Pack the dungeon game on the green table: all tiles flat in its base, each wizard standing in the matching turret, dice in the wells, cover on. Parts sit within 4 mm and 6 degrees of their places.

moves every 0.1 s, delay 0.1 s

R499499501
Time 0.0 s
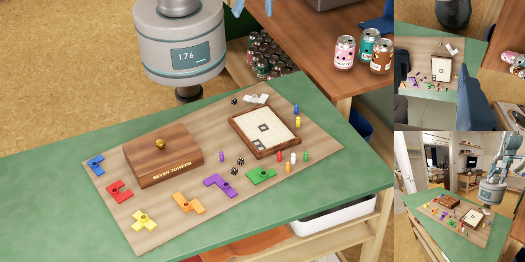C542 R534701599500600500597500525090e477586656

B501496500
B503485500
B505469500
B508455500
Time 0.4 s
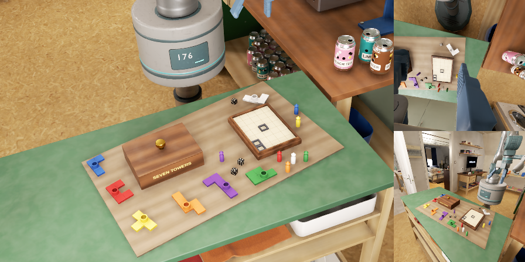C542 R530701597500600499597500525090e471586653

B510445499
B511439499
B511439499
B510443500
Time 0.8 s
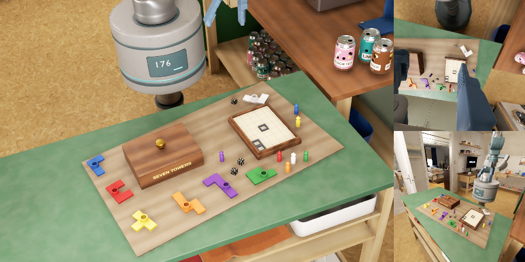C542 R507701586500600500597500525090e450586643

B508452500
B506464500
B504480499
hold
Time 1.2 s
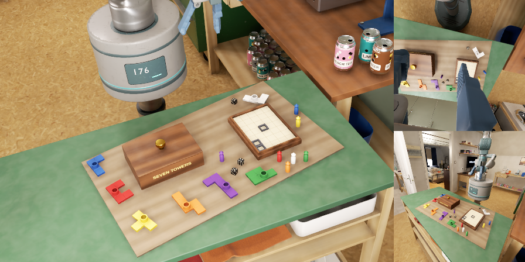C542 R492701580501600500597499525090e436586637

hold
hold
hold
hold
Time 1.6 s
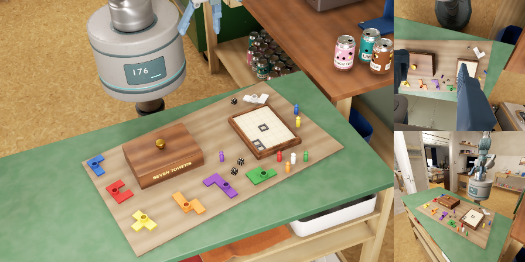C542 R493701580500600500597500525090e436586637

hold
hold
R498499501
R494502498
R487506494500500499500
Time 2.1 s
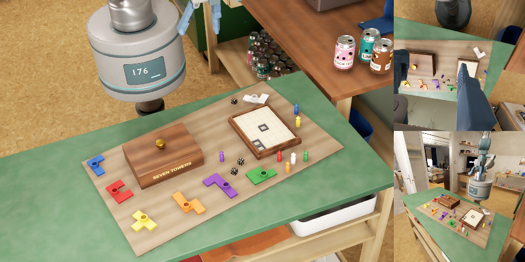C542 R493701579500600500597500525090e436586637

R476513488500501498500
R465518482500502498500
R458522478501502498500
R455524476501501498500
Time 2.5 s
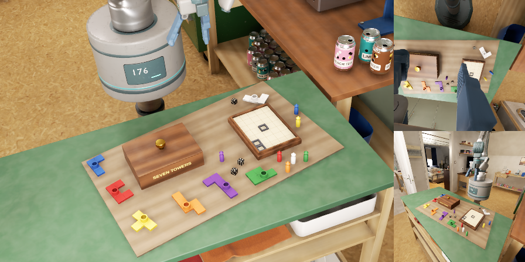C542 R481708572503600501597497523090e434587633

R454525476500501498500
R454525476499502498500
R454525476500502498500
R455525476500502498500
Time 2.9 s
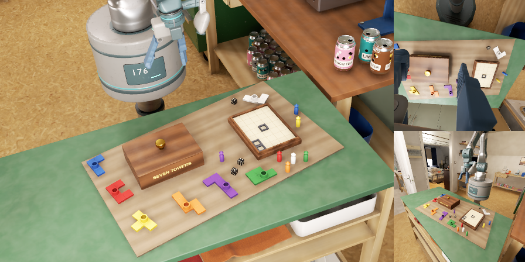C542 R463719562507600502597493521090e432589624

R455525475500502498500
R455525475
R455525475499501499500
R455525475499502498500
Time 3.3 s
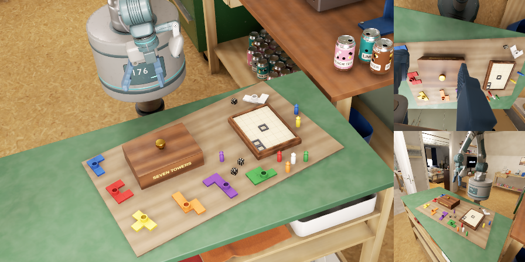C542 R445730551510599502598490519090e427593611

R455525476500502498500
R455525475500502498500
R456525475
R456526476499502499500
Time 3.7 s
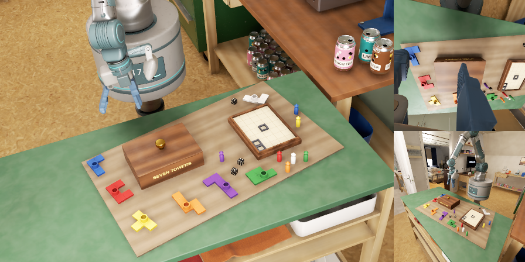C542 R427740541514599503598486517090e419601597

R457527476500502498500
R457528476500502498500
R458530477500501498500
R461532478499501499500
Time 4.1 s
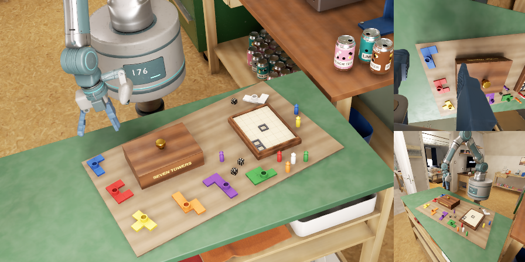C542 R410752530518598503597482514090e407612584

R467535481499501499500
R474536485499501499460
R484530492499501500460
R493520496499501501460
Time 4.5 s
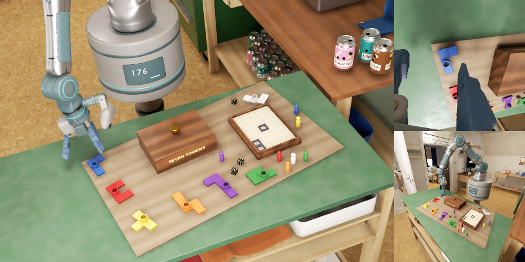C542 R398766524520598503597480513089e399625575

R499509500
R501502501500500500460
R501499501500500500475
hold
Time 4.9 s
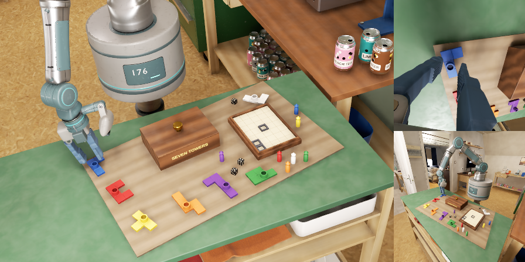C542 R398769523519598503597480513025e398626573

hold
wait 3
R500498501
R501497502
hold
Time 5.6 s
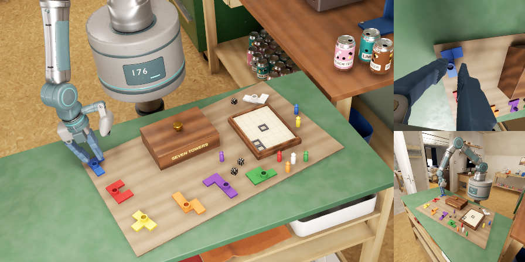C542 R398769523519598503597481513025e398626573

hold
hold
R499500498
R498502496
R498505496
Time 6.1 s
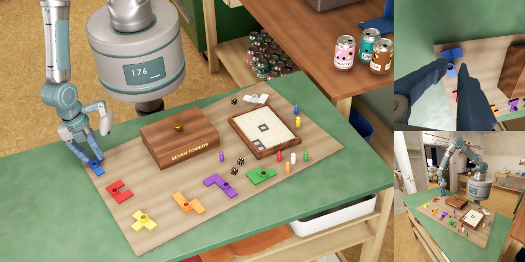C542 R398769523519598503597481513025e398627573

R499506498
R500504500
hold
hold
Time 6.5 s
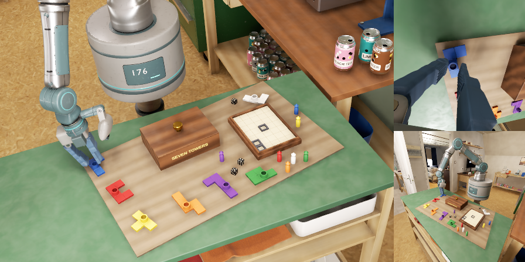C542 R397771522519598503597481513025e398629572

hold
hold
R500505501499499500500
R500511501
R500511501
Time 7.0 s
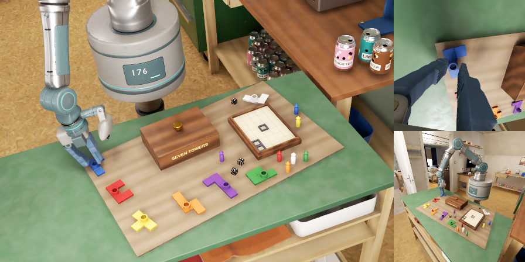C542 R397772522519598502597481513025e397630571

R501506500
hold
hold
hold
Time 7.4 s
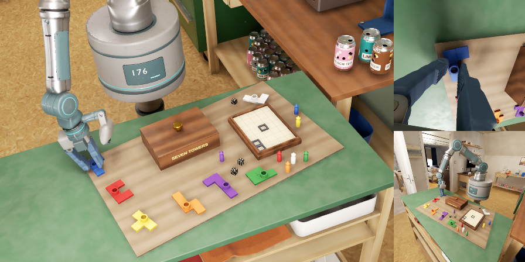C542 R397775521519598502597481514025e397632570

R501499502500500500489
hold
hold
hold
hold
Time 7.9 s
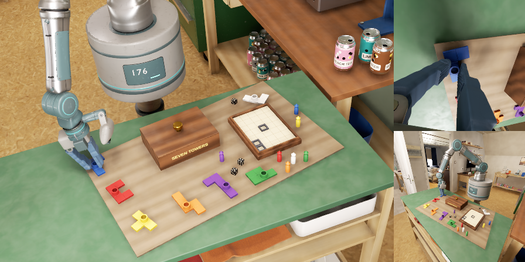C542 R397775522519598502597481514020e397632570

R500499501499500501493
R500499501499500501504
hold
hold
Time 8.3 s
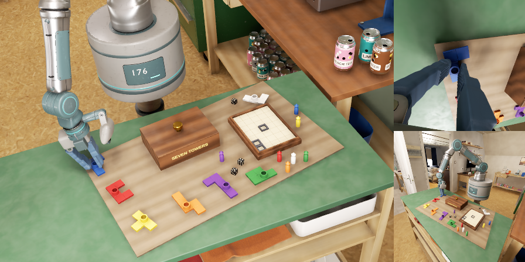C542 R397775522519598502597481514020e397631570

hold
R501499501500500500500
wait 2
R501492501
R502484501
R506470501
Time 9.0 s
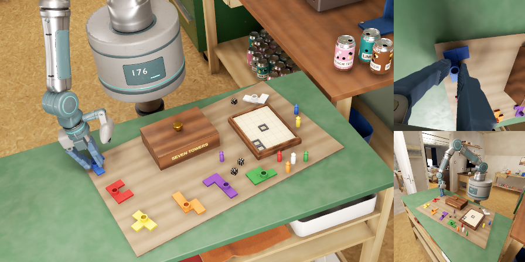C542 R397773521519598502597481514020e398630571

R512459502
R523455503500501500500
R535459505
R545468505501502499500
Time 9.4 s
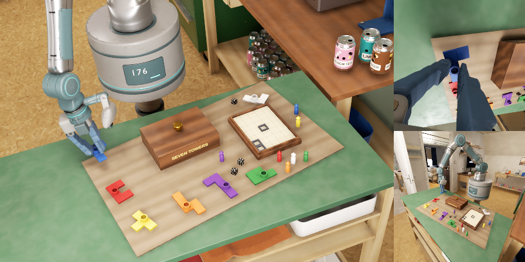C542 R406757523519598501597481513020e405618579

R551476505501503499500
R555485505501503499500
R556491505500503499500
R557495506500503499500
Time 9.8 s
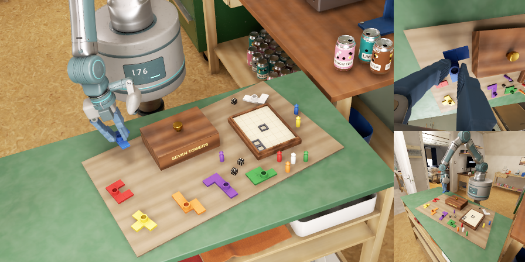C542 R427750524519598501598481509020e417612583

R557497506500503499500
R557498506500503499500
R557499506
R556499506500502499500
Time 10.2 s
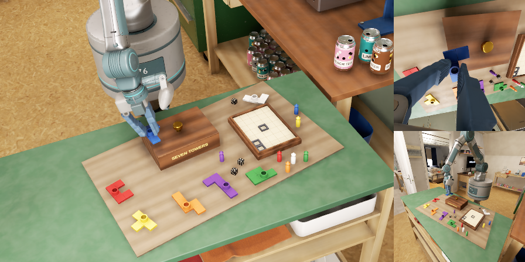C542 R450750527519598501598481505020e429611584

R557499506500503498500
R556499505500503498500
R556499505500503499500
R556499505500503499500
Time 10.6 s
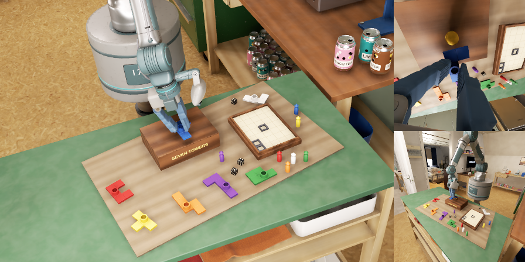C542 R473750529520598501598480501020e441613586

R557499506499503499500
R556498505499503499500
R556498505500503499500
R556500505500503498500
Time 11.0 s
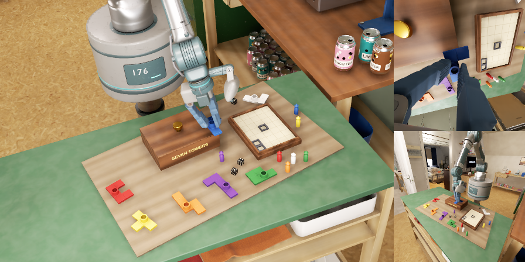C542 R496750531520598499598480496020e453615588

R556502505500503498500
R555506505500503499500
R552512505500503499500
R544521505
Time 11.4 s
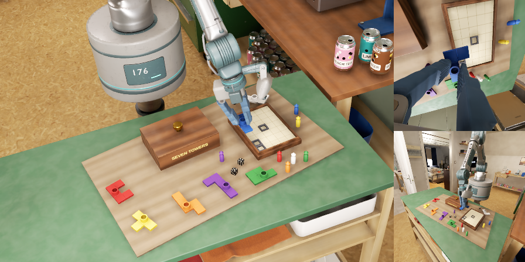C542 R518753533521598499597479492020e466622589

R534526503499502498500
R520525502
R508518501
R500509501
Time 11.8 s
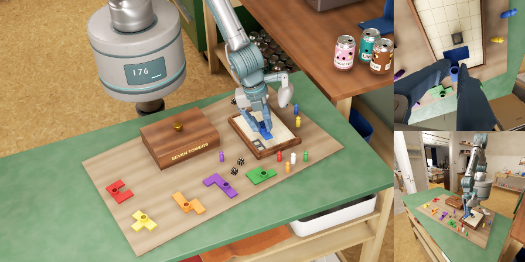C542 R529763534522597498597478491020e473630587

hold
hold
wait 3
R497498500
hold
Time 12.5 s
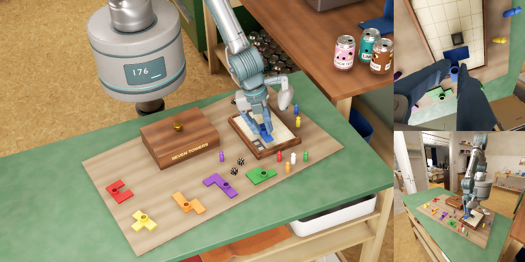C542 R528764534523597498597477491020e473631586

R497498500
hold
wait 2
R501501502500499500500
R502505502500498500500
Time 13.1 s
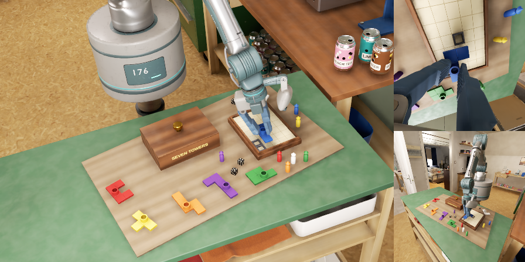C542 R528763534523597498597477491020e473631586

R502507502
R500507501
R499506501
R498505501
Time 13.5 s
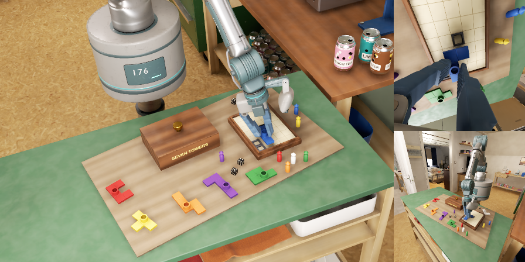C542 R529767534522597498597478492020e474633585

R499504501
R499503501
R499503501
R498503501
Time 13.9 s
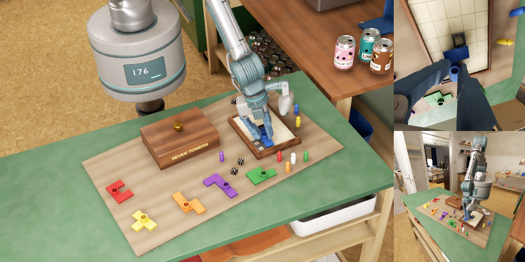C542 R529769534522597498597478492020e475635585

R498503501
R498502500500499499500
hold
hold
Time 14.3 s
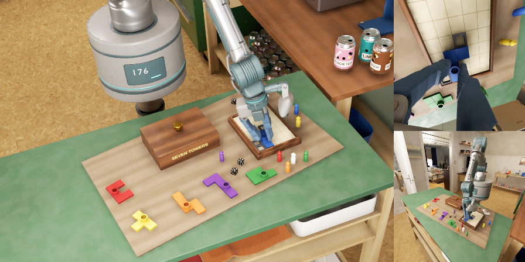C542 R529771534523597499597477493020e475636584

hold
R499498501500500500510
R499498501500500500504
hold
hold
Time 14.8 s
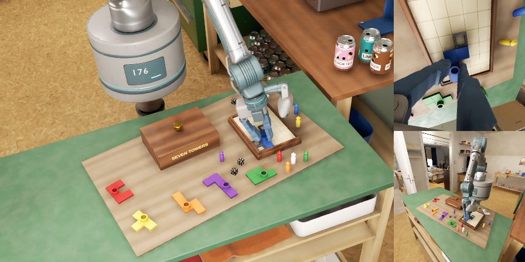C542 R529770534523597499597477493024e475636584

hold
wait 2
R499492501
R496486499
R485482491
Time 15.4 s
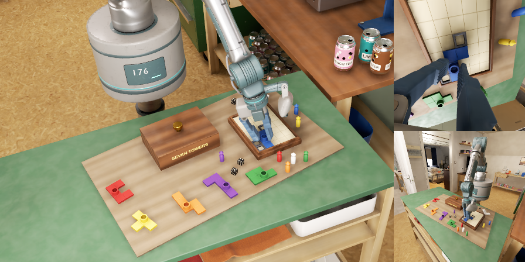C542 R529768534523597499597477493024e474634585

R471484481
R460487472500499501500
R455492468
R454495467
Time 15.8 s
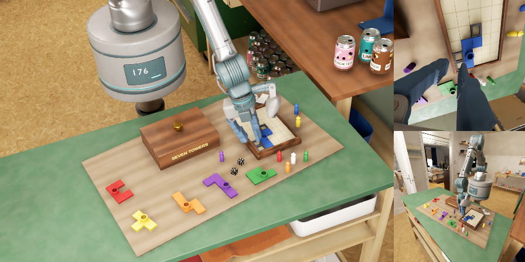C542 R515763524522597499597478494024e465631580

R454497467
R454498467500499501500
R453499467
R453499467
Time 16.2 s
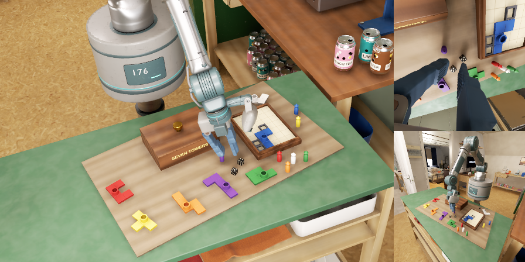C542 R497763510522598499597478495024e455634573

R453499467
R454499467500499501500
R454499467
R454498467
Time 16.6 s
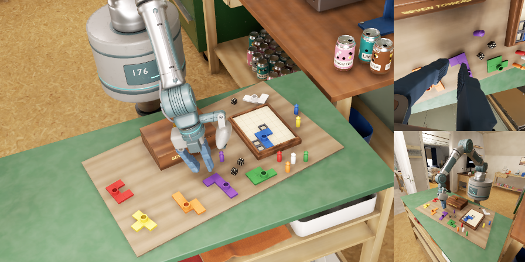C542 R479763496521598500598479496024e444639566

R453499467499500501500
R454499467
R454500468499499501500
R455502468
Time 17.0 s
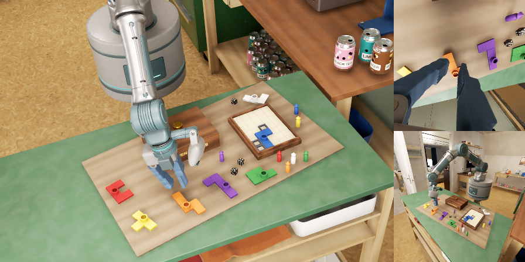C542 R460763482520598500598480497024e434647561

R455504468
R458509470500500501500
R463513474
R476515483499499501500
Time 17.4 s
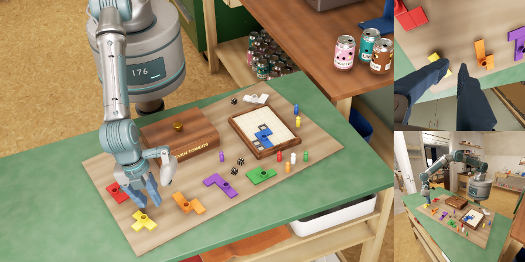C542 R443767469520598501598480497024e425662555

R488513492
R498507499
hold
hold
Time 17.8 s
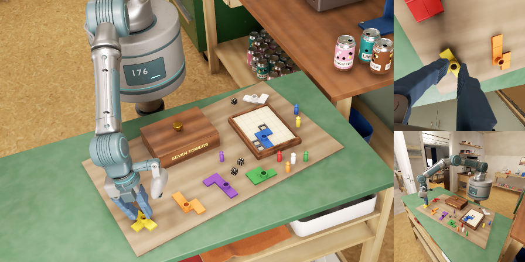C542 R440771467519598500598481498024e423667554

hold
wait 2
R502498503
hold
hold
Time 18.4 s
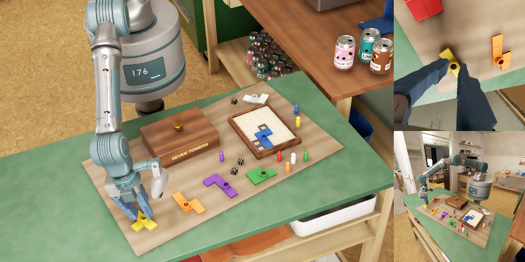C542 R440771467519598500598481498024e424666554

hold
R500505501
R500510501500501500500
R500510501
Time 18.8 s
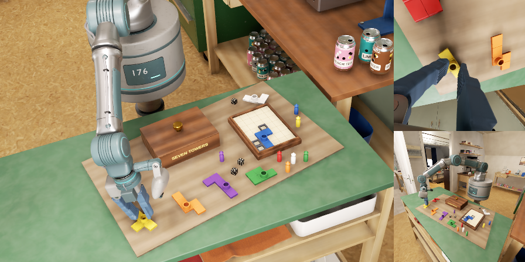C542 R440773467519598500598481498024e424668553

R501504501
R501501501
R501501502
R500501502
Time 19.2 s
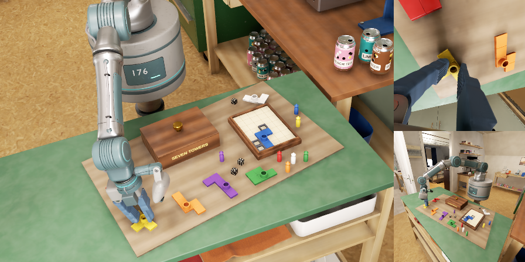C542 R440775467519598499598481497024e424670553

hold
hold
R501498502500500500490
hold
hold
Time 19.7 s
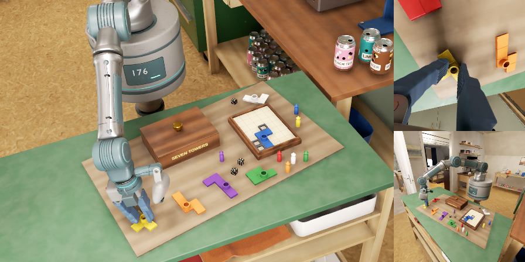C542 R440775467519598500598481497020e424670553

hold
hold
R500499502500500500493
R500499502500500500504
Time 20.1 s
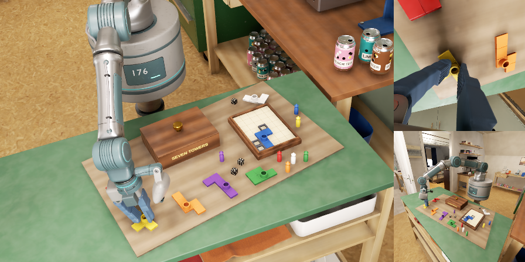C542 R440775467519598500598481497019e424670553

hold
hold
hold
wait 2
R501491502
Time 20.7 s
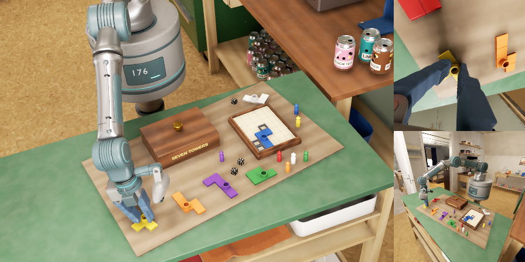C542 R440775467519598500598481497019e424670553

R502483503500498500500
R509469510499490500500
R517463520500482500500
R527463529500473500500
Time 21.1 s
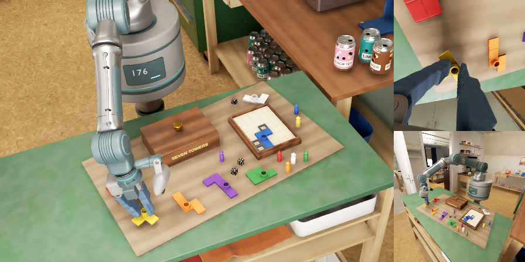C542 R443765470519598501598481509019e425660555

R533473536501466500500
R535483539502463500500
R535489539502463500500
R534493539502462500500
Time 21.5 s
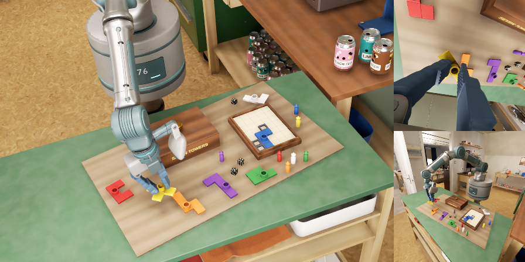C542 R456758484516598511582481554019e433648560

R534496538501462500500
R534497538501463499500
R534498538501463500500
R534498538501463500500
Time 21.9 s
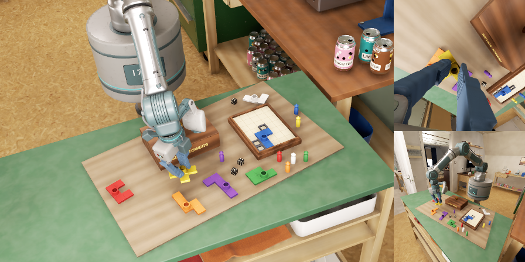C542 R470757499508598518544480588019e443641565

R534498537501463500500
R533499537501463500500
R532499537501463500500
R532499537501463500500
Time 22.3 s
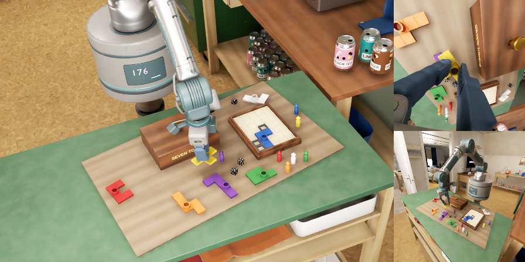C542 R483757514498598520494480598019e454637571

R532498536501463500500
R532498536500463500500
R532499536500463500500
R533501535500464500500
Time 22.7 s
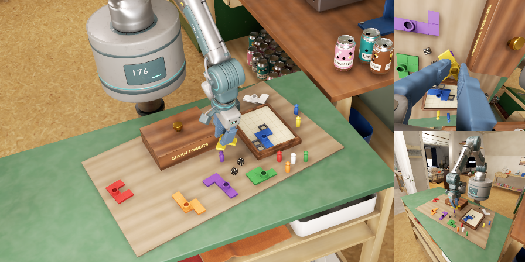C542 R496757528488598516446480582019e465632580

R532503535501464501500
R531508533501465501500
R527511530500468500500
R518514521500478499500
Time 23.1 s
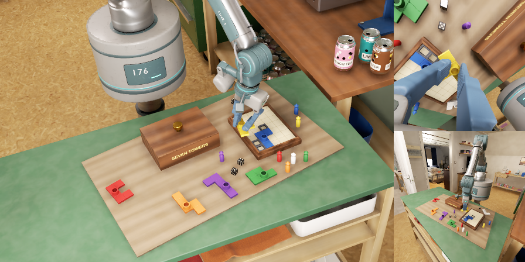C542 R509760542480598509414478547019e476632588

R509513512500489499500
R502508504
R500502501500499500500
hold
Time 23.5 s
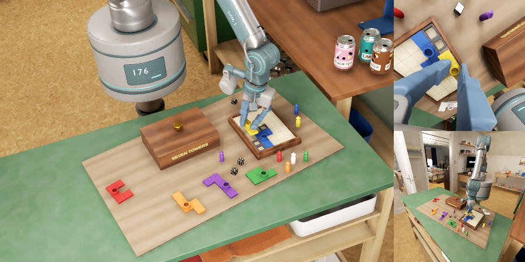C542 R512764545479598507410478538019e479634589

hold
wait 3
R497499500
hold
R497499500
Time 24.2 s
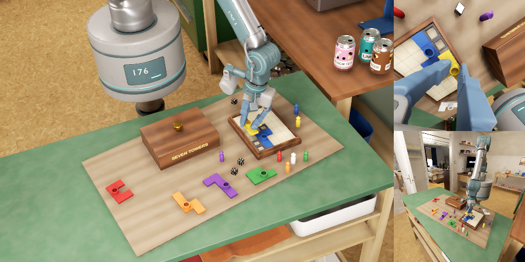C542 R512764544479598506410478538019e479634589

hold
hold
hold
R499505501499500499500
R500511501
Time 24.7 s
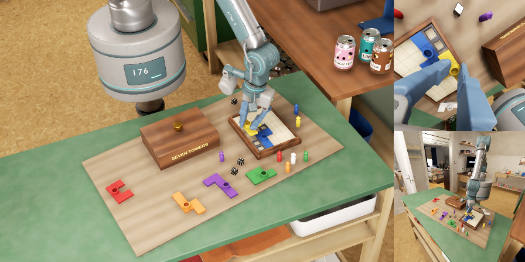C542 R511765544479598506410479538019e479634589

R500510501
R500504500500500499500
R499501500
R498502501
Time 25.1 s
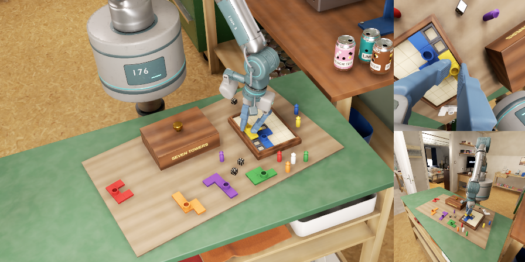C542 R512768544480598506410480538019e480636588

R498503501
R499504501
R499503501
R499501501
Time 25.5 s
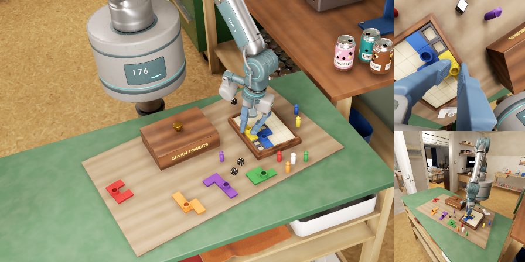C542 R512770544481598506410480538019e480637588

hold
R499499500
hold
hold
hold
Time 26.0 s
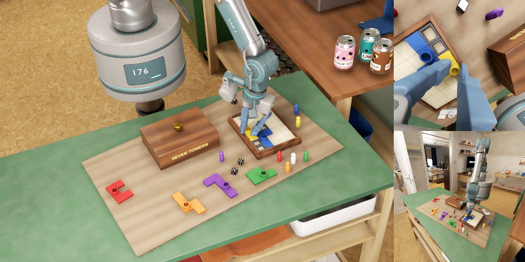C542 R512771544481598506410480538019e480637588

R498498501500500500510
R498498501500500500504
hold
R499499501
hold
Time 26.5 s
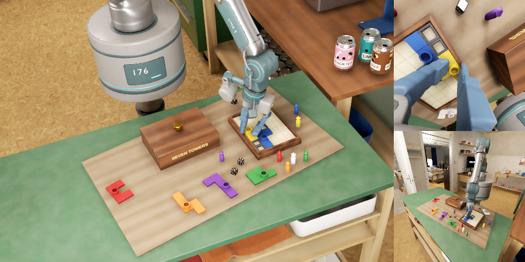C542 R512771544480598506410480538023e480637588

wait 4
R499492501
R498486498
R495483486500504501500
R490485471502509502497
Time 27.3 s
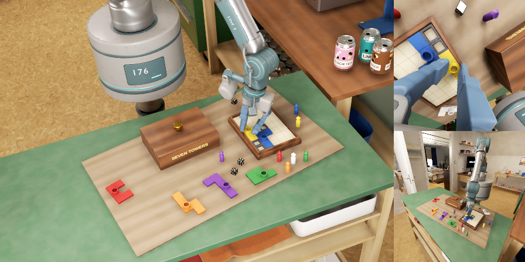C542 R511767542480598506410479539023e479636588

R486491457503512504500
R485498451504513504500
R485508455503513503500
R487514463503512502500
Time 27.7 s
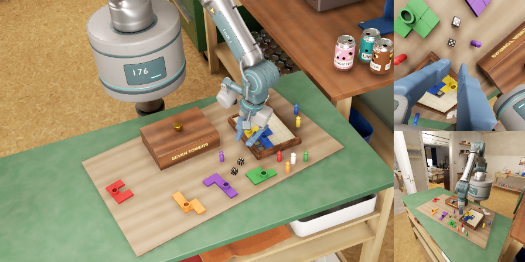C542 R506766524477596515420473553020e475648577

R491516478501507502500
R496515490500503501500
R499508499
hold
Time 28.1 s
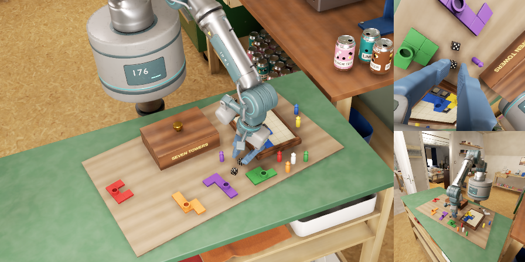C542 R504772518476595518424470558020e474658572

hold
hold
R499499500
R499502500
R498507500
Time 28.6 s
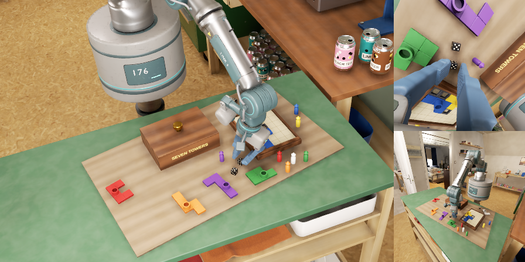C542 R504772517477596518424471558020e474658572

R498509501
R498506501
R499502501499501499500
R499501501
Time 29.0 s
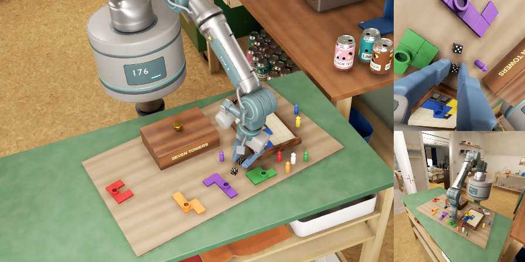C542 R504775517477596518424471558020e474660572

R498501501500500500492
hold
R499499501
hold
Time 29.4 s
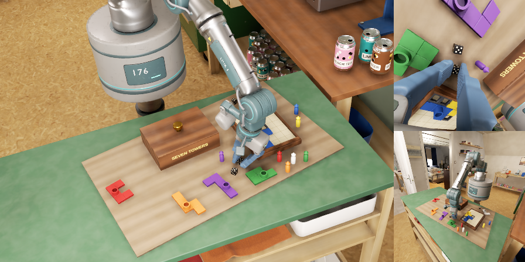C542 R504776517477596518424471558015e474661572

hold
hold
R499492501
R500483503500501500500
R506472512500505499500
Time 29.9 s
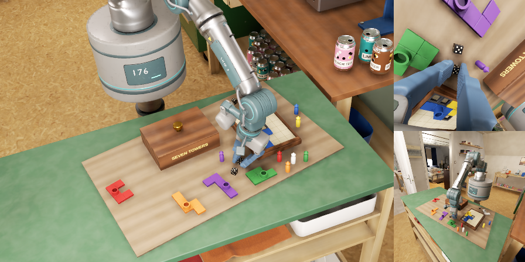C542 R504774517477596518424471558014e474659572

R513467523500509499500
R520472534499514500500
R524482542500517500500
R527493546500519500500
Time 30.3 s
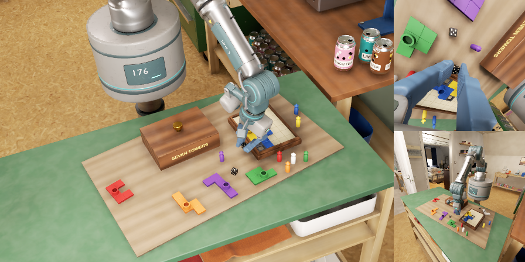C542 R510764527480596520433472569014e476647579

R528498546500520500500
R526503544500519500500
R523506540501517499500
R516510528501512499500
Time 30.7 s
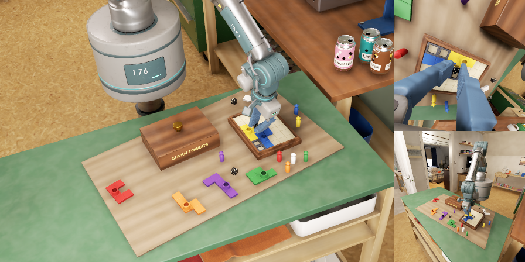C542 R521764545486596524454472584014e481642586

R509511515500506499500
R503507506500502500500
R500501502
hold
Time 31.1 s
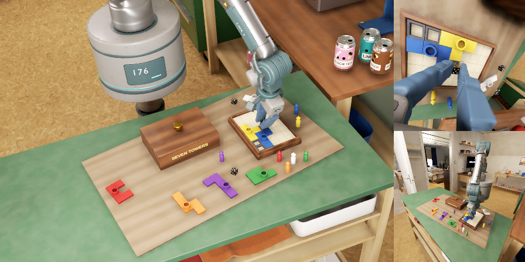C542 R525768551488596525461472588014e483643587

R498499501500500499500
hold
hold
R499503500
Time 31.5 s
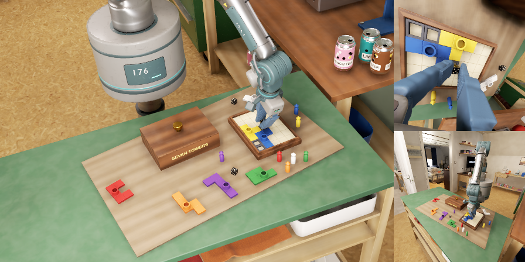C542 R525768551489596525461472588014e483643587

R499507501500500499500
R498507501
R498503501
hold
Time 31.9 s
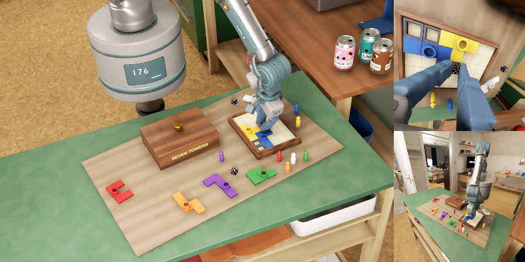C542 R525771551489596525461473588014e483644586

R499500501
hold
hold
hold
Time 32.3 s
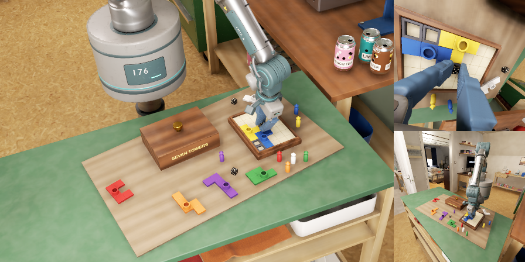C542 R525771551489596525461473588014e483644586

R499498501500500500504
hold
hold
hold
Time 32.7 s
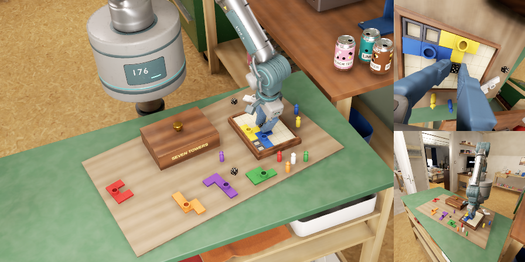C542 R525771551489596525461473588018e483644586

hold
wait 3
R499491500
R498484499
R492477490500498500500
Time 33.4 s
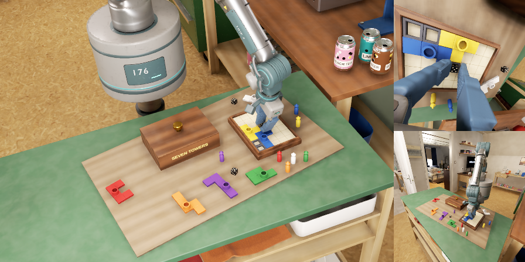C542 R525768551489596525461473588019e483643586

R485477479499497500506
R478483464498496499500
R472493455498495499500
R469499450498493499500
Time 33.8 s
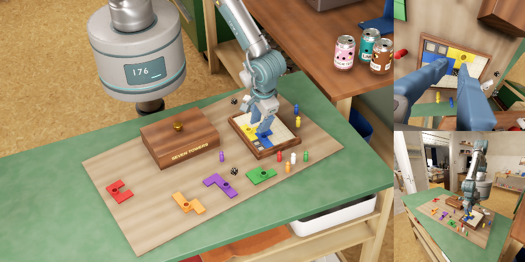C542 R517762538489597523456475586025e477642582

R469501449498493499500
R469501450498493499500
R468501450498494499500
R468502450497493499500
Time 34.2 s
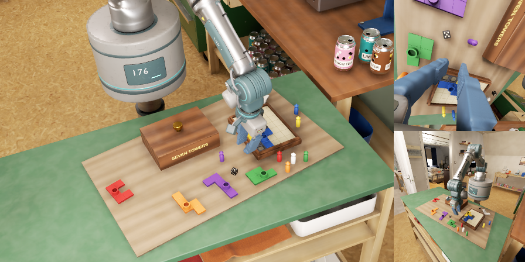C542 R506763517488597520447477582025e470650573

R469505450497494499500
R472510454497494499500
R475514459498495499500
R482516473498496500500
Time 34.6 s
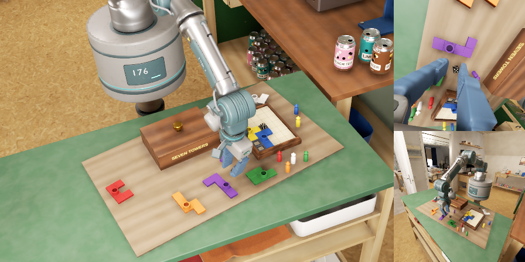C542 R495767498488598517440480578025e463663565

R490515487
R497508497
hold
hold
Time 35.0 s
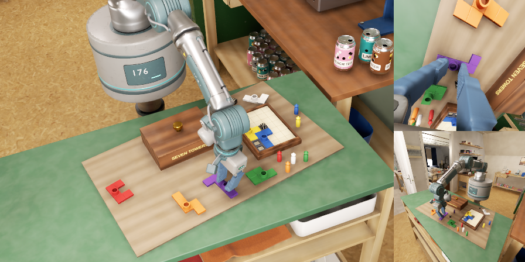C542 R492771494488598515439480577025e462669563

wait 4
R499499502
hold
hold
hold
R498504501499500499500
R498508501
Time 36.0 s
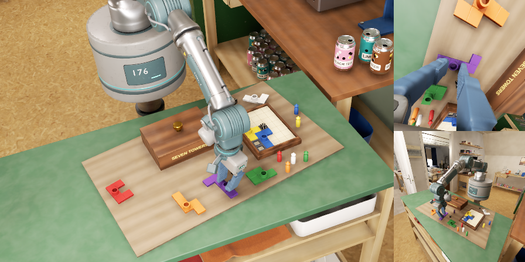C542 R493771494488598515439481577024e462669563

R498508502500499499500
R499504501
R499502501
R499501502
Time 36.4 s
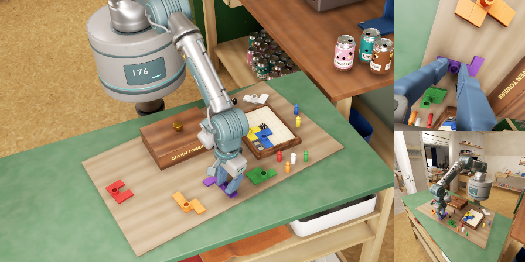C542 R492774494489598515438481576025e462671563

R499500502
hold
R499499501499500500490
hold
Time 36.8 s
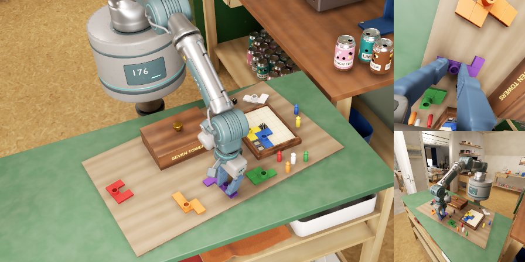C542 R492775494489598514438482576025e462671563

hold
hold
hold
hold
R498499501500500499493
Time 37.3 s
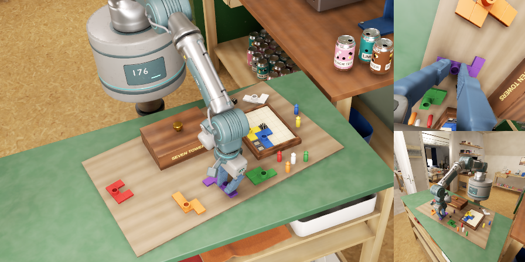C542 R492775494488598514438482576020e463670563

R498499501500500499504
hold
R499499502
hold
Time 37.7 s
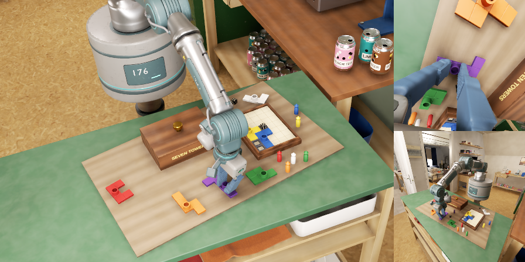C542 R492775494489598514438482576020e462670563

hold
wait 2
R499492501
R501483503500502500500
R506472513500510500500
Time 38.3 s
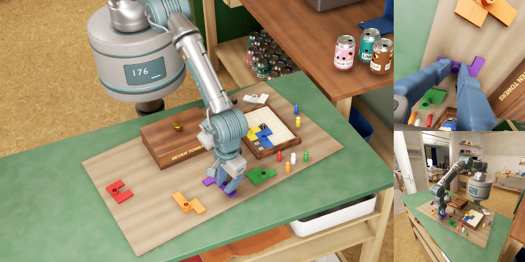C542 R492774494489598514438482577020e462668563

R512468526500520500500
R519472538500528500500
R522481544501533501500
R525490547502536500500
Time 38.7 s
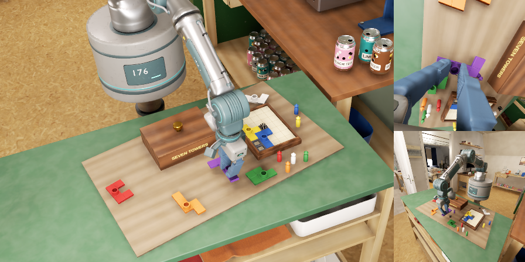C542 R498763505494598516463483591020e464651569

R525494546502537500500
R525497546501537500500
R524498546501537500500
R524498546501536499500
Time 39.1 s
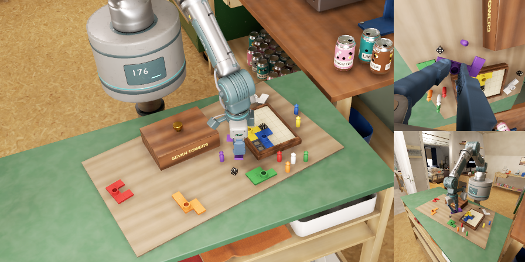C542 R508762523502598519513481597020e467639577

R524498546501536499500
R524499545500536499500
R524500545500536499500
R523501543501535499500
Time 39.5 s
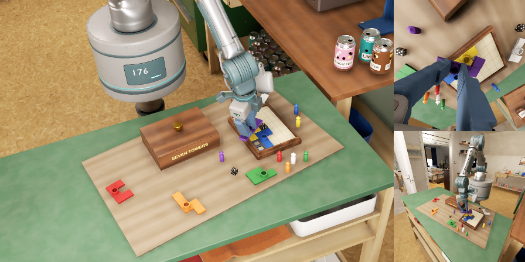C542 R518762541512598515559481579020e471629586

R520503539501532499500
R515505529500524500500
R509505518500515500500
R504503509
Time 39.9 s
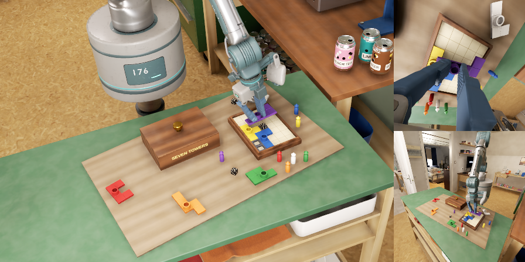C542 R526764556517598510584480550020e475626593

R500500503500502499500
hold
hold
hold
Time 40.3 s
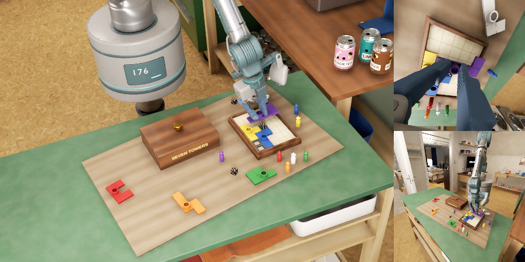C542 R527765557518598509586480547020e475626593

R498505500
R498511500
R498512501
R498507501500500499500
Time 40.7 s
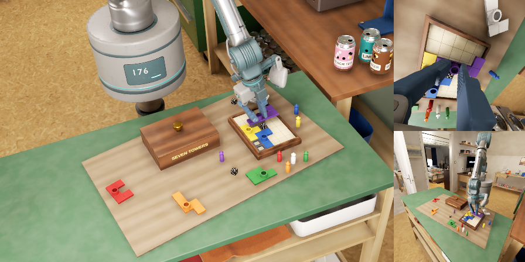C542 R526768556518598509586480547020e476628592

R498504501
R499503501
R500502500
R500501500
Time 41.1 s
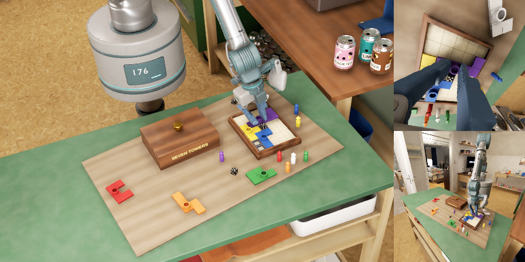C542 R527770557519598509586479547020e477629591

hold
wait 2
R499499501500500500510
R499499501500500500504
hold
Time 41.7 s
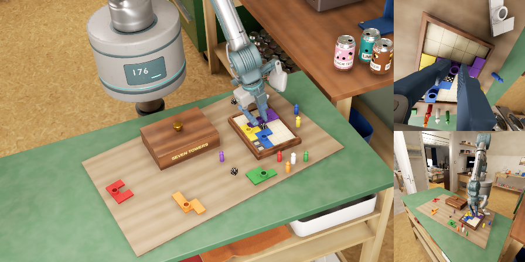C542 R527771556519598509586479547020e477630591

hold
hold
hold
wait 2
R499492501
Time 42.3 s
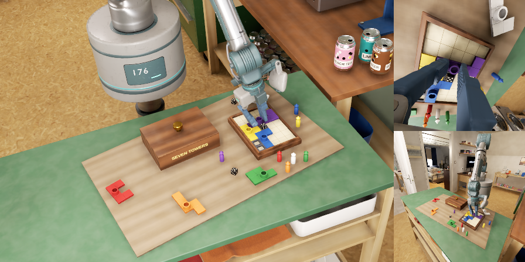C542 R527771556519598509586479547024e477630591

R497485499
R491479491500498500500
R483479480500496500500
R474485467500493500500
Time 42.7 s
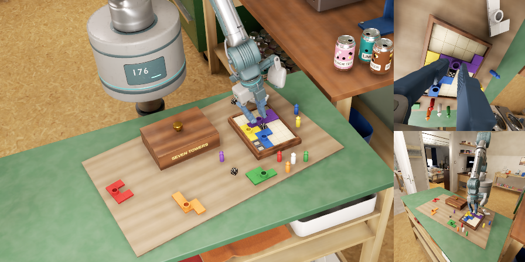C542 R524764553519598510585479549024e473626591

R468492460500492500500
R464498457500491501500
R464499456500491501500
R464500456500491501500
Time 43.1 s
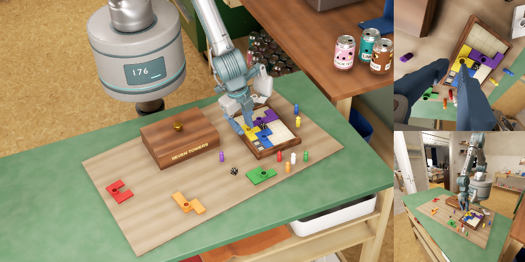C542 R511763535517598512578479559024e465629582

R464499456500492500500
R464500456500492500500
R464499456499491500500
R464500456499491500500
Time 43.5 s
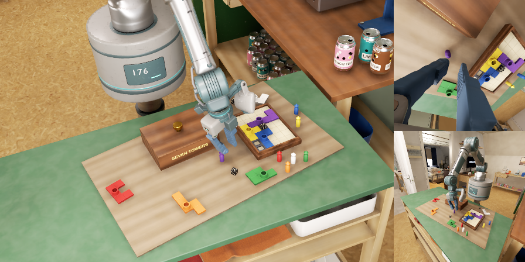C542 R497763517515598514571479568024e457636573

R464500456499491501500
R464500456499491501500
R465500456499491501500
R465502456499492500500
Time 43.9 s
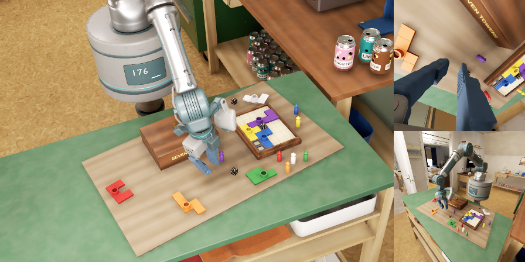C542 R483763499512598516561480576024e449647564

R465505457499492500500
R468510460499492500500
R472514465499493501500
R481516477499496501500
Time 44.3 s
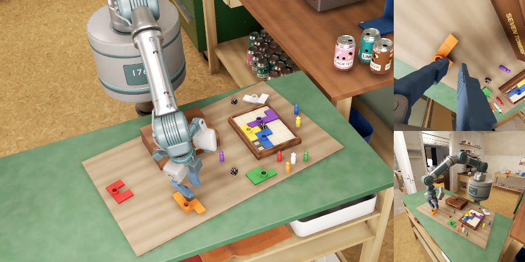C542 R470767482511598517553480583024e442666556

R491514489499498500500
R497507498
hold
hold
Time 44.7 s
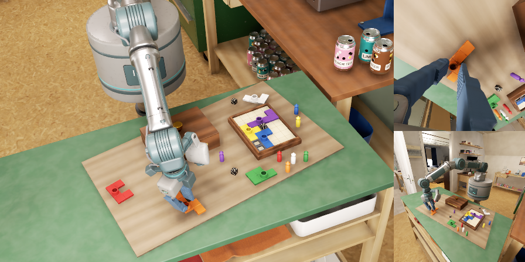C542 R467771478510598516551481584024e441673555

hold
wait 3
R501499502
hold
hold
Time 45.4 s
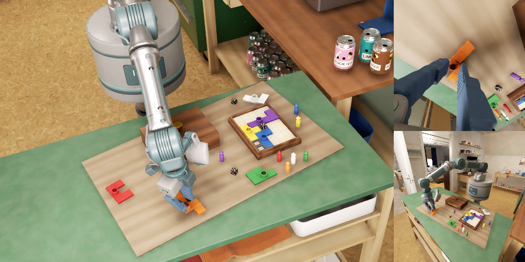C542 R468771478510598516551481584024e441674555

hold
R499504502
R499508502
R499508502
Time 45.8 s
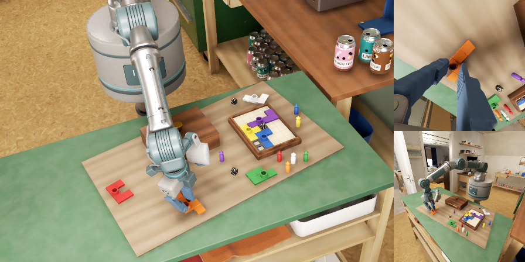C542 R468773478510598516551481584024e441675555

R500504501
R500502502
R500502502
hold
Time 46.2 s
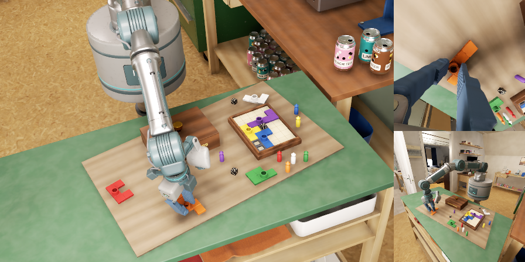C542 R468775478510598516551481584024e441677555

hold
hold
R499498502500500500491
hold
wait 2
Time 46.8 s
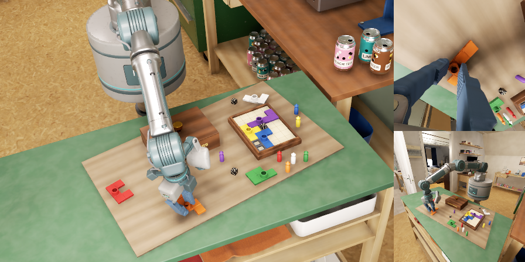C542 R468775478510598516551481584020e441677555

hold
hold
R500499503500500500493
R500499503500500500504
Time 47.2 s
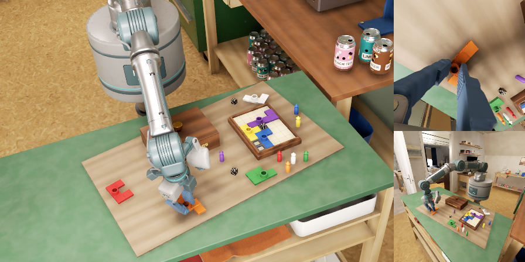C542 R468775478510598516551481584019e441677555

hold
hold
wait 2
R500493502
R501485503499499500500
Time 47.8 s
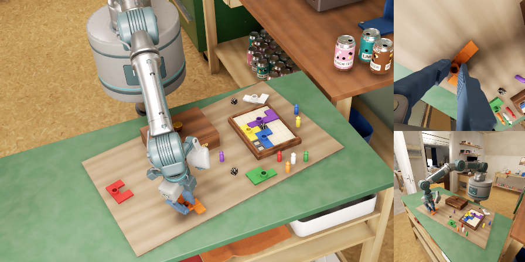C542 R468775478510598517551481584019e441677555

R505472509499496500500
R510464518500492500500
R518464530501487500500
R524471538501483501500
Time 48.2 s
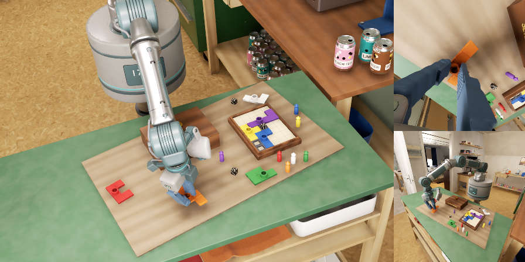C542 R471764482509598516545481587019e444660558

R527481542501481501500
R528487543501481500500
R527493543501481500500
R527495543501480500500
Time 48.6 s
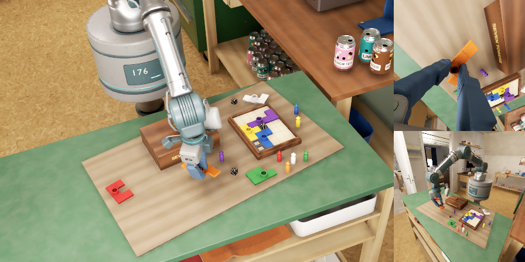C542 R481758499504598519521481596019e452645566

R527497543501480500500
R528497543501480500500
R527498542501481500500
R527498542501481500500
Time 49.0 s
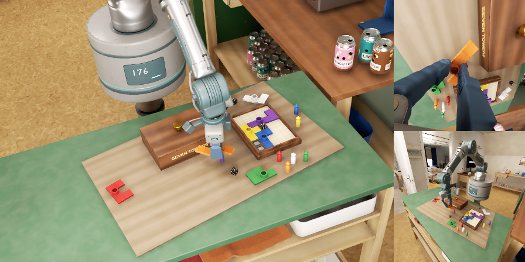C542 R492757516498598519494481598019e460637574

R526499542502481500500
R527498542501480500500
R527498542501480500500
R527498542501481500500
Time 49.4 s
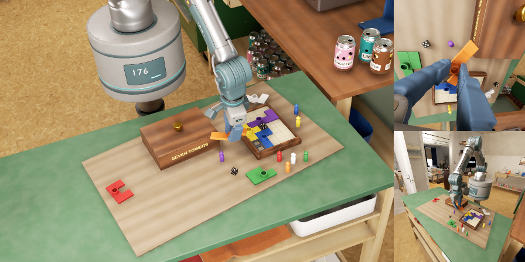C542 R504757533492598519467480592019e469632582

R526499542501481500500
R526500541501481500500
R526500541501481500500
R526503541501481500500
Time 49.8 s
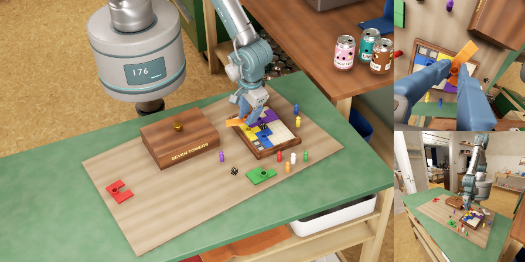C542 R514757549487598517444479580019e477629591

R524508539501482500500
R522512534501484500500
R514514523501489499500
R506513512500494499500
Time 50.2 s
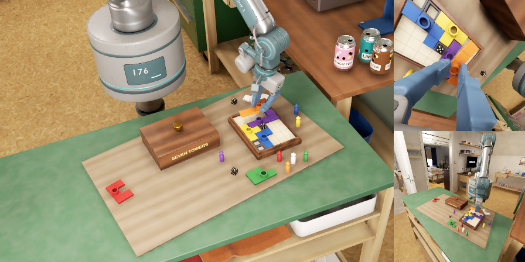C542 R524761564482597514427477564019e485631598

R500507504
hold
hold
hold
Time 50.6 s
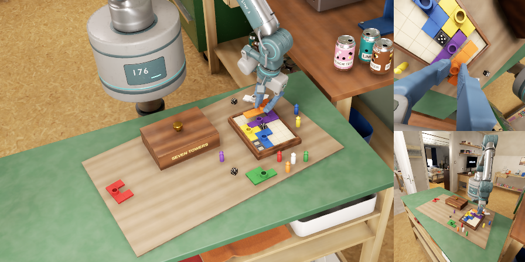C542 R525764566483598513425478562019e486632598

hold
R499499500
R498499500
hold
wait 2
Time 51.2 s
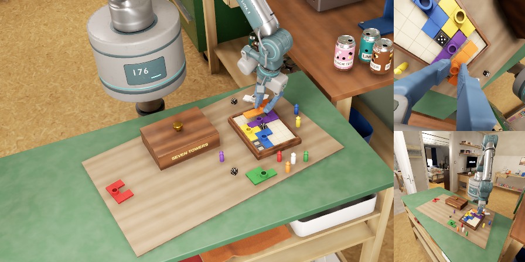C542 R525765565483598513425478562019e486632598

R498505500
R498511500499501499500
R498512500
R499506501
R499503501
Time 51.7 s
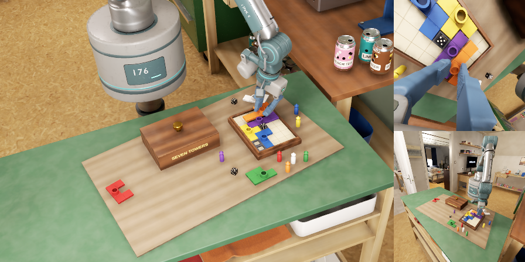C542 R525769565483598513425479563019e487634597

R499503501
R499503501
hold
R499500501
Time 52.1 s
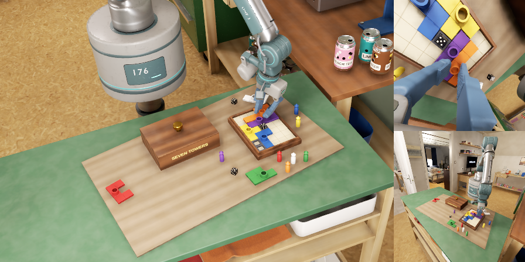C542 R525770565484598513425479563019e487635597

hold
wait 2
R499498501500499500510
R499498501500499500504
hold
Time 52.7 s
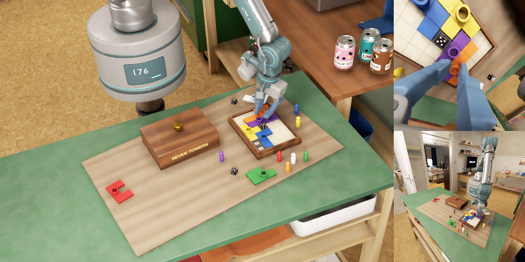C542 R525771565483598513424479562028e488635597

R499499500
hold
hold
hold
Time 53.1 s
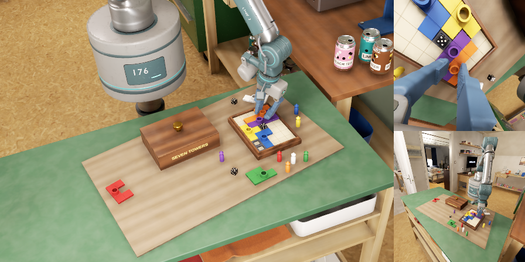C542 R525771565483598513424479562024e488635597

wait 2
R498498502
R497497503
R497492502
R498486498500499500500
R497482482500494500500
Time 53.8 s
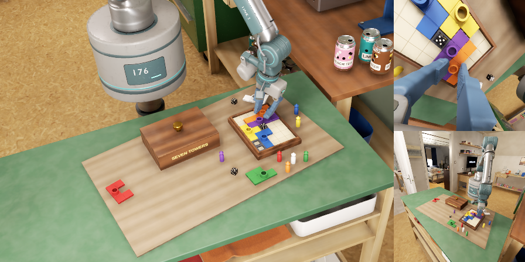C542 R525769566483598513424479562024e487634597

R496483465500487499500
R494489452500482499500
R493494446500480499500
R493497444500480500500
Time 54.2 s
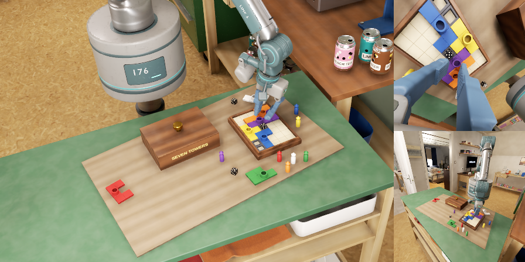C542 R523764551482598510414480547024e484637591

R493498444500480500500
R494499445499480499500
R494500445499479499500
R494501445499479499500
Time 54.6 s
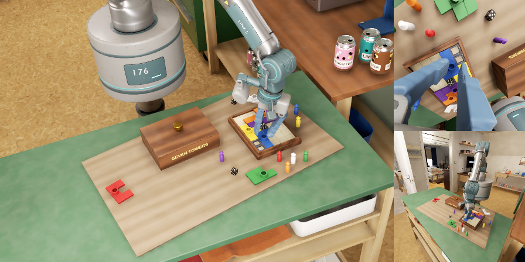C542 R521763528481598505404480521024e481647582

R494504445499479499500
R494509447499481499500
R494513454499483499500
R495515469499488500500
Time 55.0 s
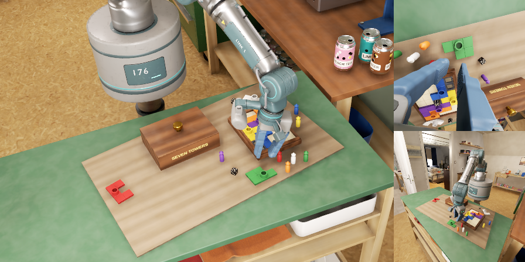C542 R520766506481598500402481494024e479665574

R498513484498493500500
R499508496
R499502500
hold
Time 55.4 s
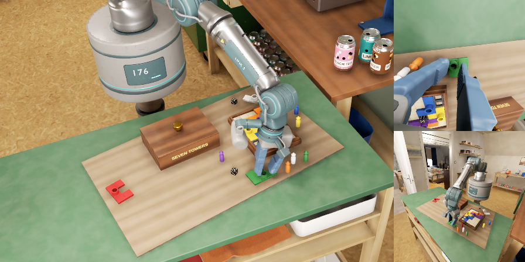C542 R519771500480598497403480485024e479671572

hold
R499505501500500499500
R499511501499500498500
R498511501
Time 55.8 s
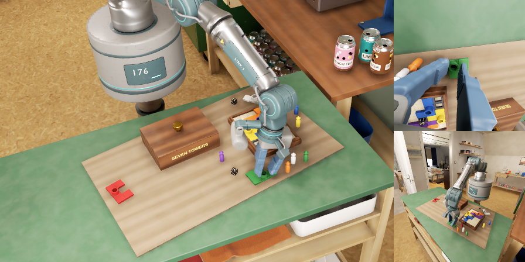C542 R519773499482598497403481485024e479672572

R498505501
hold
hold
R499498501500500500491
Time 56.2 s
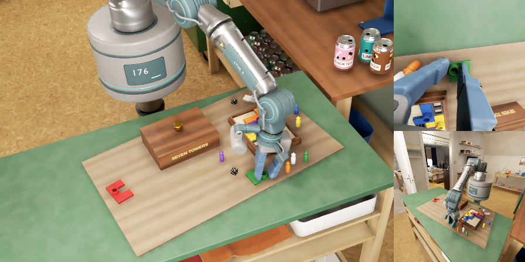C542 R519775499482598496403482485024e479672572

hold
hold
hold
hold
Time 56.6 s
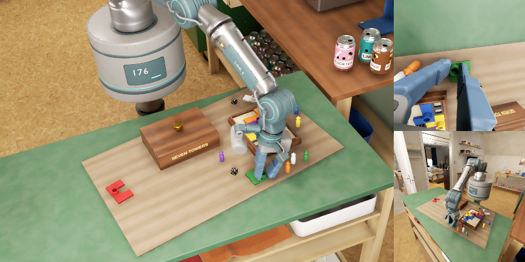C542 R519775499482598496403482485020e479673572

R498498502500500500493
R498498502500500500504
hold
R499498501
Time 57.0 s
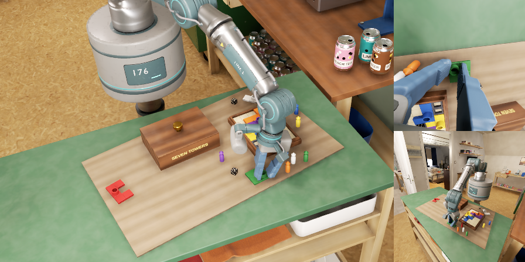C542 R519775499482598497403481485019e479673572

hold
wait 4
R498498502
hold
hold
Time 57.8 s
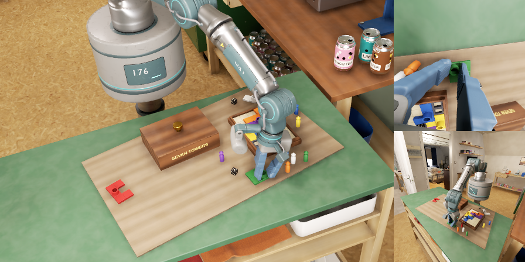C542 R519775500482598497403481485019e479672572

hold
R498492502500501500500
R499485504500503500500
R502474512500510500500
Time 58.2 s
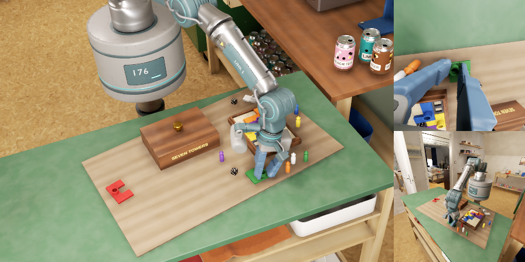C542 R519772500482598497403481487019e479670572

R504471522500519500500
R507473530500527500500
R508482535501532501500
R510489536501534501500
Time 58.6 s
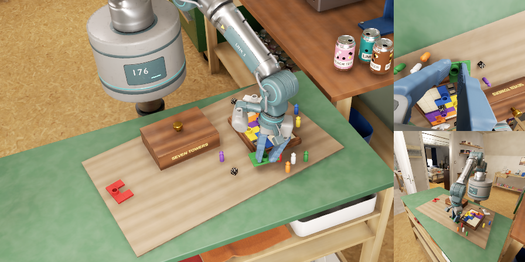C542 R522763510482598503404482520019e480659576

R510493536501534501500
R510496537501534500500
R510498537501535500500
R510498537501535500500
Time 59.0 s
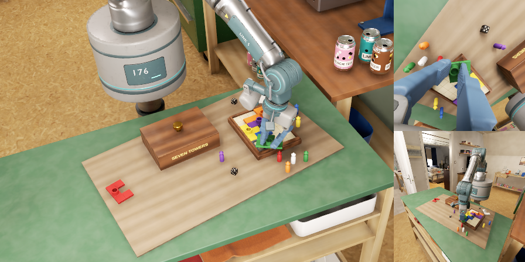C542 R526762525485598511424481562019e482652581

R510499536501534500500
R511498536501534500500
R511500536501534500500
R510501534501532500500
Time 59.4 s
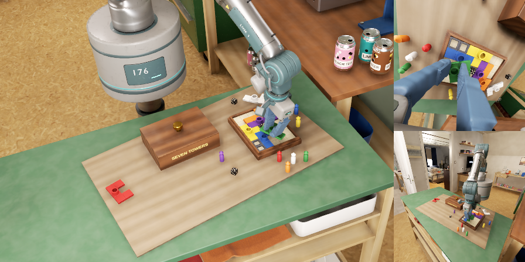C542 R531762539491598518462480590019e483645585

R509502531501529500500
R506503522501521500500
R503504514501514499500
R501503506
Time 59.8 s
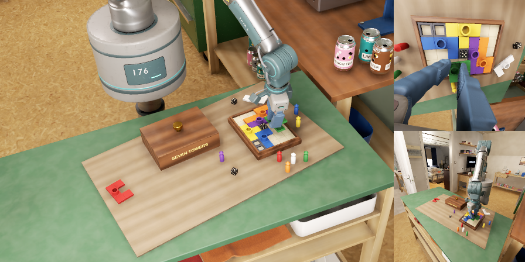C542 R534764548498598521491479597019e483641588

hold
R499498501500500500500
hold
hold
R499505500
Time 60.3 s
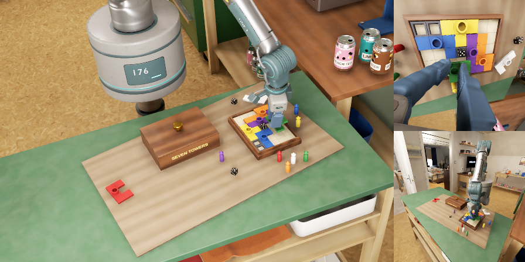C542 R534765549498598521493479597019e483641588

R498511500499500499500
R498512500
R498507500
R499504501
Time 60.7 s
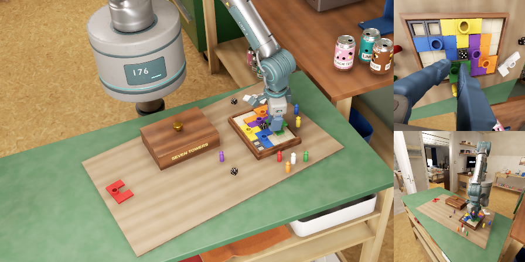C542 R534769549499598521493479598019e484644587

R499503501
R499502501
R499501501
R498500502
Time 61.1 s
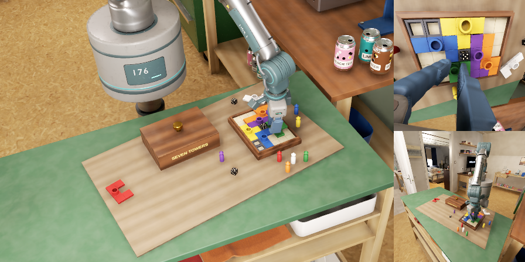C542 R534771549499598521493479598019e484645587

hold
hold
hold
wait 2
R499499500500500500510
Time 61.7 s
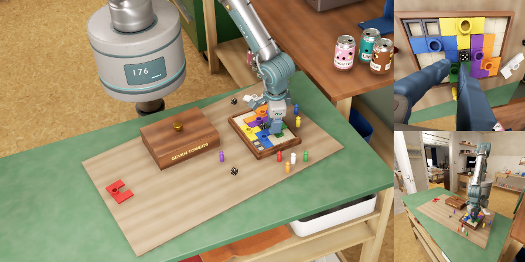C542 R534771549499598521493479598019e484645587

R499499500500500500504
hold
hold
R499499501
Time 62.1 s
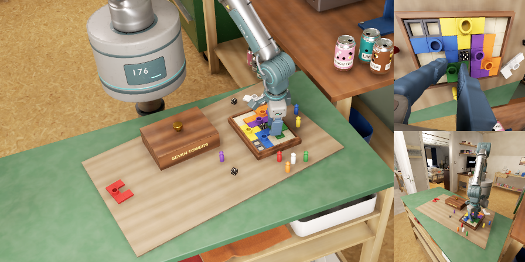C542 R534771549499598521493479598023e485645587

hold
hold
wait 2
R499499502
R498497504
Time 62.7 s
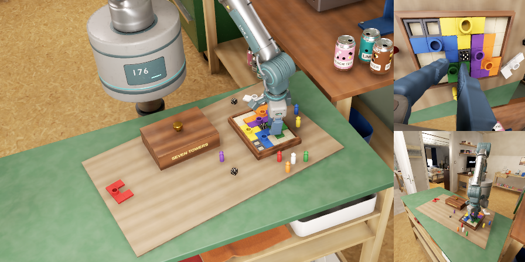C542 R534771549499598521493479598024e485645587

R498491503
R499482502
R499467501
R498454501
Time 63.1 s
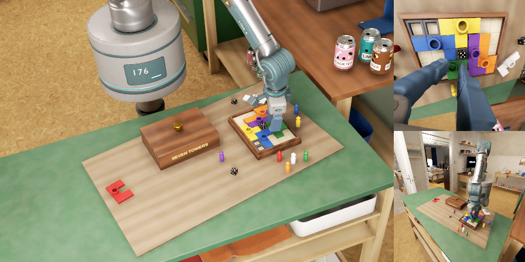C542 R534765550499598521493479598024e483640588

R494447498
R486451495
R470470488
R454490482500501501500
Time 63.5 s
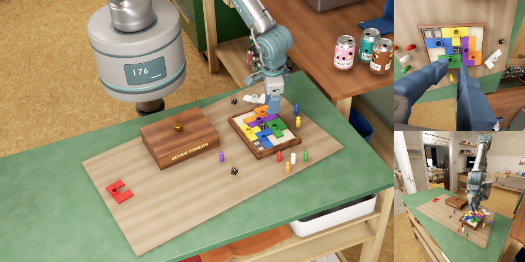C542 R529747547499598520493480598024e476628591

R445503478
R443505477500501500500
R443505478500501500500
R444505478
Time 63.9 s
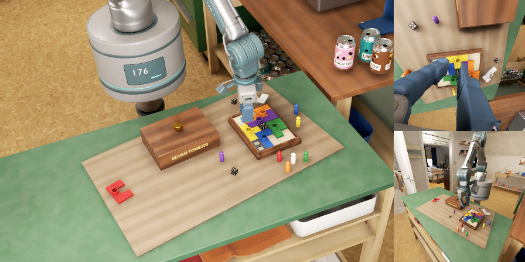C542 R507749537500598520495480598024e465625585

R444505478499501501500
R444505477499502500500
R444505478
R444505477
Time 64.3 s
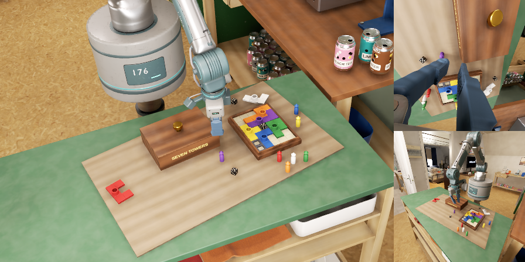C542 R485751528500598520497480598024e454625579

R444506478500501501500
R444505478
R445505478499502501500
R445505478
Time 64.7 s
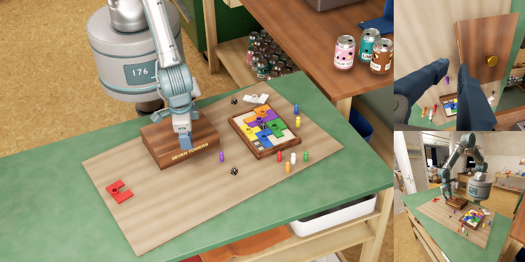C542 R463754518500598520498480598024e442627573

R445506478
R445505477500501500500
R445506477
R445507478499501501500
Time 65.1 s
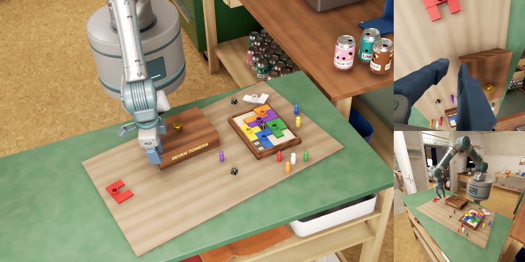C542 R441757508501598520500480598024e430632568

R446510479499501501500
R448513479
R453521481499501501500
R461526484499501501500
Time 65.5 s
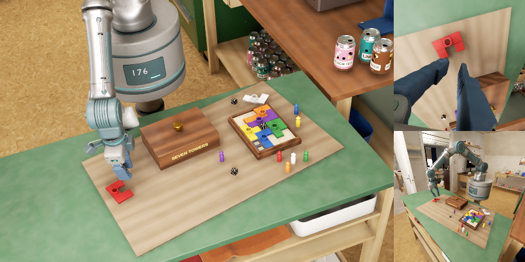C542 R419762499501598520501480598024e419641562

R476525491
R489519496
R499510500
hold
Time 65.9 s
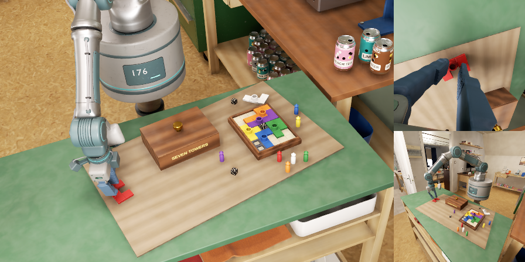C542 R413771496501598519502481598024e415649559

hold
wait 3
R502498501
R503499501
R503499501
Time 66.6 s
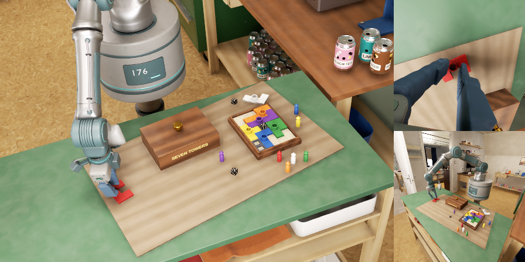C542 R413771496500598519502481598024e415649559

hold
hold
R501499502
R501505501
R501511501
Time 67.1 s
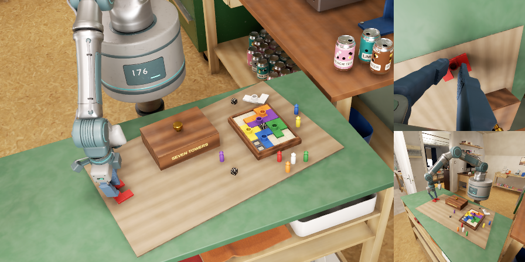C542 R413771496500598519502481598024e416649559

R500510501
R500504501
hold
R501499502500501500491
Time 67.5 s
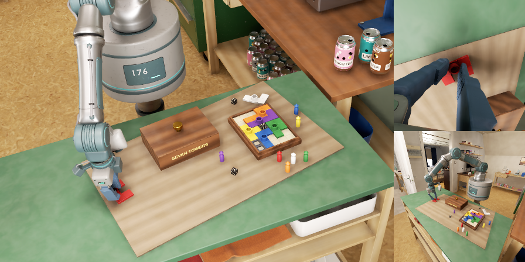C542 R413775496500598519502481598024e415652558

hold
hold
hold
hold
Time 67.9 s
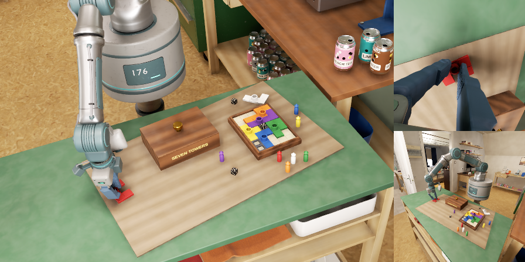C542 R413775496501598519503481598019e415652558

R501499501499500500493
R501499501499500500504
hold
hold
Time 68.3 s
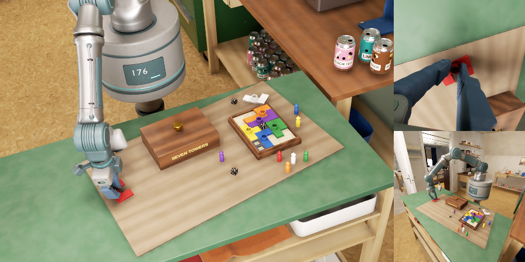C542 R413775496501598519503481598019e415652558

hold
hold
R501492501
R503484502500499500500
R510471504500497500500
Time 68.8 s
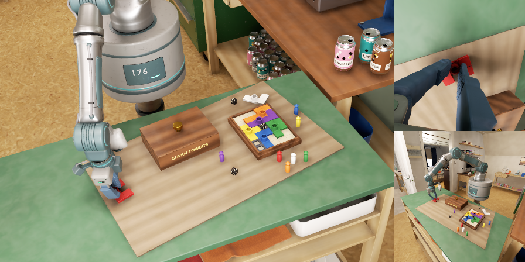C542 R414773496501598519502481598019e416650558

R520464508500494500500
R534464511500489500500
R545472515501486501500
R552482517501484501500
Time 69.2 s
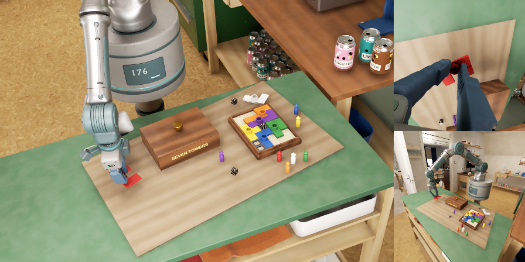C542 R426760500498598518489481598019e423639563

R554488517501484500500
R554493518501483499500
R555496517501483499500
R555498518501483500500
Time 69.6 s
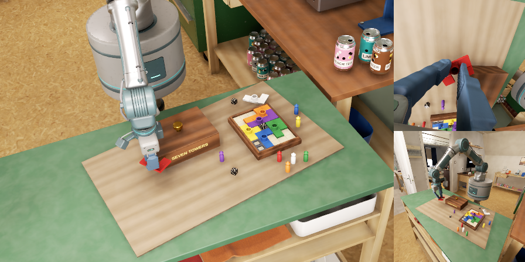C542 R447757506493598518467480592019e437634567

R555498517500483500500
R554498518500483500500
R554499518500483499500
R554499517501484499500
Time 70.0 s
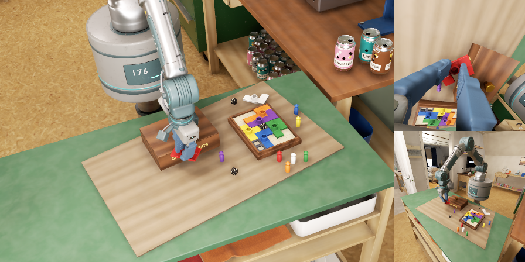C542 R470757514488598516446480582019e450633572

R554499517500484500500
R554499517500483500500
R555499517500483500500
R554499516501483499500
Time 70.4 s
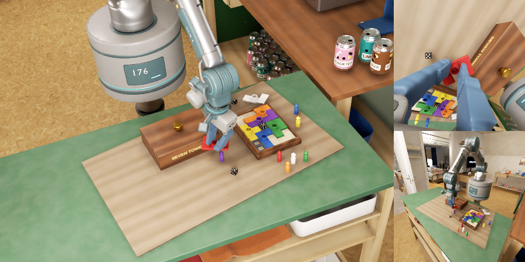C542 R492757520484598513429479567019e464636577

R553499517501483499500
R553499517500483499500
R553499517500484500500
R554501516500484500500
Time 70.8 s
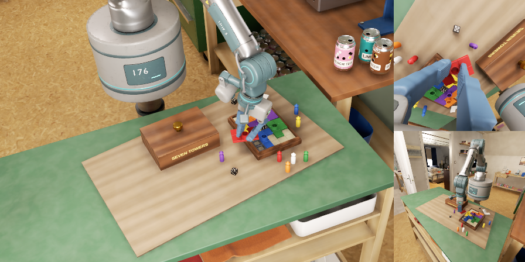C542 R514757527481598510415479548019e477641582

R553503516500484500500
R549508516500484499500
R543512514500486499500
R528515509500491499500
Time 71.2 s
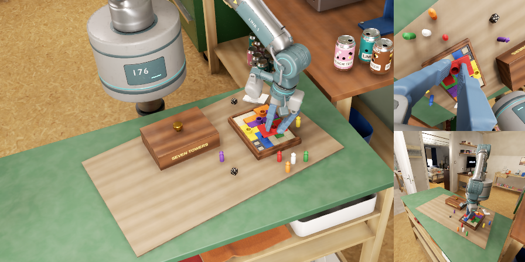C542 R534760533479598506407478528019e488650587

R513514504500496499500
R502508502
hold
hold
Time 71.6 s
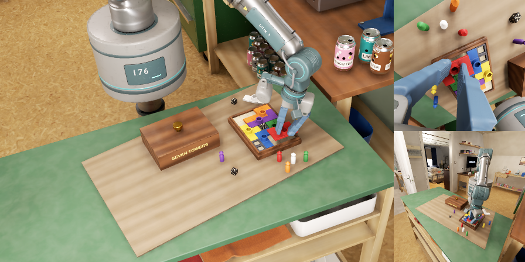C542 R538765535479598506406479525019e490654587

hold
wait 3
R497498500
R496498500
hold
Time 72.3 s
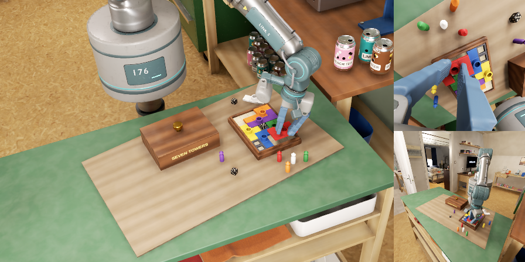C542 R538765534479598506406479525019e490654587

hold
hold
R498505501499499500500
R498511501
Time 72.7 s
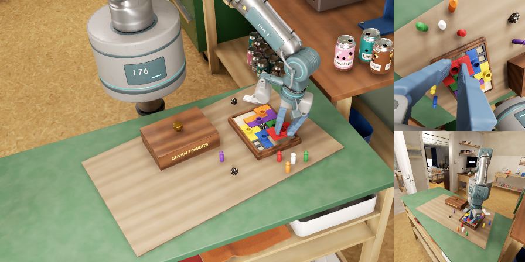C542 R538765534479598505405479525019e490654587

R498512501
R499507501
R498504501
R498503501
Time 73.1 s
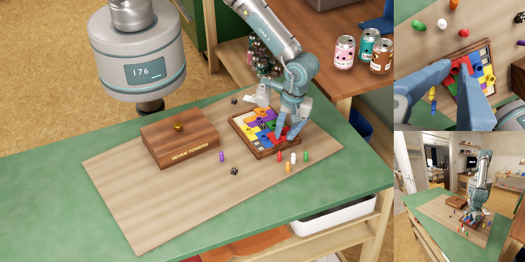C542 R537769534479598505405479524019e491657587

R499502501
R499501501
hold
hold
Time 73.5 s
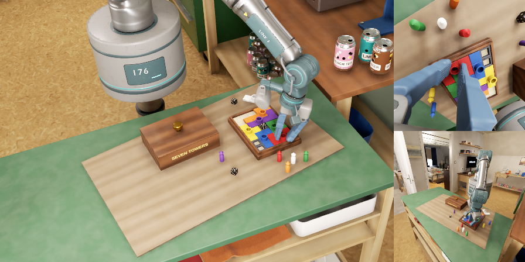C542 R537771534479598505405479524019e491657587

hold
R499499501500500500510
R499499501500500500504
hold
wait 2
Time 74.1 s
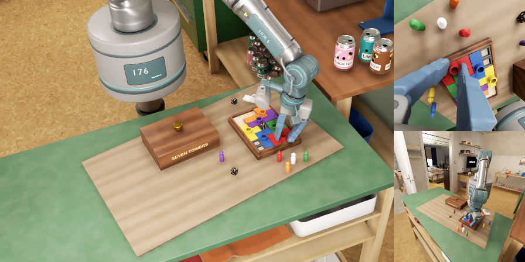C542 R537771534479598505405479524023e491658587

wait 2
R497498501
R496497501
R496491501
R498482501
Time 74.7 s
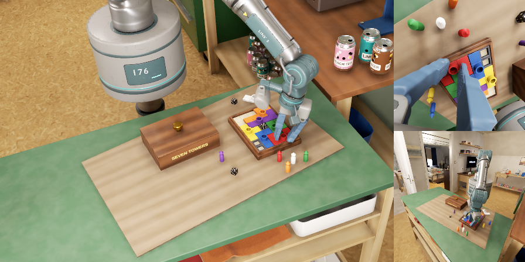C542 R537770534479598505405479524023e491656587

R499466501
R499454502
R498448506
R495453513
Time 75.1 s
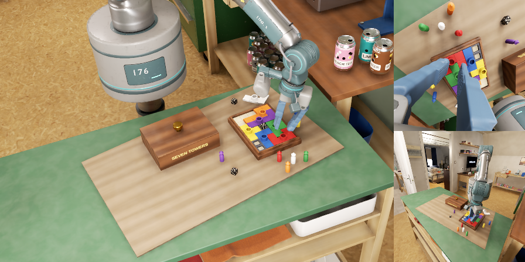C542 R537754535480598504405479524023e488646590

R490475529500499500500
R485499545
R482515556501499500500
R483516556501499500500
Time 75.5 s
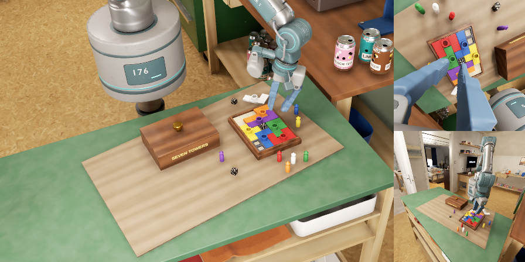C542 R532751550480598504405480523023e486632598

R483517555500498499500
R483517555
R483518555501499499500
R483519553501499500500
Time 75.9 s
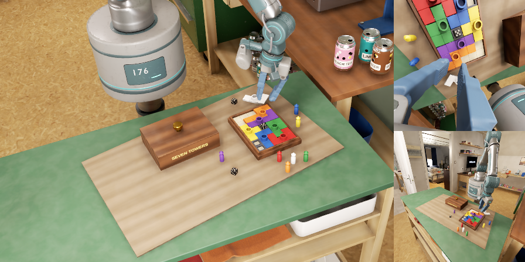C542 R525759572481598503404481521023e486624607

R484523549501498500500
R486525543
R490522529
R495517515
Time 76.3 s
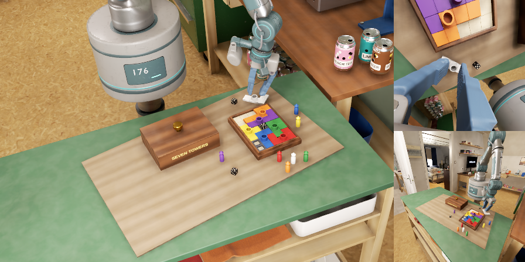C542 R520769589481598503404481519023e489624612

R498509505
hold
hold
hold
R499505500500500499500
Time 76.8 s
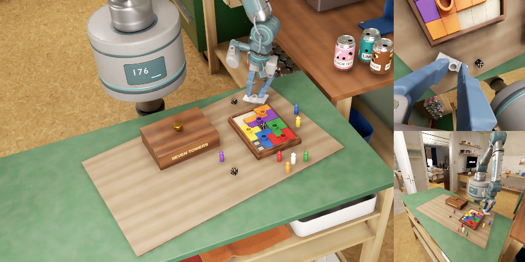C542 R520771590481598504404480519023e491626612

R499511500
R499511501
R499506501
hold
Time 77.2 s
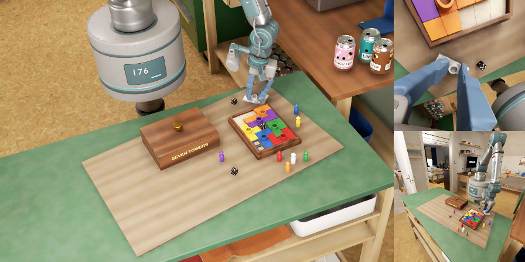C542 R520775590481598504404481519023e492628611

hold
hold
R499499501500500500491
hold
hold
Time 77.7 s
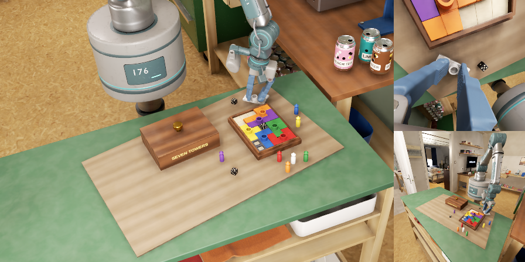C542 R520775590481598504404481519023e492629611

R499498500
hold
hold
R499499501500500500493
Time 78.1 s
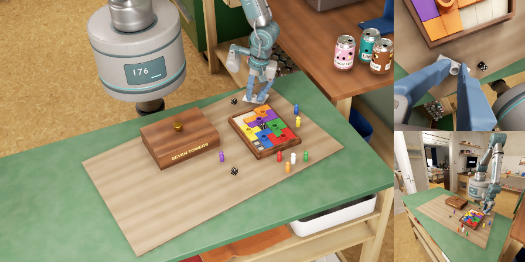C542 R520775590481598504404481519019e492629610

R499499501500500500504
hold
hold
hold
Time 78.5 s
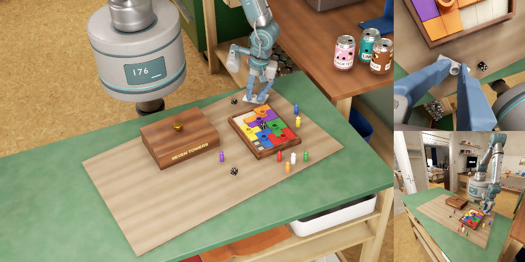C542 R520775590481598504404481519019e492629611

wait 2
R499492501
R498484500500503499500
R497475496500513500500
R496473493500523500500
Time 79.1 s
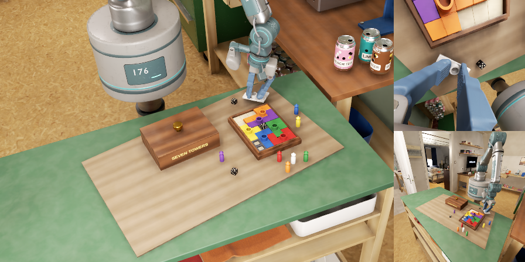C542 R519770589482598505405481526019e490625611

R496477490500531501500
R496484489500534501500
R496490488500536501500
R496493488500536500500
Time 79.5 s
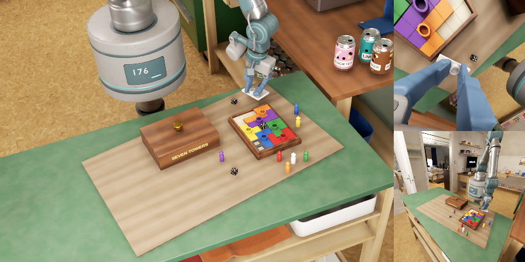C542 R518763585485598513427480565019e484622607

R495495489500535500500
R496496489501535500500
R497498488501535500500
R497499488500536500500
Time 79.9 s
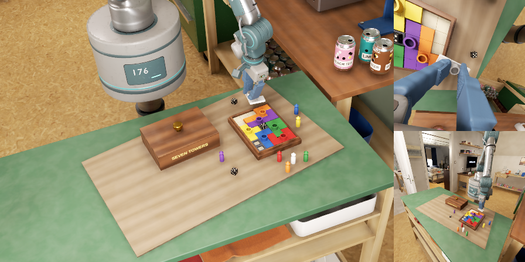C542 R517762580493598519467479592019e480621602

R496499488500535500500
R496498488500535500500
R496499487500535499500
R496499487500536500500
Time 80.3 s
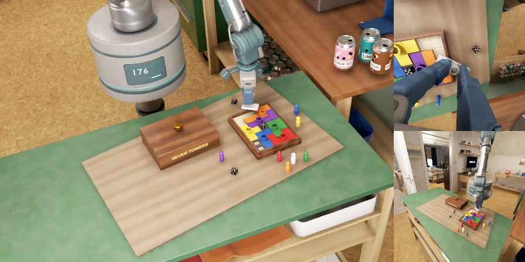C542 R516762574503598521515479597019e476621598

R496499487500536500500
R497499487500535500500
R497501488499533499500
R497502489499531499500
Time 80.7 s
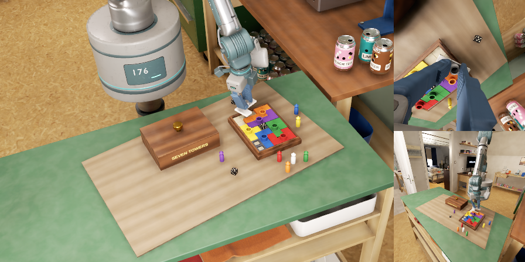C542 R515763569513598517559478578019e472620596

R497503492500523499500
R497503495500514500500
R498502498500506500500
R499500500
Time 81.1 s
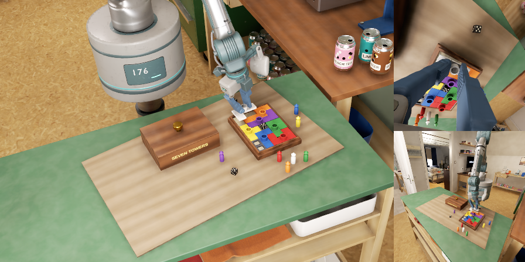C542 R515765566517598514576478562019e471620594

hold
R499499501500500500500
hold
hold
R499505500
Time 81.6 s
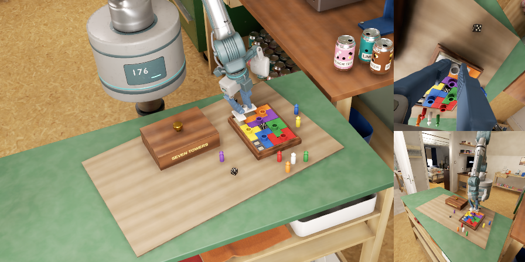C542 R515765566517598514576478561019e471621594

R499511500
R498512500
R498507501
R499503501
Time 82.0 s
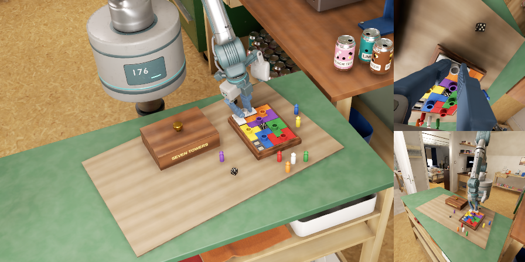C542 R515769566517598514576478561019e472623592

R499503501
R499503501
R499502501
hold
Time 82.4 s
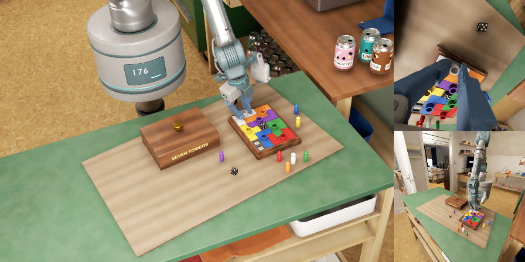C542 R515771566517598514576478562019e473625592

hold
hold
R499499500500501500510
R499499500500501500504
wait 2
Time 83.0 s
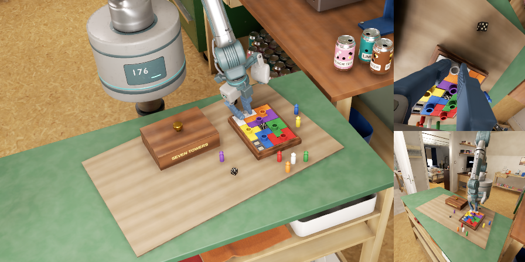C542 R515771566517598514576478561024e473625592

hold
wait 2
R498492501
R499486499
R505483487499500501500
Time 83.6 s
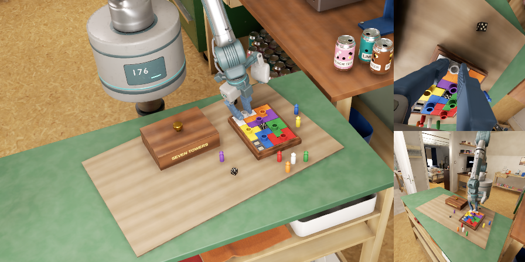C542 R515768566517598514576478561023e472623593

R511485472498499503496
R517490459497500504500
R520494453496500505500
R521498451495500505500
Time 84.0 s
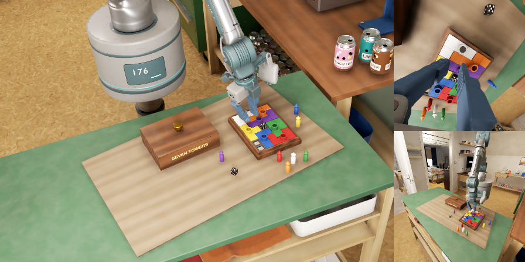C542 R521764551512599511577484562019e474627590

R521498451495500505500
R520499451495500505500
R520499451495500505500
R519501454495500504500
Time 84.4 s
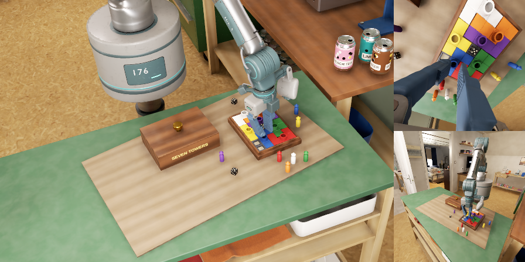C542 R530764531504600505578494562019e479640584

R517502460496500504500
R512503471497500503500
R507503482
R502501493498500500500
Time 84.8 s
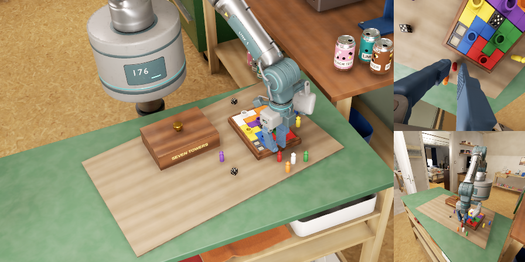C542 R536766518500600501578499562019e482653580

R500499498
hold
R499499501
hold
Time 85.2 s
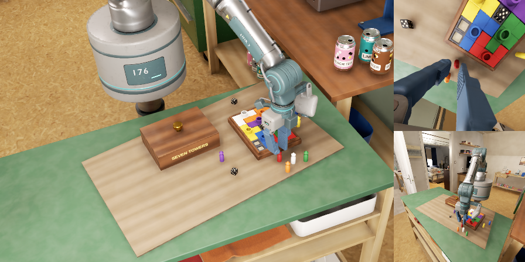C542 R537766518500600500578500562019e482654580

hold
R499503501
R499507501499500499500
R499512501
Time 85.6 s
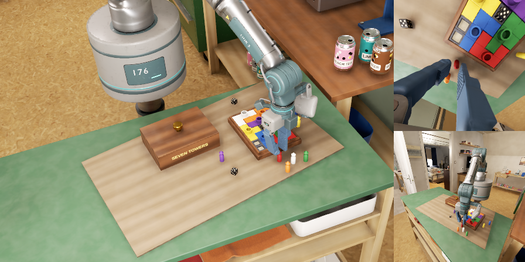C542 R537768518500600500578500562019e483654580

R499512501
R499512501
R498510501
R498506501
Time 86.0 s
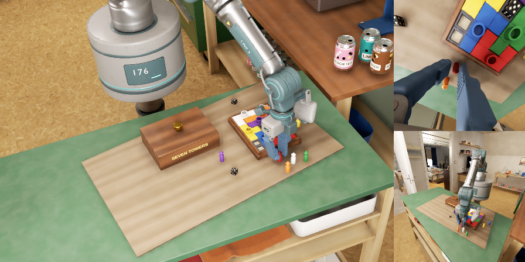C542 R537773518500600499578500562019e483658579

R499503501
R499501501
hold
hold
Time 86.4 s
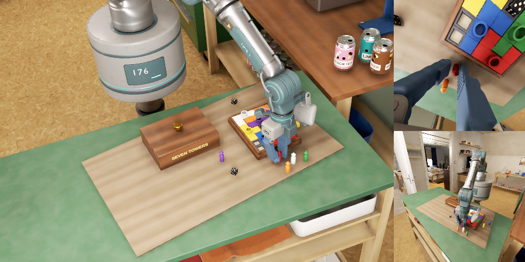C542 R537774518501600499578500562019e483659579

R498498501500500500490
hold
hold
R499499501500500500497
hold
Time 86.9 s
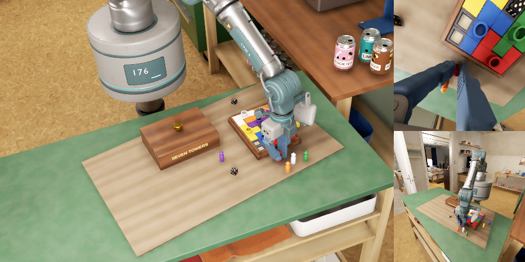C542 R536774518500600499578500562011e483659579

hold
hold
R499491501
R499483503
R501470510500500499500
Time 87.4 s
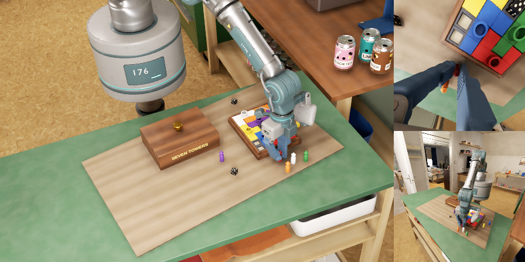C542 R537773518500600499578500562011e483657580

R504464519501500499500
R508471532502500498500
R510486541503500498500
R508499535503500498500
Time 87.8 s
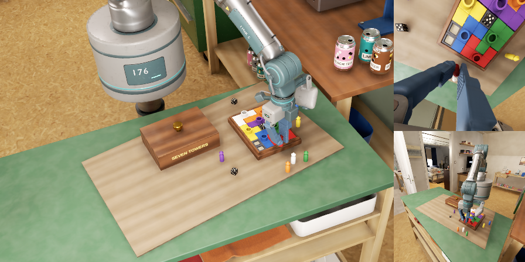C542 R539762527502600501578498563011e483644586

R506503522
R501504510
hold
hold
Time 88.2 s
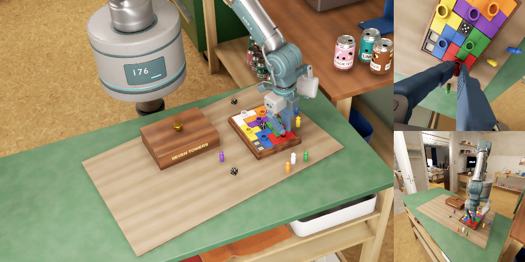C542 R541763535504600503578495562011e484643588

hold
R499500501500500499500
R499502501
R499503500
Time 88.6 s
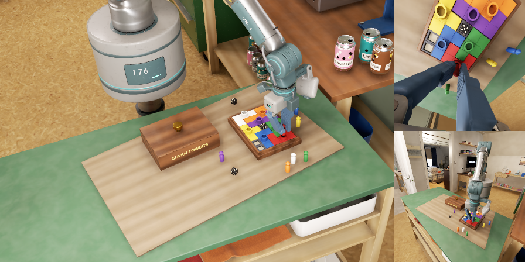C542 R541764535504600503578495562011e484643588

R499504500
R499506501
R498507501
R498505501
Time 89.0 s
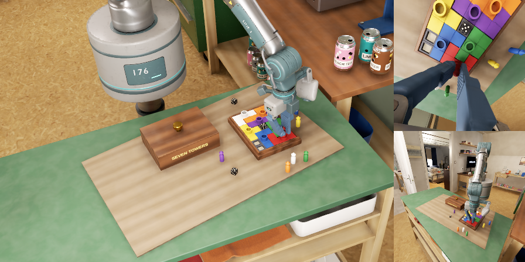C542 R541767535504600503578495562011e485645587

R498502501
R499500501
hold
hold
hold
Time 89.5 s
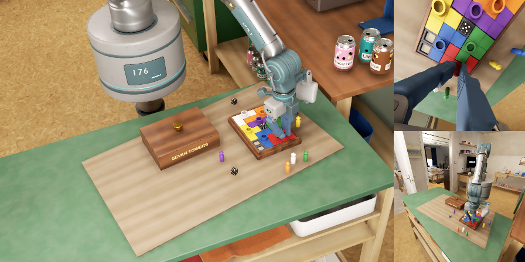C542 R541768535504600503578495562011e485645587

R499498501500500500508
hold
hold
R498499501
hold
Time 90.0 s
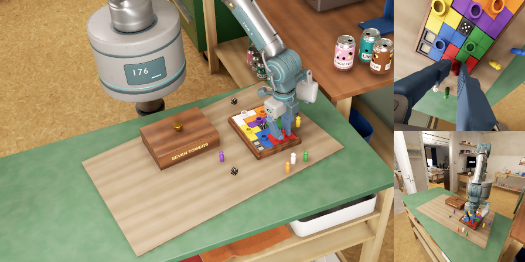C542 R541768535504600503578495562019e485646587

hold
hold
hold
R499493501
R500486501
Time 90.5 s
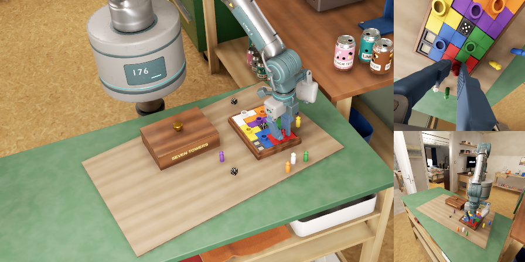C542 R541768535504600503578495562019e485645587

R501476499499498499500
R503472495499495499500
R508478488498490499500
R513488482497485499500
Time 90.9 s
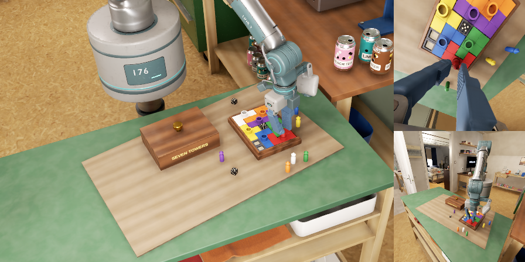C542 R543759533505600502575495566019e484641588

R515497479496482499500
R515498478496482498500
R514500479496482497500
R514502479496483497500
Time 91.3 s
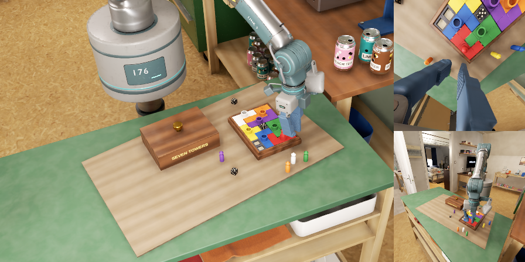C542 R549758525507600499557497582019e486649585

R513510481496484497500
R511516484496486497500
R506518490498491498500
R503513496499496499500
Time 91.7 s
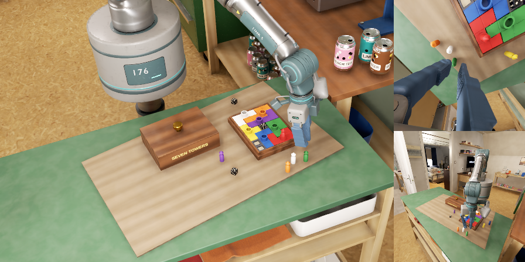C542 R555763517511599496538500593019e487660582

R500507500
R499501501499500499500
hold
hold
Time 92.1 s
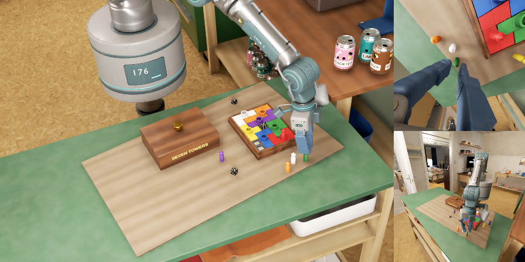C542 R555766517511599496536500593019e488661582

hold
R499504500
R499511500
R499517501
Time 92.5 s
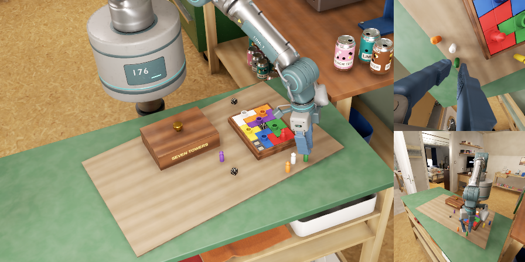C542 R555768516511599496536500593019e488663582

R499518501499500499500
R498513502
R498506501
hold
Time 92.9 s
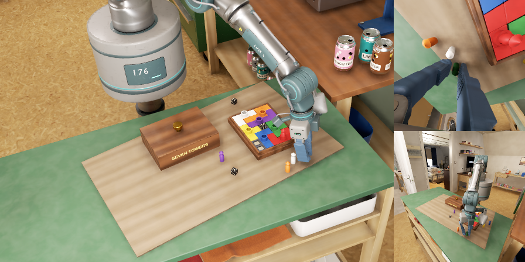C542 R555774516512599495536500593019e488666581

hold
R498499502
R498499502500500500490
hold
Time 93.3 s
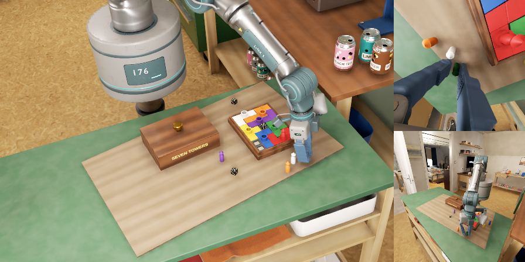C542 R555774517512599495536500593019e488666581

hold
R499498501
hold
hold
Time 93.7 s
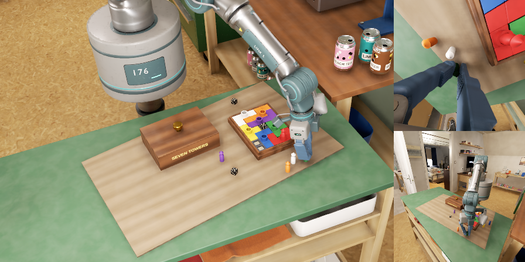C542 R555774516512599495536500593011e488667581

R498498501500500500497
hold
hold
R499493501
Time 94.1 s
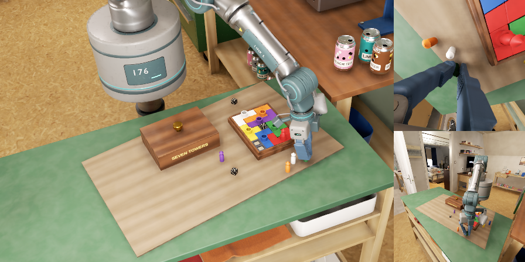C542 R555774516512599495536500593010e488667581

R498485502
R497472504
R494463508
R489459517501500499500
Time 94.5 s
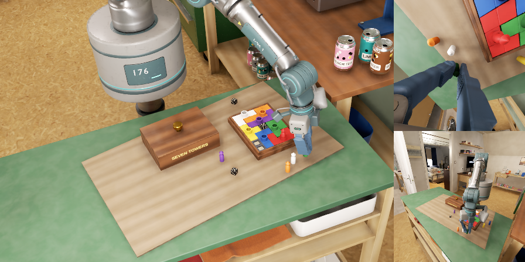C542 R554765518512599495536500593010e487658583

R483463527503500499500
R477473537504500499500
R473485542505500499500
R471496546505500499500
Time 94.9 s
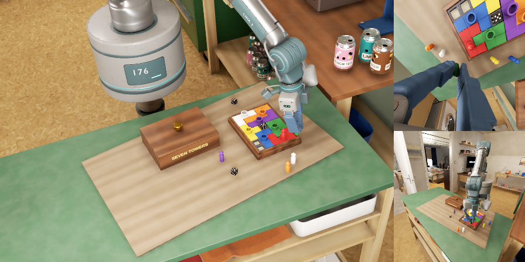C542 R546754531514599499536496593010e482638589

R471502545505500499500
R475511539504499500500
R480518530503499500500
R488520518
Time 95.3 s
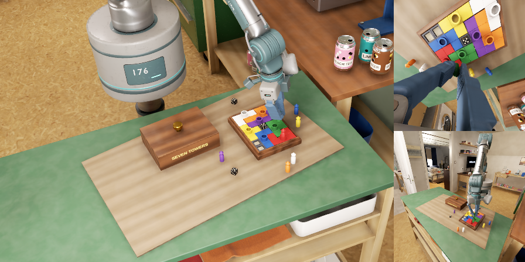C542 R537759546515599504536491593010e479629593

R495515508
R498508502
hold
hold
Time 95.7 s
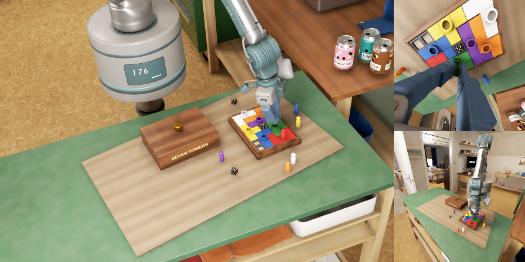C542 R536763547515599505536490593010e479631592

hold
R499501501
R499505501500500499500
R499509501
R499509501
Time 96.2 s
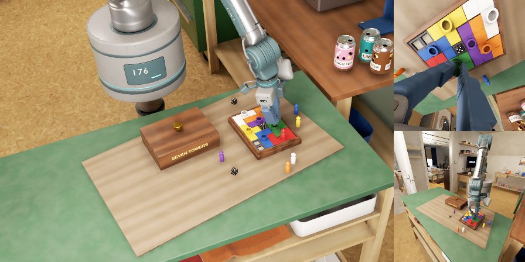C542 R536765547515599505535490593010e480632591

R499506501
R499503500
hold
hold
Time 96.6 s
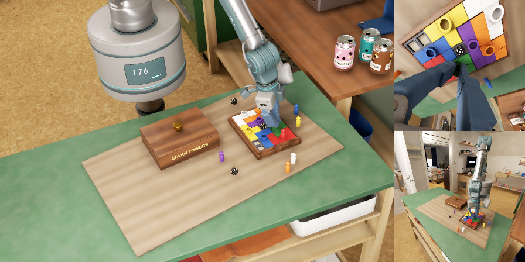C542 R536768547515599505536490593010e480634590

hold
R499498501500500500509
hold
hold
hold
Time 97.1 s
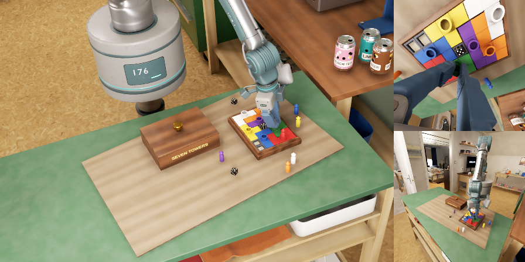C542 R536768547515599505536490593020e480634591

hold
hold
hold
R499493501
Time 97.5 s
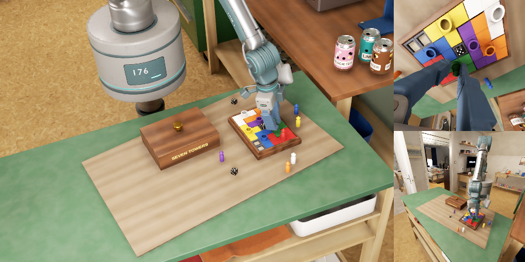C542 R536768547515599505536490593020e480634590

R499487502
R502477503499499500500
R506473505499496501500
R516478508499491504500
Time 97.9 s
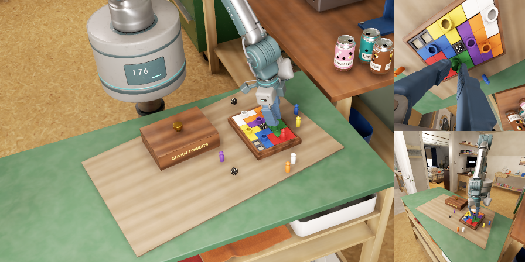C542 R537760548515599504534491594020e479629593

R525489512498486506500
R530499513497484507500
R530503514497484507500
R526509512497485506500
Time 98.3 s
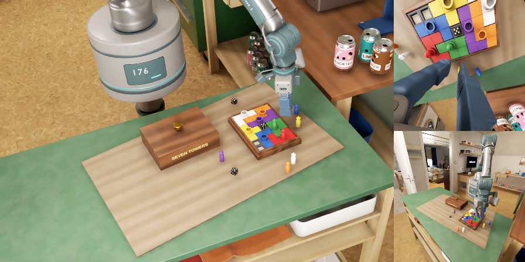C542 R548759553505600503515496599020e487634598

R521516510497488505500
R511518506498492503500
R504514503
R500506501
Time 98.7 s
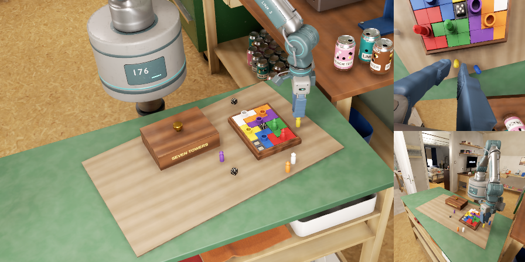C542 R554765556499600500502500600020e494642599

hold
hold
hold
hold
R499505501
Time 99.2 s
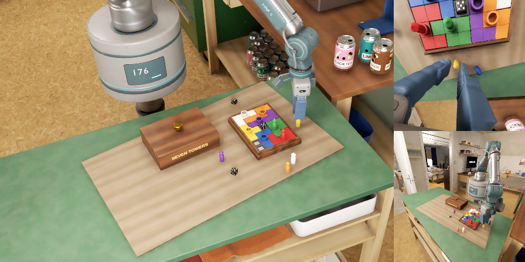C542 R554766556500600500502500600020e494642599

R499511501499500499500
R498517501
R498517501
R498513501
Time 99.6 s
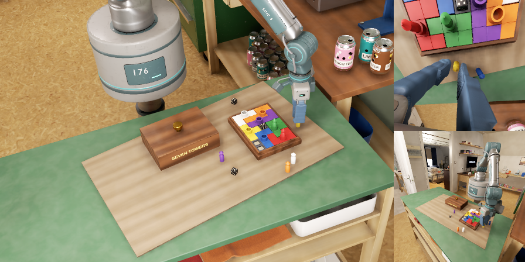C542 R554772556500600500502500600020e495646598

R499506501
R499501501
hold
R499499501500500500489
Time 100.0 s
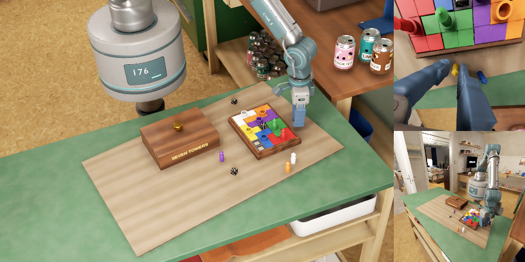C542 R554774556501600500502500600020e496647598

hold
hold
hold
hold
hold
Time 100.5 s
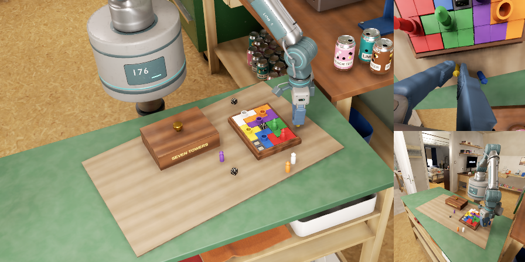C542 R554774556500600500502500600011e496647598

R499498500
hold
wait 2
R498492501
R498484501
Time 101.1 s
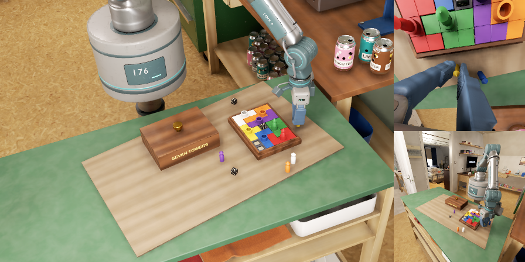C542 R554774556500600500502500600011e496647598

R494470500
R488462498
R476459495501500500500
R464465492502500500500
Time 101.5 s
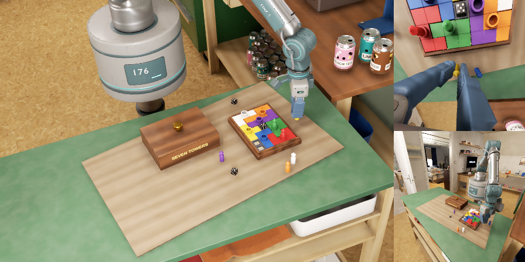C542 R552763555501600499502501600011e490636600

R453476489502500500500
R448487488502500500500
R446497488503500501500
R447502488
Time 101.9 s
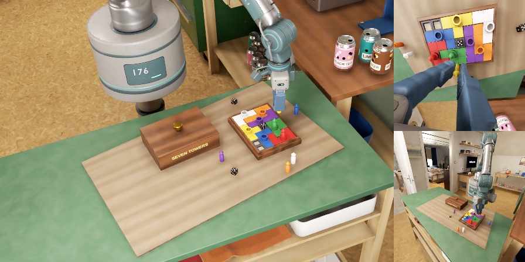C542 R533755550501600502502498600011e479626596

R452511489502500500500
R460517491502500500500
R474519495
R488515498
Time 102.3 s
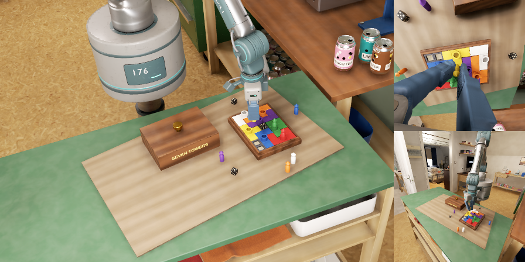C542 R516760545501600506502494600011e473626590

R497507501
R498502501
hold
hold
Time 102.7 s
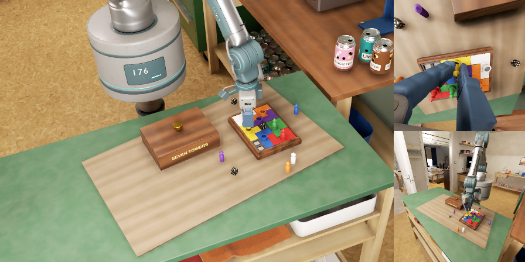C542 R514763545501600505502494600011e473627589

hold
R499502501
R499506501499500500500
R499509501
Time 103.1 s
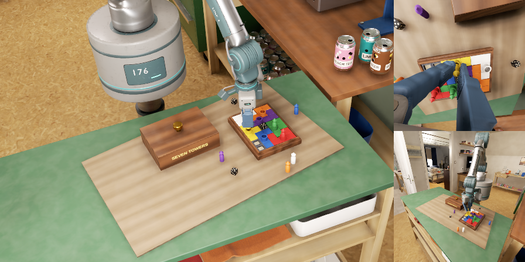C542 R514764545501600505502495600011e474628589

R499508501
R499506501500500499500
R499503501
hold
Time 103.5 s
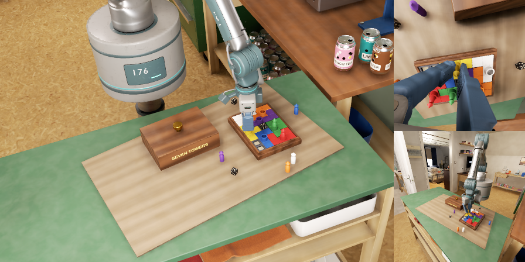C542 R514768545501600505502495600011e474630588

hold
hold
R499499500500500500508
hold
hold
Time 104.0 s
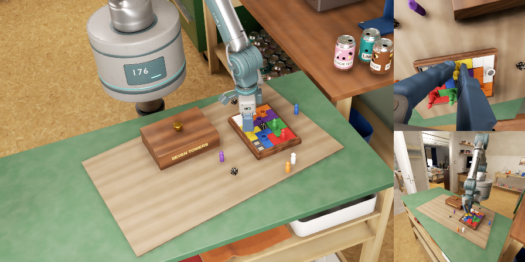C542 R514768545501600505502495600018e474630588

R499498501
hold
hold
hold
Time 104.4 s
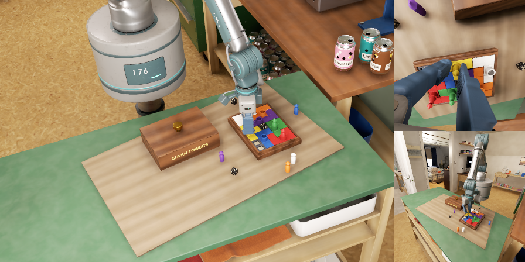C542 R514768545501600505502495600019e474630588

R498492501
R500485502
R506477506499498500500
R515474512499496500500
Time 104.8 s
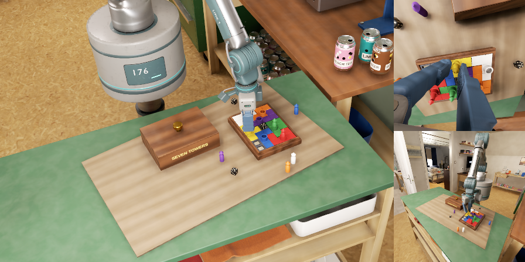C542 R515763546501600505502495600019e474627590

R529480520499493500500
R540489526499490500500
R546497530499488501500
R547499530498488500500
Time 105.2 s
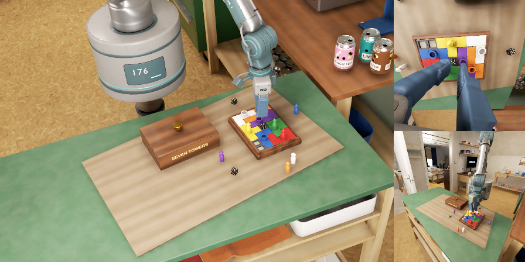C542 R530758555500600503489497599019e480626598

R546500530499488500500
R544502529499489499500
R541509527499490499500
R535515523499491499500
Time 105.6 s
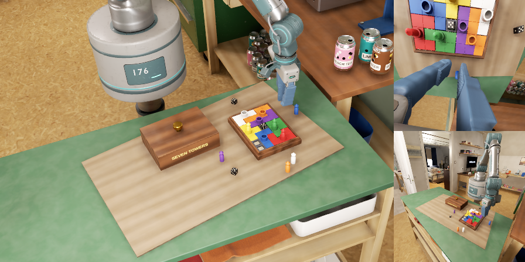C542 R548760567500600501474499596019e490630605

R522517515499494499500
R510514507499497499500
R501507503
hold
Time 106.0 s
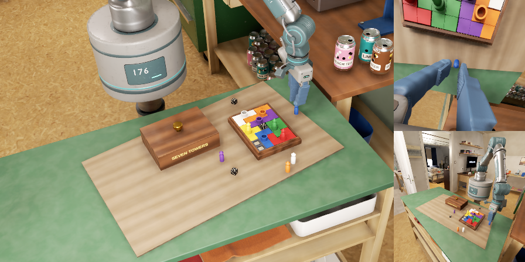C542 R554766571500600500468500595019e495636607

hold
hold
R499499500
R499501500
R499505500
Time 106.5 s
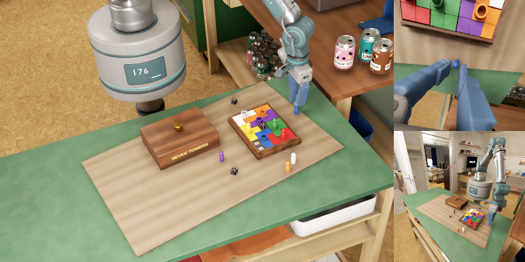C542 R555766571500600500468500595019e495636607

R499509501
R499512501
R499513501
R498511501
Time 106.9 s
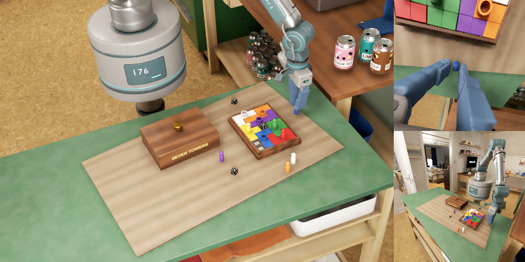C542 R555771571500600500468500595019e497639606

R499508500
R499505501
hold
hold
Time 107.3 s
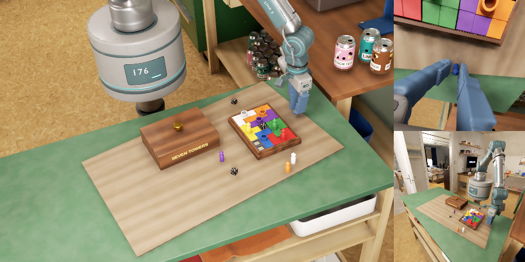C542 R555774571500600500468500595019e498641606

hold
R498499500500500499490
hold
R498498500500500500500
R499498501
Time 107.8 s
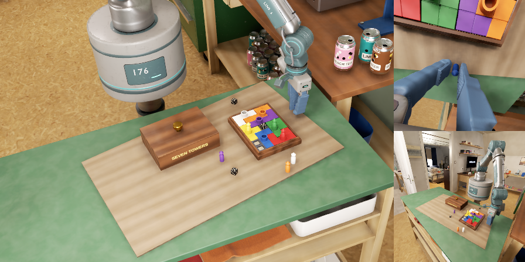C542 R554775571501600500468500595012e498641605

hold
hold
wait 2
R499491501
R498483500
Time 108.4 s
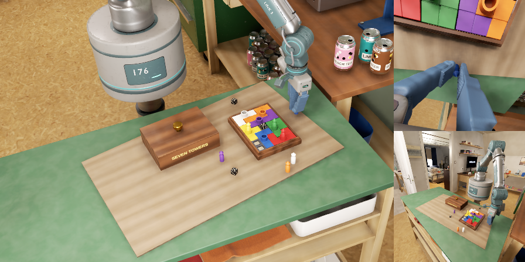C542 R554774571500600500468500595011e497641606

R495468496
R489459489501500500500
R480458479
R472467469502500501500
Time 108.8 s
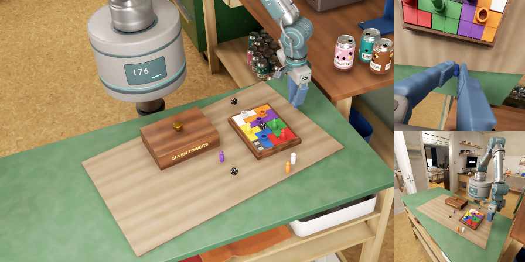C542 R552762568501600500468500595011e491631605

R466479462502500501500
R463489458502500501500
R461498458502500501500
R461503458502500501500
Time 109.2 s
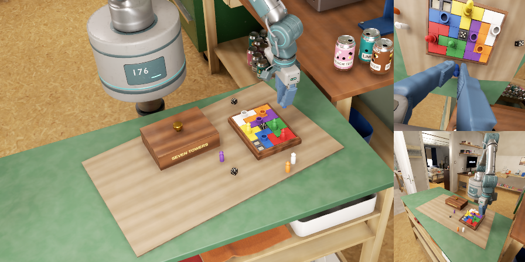C542 R539755552500600503468497595011e482629597

R465510462502500501500
R470516468
R480518480
R490516491
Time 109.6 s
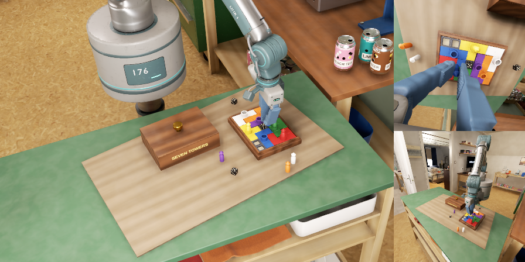C542 R526760537499600506468494595011e478635587

R497508498
R498502501500500500500
hold
hold
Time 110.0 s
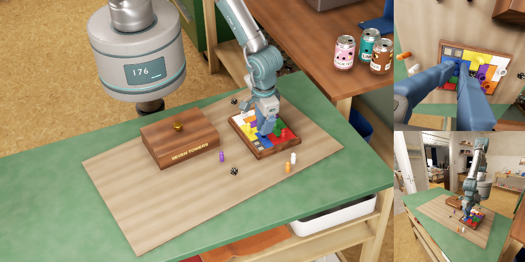C542 R525763536499600506468494595011e478636586

hold
R499502501499500500500
R499506501
R499509501
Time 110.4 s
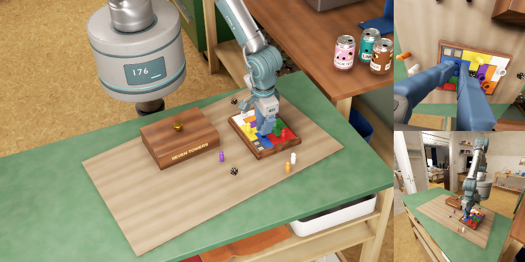C542 R525764536498600505468494595011e478637586

R499509500
R499506501
R499503501
hold
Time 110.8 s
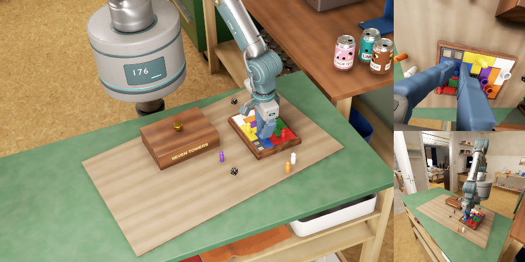C542 R525768536498600505468494595011e479639585

hold
hold
R499498501500500500508
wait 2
R498499501
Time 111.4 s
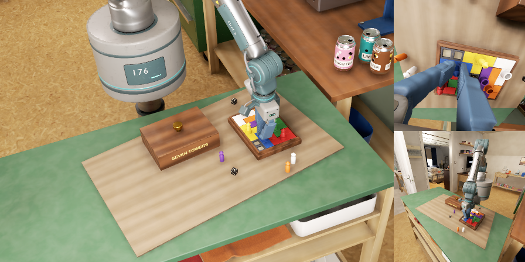C542 R525768536498600505468494595018e479639585

hold
hold
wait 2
R499492501
R498485501
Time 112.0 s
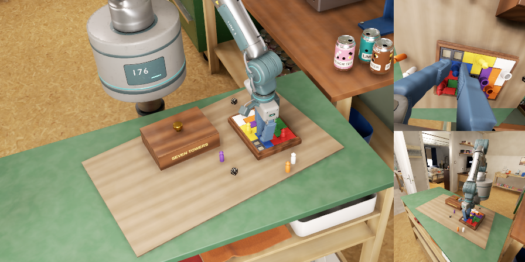C542 R525767536498600505468494595019e479639585

R490476498499498499500
R480473494499495499500
R465478486499490499500
R453489482499487500500
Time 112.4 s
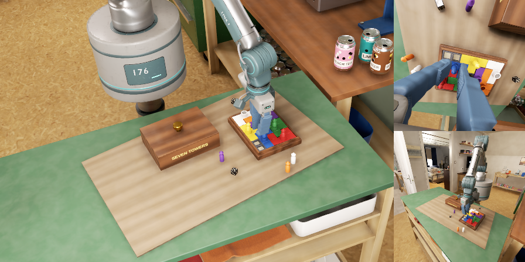C542 R518758533499600504461496592019e473631586

R447499480498485500500
R448502480498485499500
R452509483498486499500
R459514485498488499500
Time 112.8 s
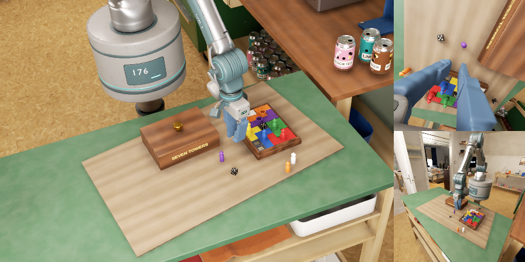C542 R498760524500600501443499582019e462628581

R474518491499492500500
R488515496
R497509500
hold
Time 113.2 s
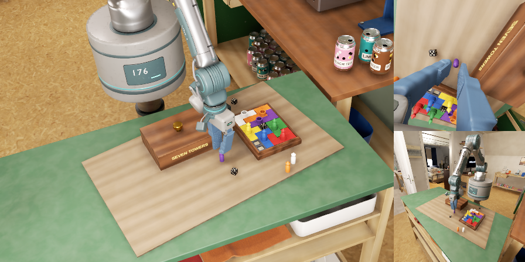C542 R491766522500600501438499578019e460631578

R499498501499500500500
hold
hold
R500503500
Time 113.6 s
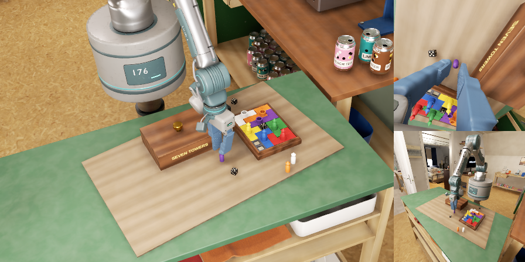C542 R491766522500600500438500578019e460631578

R499508500499500500500
R499512500
R499513501
R499512501
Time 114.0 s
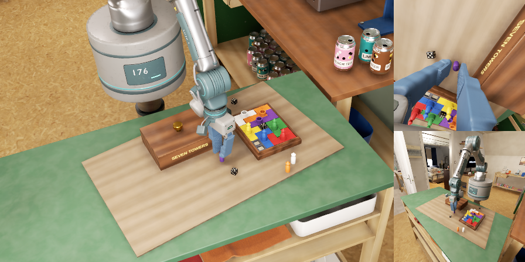C542 R491771521500600499438500578019e461634576

R499510501
R499506501
R499504501
hold
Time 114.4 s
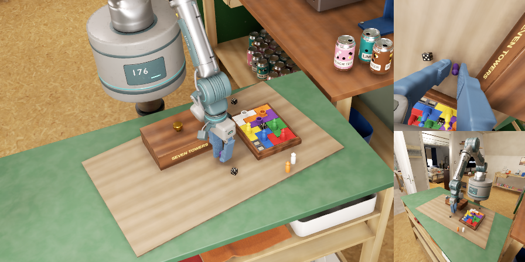C542 R491774521500600499438500578019e462636575

hold
hold
R499498500500500500490
hold
hold
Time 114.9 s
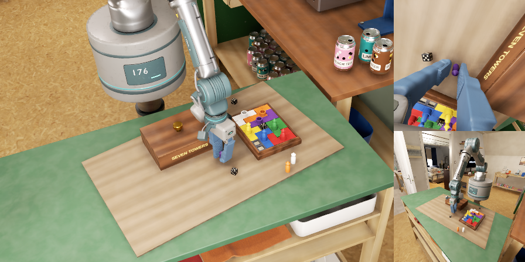C542 R491774521500600499438500578017e462636575

R499499501
hold
hold
R499499501500500500497
R499499501500500500506
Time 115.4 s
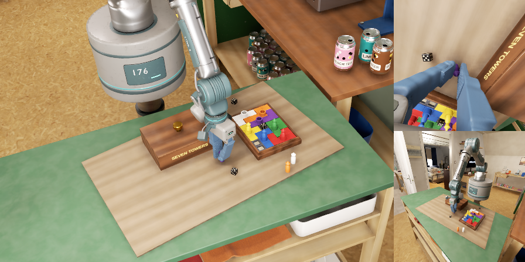C542 R491774521500600499438500578010e462636575

hold
hold
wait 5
R500499501
hold
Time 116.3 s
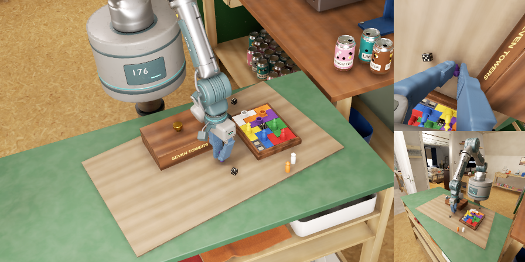C542 R491774521500600499438500578010e462636575

hold
R499499501
hold
R499496501
R499489501
R502476503
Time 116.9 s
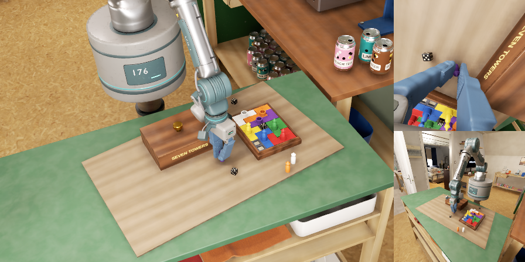C542 R491773521500600499438500578010e462635576

R506463508500499500500
R514458517501497501500
R523462527503496502500
R531473536504495503500
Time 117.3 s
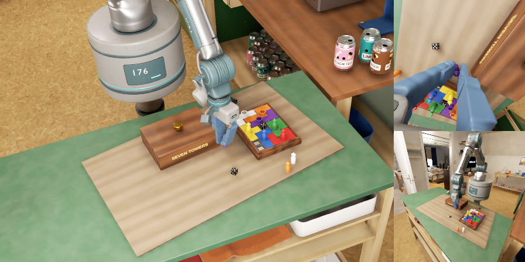C542 R496758527499600500435499576010e462625584

R536484541504494503500
R538494543504494502500
R538500543504494502500
R536506541503494502500
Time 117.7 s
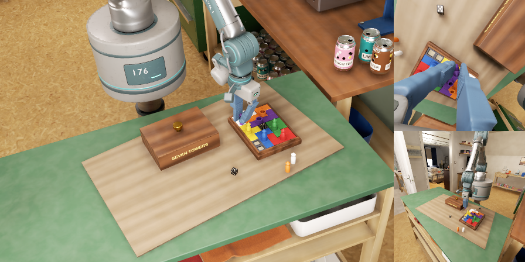C542 R512755544494600505429493570010e471623592

R533513537503495502500
R524518528503496502500
R513519516
R504513506
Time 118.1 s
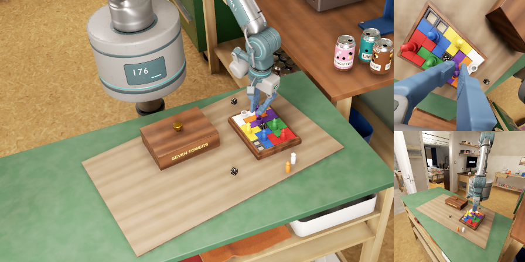C542 R522762556490599508426488566010e481628595

hold
hold
hold
hold
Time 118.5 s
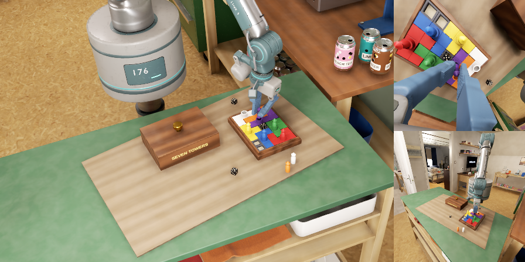C542 R522763556491599508426488566010e481629595

R499502501499499499500
R498506501
R498509501499500499500
R499509500
R499506501
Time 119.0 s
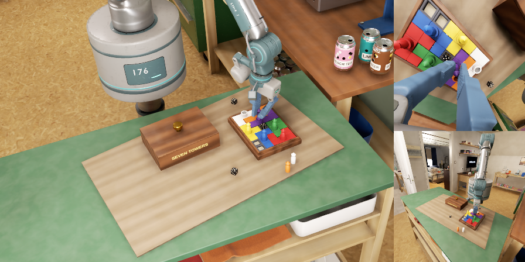C542 R522766556492599507425489566010e482631594

R499502501
hold
hold
R499499501500500500510
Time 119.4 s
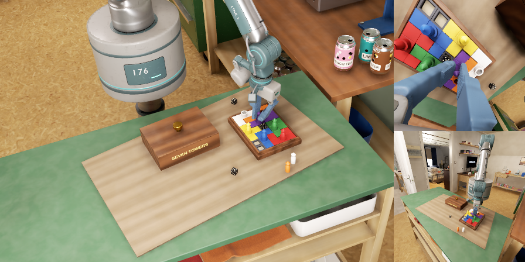C542 R522768556492599507425490566010e482631594

R499499501500500500509
hold
hold
hold
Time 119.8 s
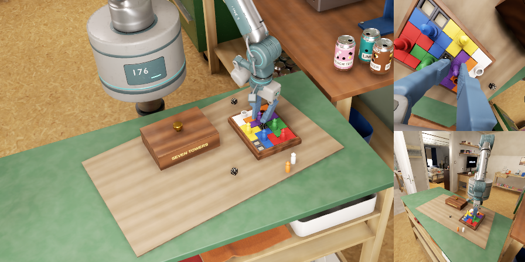C542 R522768556492599507425489566020e482631594

hold
hold
hold
R498492500
R498483500
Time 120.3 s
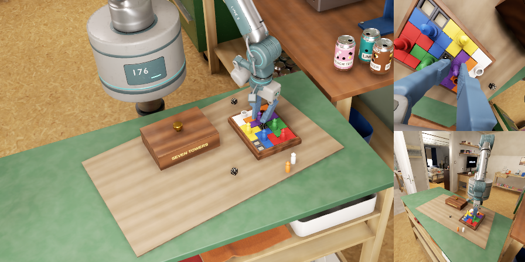C542 R522767556492599507425489566020e482631594

R500469499
R502462494500500499500
R511471477499500498500
R519488459498500498500
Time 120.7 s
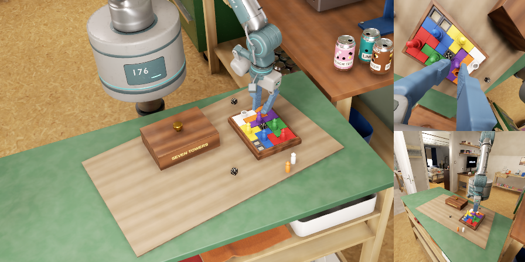C542 R524755552494600506425491566020e478625596

R525502448498500498500
R526505447497500497500
R525506449497500497500
R524508450497500497500
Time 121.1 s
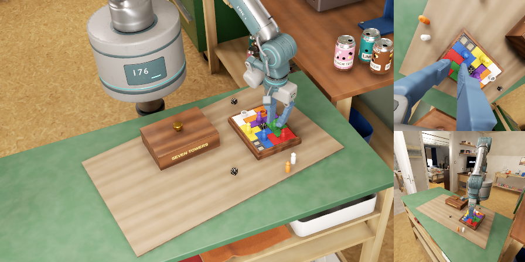C542 R535756532496600504425495566020e482640587

R523514453497500497500
R520520460497500497500
R512521475
R505517488
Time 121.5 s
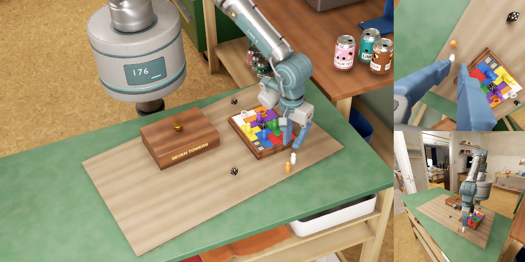C542 R543763516499600501425498566020e485660580

R500509497
hold
R499499501499500499500
hold
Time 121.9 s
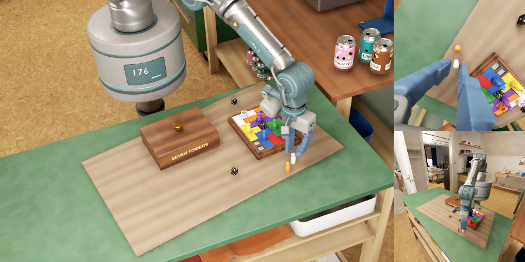C542 R544766515500600500425499566020e485663579

hold
R499504501499501499500
R498511501
R498517501
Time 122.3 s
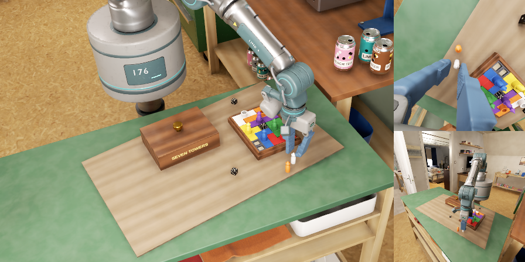C542 R544768515500600500425501567020e485663579

R498518501
R499513501
R499506501
hold
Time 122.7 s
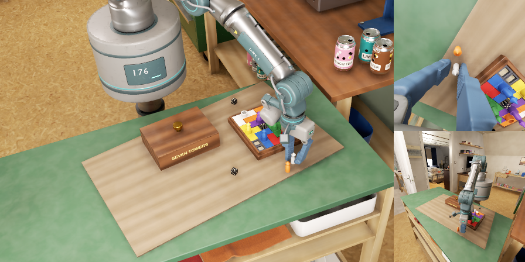C542 R544774515500600500425501567020e486667579

hold
R498498501500500500489
hold
hold
hold
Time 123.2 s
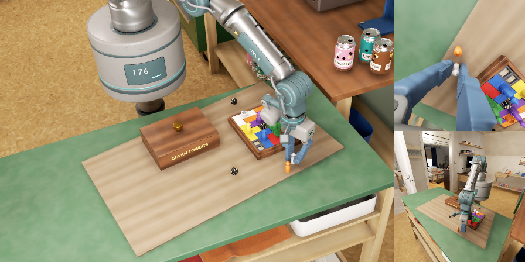C542 R544774515500600500425501567011e486668579

hold
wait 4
R498498502
hold
hold
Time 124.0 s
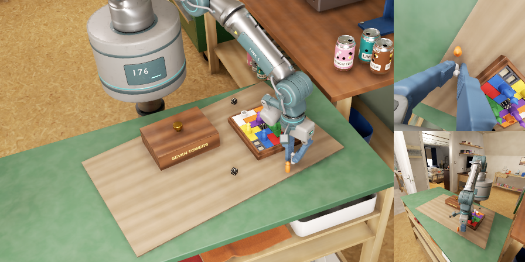C542 R544774515500600500425501567011e486667579

hold
R499491501
R498483502
R494469508
R489460516
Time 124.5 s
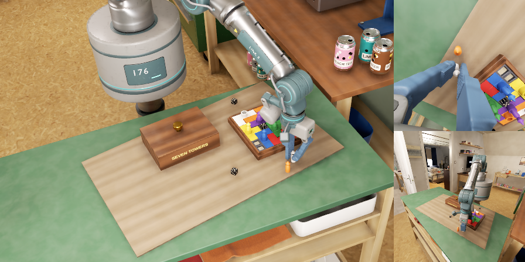C542 R543770515500600500425501567011e485661580

R482458528501500501500
R476467538
R471479546502500502500
R468487549502500503500
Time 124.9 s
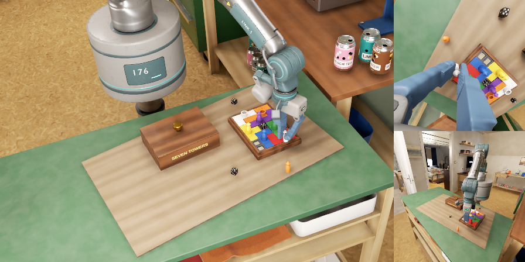C542 R536756527500600500425500567011e481638587

R467494551503500503500
R468497551503499503500
R467501551
R468504550503500502500
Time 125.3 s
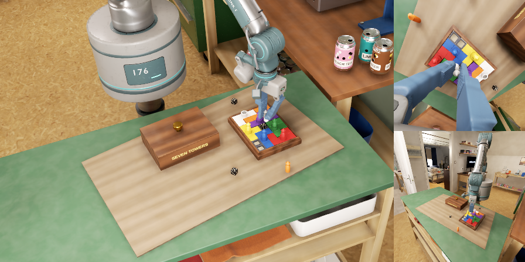C542 R523754546497600502425496566011e476624596

R470511547503500502500
R475516540503500503500
R483518527
R491515513
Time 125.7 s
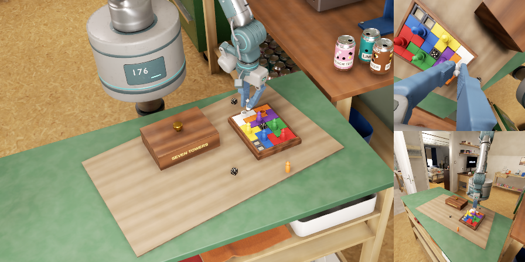C542 R512760563494600505425492566011e475620600

R496509504
hold
hold
hold
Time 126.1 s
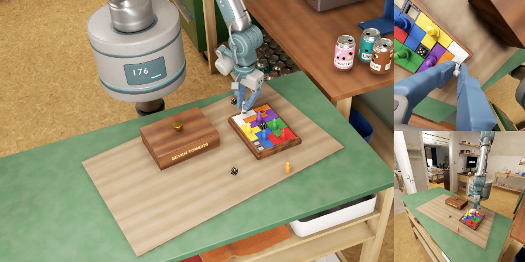C542 R511763565493600506425491566011e476621599

R499500501
R499502500
R499504500499500499500
R499504500
R498506501
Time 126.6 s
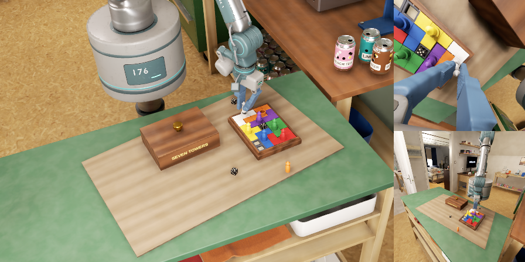C542 R511765565494600505425492566011e477622598

R498507501
R499506501
hold
R499500501
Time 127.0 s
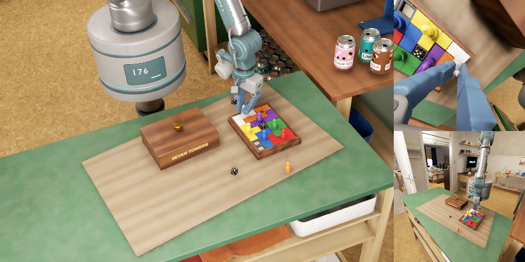C542 R511768565494600505425492566011e478623597

hold
hold
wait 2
R499498501500500500509
hold
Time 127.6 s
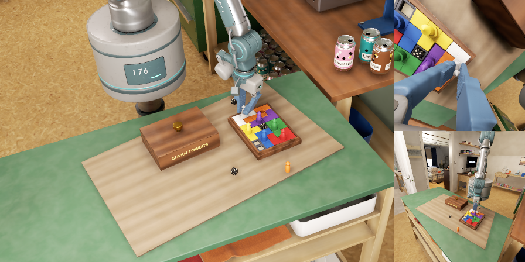C542 R511768565494600505425492566011e478623597

hold
R499499500
hold
hold
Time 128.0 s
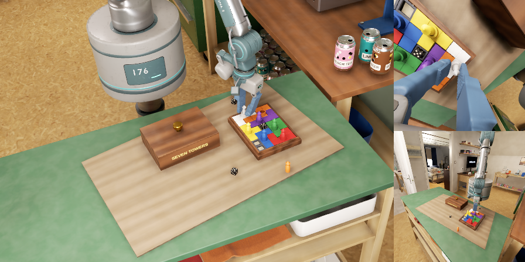C542 R511768565494600505425492566020e478624597

hold
R498493501
R498485501
R500473499
R502466494
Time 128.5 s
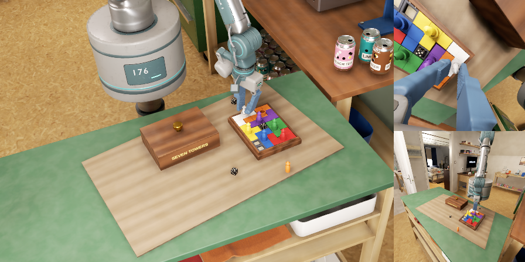C542 R511763565494600505425492566020e476620599

R509473478
R516487462499500499500
R521498452
R522501450499500498500
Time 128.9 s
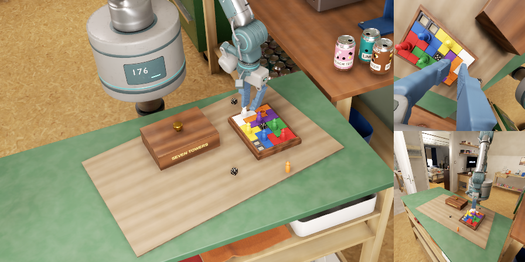C542 R517756552495600504425493566020e475622596

R521501451498500498500
R521501452498500498500
R522501452498500498500
R522502451498500498500
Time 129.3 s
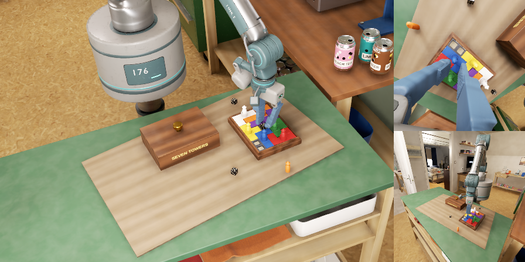C542 R527757532497600503425495566020e478635587

R521505451498500498500
R520508453498500498500
R519513457497500498500
R516516463
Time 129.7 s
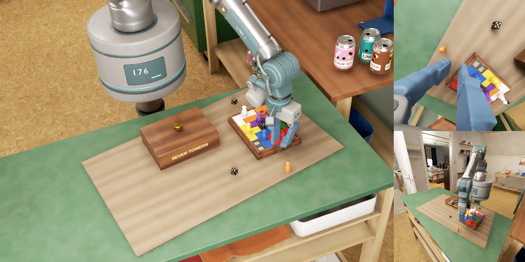C542 R535760513499600502425498566020e481655579

R510516477498500498500
R504514489
hold
R499502501
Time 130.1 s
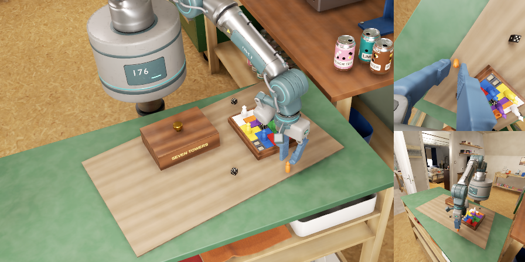C542 R538766506500600501425499566020e482667576

hold
hold
hold
R498504501
R498510501
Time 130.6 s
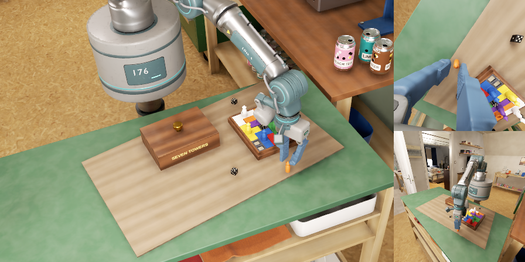C542 R539766506500600500425500566020e482667576

R498517501
R499518501
R499513501
R498506502
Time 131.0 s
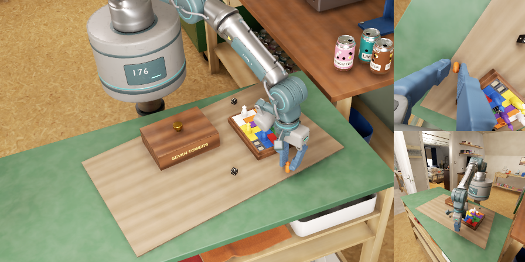C542 R539773506500600500425500566020e483673575

R498500501
hold
hold
R499499501499500500489
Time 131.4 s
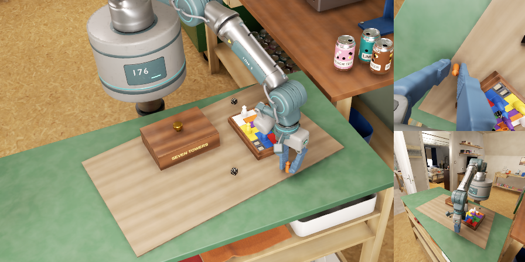C542 R538774506500600500425500566020e483673575

hold
R499498502
hold
hold
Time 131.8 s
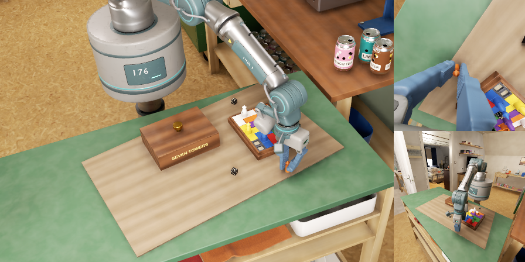C542 R539774506500600499425501566011e483673575

hold
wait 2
R498491502
R498483503
R497469509
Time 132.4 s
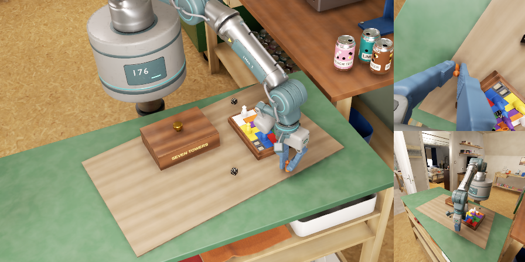C542 R539772506500600499425501566011e483670575

R495461518501500500500
R492459532
R490467544501500501500
R488478553
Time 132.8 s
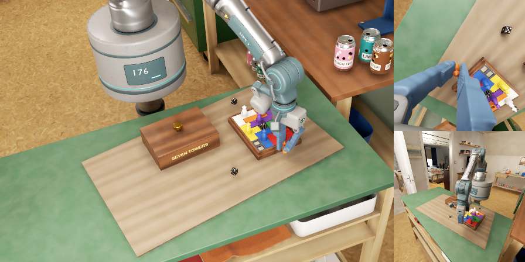C542 R536758517500600500425500566011e481648582

R488487556502500502500
R487494558
R487497558502500502500
R487501559
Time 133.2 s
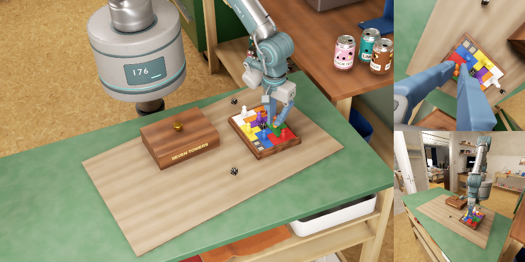C542 R531755540498600501425498566011e480631592

R487504558502500502500
R488510553
R490515545502500501500
R492518530
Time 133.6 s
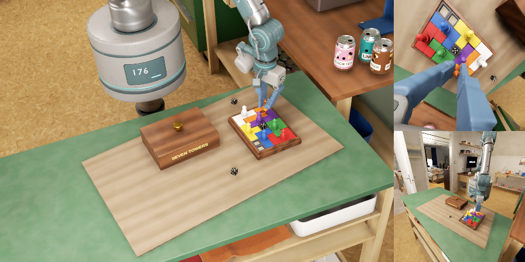C542 R527759561497600502425496566011e481623601

R496515515
R498509505
hold
hold
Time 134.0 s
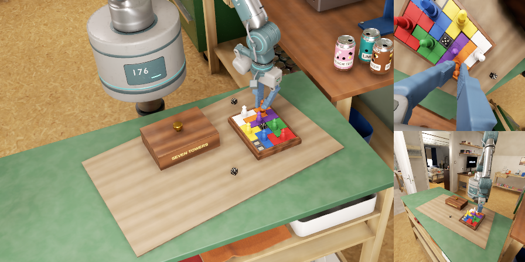C542 R526764565496600503425495566011e482625601

hold
R499500500
R499502500
R498504500
R499504501
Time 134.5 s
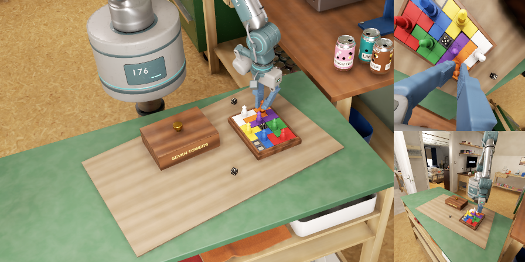C542 R526764565496600503425495566011e483626600

R499506501
R499507501
R498506501
hold
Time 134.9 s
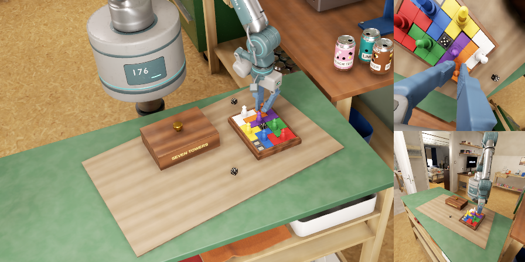C542 R526767565496600503425495566011e484628600

R499500501
hold
hold
hold
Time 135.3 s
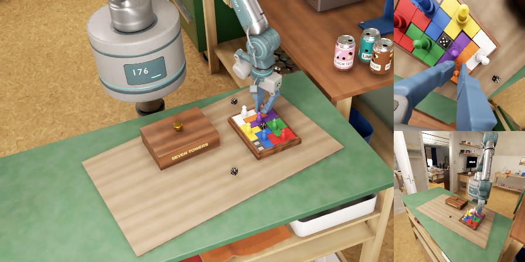C542 R526768565496600503425495566011e484628600

R499498500500500500508
hold
hold
R498499501
hold
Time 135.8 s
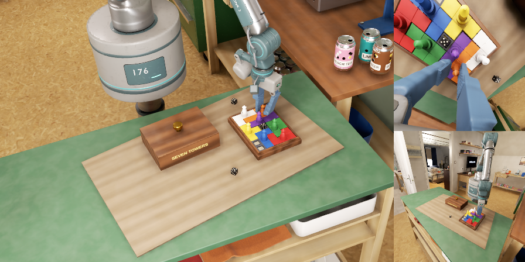C542 R526768564496600503425495566019e484628599

hold
hold
R499492501
R498485501
R496475496500499500500
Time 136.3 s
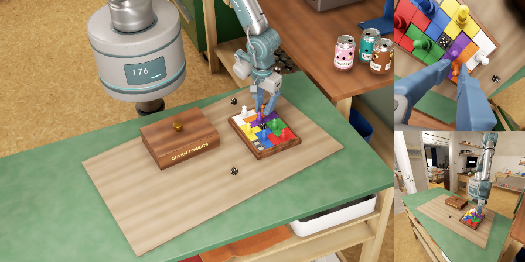C542 R526767564496600503425495566019e483626600

R492470489501499501500
R486476473502498502500
R479488460504497504500
R475498452504497505500
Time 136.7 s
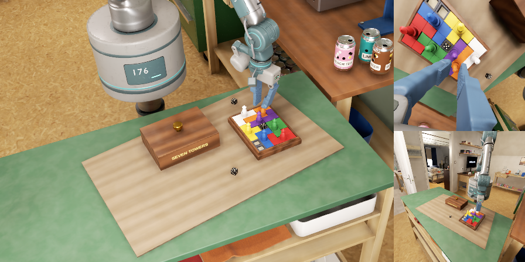C542 R522757558494600505424493564019e478624597

R475499451504497505500
R474499452503497505500
R474499452503496505500
R474502452503496505500
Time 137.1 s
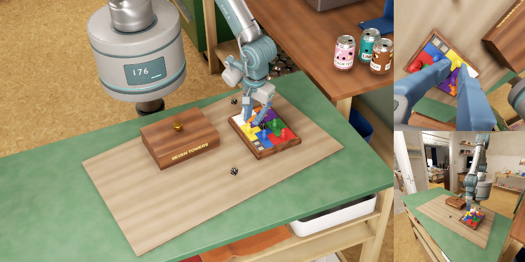C542 R513757537487599511422483560019e474633585

R475504452503497505500
R475509453503497505500
R476515456503497505500
R480524463502497504500
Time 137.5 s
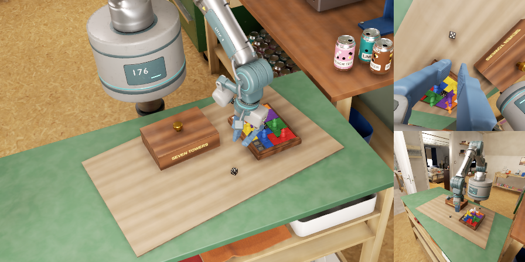C542 R503760518480597515421475555019e471649574

R485529473501498503500
R491526485
R496518495
R498508500
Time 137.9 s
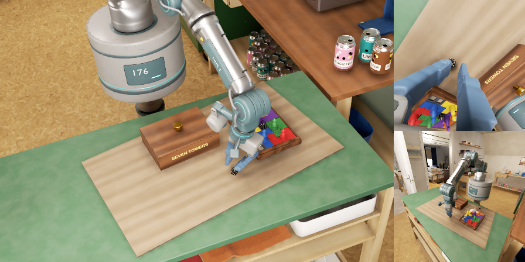C542 R498770507476595517421470553019e470663568

R499502501
hold
hold
hold
R499504501
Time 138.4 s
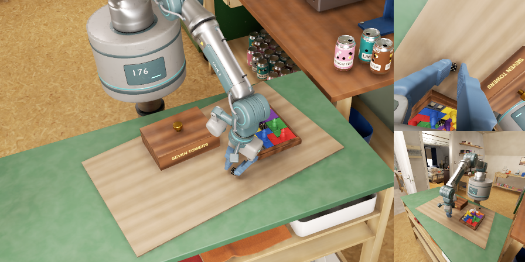C542 R498772507476596516421471553019e470664568

R499508501
R499508501
R498504501
R498501501
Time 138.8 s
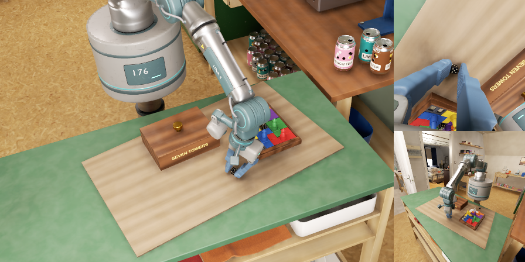C542 R498775507476596516421471553019e471666568

R498501501
hold
R499500501500500500494
hold
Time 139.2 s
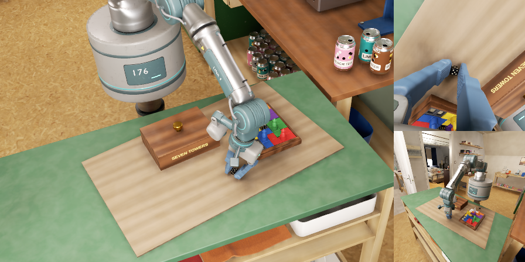C542 R498776507476596516420471553019e471667568

hold
hold
hold
R499498501500500500497
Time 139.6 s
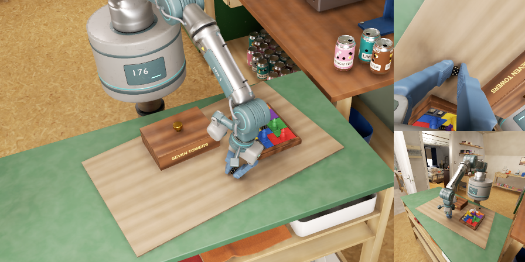C542 R498776507476596516421471553015e471667568

hold
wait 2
R498492501
R499483502
R503468507499504499500
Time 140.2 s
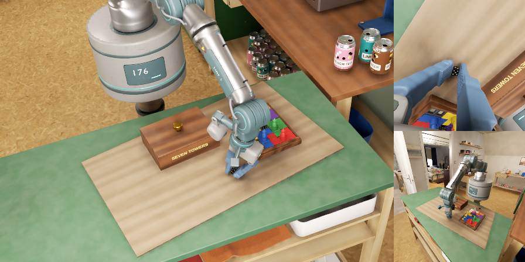C542 R498774507475596516421471553015e471665568

R509460514500508499500
R515462523500513500500
R520475530500517500500
R523487533500519500500
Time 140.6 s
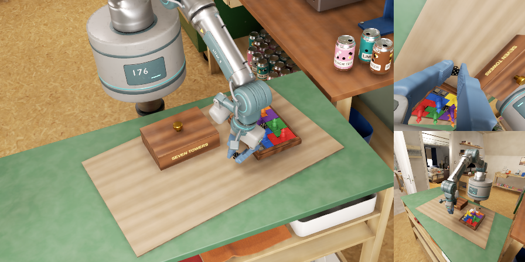C542 R503761514478596519428471563015e472652573

R523494533500520499500
R523498533500520499500
R522501532500519499500
R519508528500516500500
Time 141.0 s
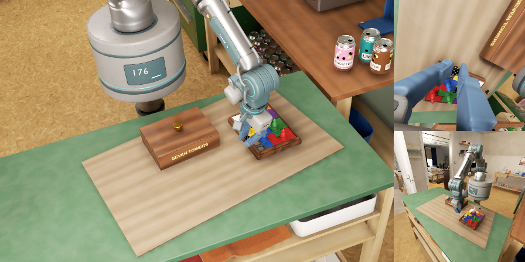C542 R512759527485596523448473581015e475646578

R514517522500513500500
R507520512
R502517505500503499500
R499509501
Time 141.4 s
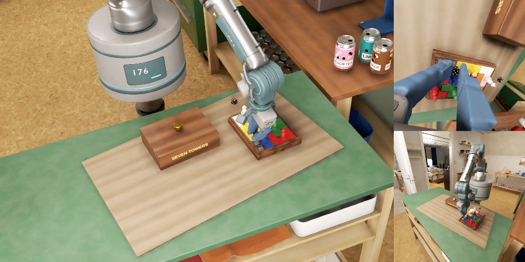C542 R518766534488596525460473588015e478649579

hold
hold
hold
hold
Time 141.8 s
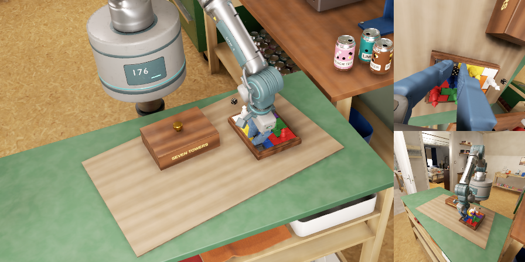C542 R518768534489596525461473588015e477649578

R499502501
R499504500
R499506501500499500500
R498504501
R498503501
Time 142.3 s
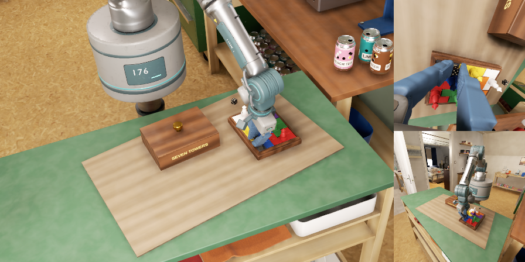C542 R518770534489596525460473588015e478651578

hold
hold
R499499501
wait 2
R499498501500500500504
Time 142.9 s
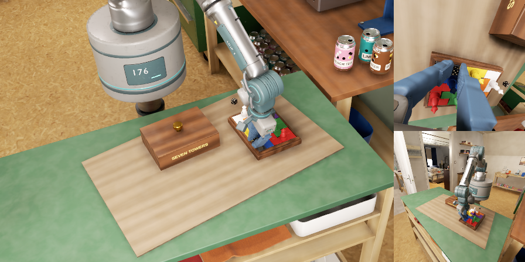C542 R518771534489596525460473588015e478651578

hold
hold
hold
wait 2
R499493501
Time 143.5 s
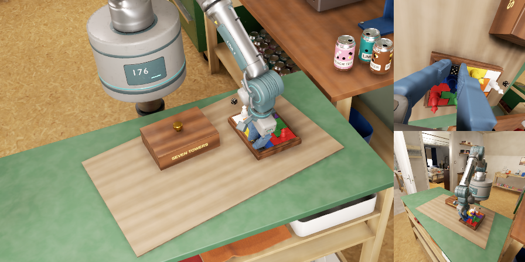C542 R518771534488596525460473588019e478651578

R499485501
R499471501
R498462504500502500500
R496466519500511500500
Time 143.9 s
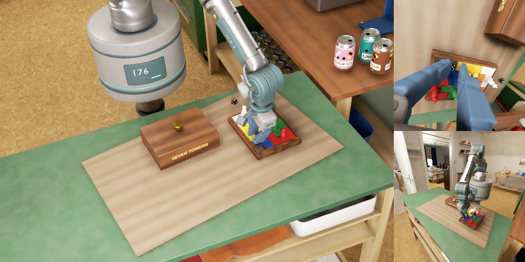C542 R518762534489596525461473588019e476644580

R493479538501521500500
R491492551501527500500
R491497554501529500500
R490499555501530500500
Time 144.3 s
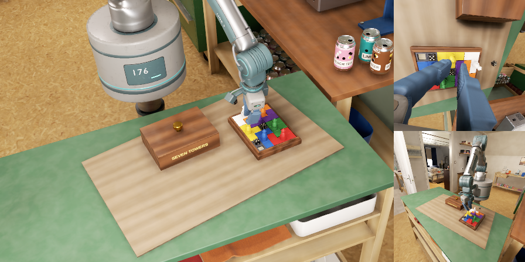C542 R515757551498596527492473596019e473629588

R491499554501530500500
R491500554501530500500
R491502554501530500500
R491508553501529500500
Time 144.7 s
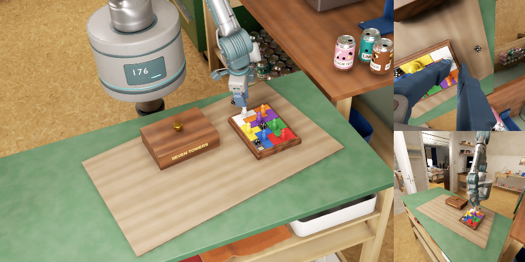C542 R511758573509596526532472591019e469617596

R491515549501527499500
R493525539501521499500
R494530527501515500500
R496527514501508500500
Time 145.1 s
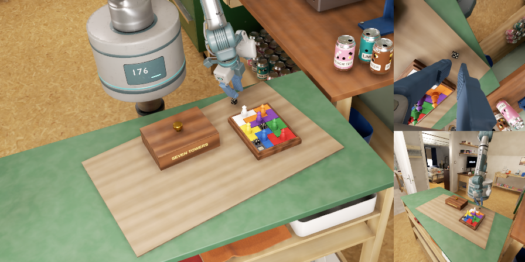C542 R509767589517596523558471576019e472617599

R497518505500503500500
R498508501
hold
hold
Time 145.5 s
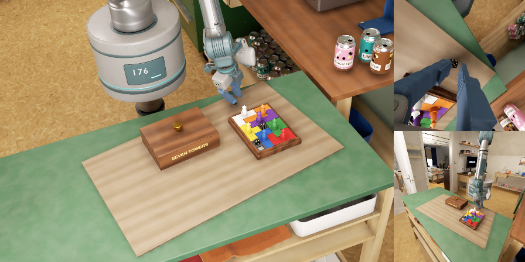C542 R508772590518596523560471575019e475621597

hold
hold
hold
R500499500
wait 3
R499504500
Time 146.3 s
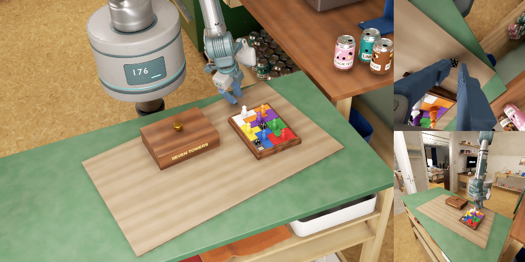C542 R509772590518596523560471575019e475621597

R498509500
R498509500500501499500
R499504501
R499501501
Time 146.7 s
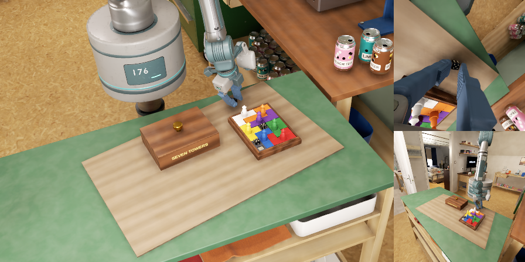C542 R508776590519596523560470574019e476623596

R499501501
hold
hold
R499499501500500500494
hold
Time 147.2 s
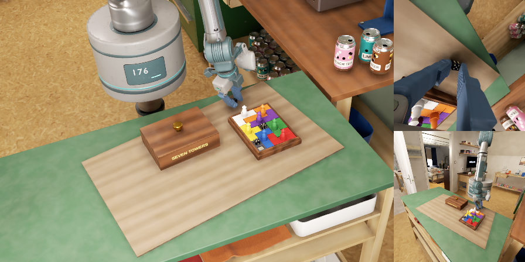C542 R509776590519596523560470574019e476624595

hold
hold
hold
hold
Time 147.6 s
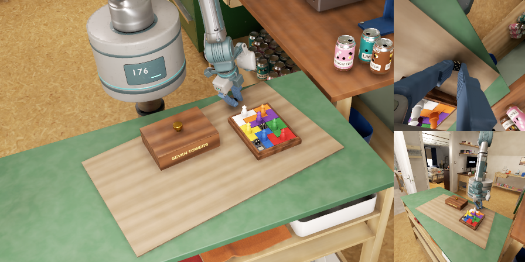C542 R509776590519596523560471574014e476624595

R499493501
R499485500
R500472495499501500500
R502463488499503500500
R505461475500505500500
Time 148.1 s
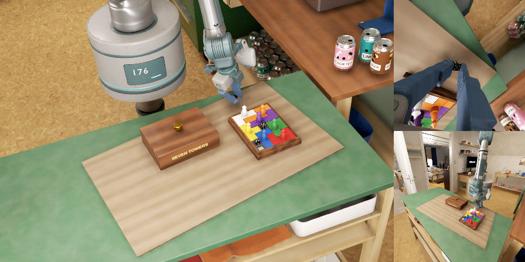C542 R509769588519596522561471574014e472617599

R508466464501507500500
R511475455500509501500
R512482451500511501500
R513489449500511500500
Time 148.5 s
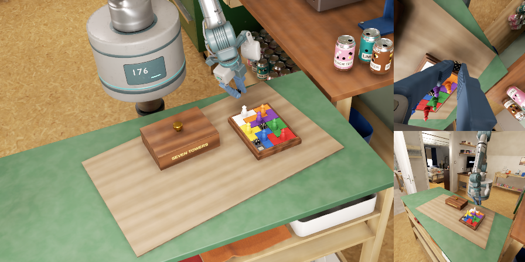C542 R513757573521596520569471567014e467614598

R512493447500511500500
R513496447499511500500
R513497447499512500500
R513497448499512500500
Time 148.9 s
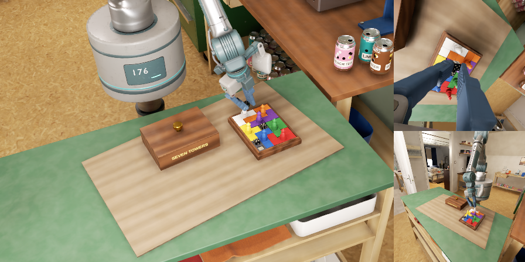C542 R519754552523596517578471555014e466621590

R512497447499511500500
R512501448499511500500
R511507453499510500500
R507522470499507500500
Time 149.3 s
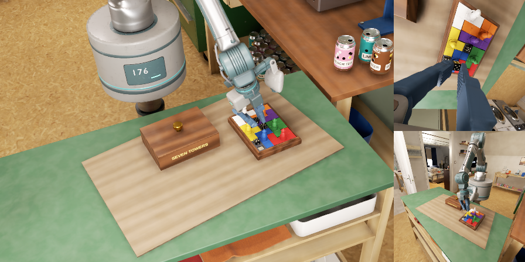C542 R524754531524596513586472542014e468632581

R503533489
R499532500
R498520502
R498508502
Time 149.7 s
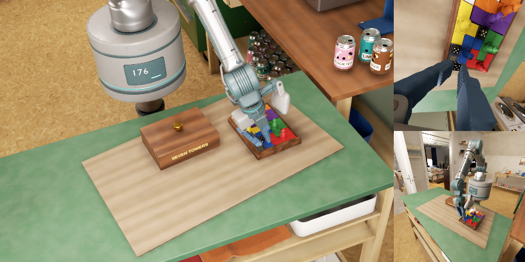C542 R526766525525596512588473539014e470641577

R499503502
hold
hold
hold
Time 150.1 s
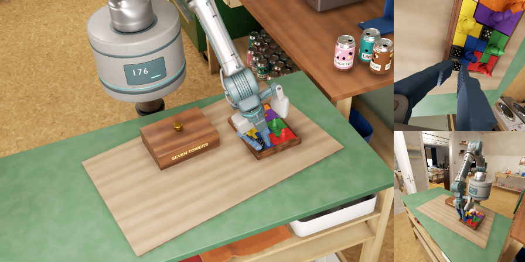C542 R526768525525596511588472539014e470642577

R498501500
R498504500499500499500
R499505500
R499504501
R499502501
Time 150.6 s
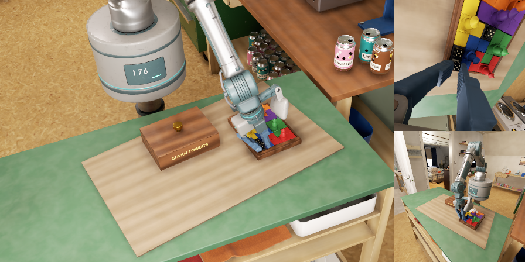C542 R526770525526596511588472539014e470643576

R499501501
R499501501
R499501501
hold
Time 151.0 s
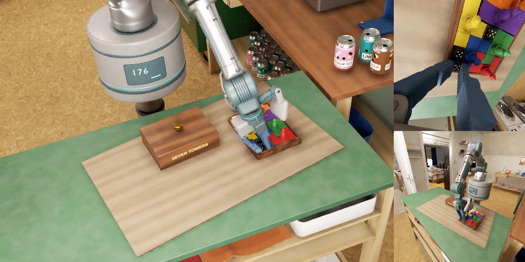C542 R526771525526596511588472539014e470643576

hold
hold
R499498501500500500504
hold
hold
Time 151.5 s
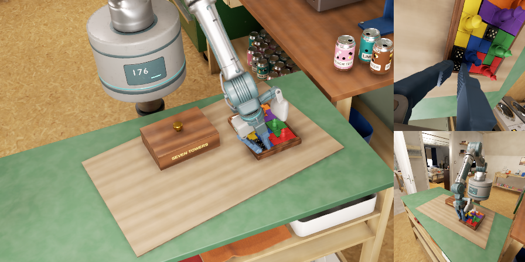C542 R526771525526596511588472539015e471644576

hold
hold
hold
R498492501
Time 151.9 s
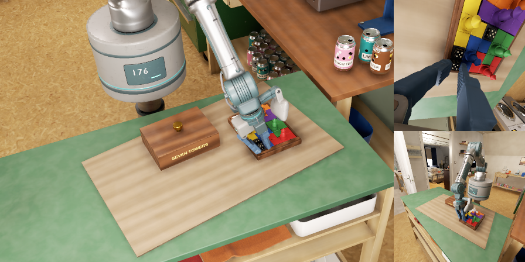C542 R526771525526596511588472539018e471644576

R497483501
R493469502
R485460505499500501519
R469462510498499504500
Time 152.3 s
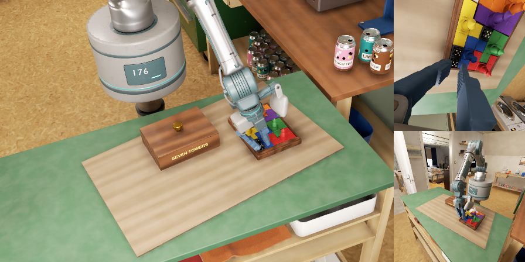C542 R524763525526596511588472539018e468635579

R454472516498498506500
R445485519498497507500
R442492519498497507500
R441497519498498507500
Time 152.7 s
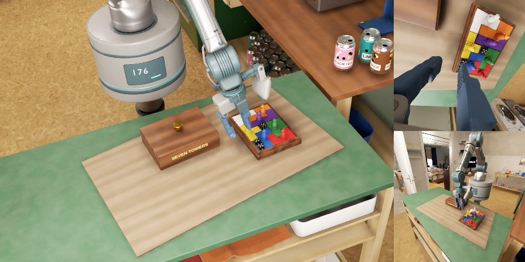C542 R506754531518598507589480542037e459622585

R441498520497498508500
R441500520497498508500
R442500520497497508500
R444501518497497507500
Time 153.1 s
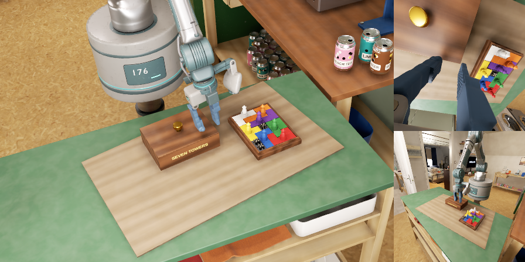C542 R483753538509600504589490545037e450613589

R449501517497498507500
R462503513498499505500
R476503508499499504500
R488503504
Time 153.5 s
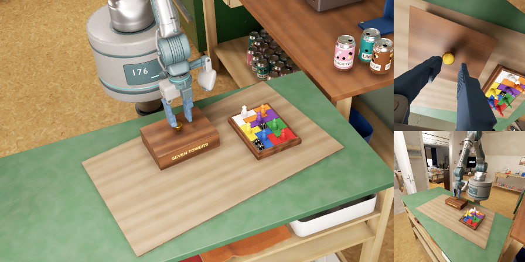C542 R465754544502600500588498547037e445609591

hold
hold
hold
hold
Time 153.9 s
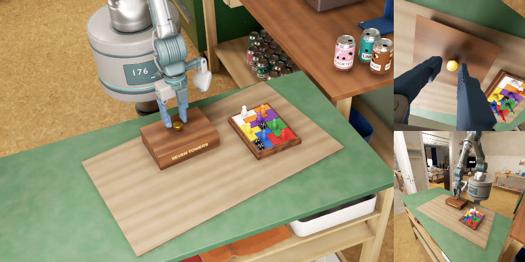C542 R463755544500600500588500548037e445610590

R499503501
R499508500
R499512500499500500500
R500513501
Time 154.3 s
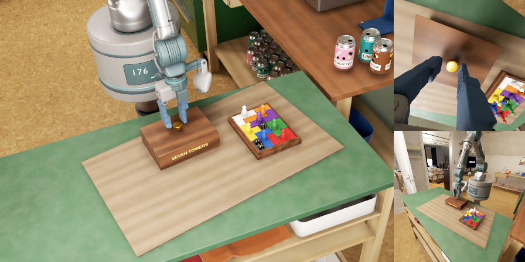C542 R463757544500600500588500548037e445611588

R500510501
R499506501
hold
R499499501
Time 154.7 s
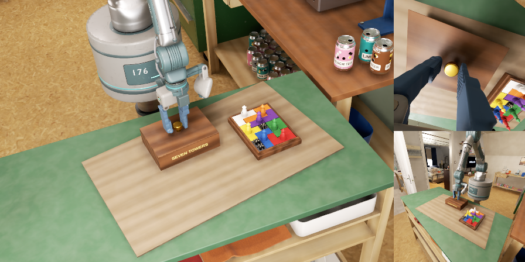C542 R463762544500600499588500548037e446613587

R500498501500500500463
hold
R500499501
hold
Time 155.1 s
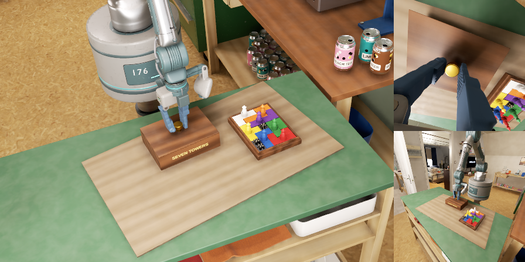C542 R463761544500600500588500548028e446613587

R499499501
hold
hold
R499493501
R500485501500499500500
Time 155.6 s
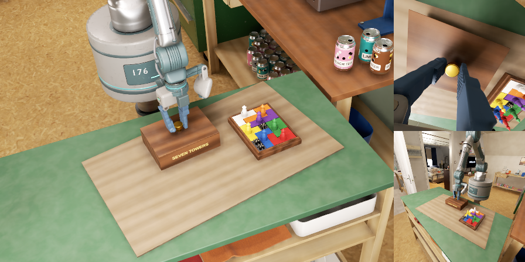C542 R463761544500600500588500548028e446613587

R506472501500496500500
R513462503500491500500
R526460503500482500500
R537465505500473500500
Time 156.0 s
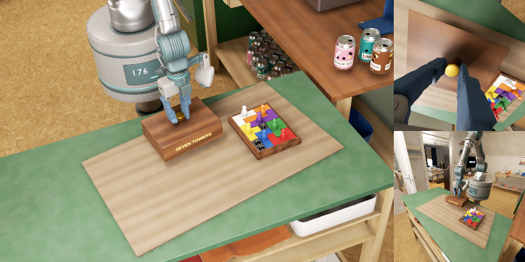C542 R468748545500600500581500559028e446606595

R545476505500468500500
R547485506500467500500
R547492506501466500500
R547496506501466499500
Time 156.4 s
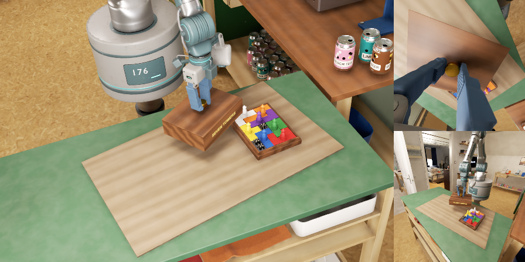C542 R487742547499600500546500589028e454606600

R547498506500466499500
R547499506500467499500
R547498506500466499500
R547499506500467499500
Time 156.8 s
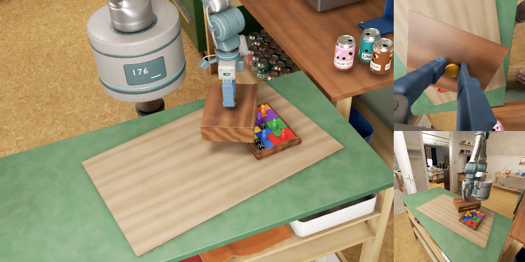C542 R507742550499600500500500600028e463610601

R544499506500469499500
R539500505500472499500
R528500504500479499500
R517500503500487499500
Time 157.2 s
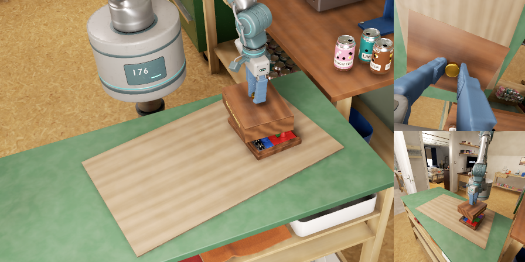C542 R523742552499600501461499592028e472615602

R507500502500494500500
hold
hold
hold
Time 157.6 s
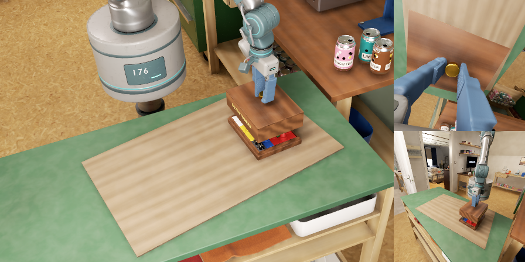C542 R525743552499600501456499590028e473616602

hold
R498504501
R498512501
R498518501
R499519500
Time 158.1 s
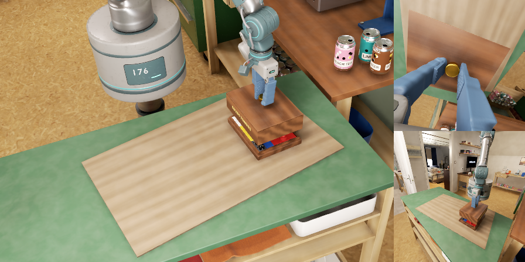C542 R525747552499600501456499590028e475618600

R499517500
R498515501
R499510501
R499505501
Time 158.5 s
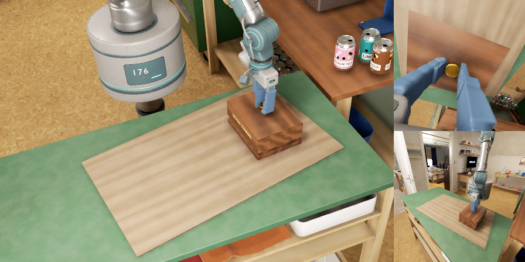C542 R525754552499600501456499590028e477622598

R499503501
R498502501
R498502501
R499500501
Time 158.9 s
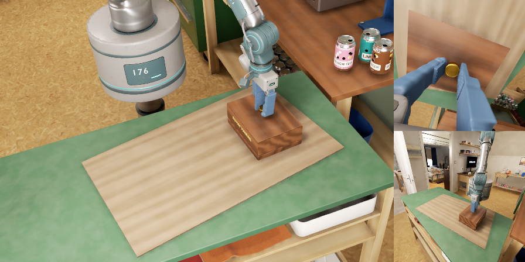C542 R525756552499600501456499590028e477623598

R499499501
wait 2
R499499501500500500510
R499499501500500500509
hold
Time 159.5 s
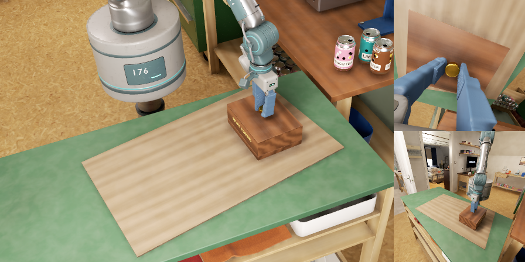C542 R525757552499600500456500590028e478623598

hold
hold
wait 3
R499493501
R498487502
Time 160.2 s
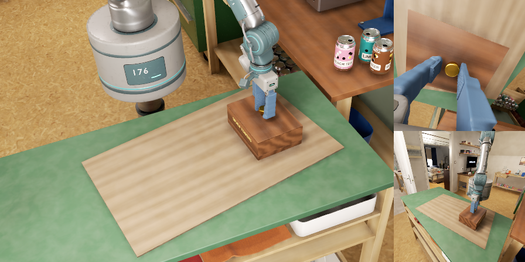C542 R525757552499600500456499590037e478623598

R494477505
R488469510500500499517
R480465518
R474466525
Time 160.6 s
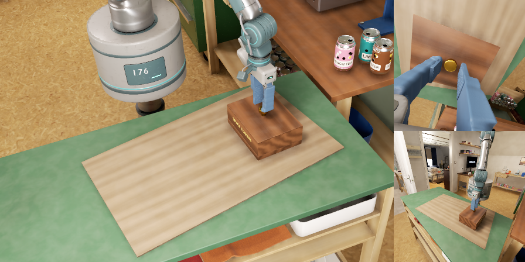C542 R522747555500600500456500590037e472614603

R473470526
R476474523
R482481517
R488488511
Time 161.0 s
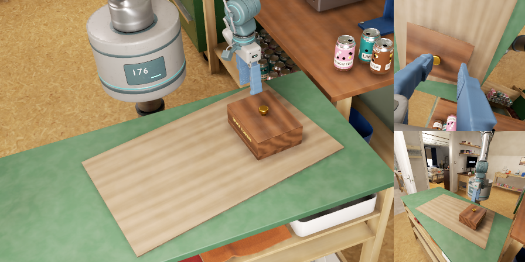C542 R513736564501600500456500590054e463604611

R494494506
hold
hold
hold
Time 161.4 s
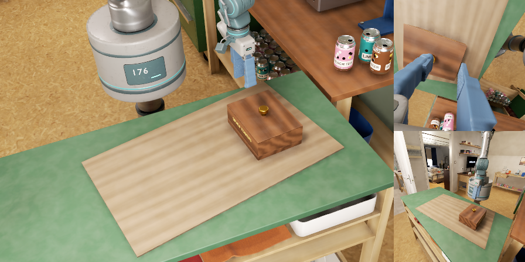C542 R511734566500600500456500590054e462602612

hold
hold
hold
hold
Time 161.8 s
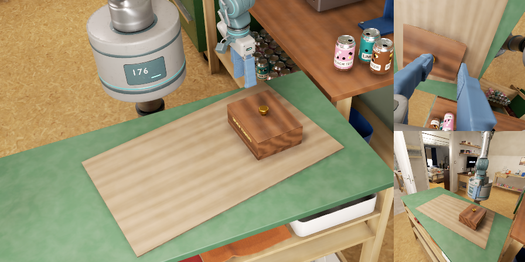C542 R511734566500600501456499590054e462602612

hold
hold
hold
hold
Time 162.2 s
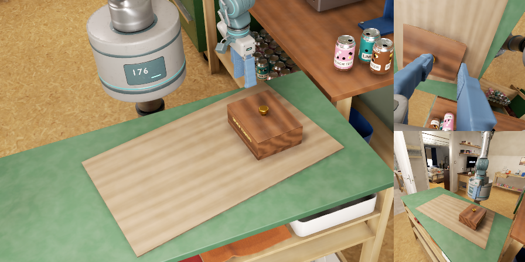C542 R511734566500600501456499590054e462602612

done
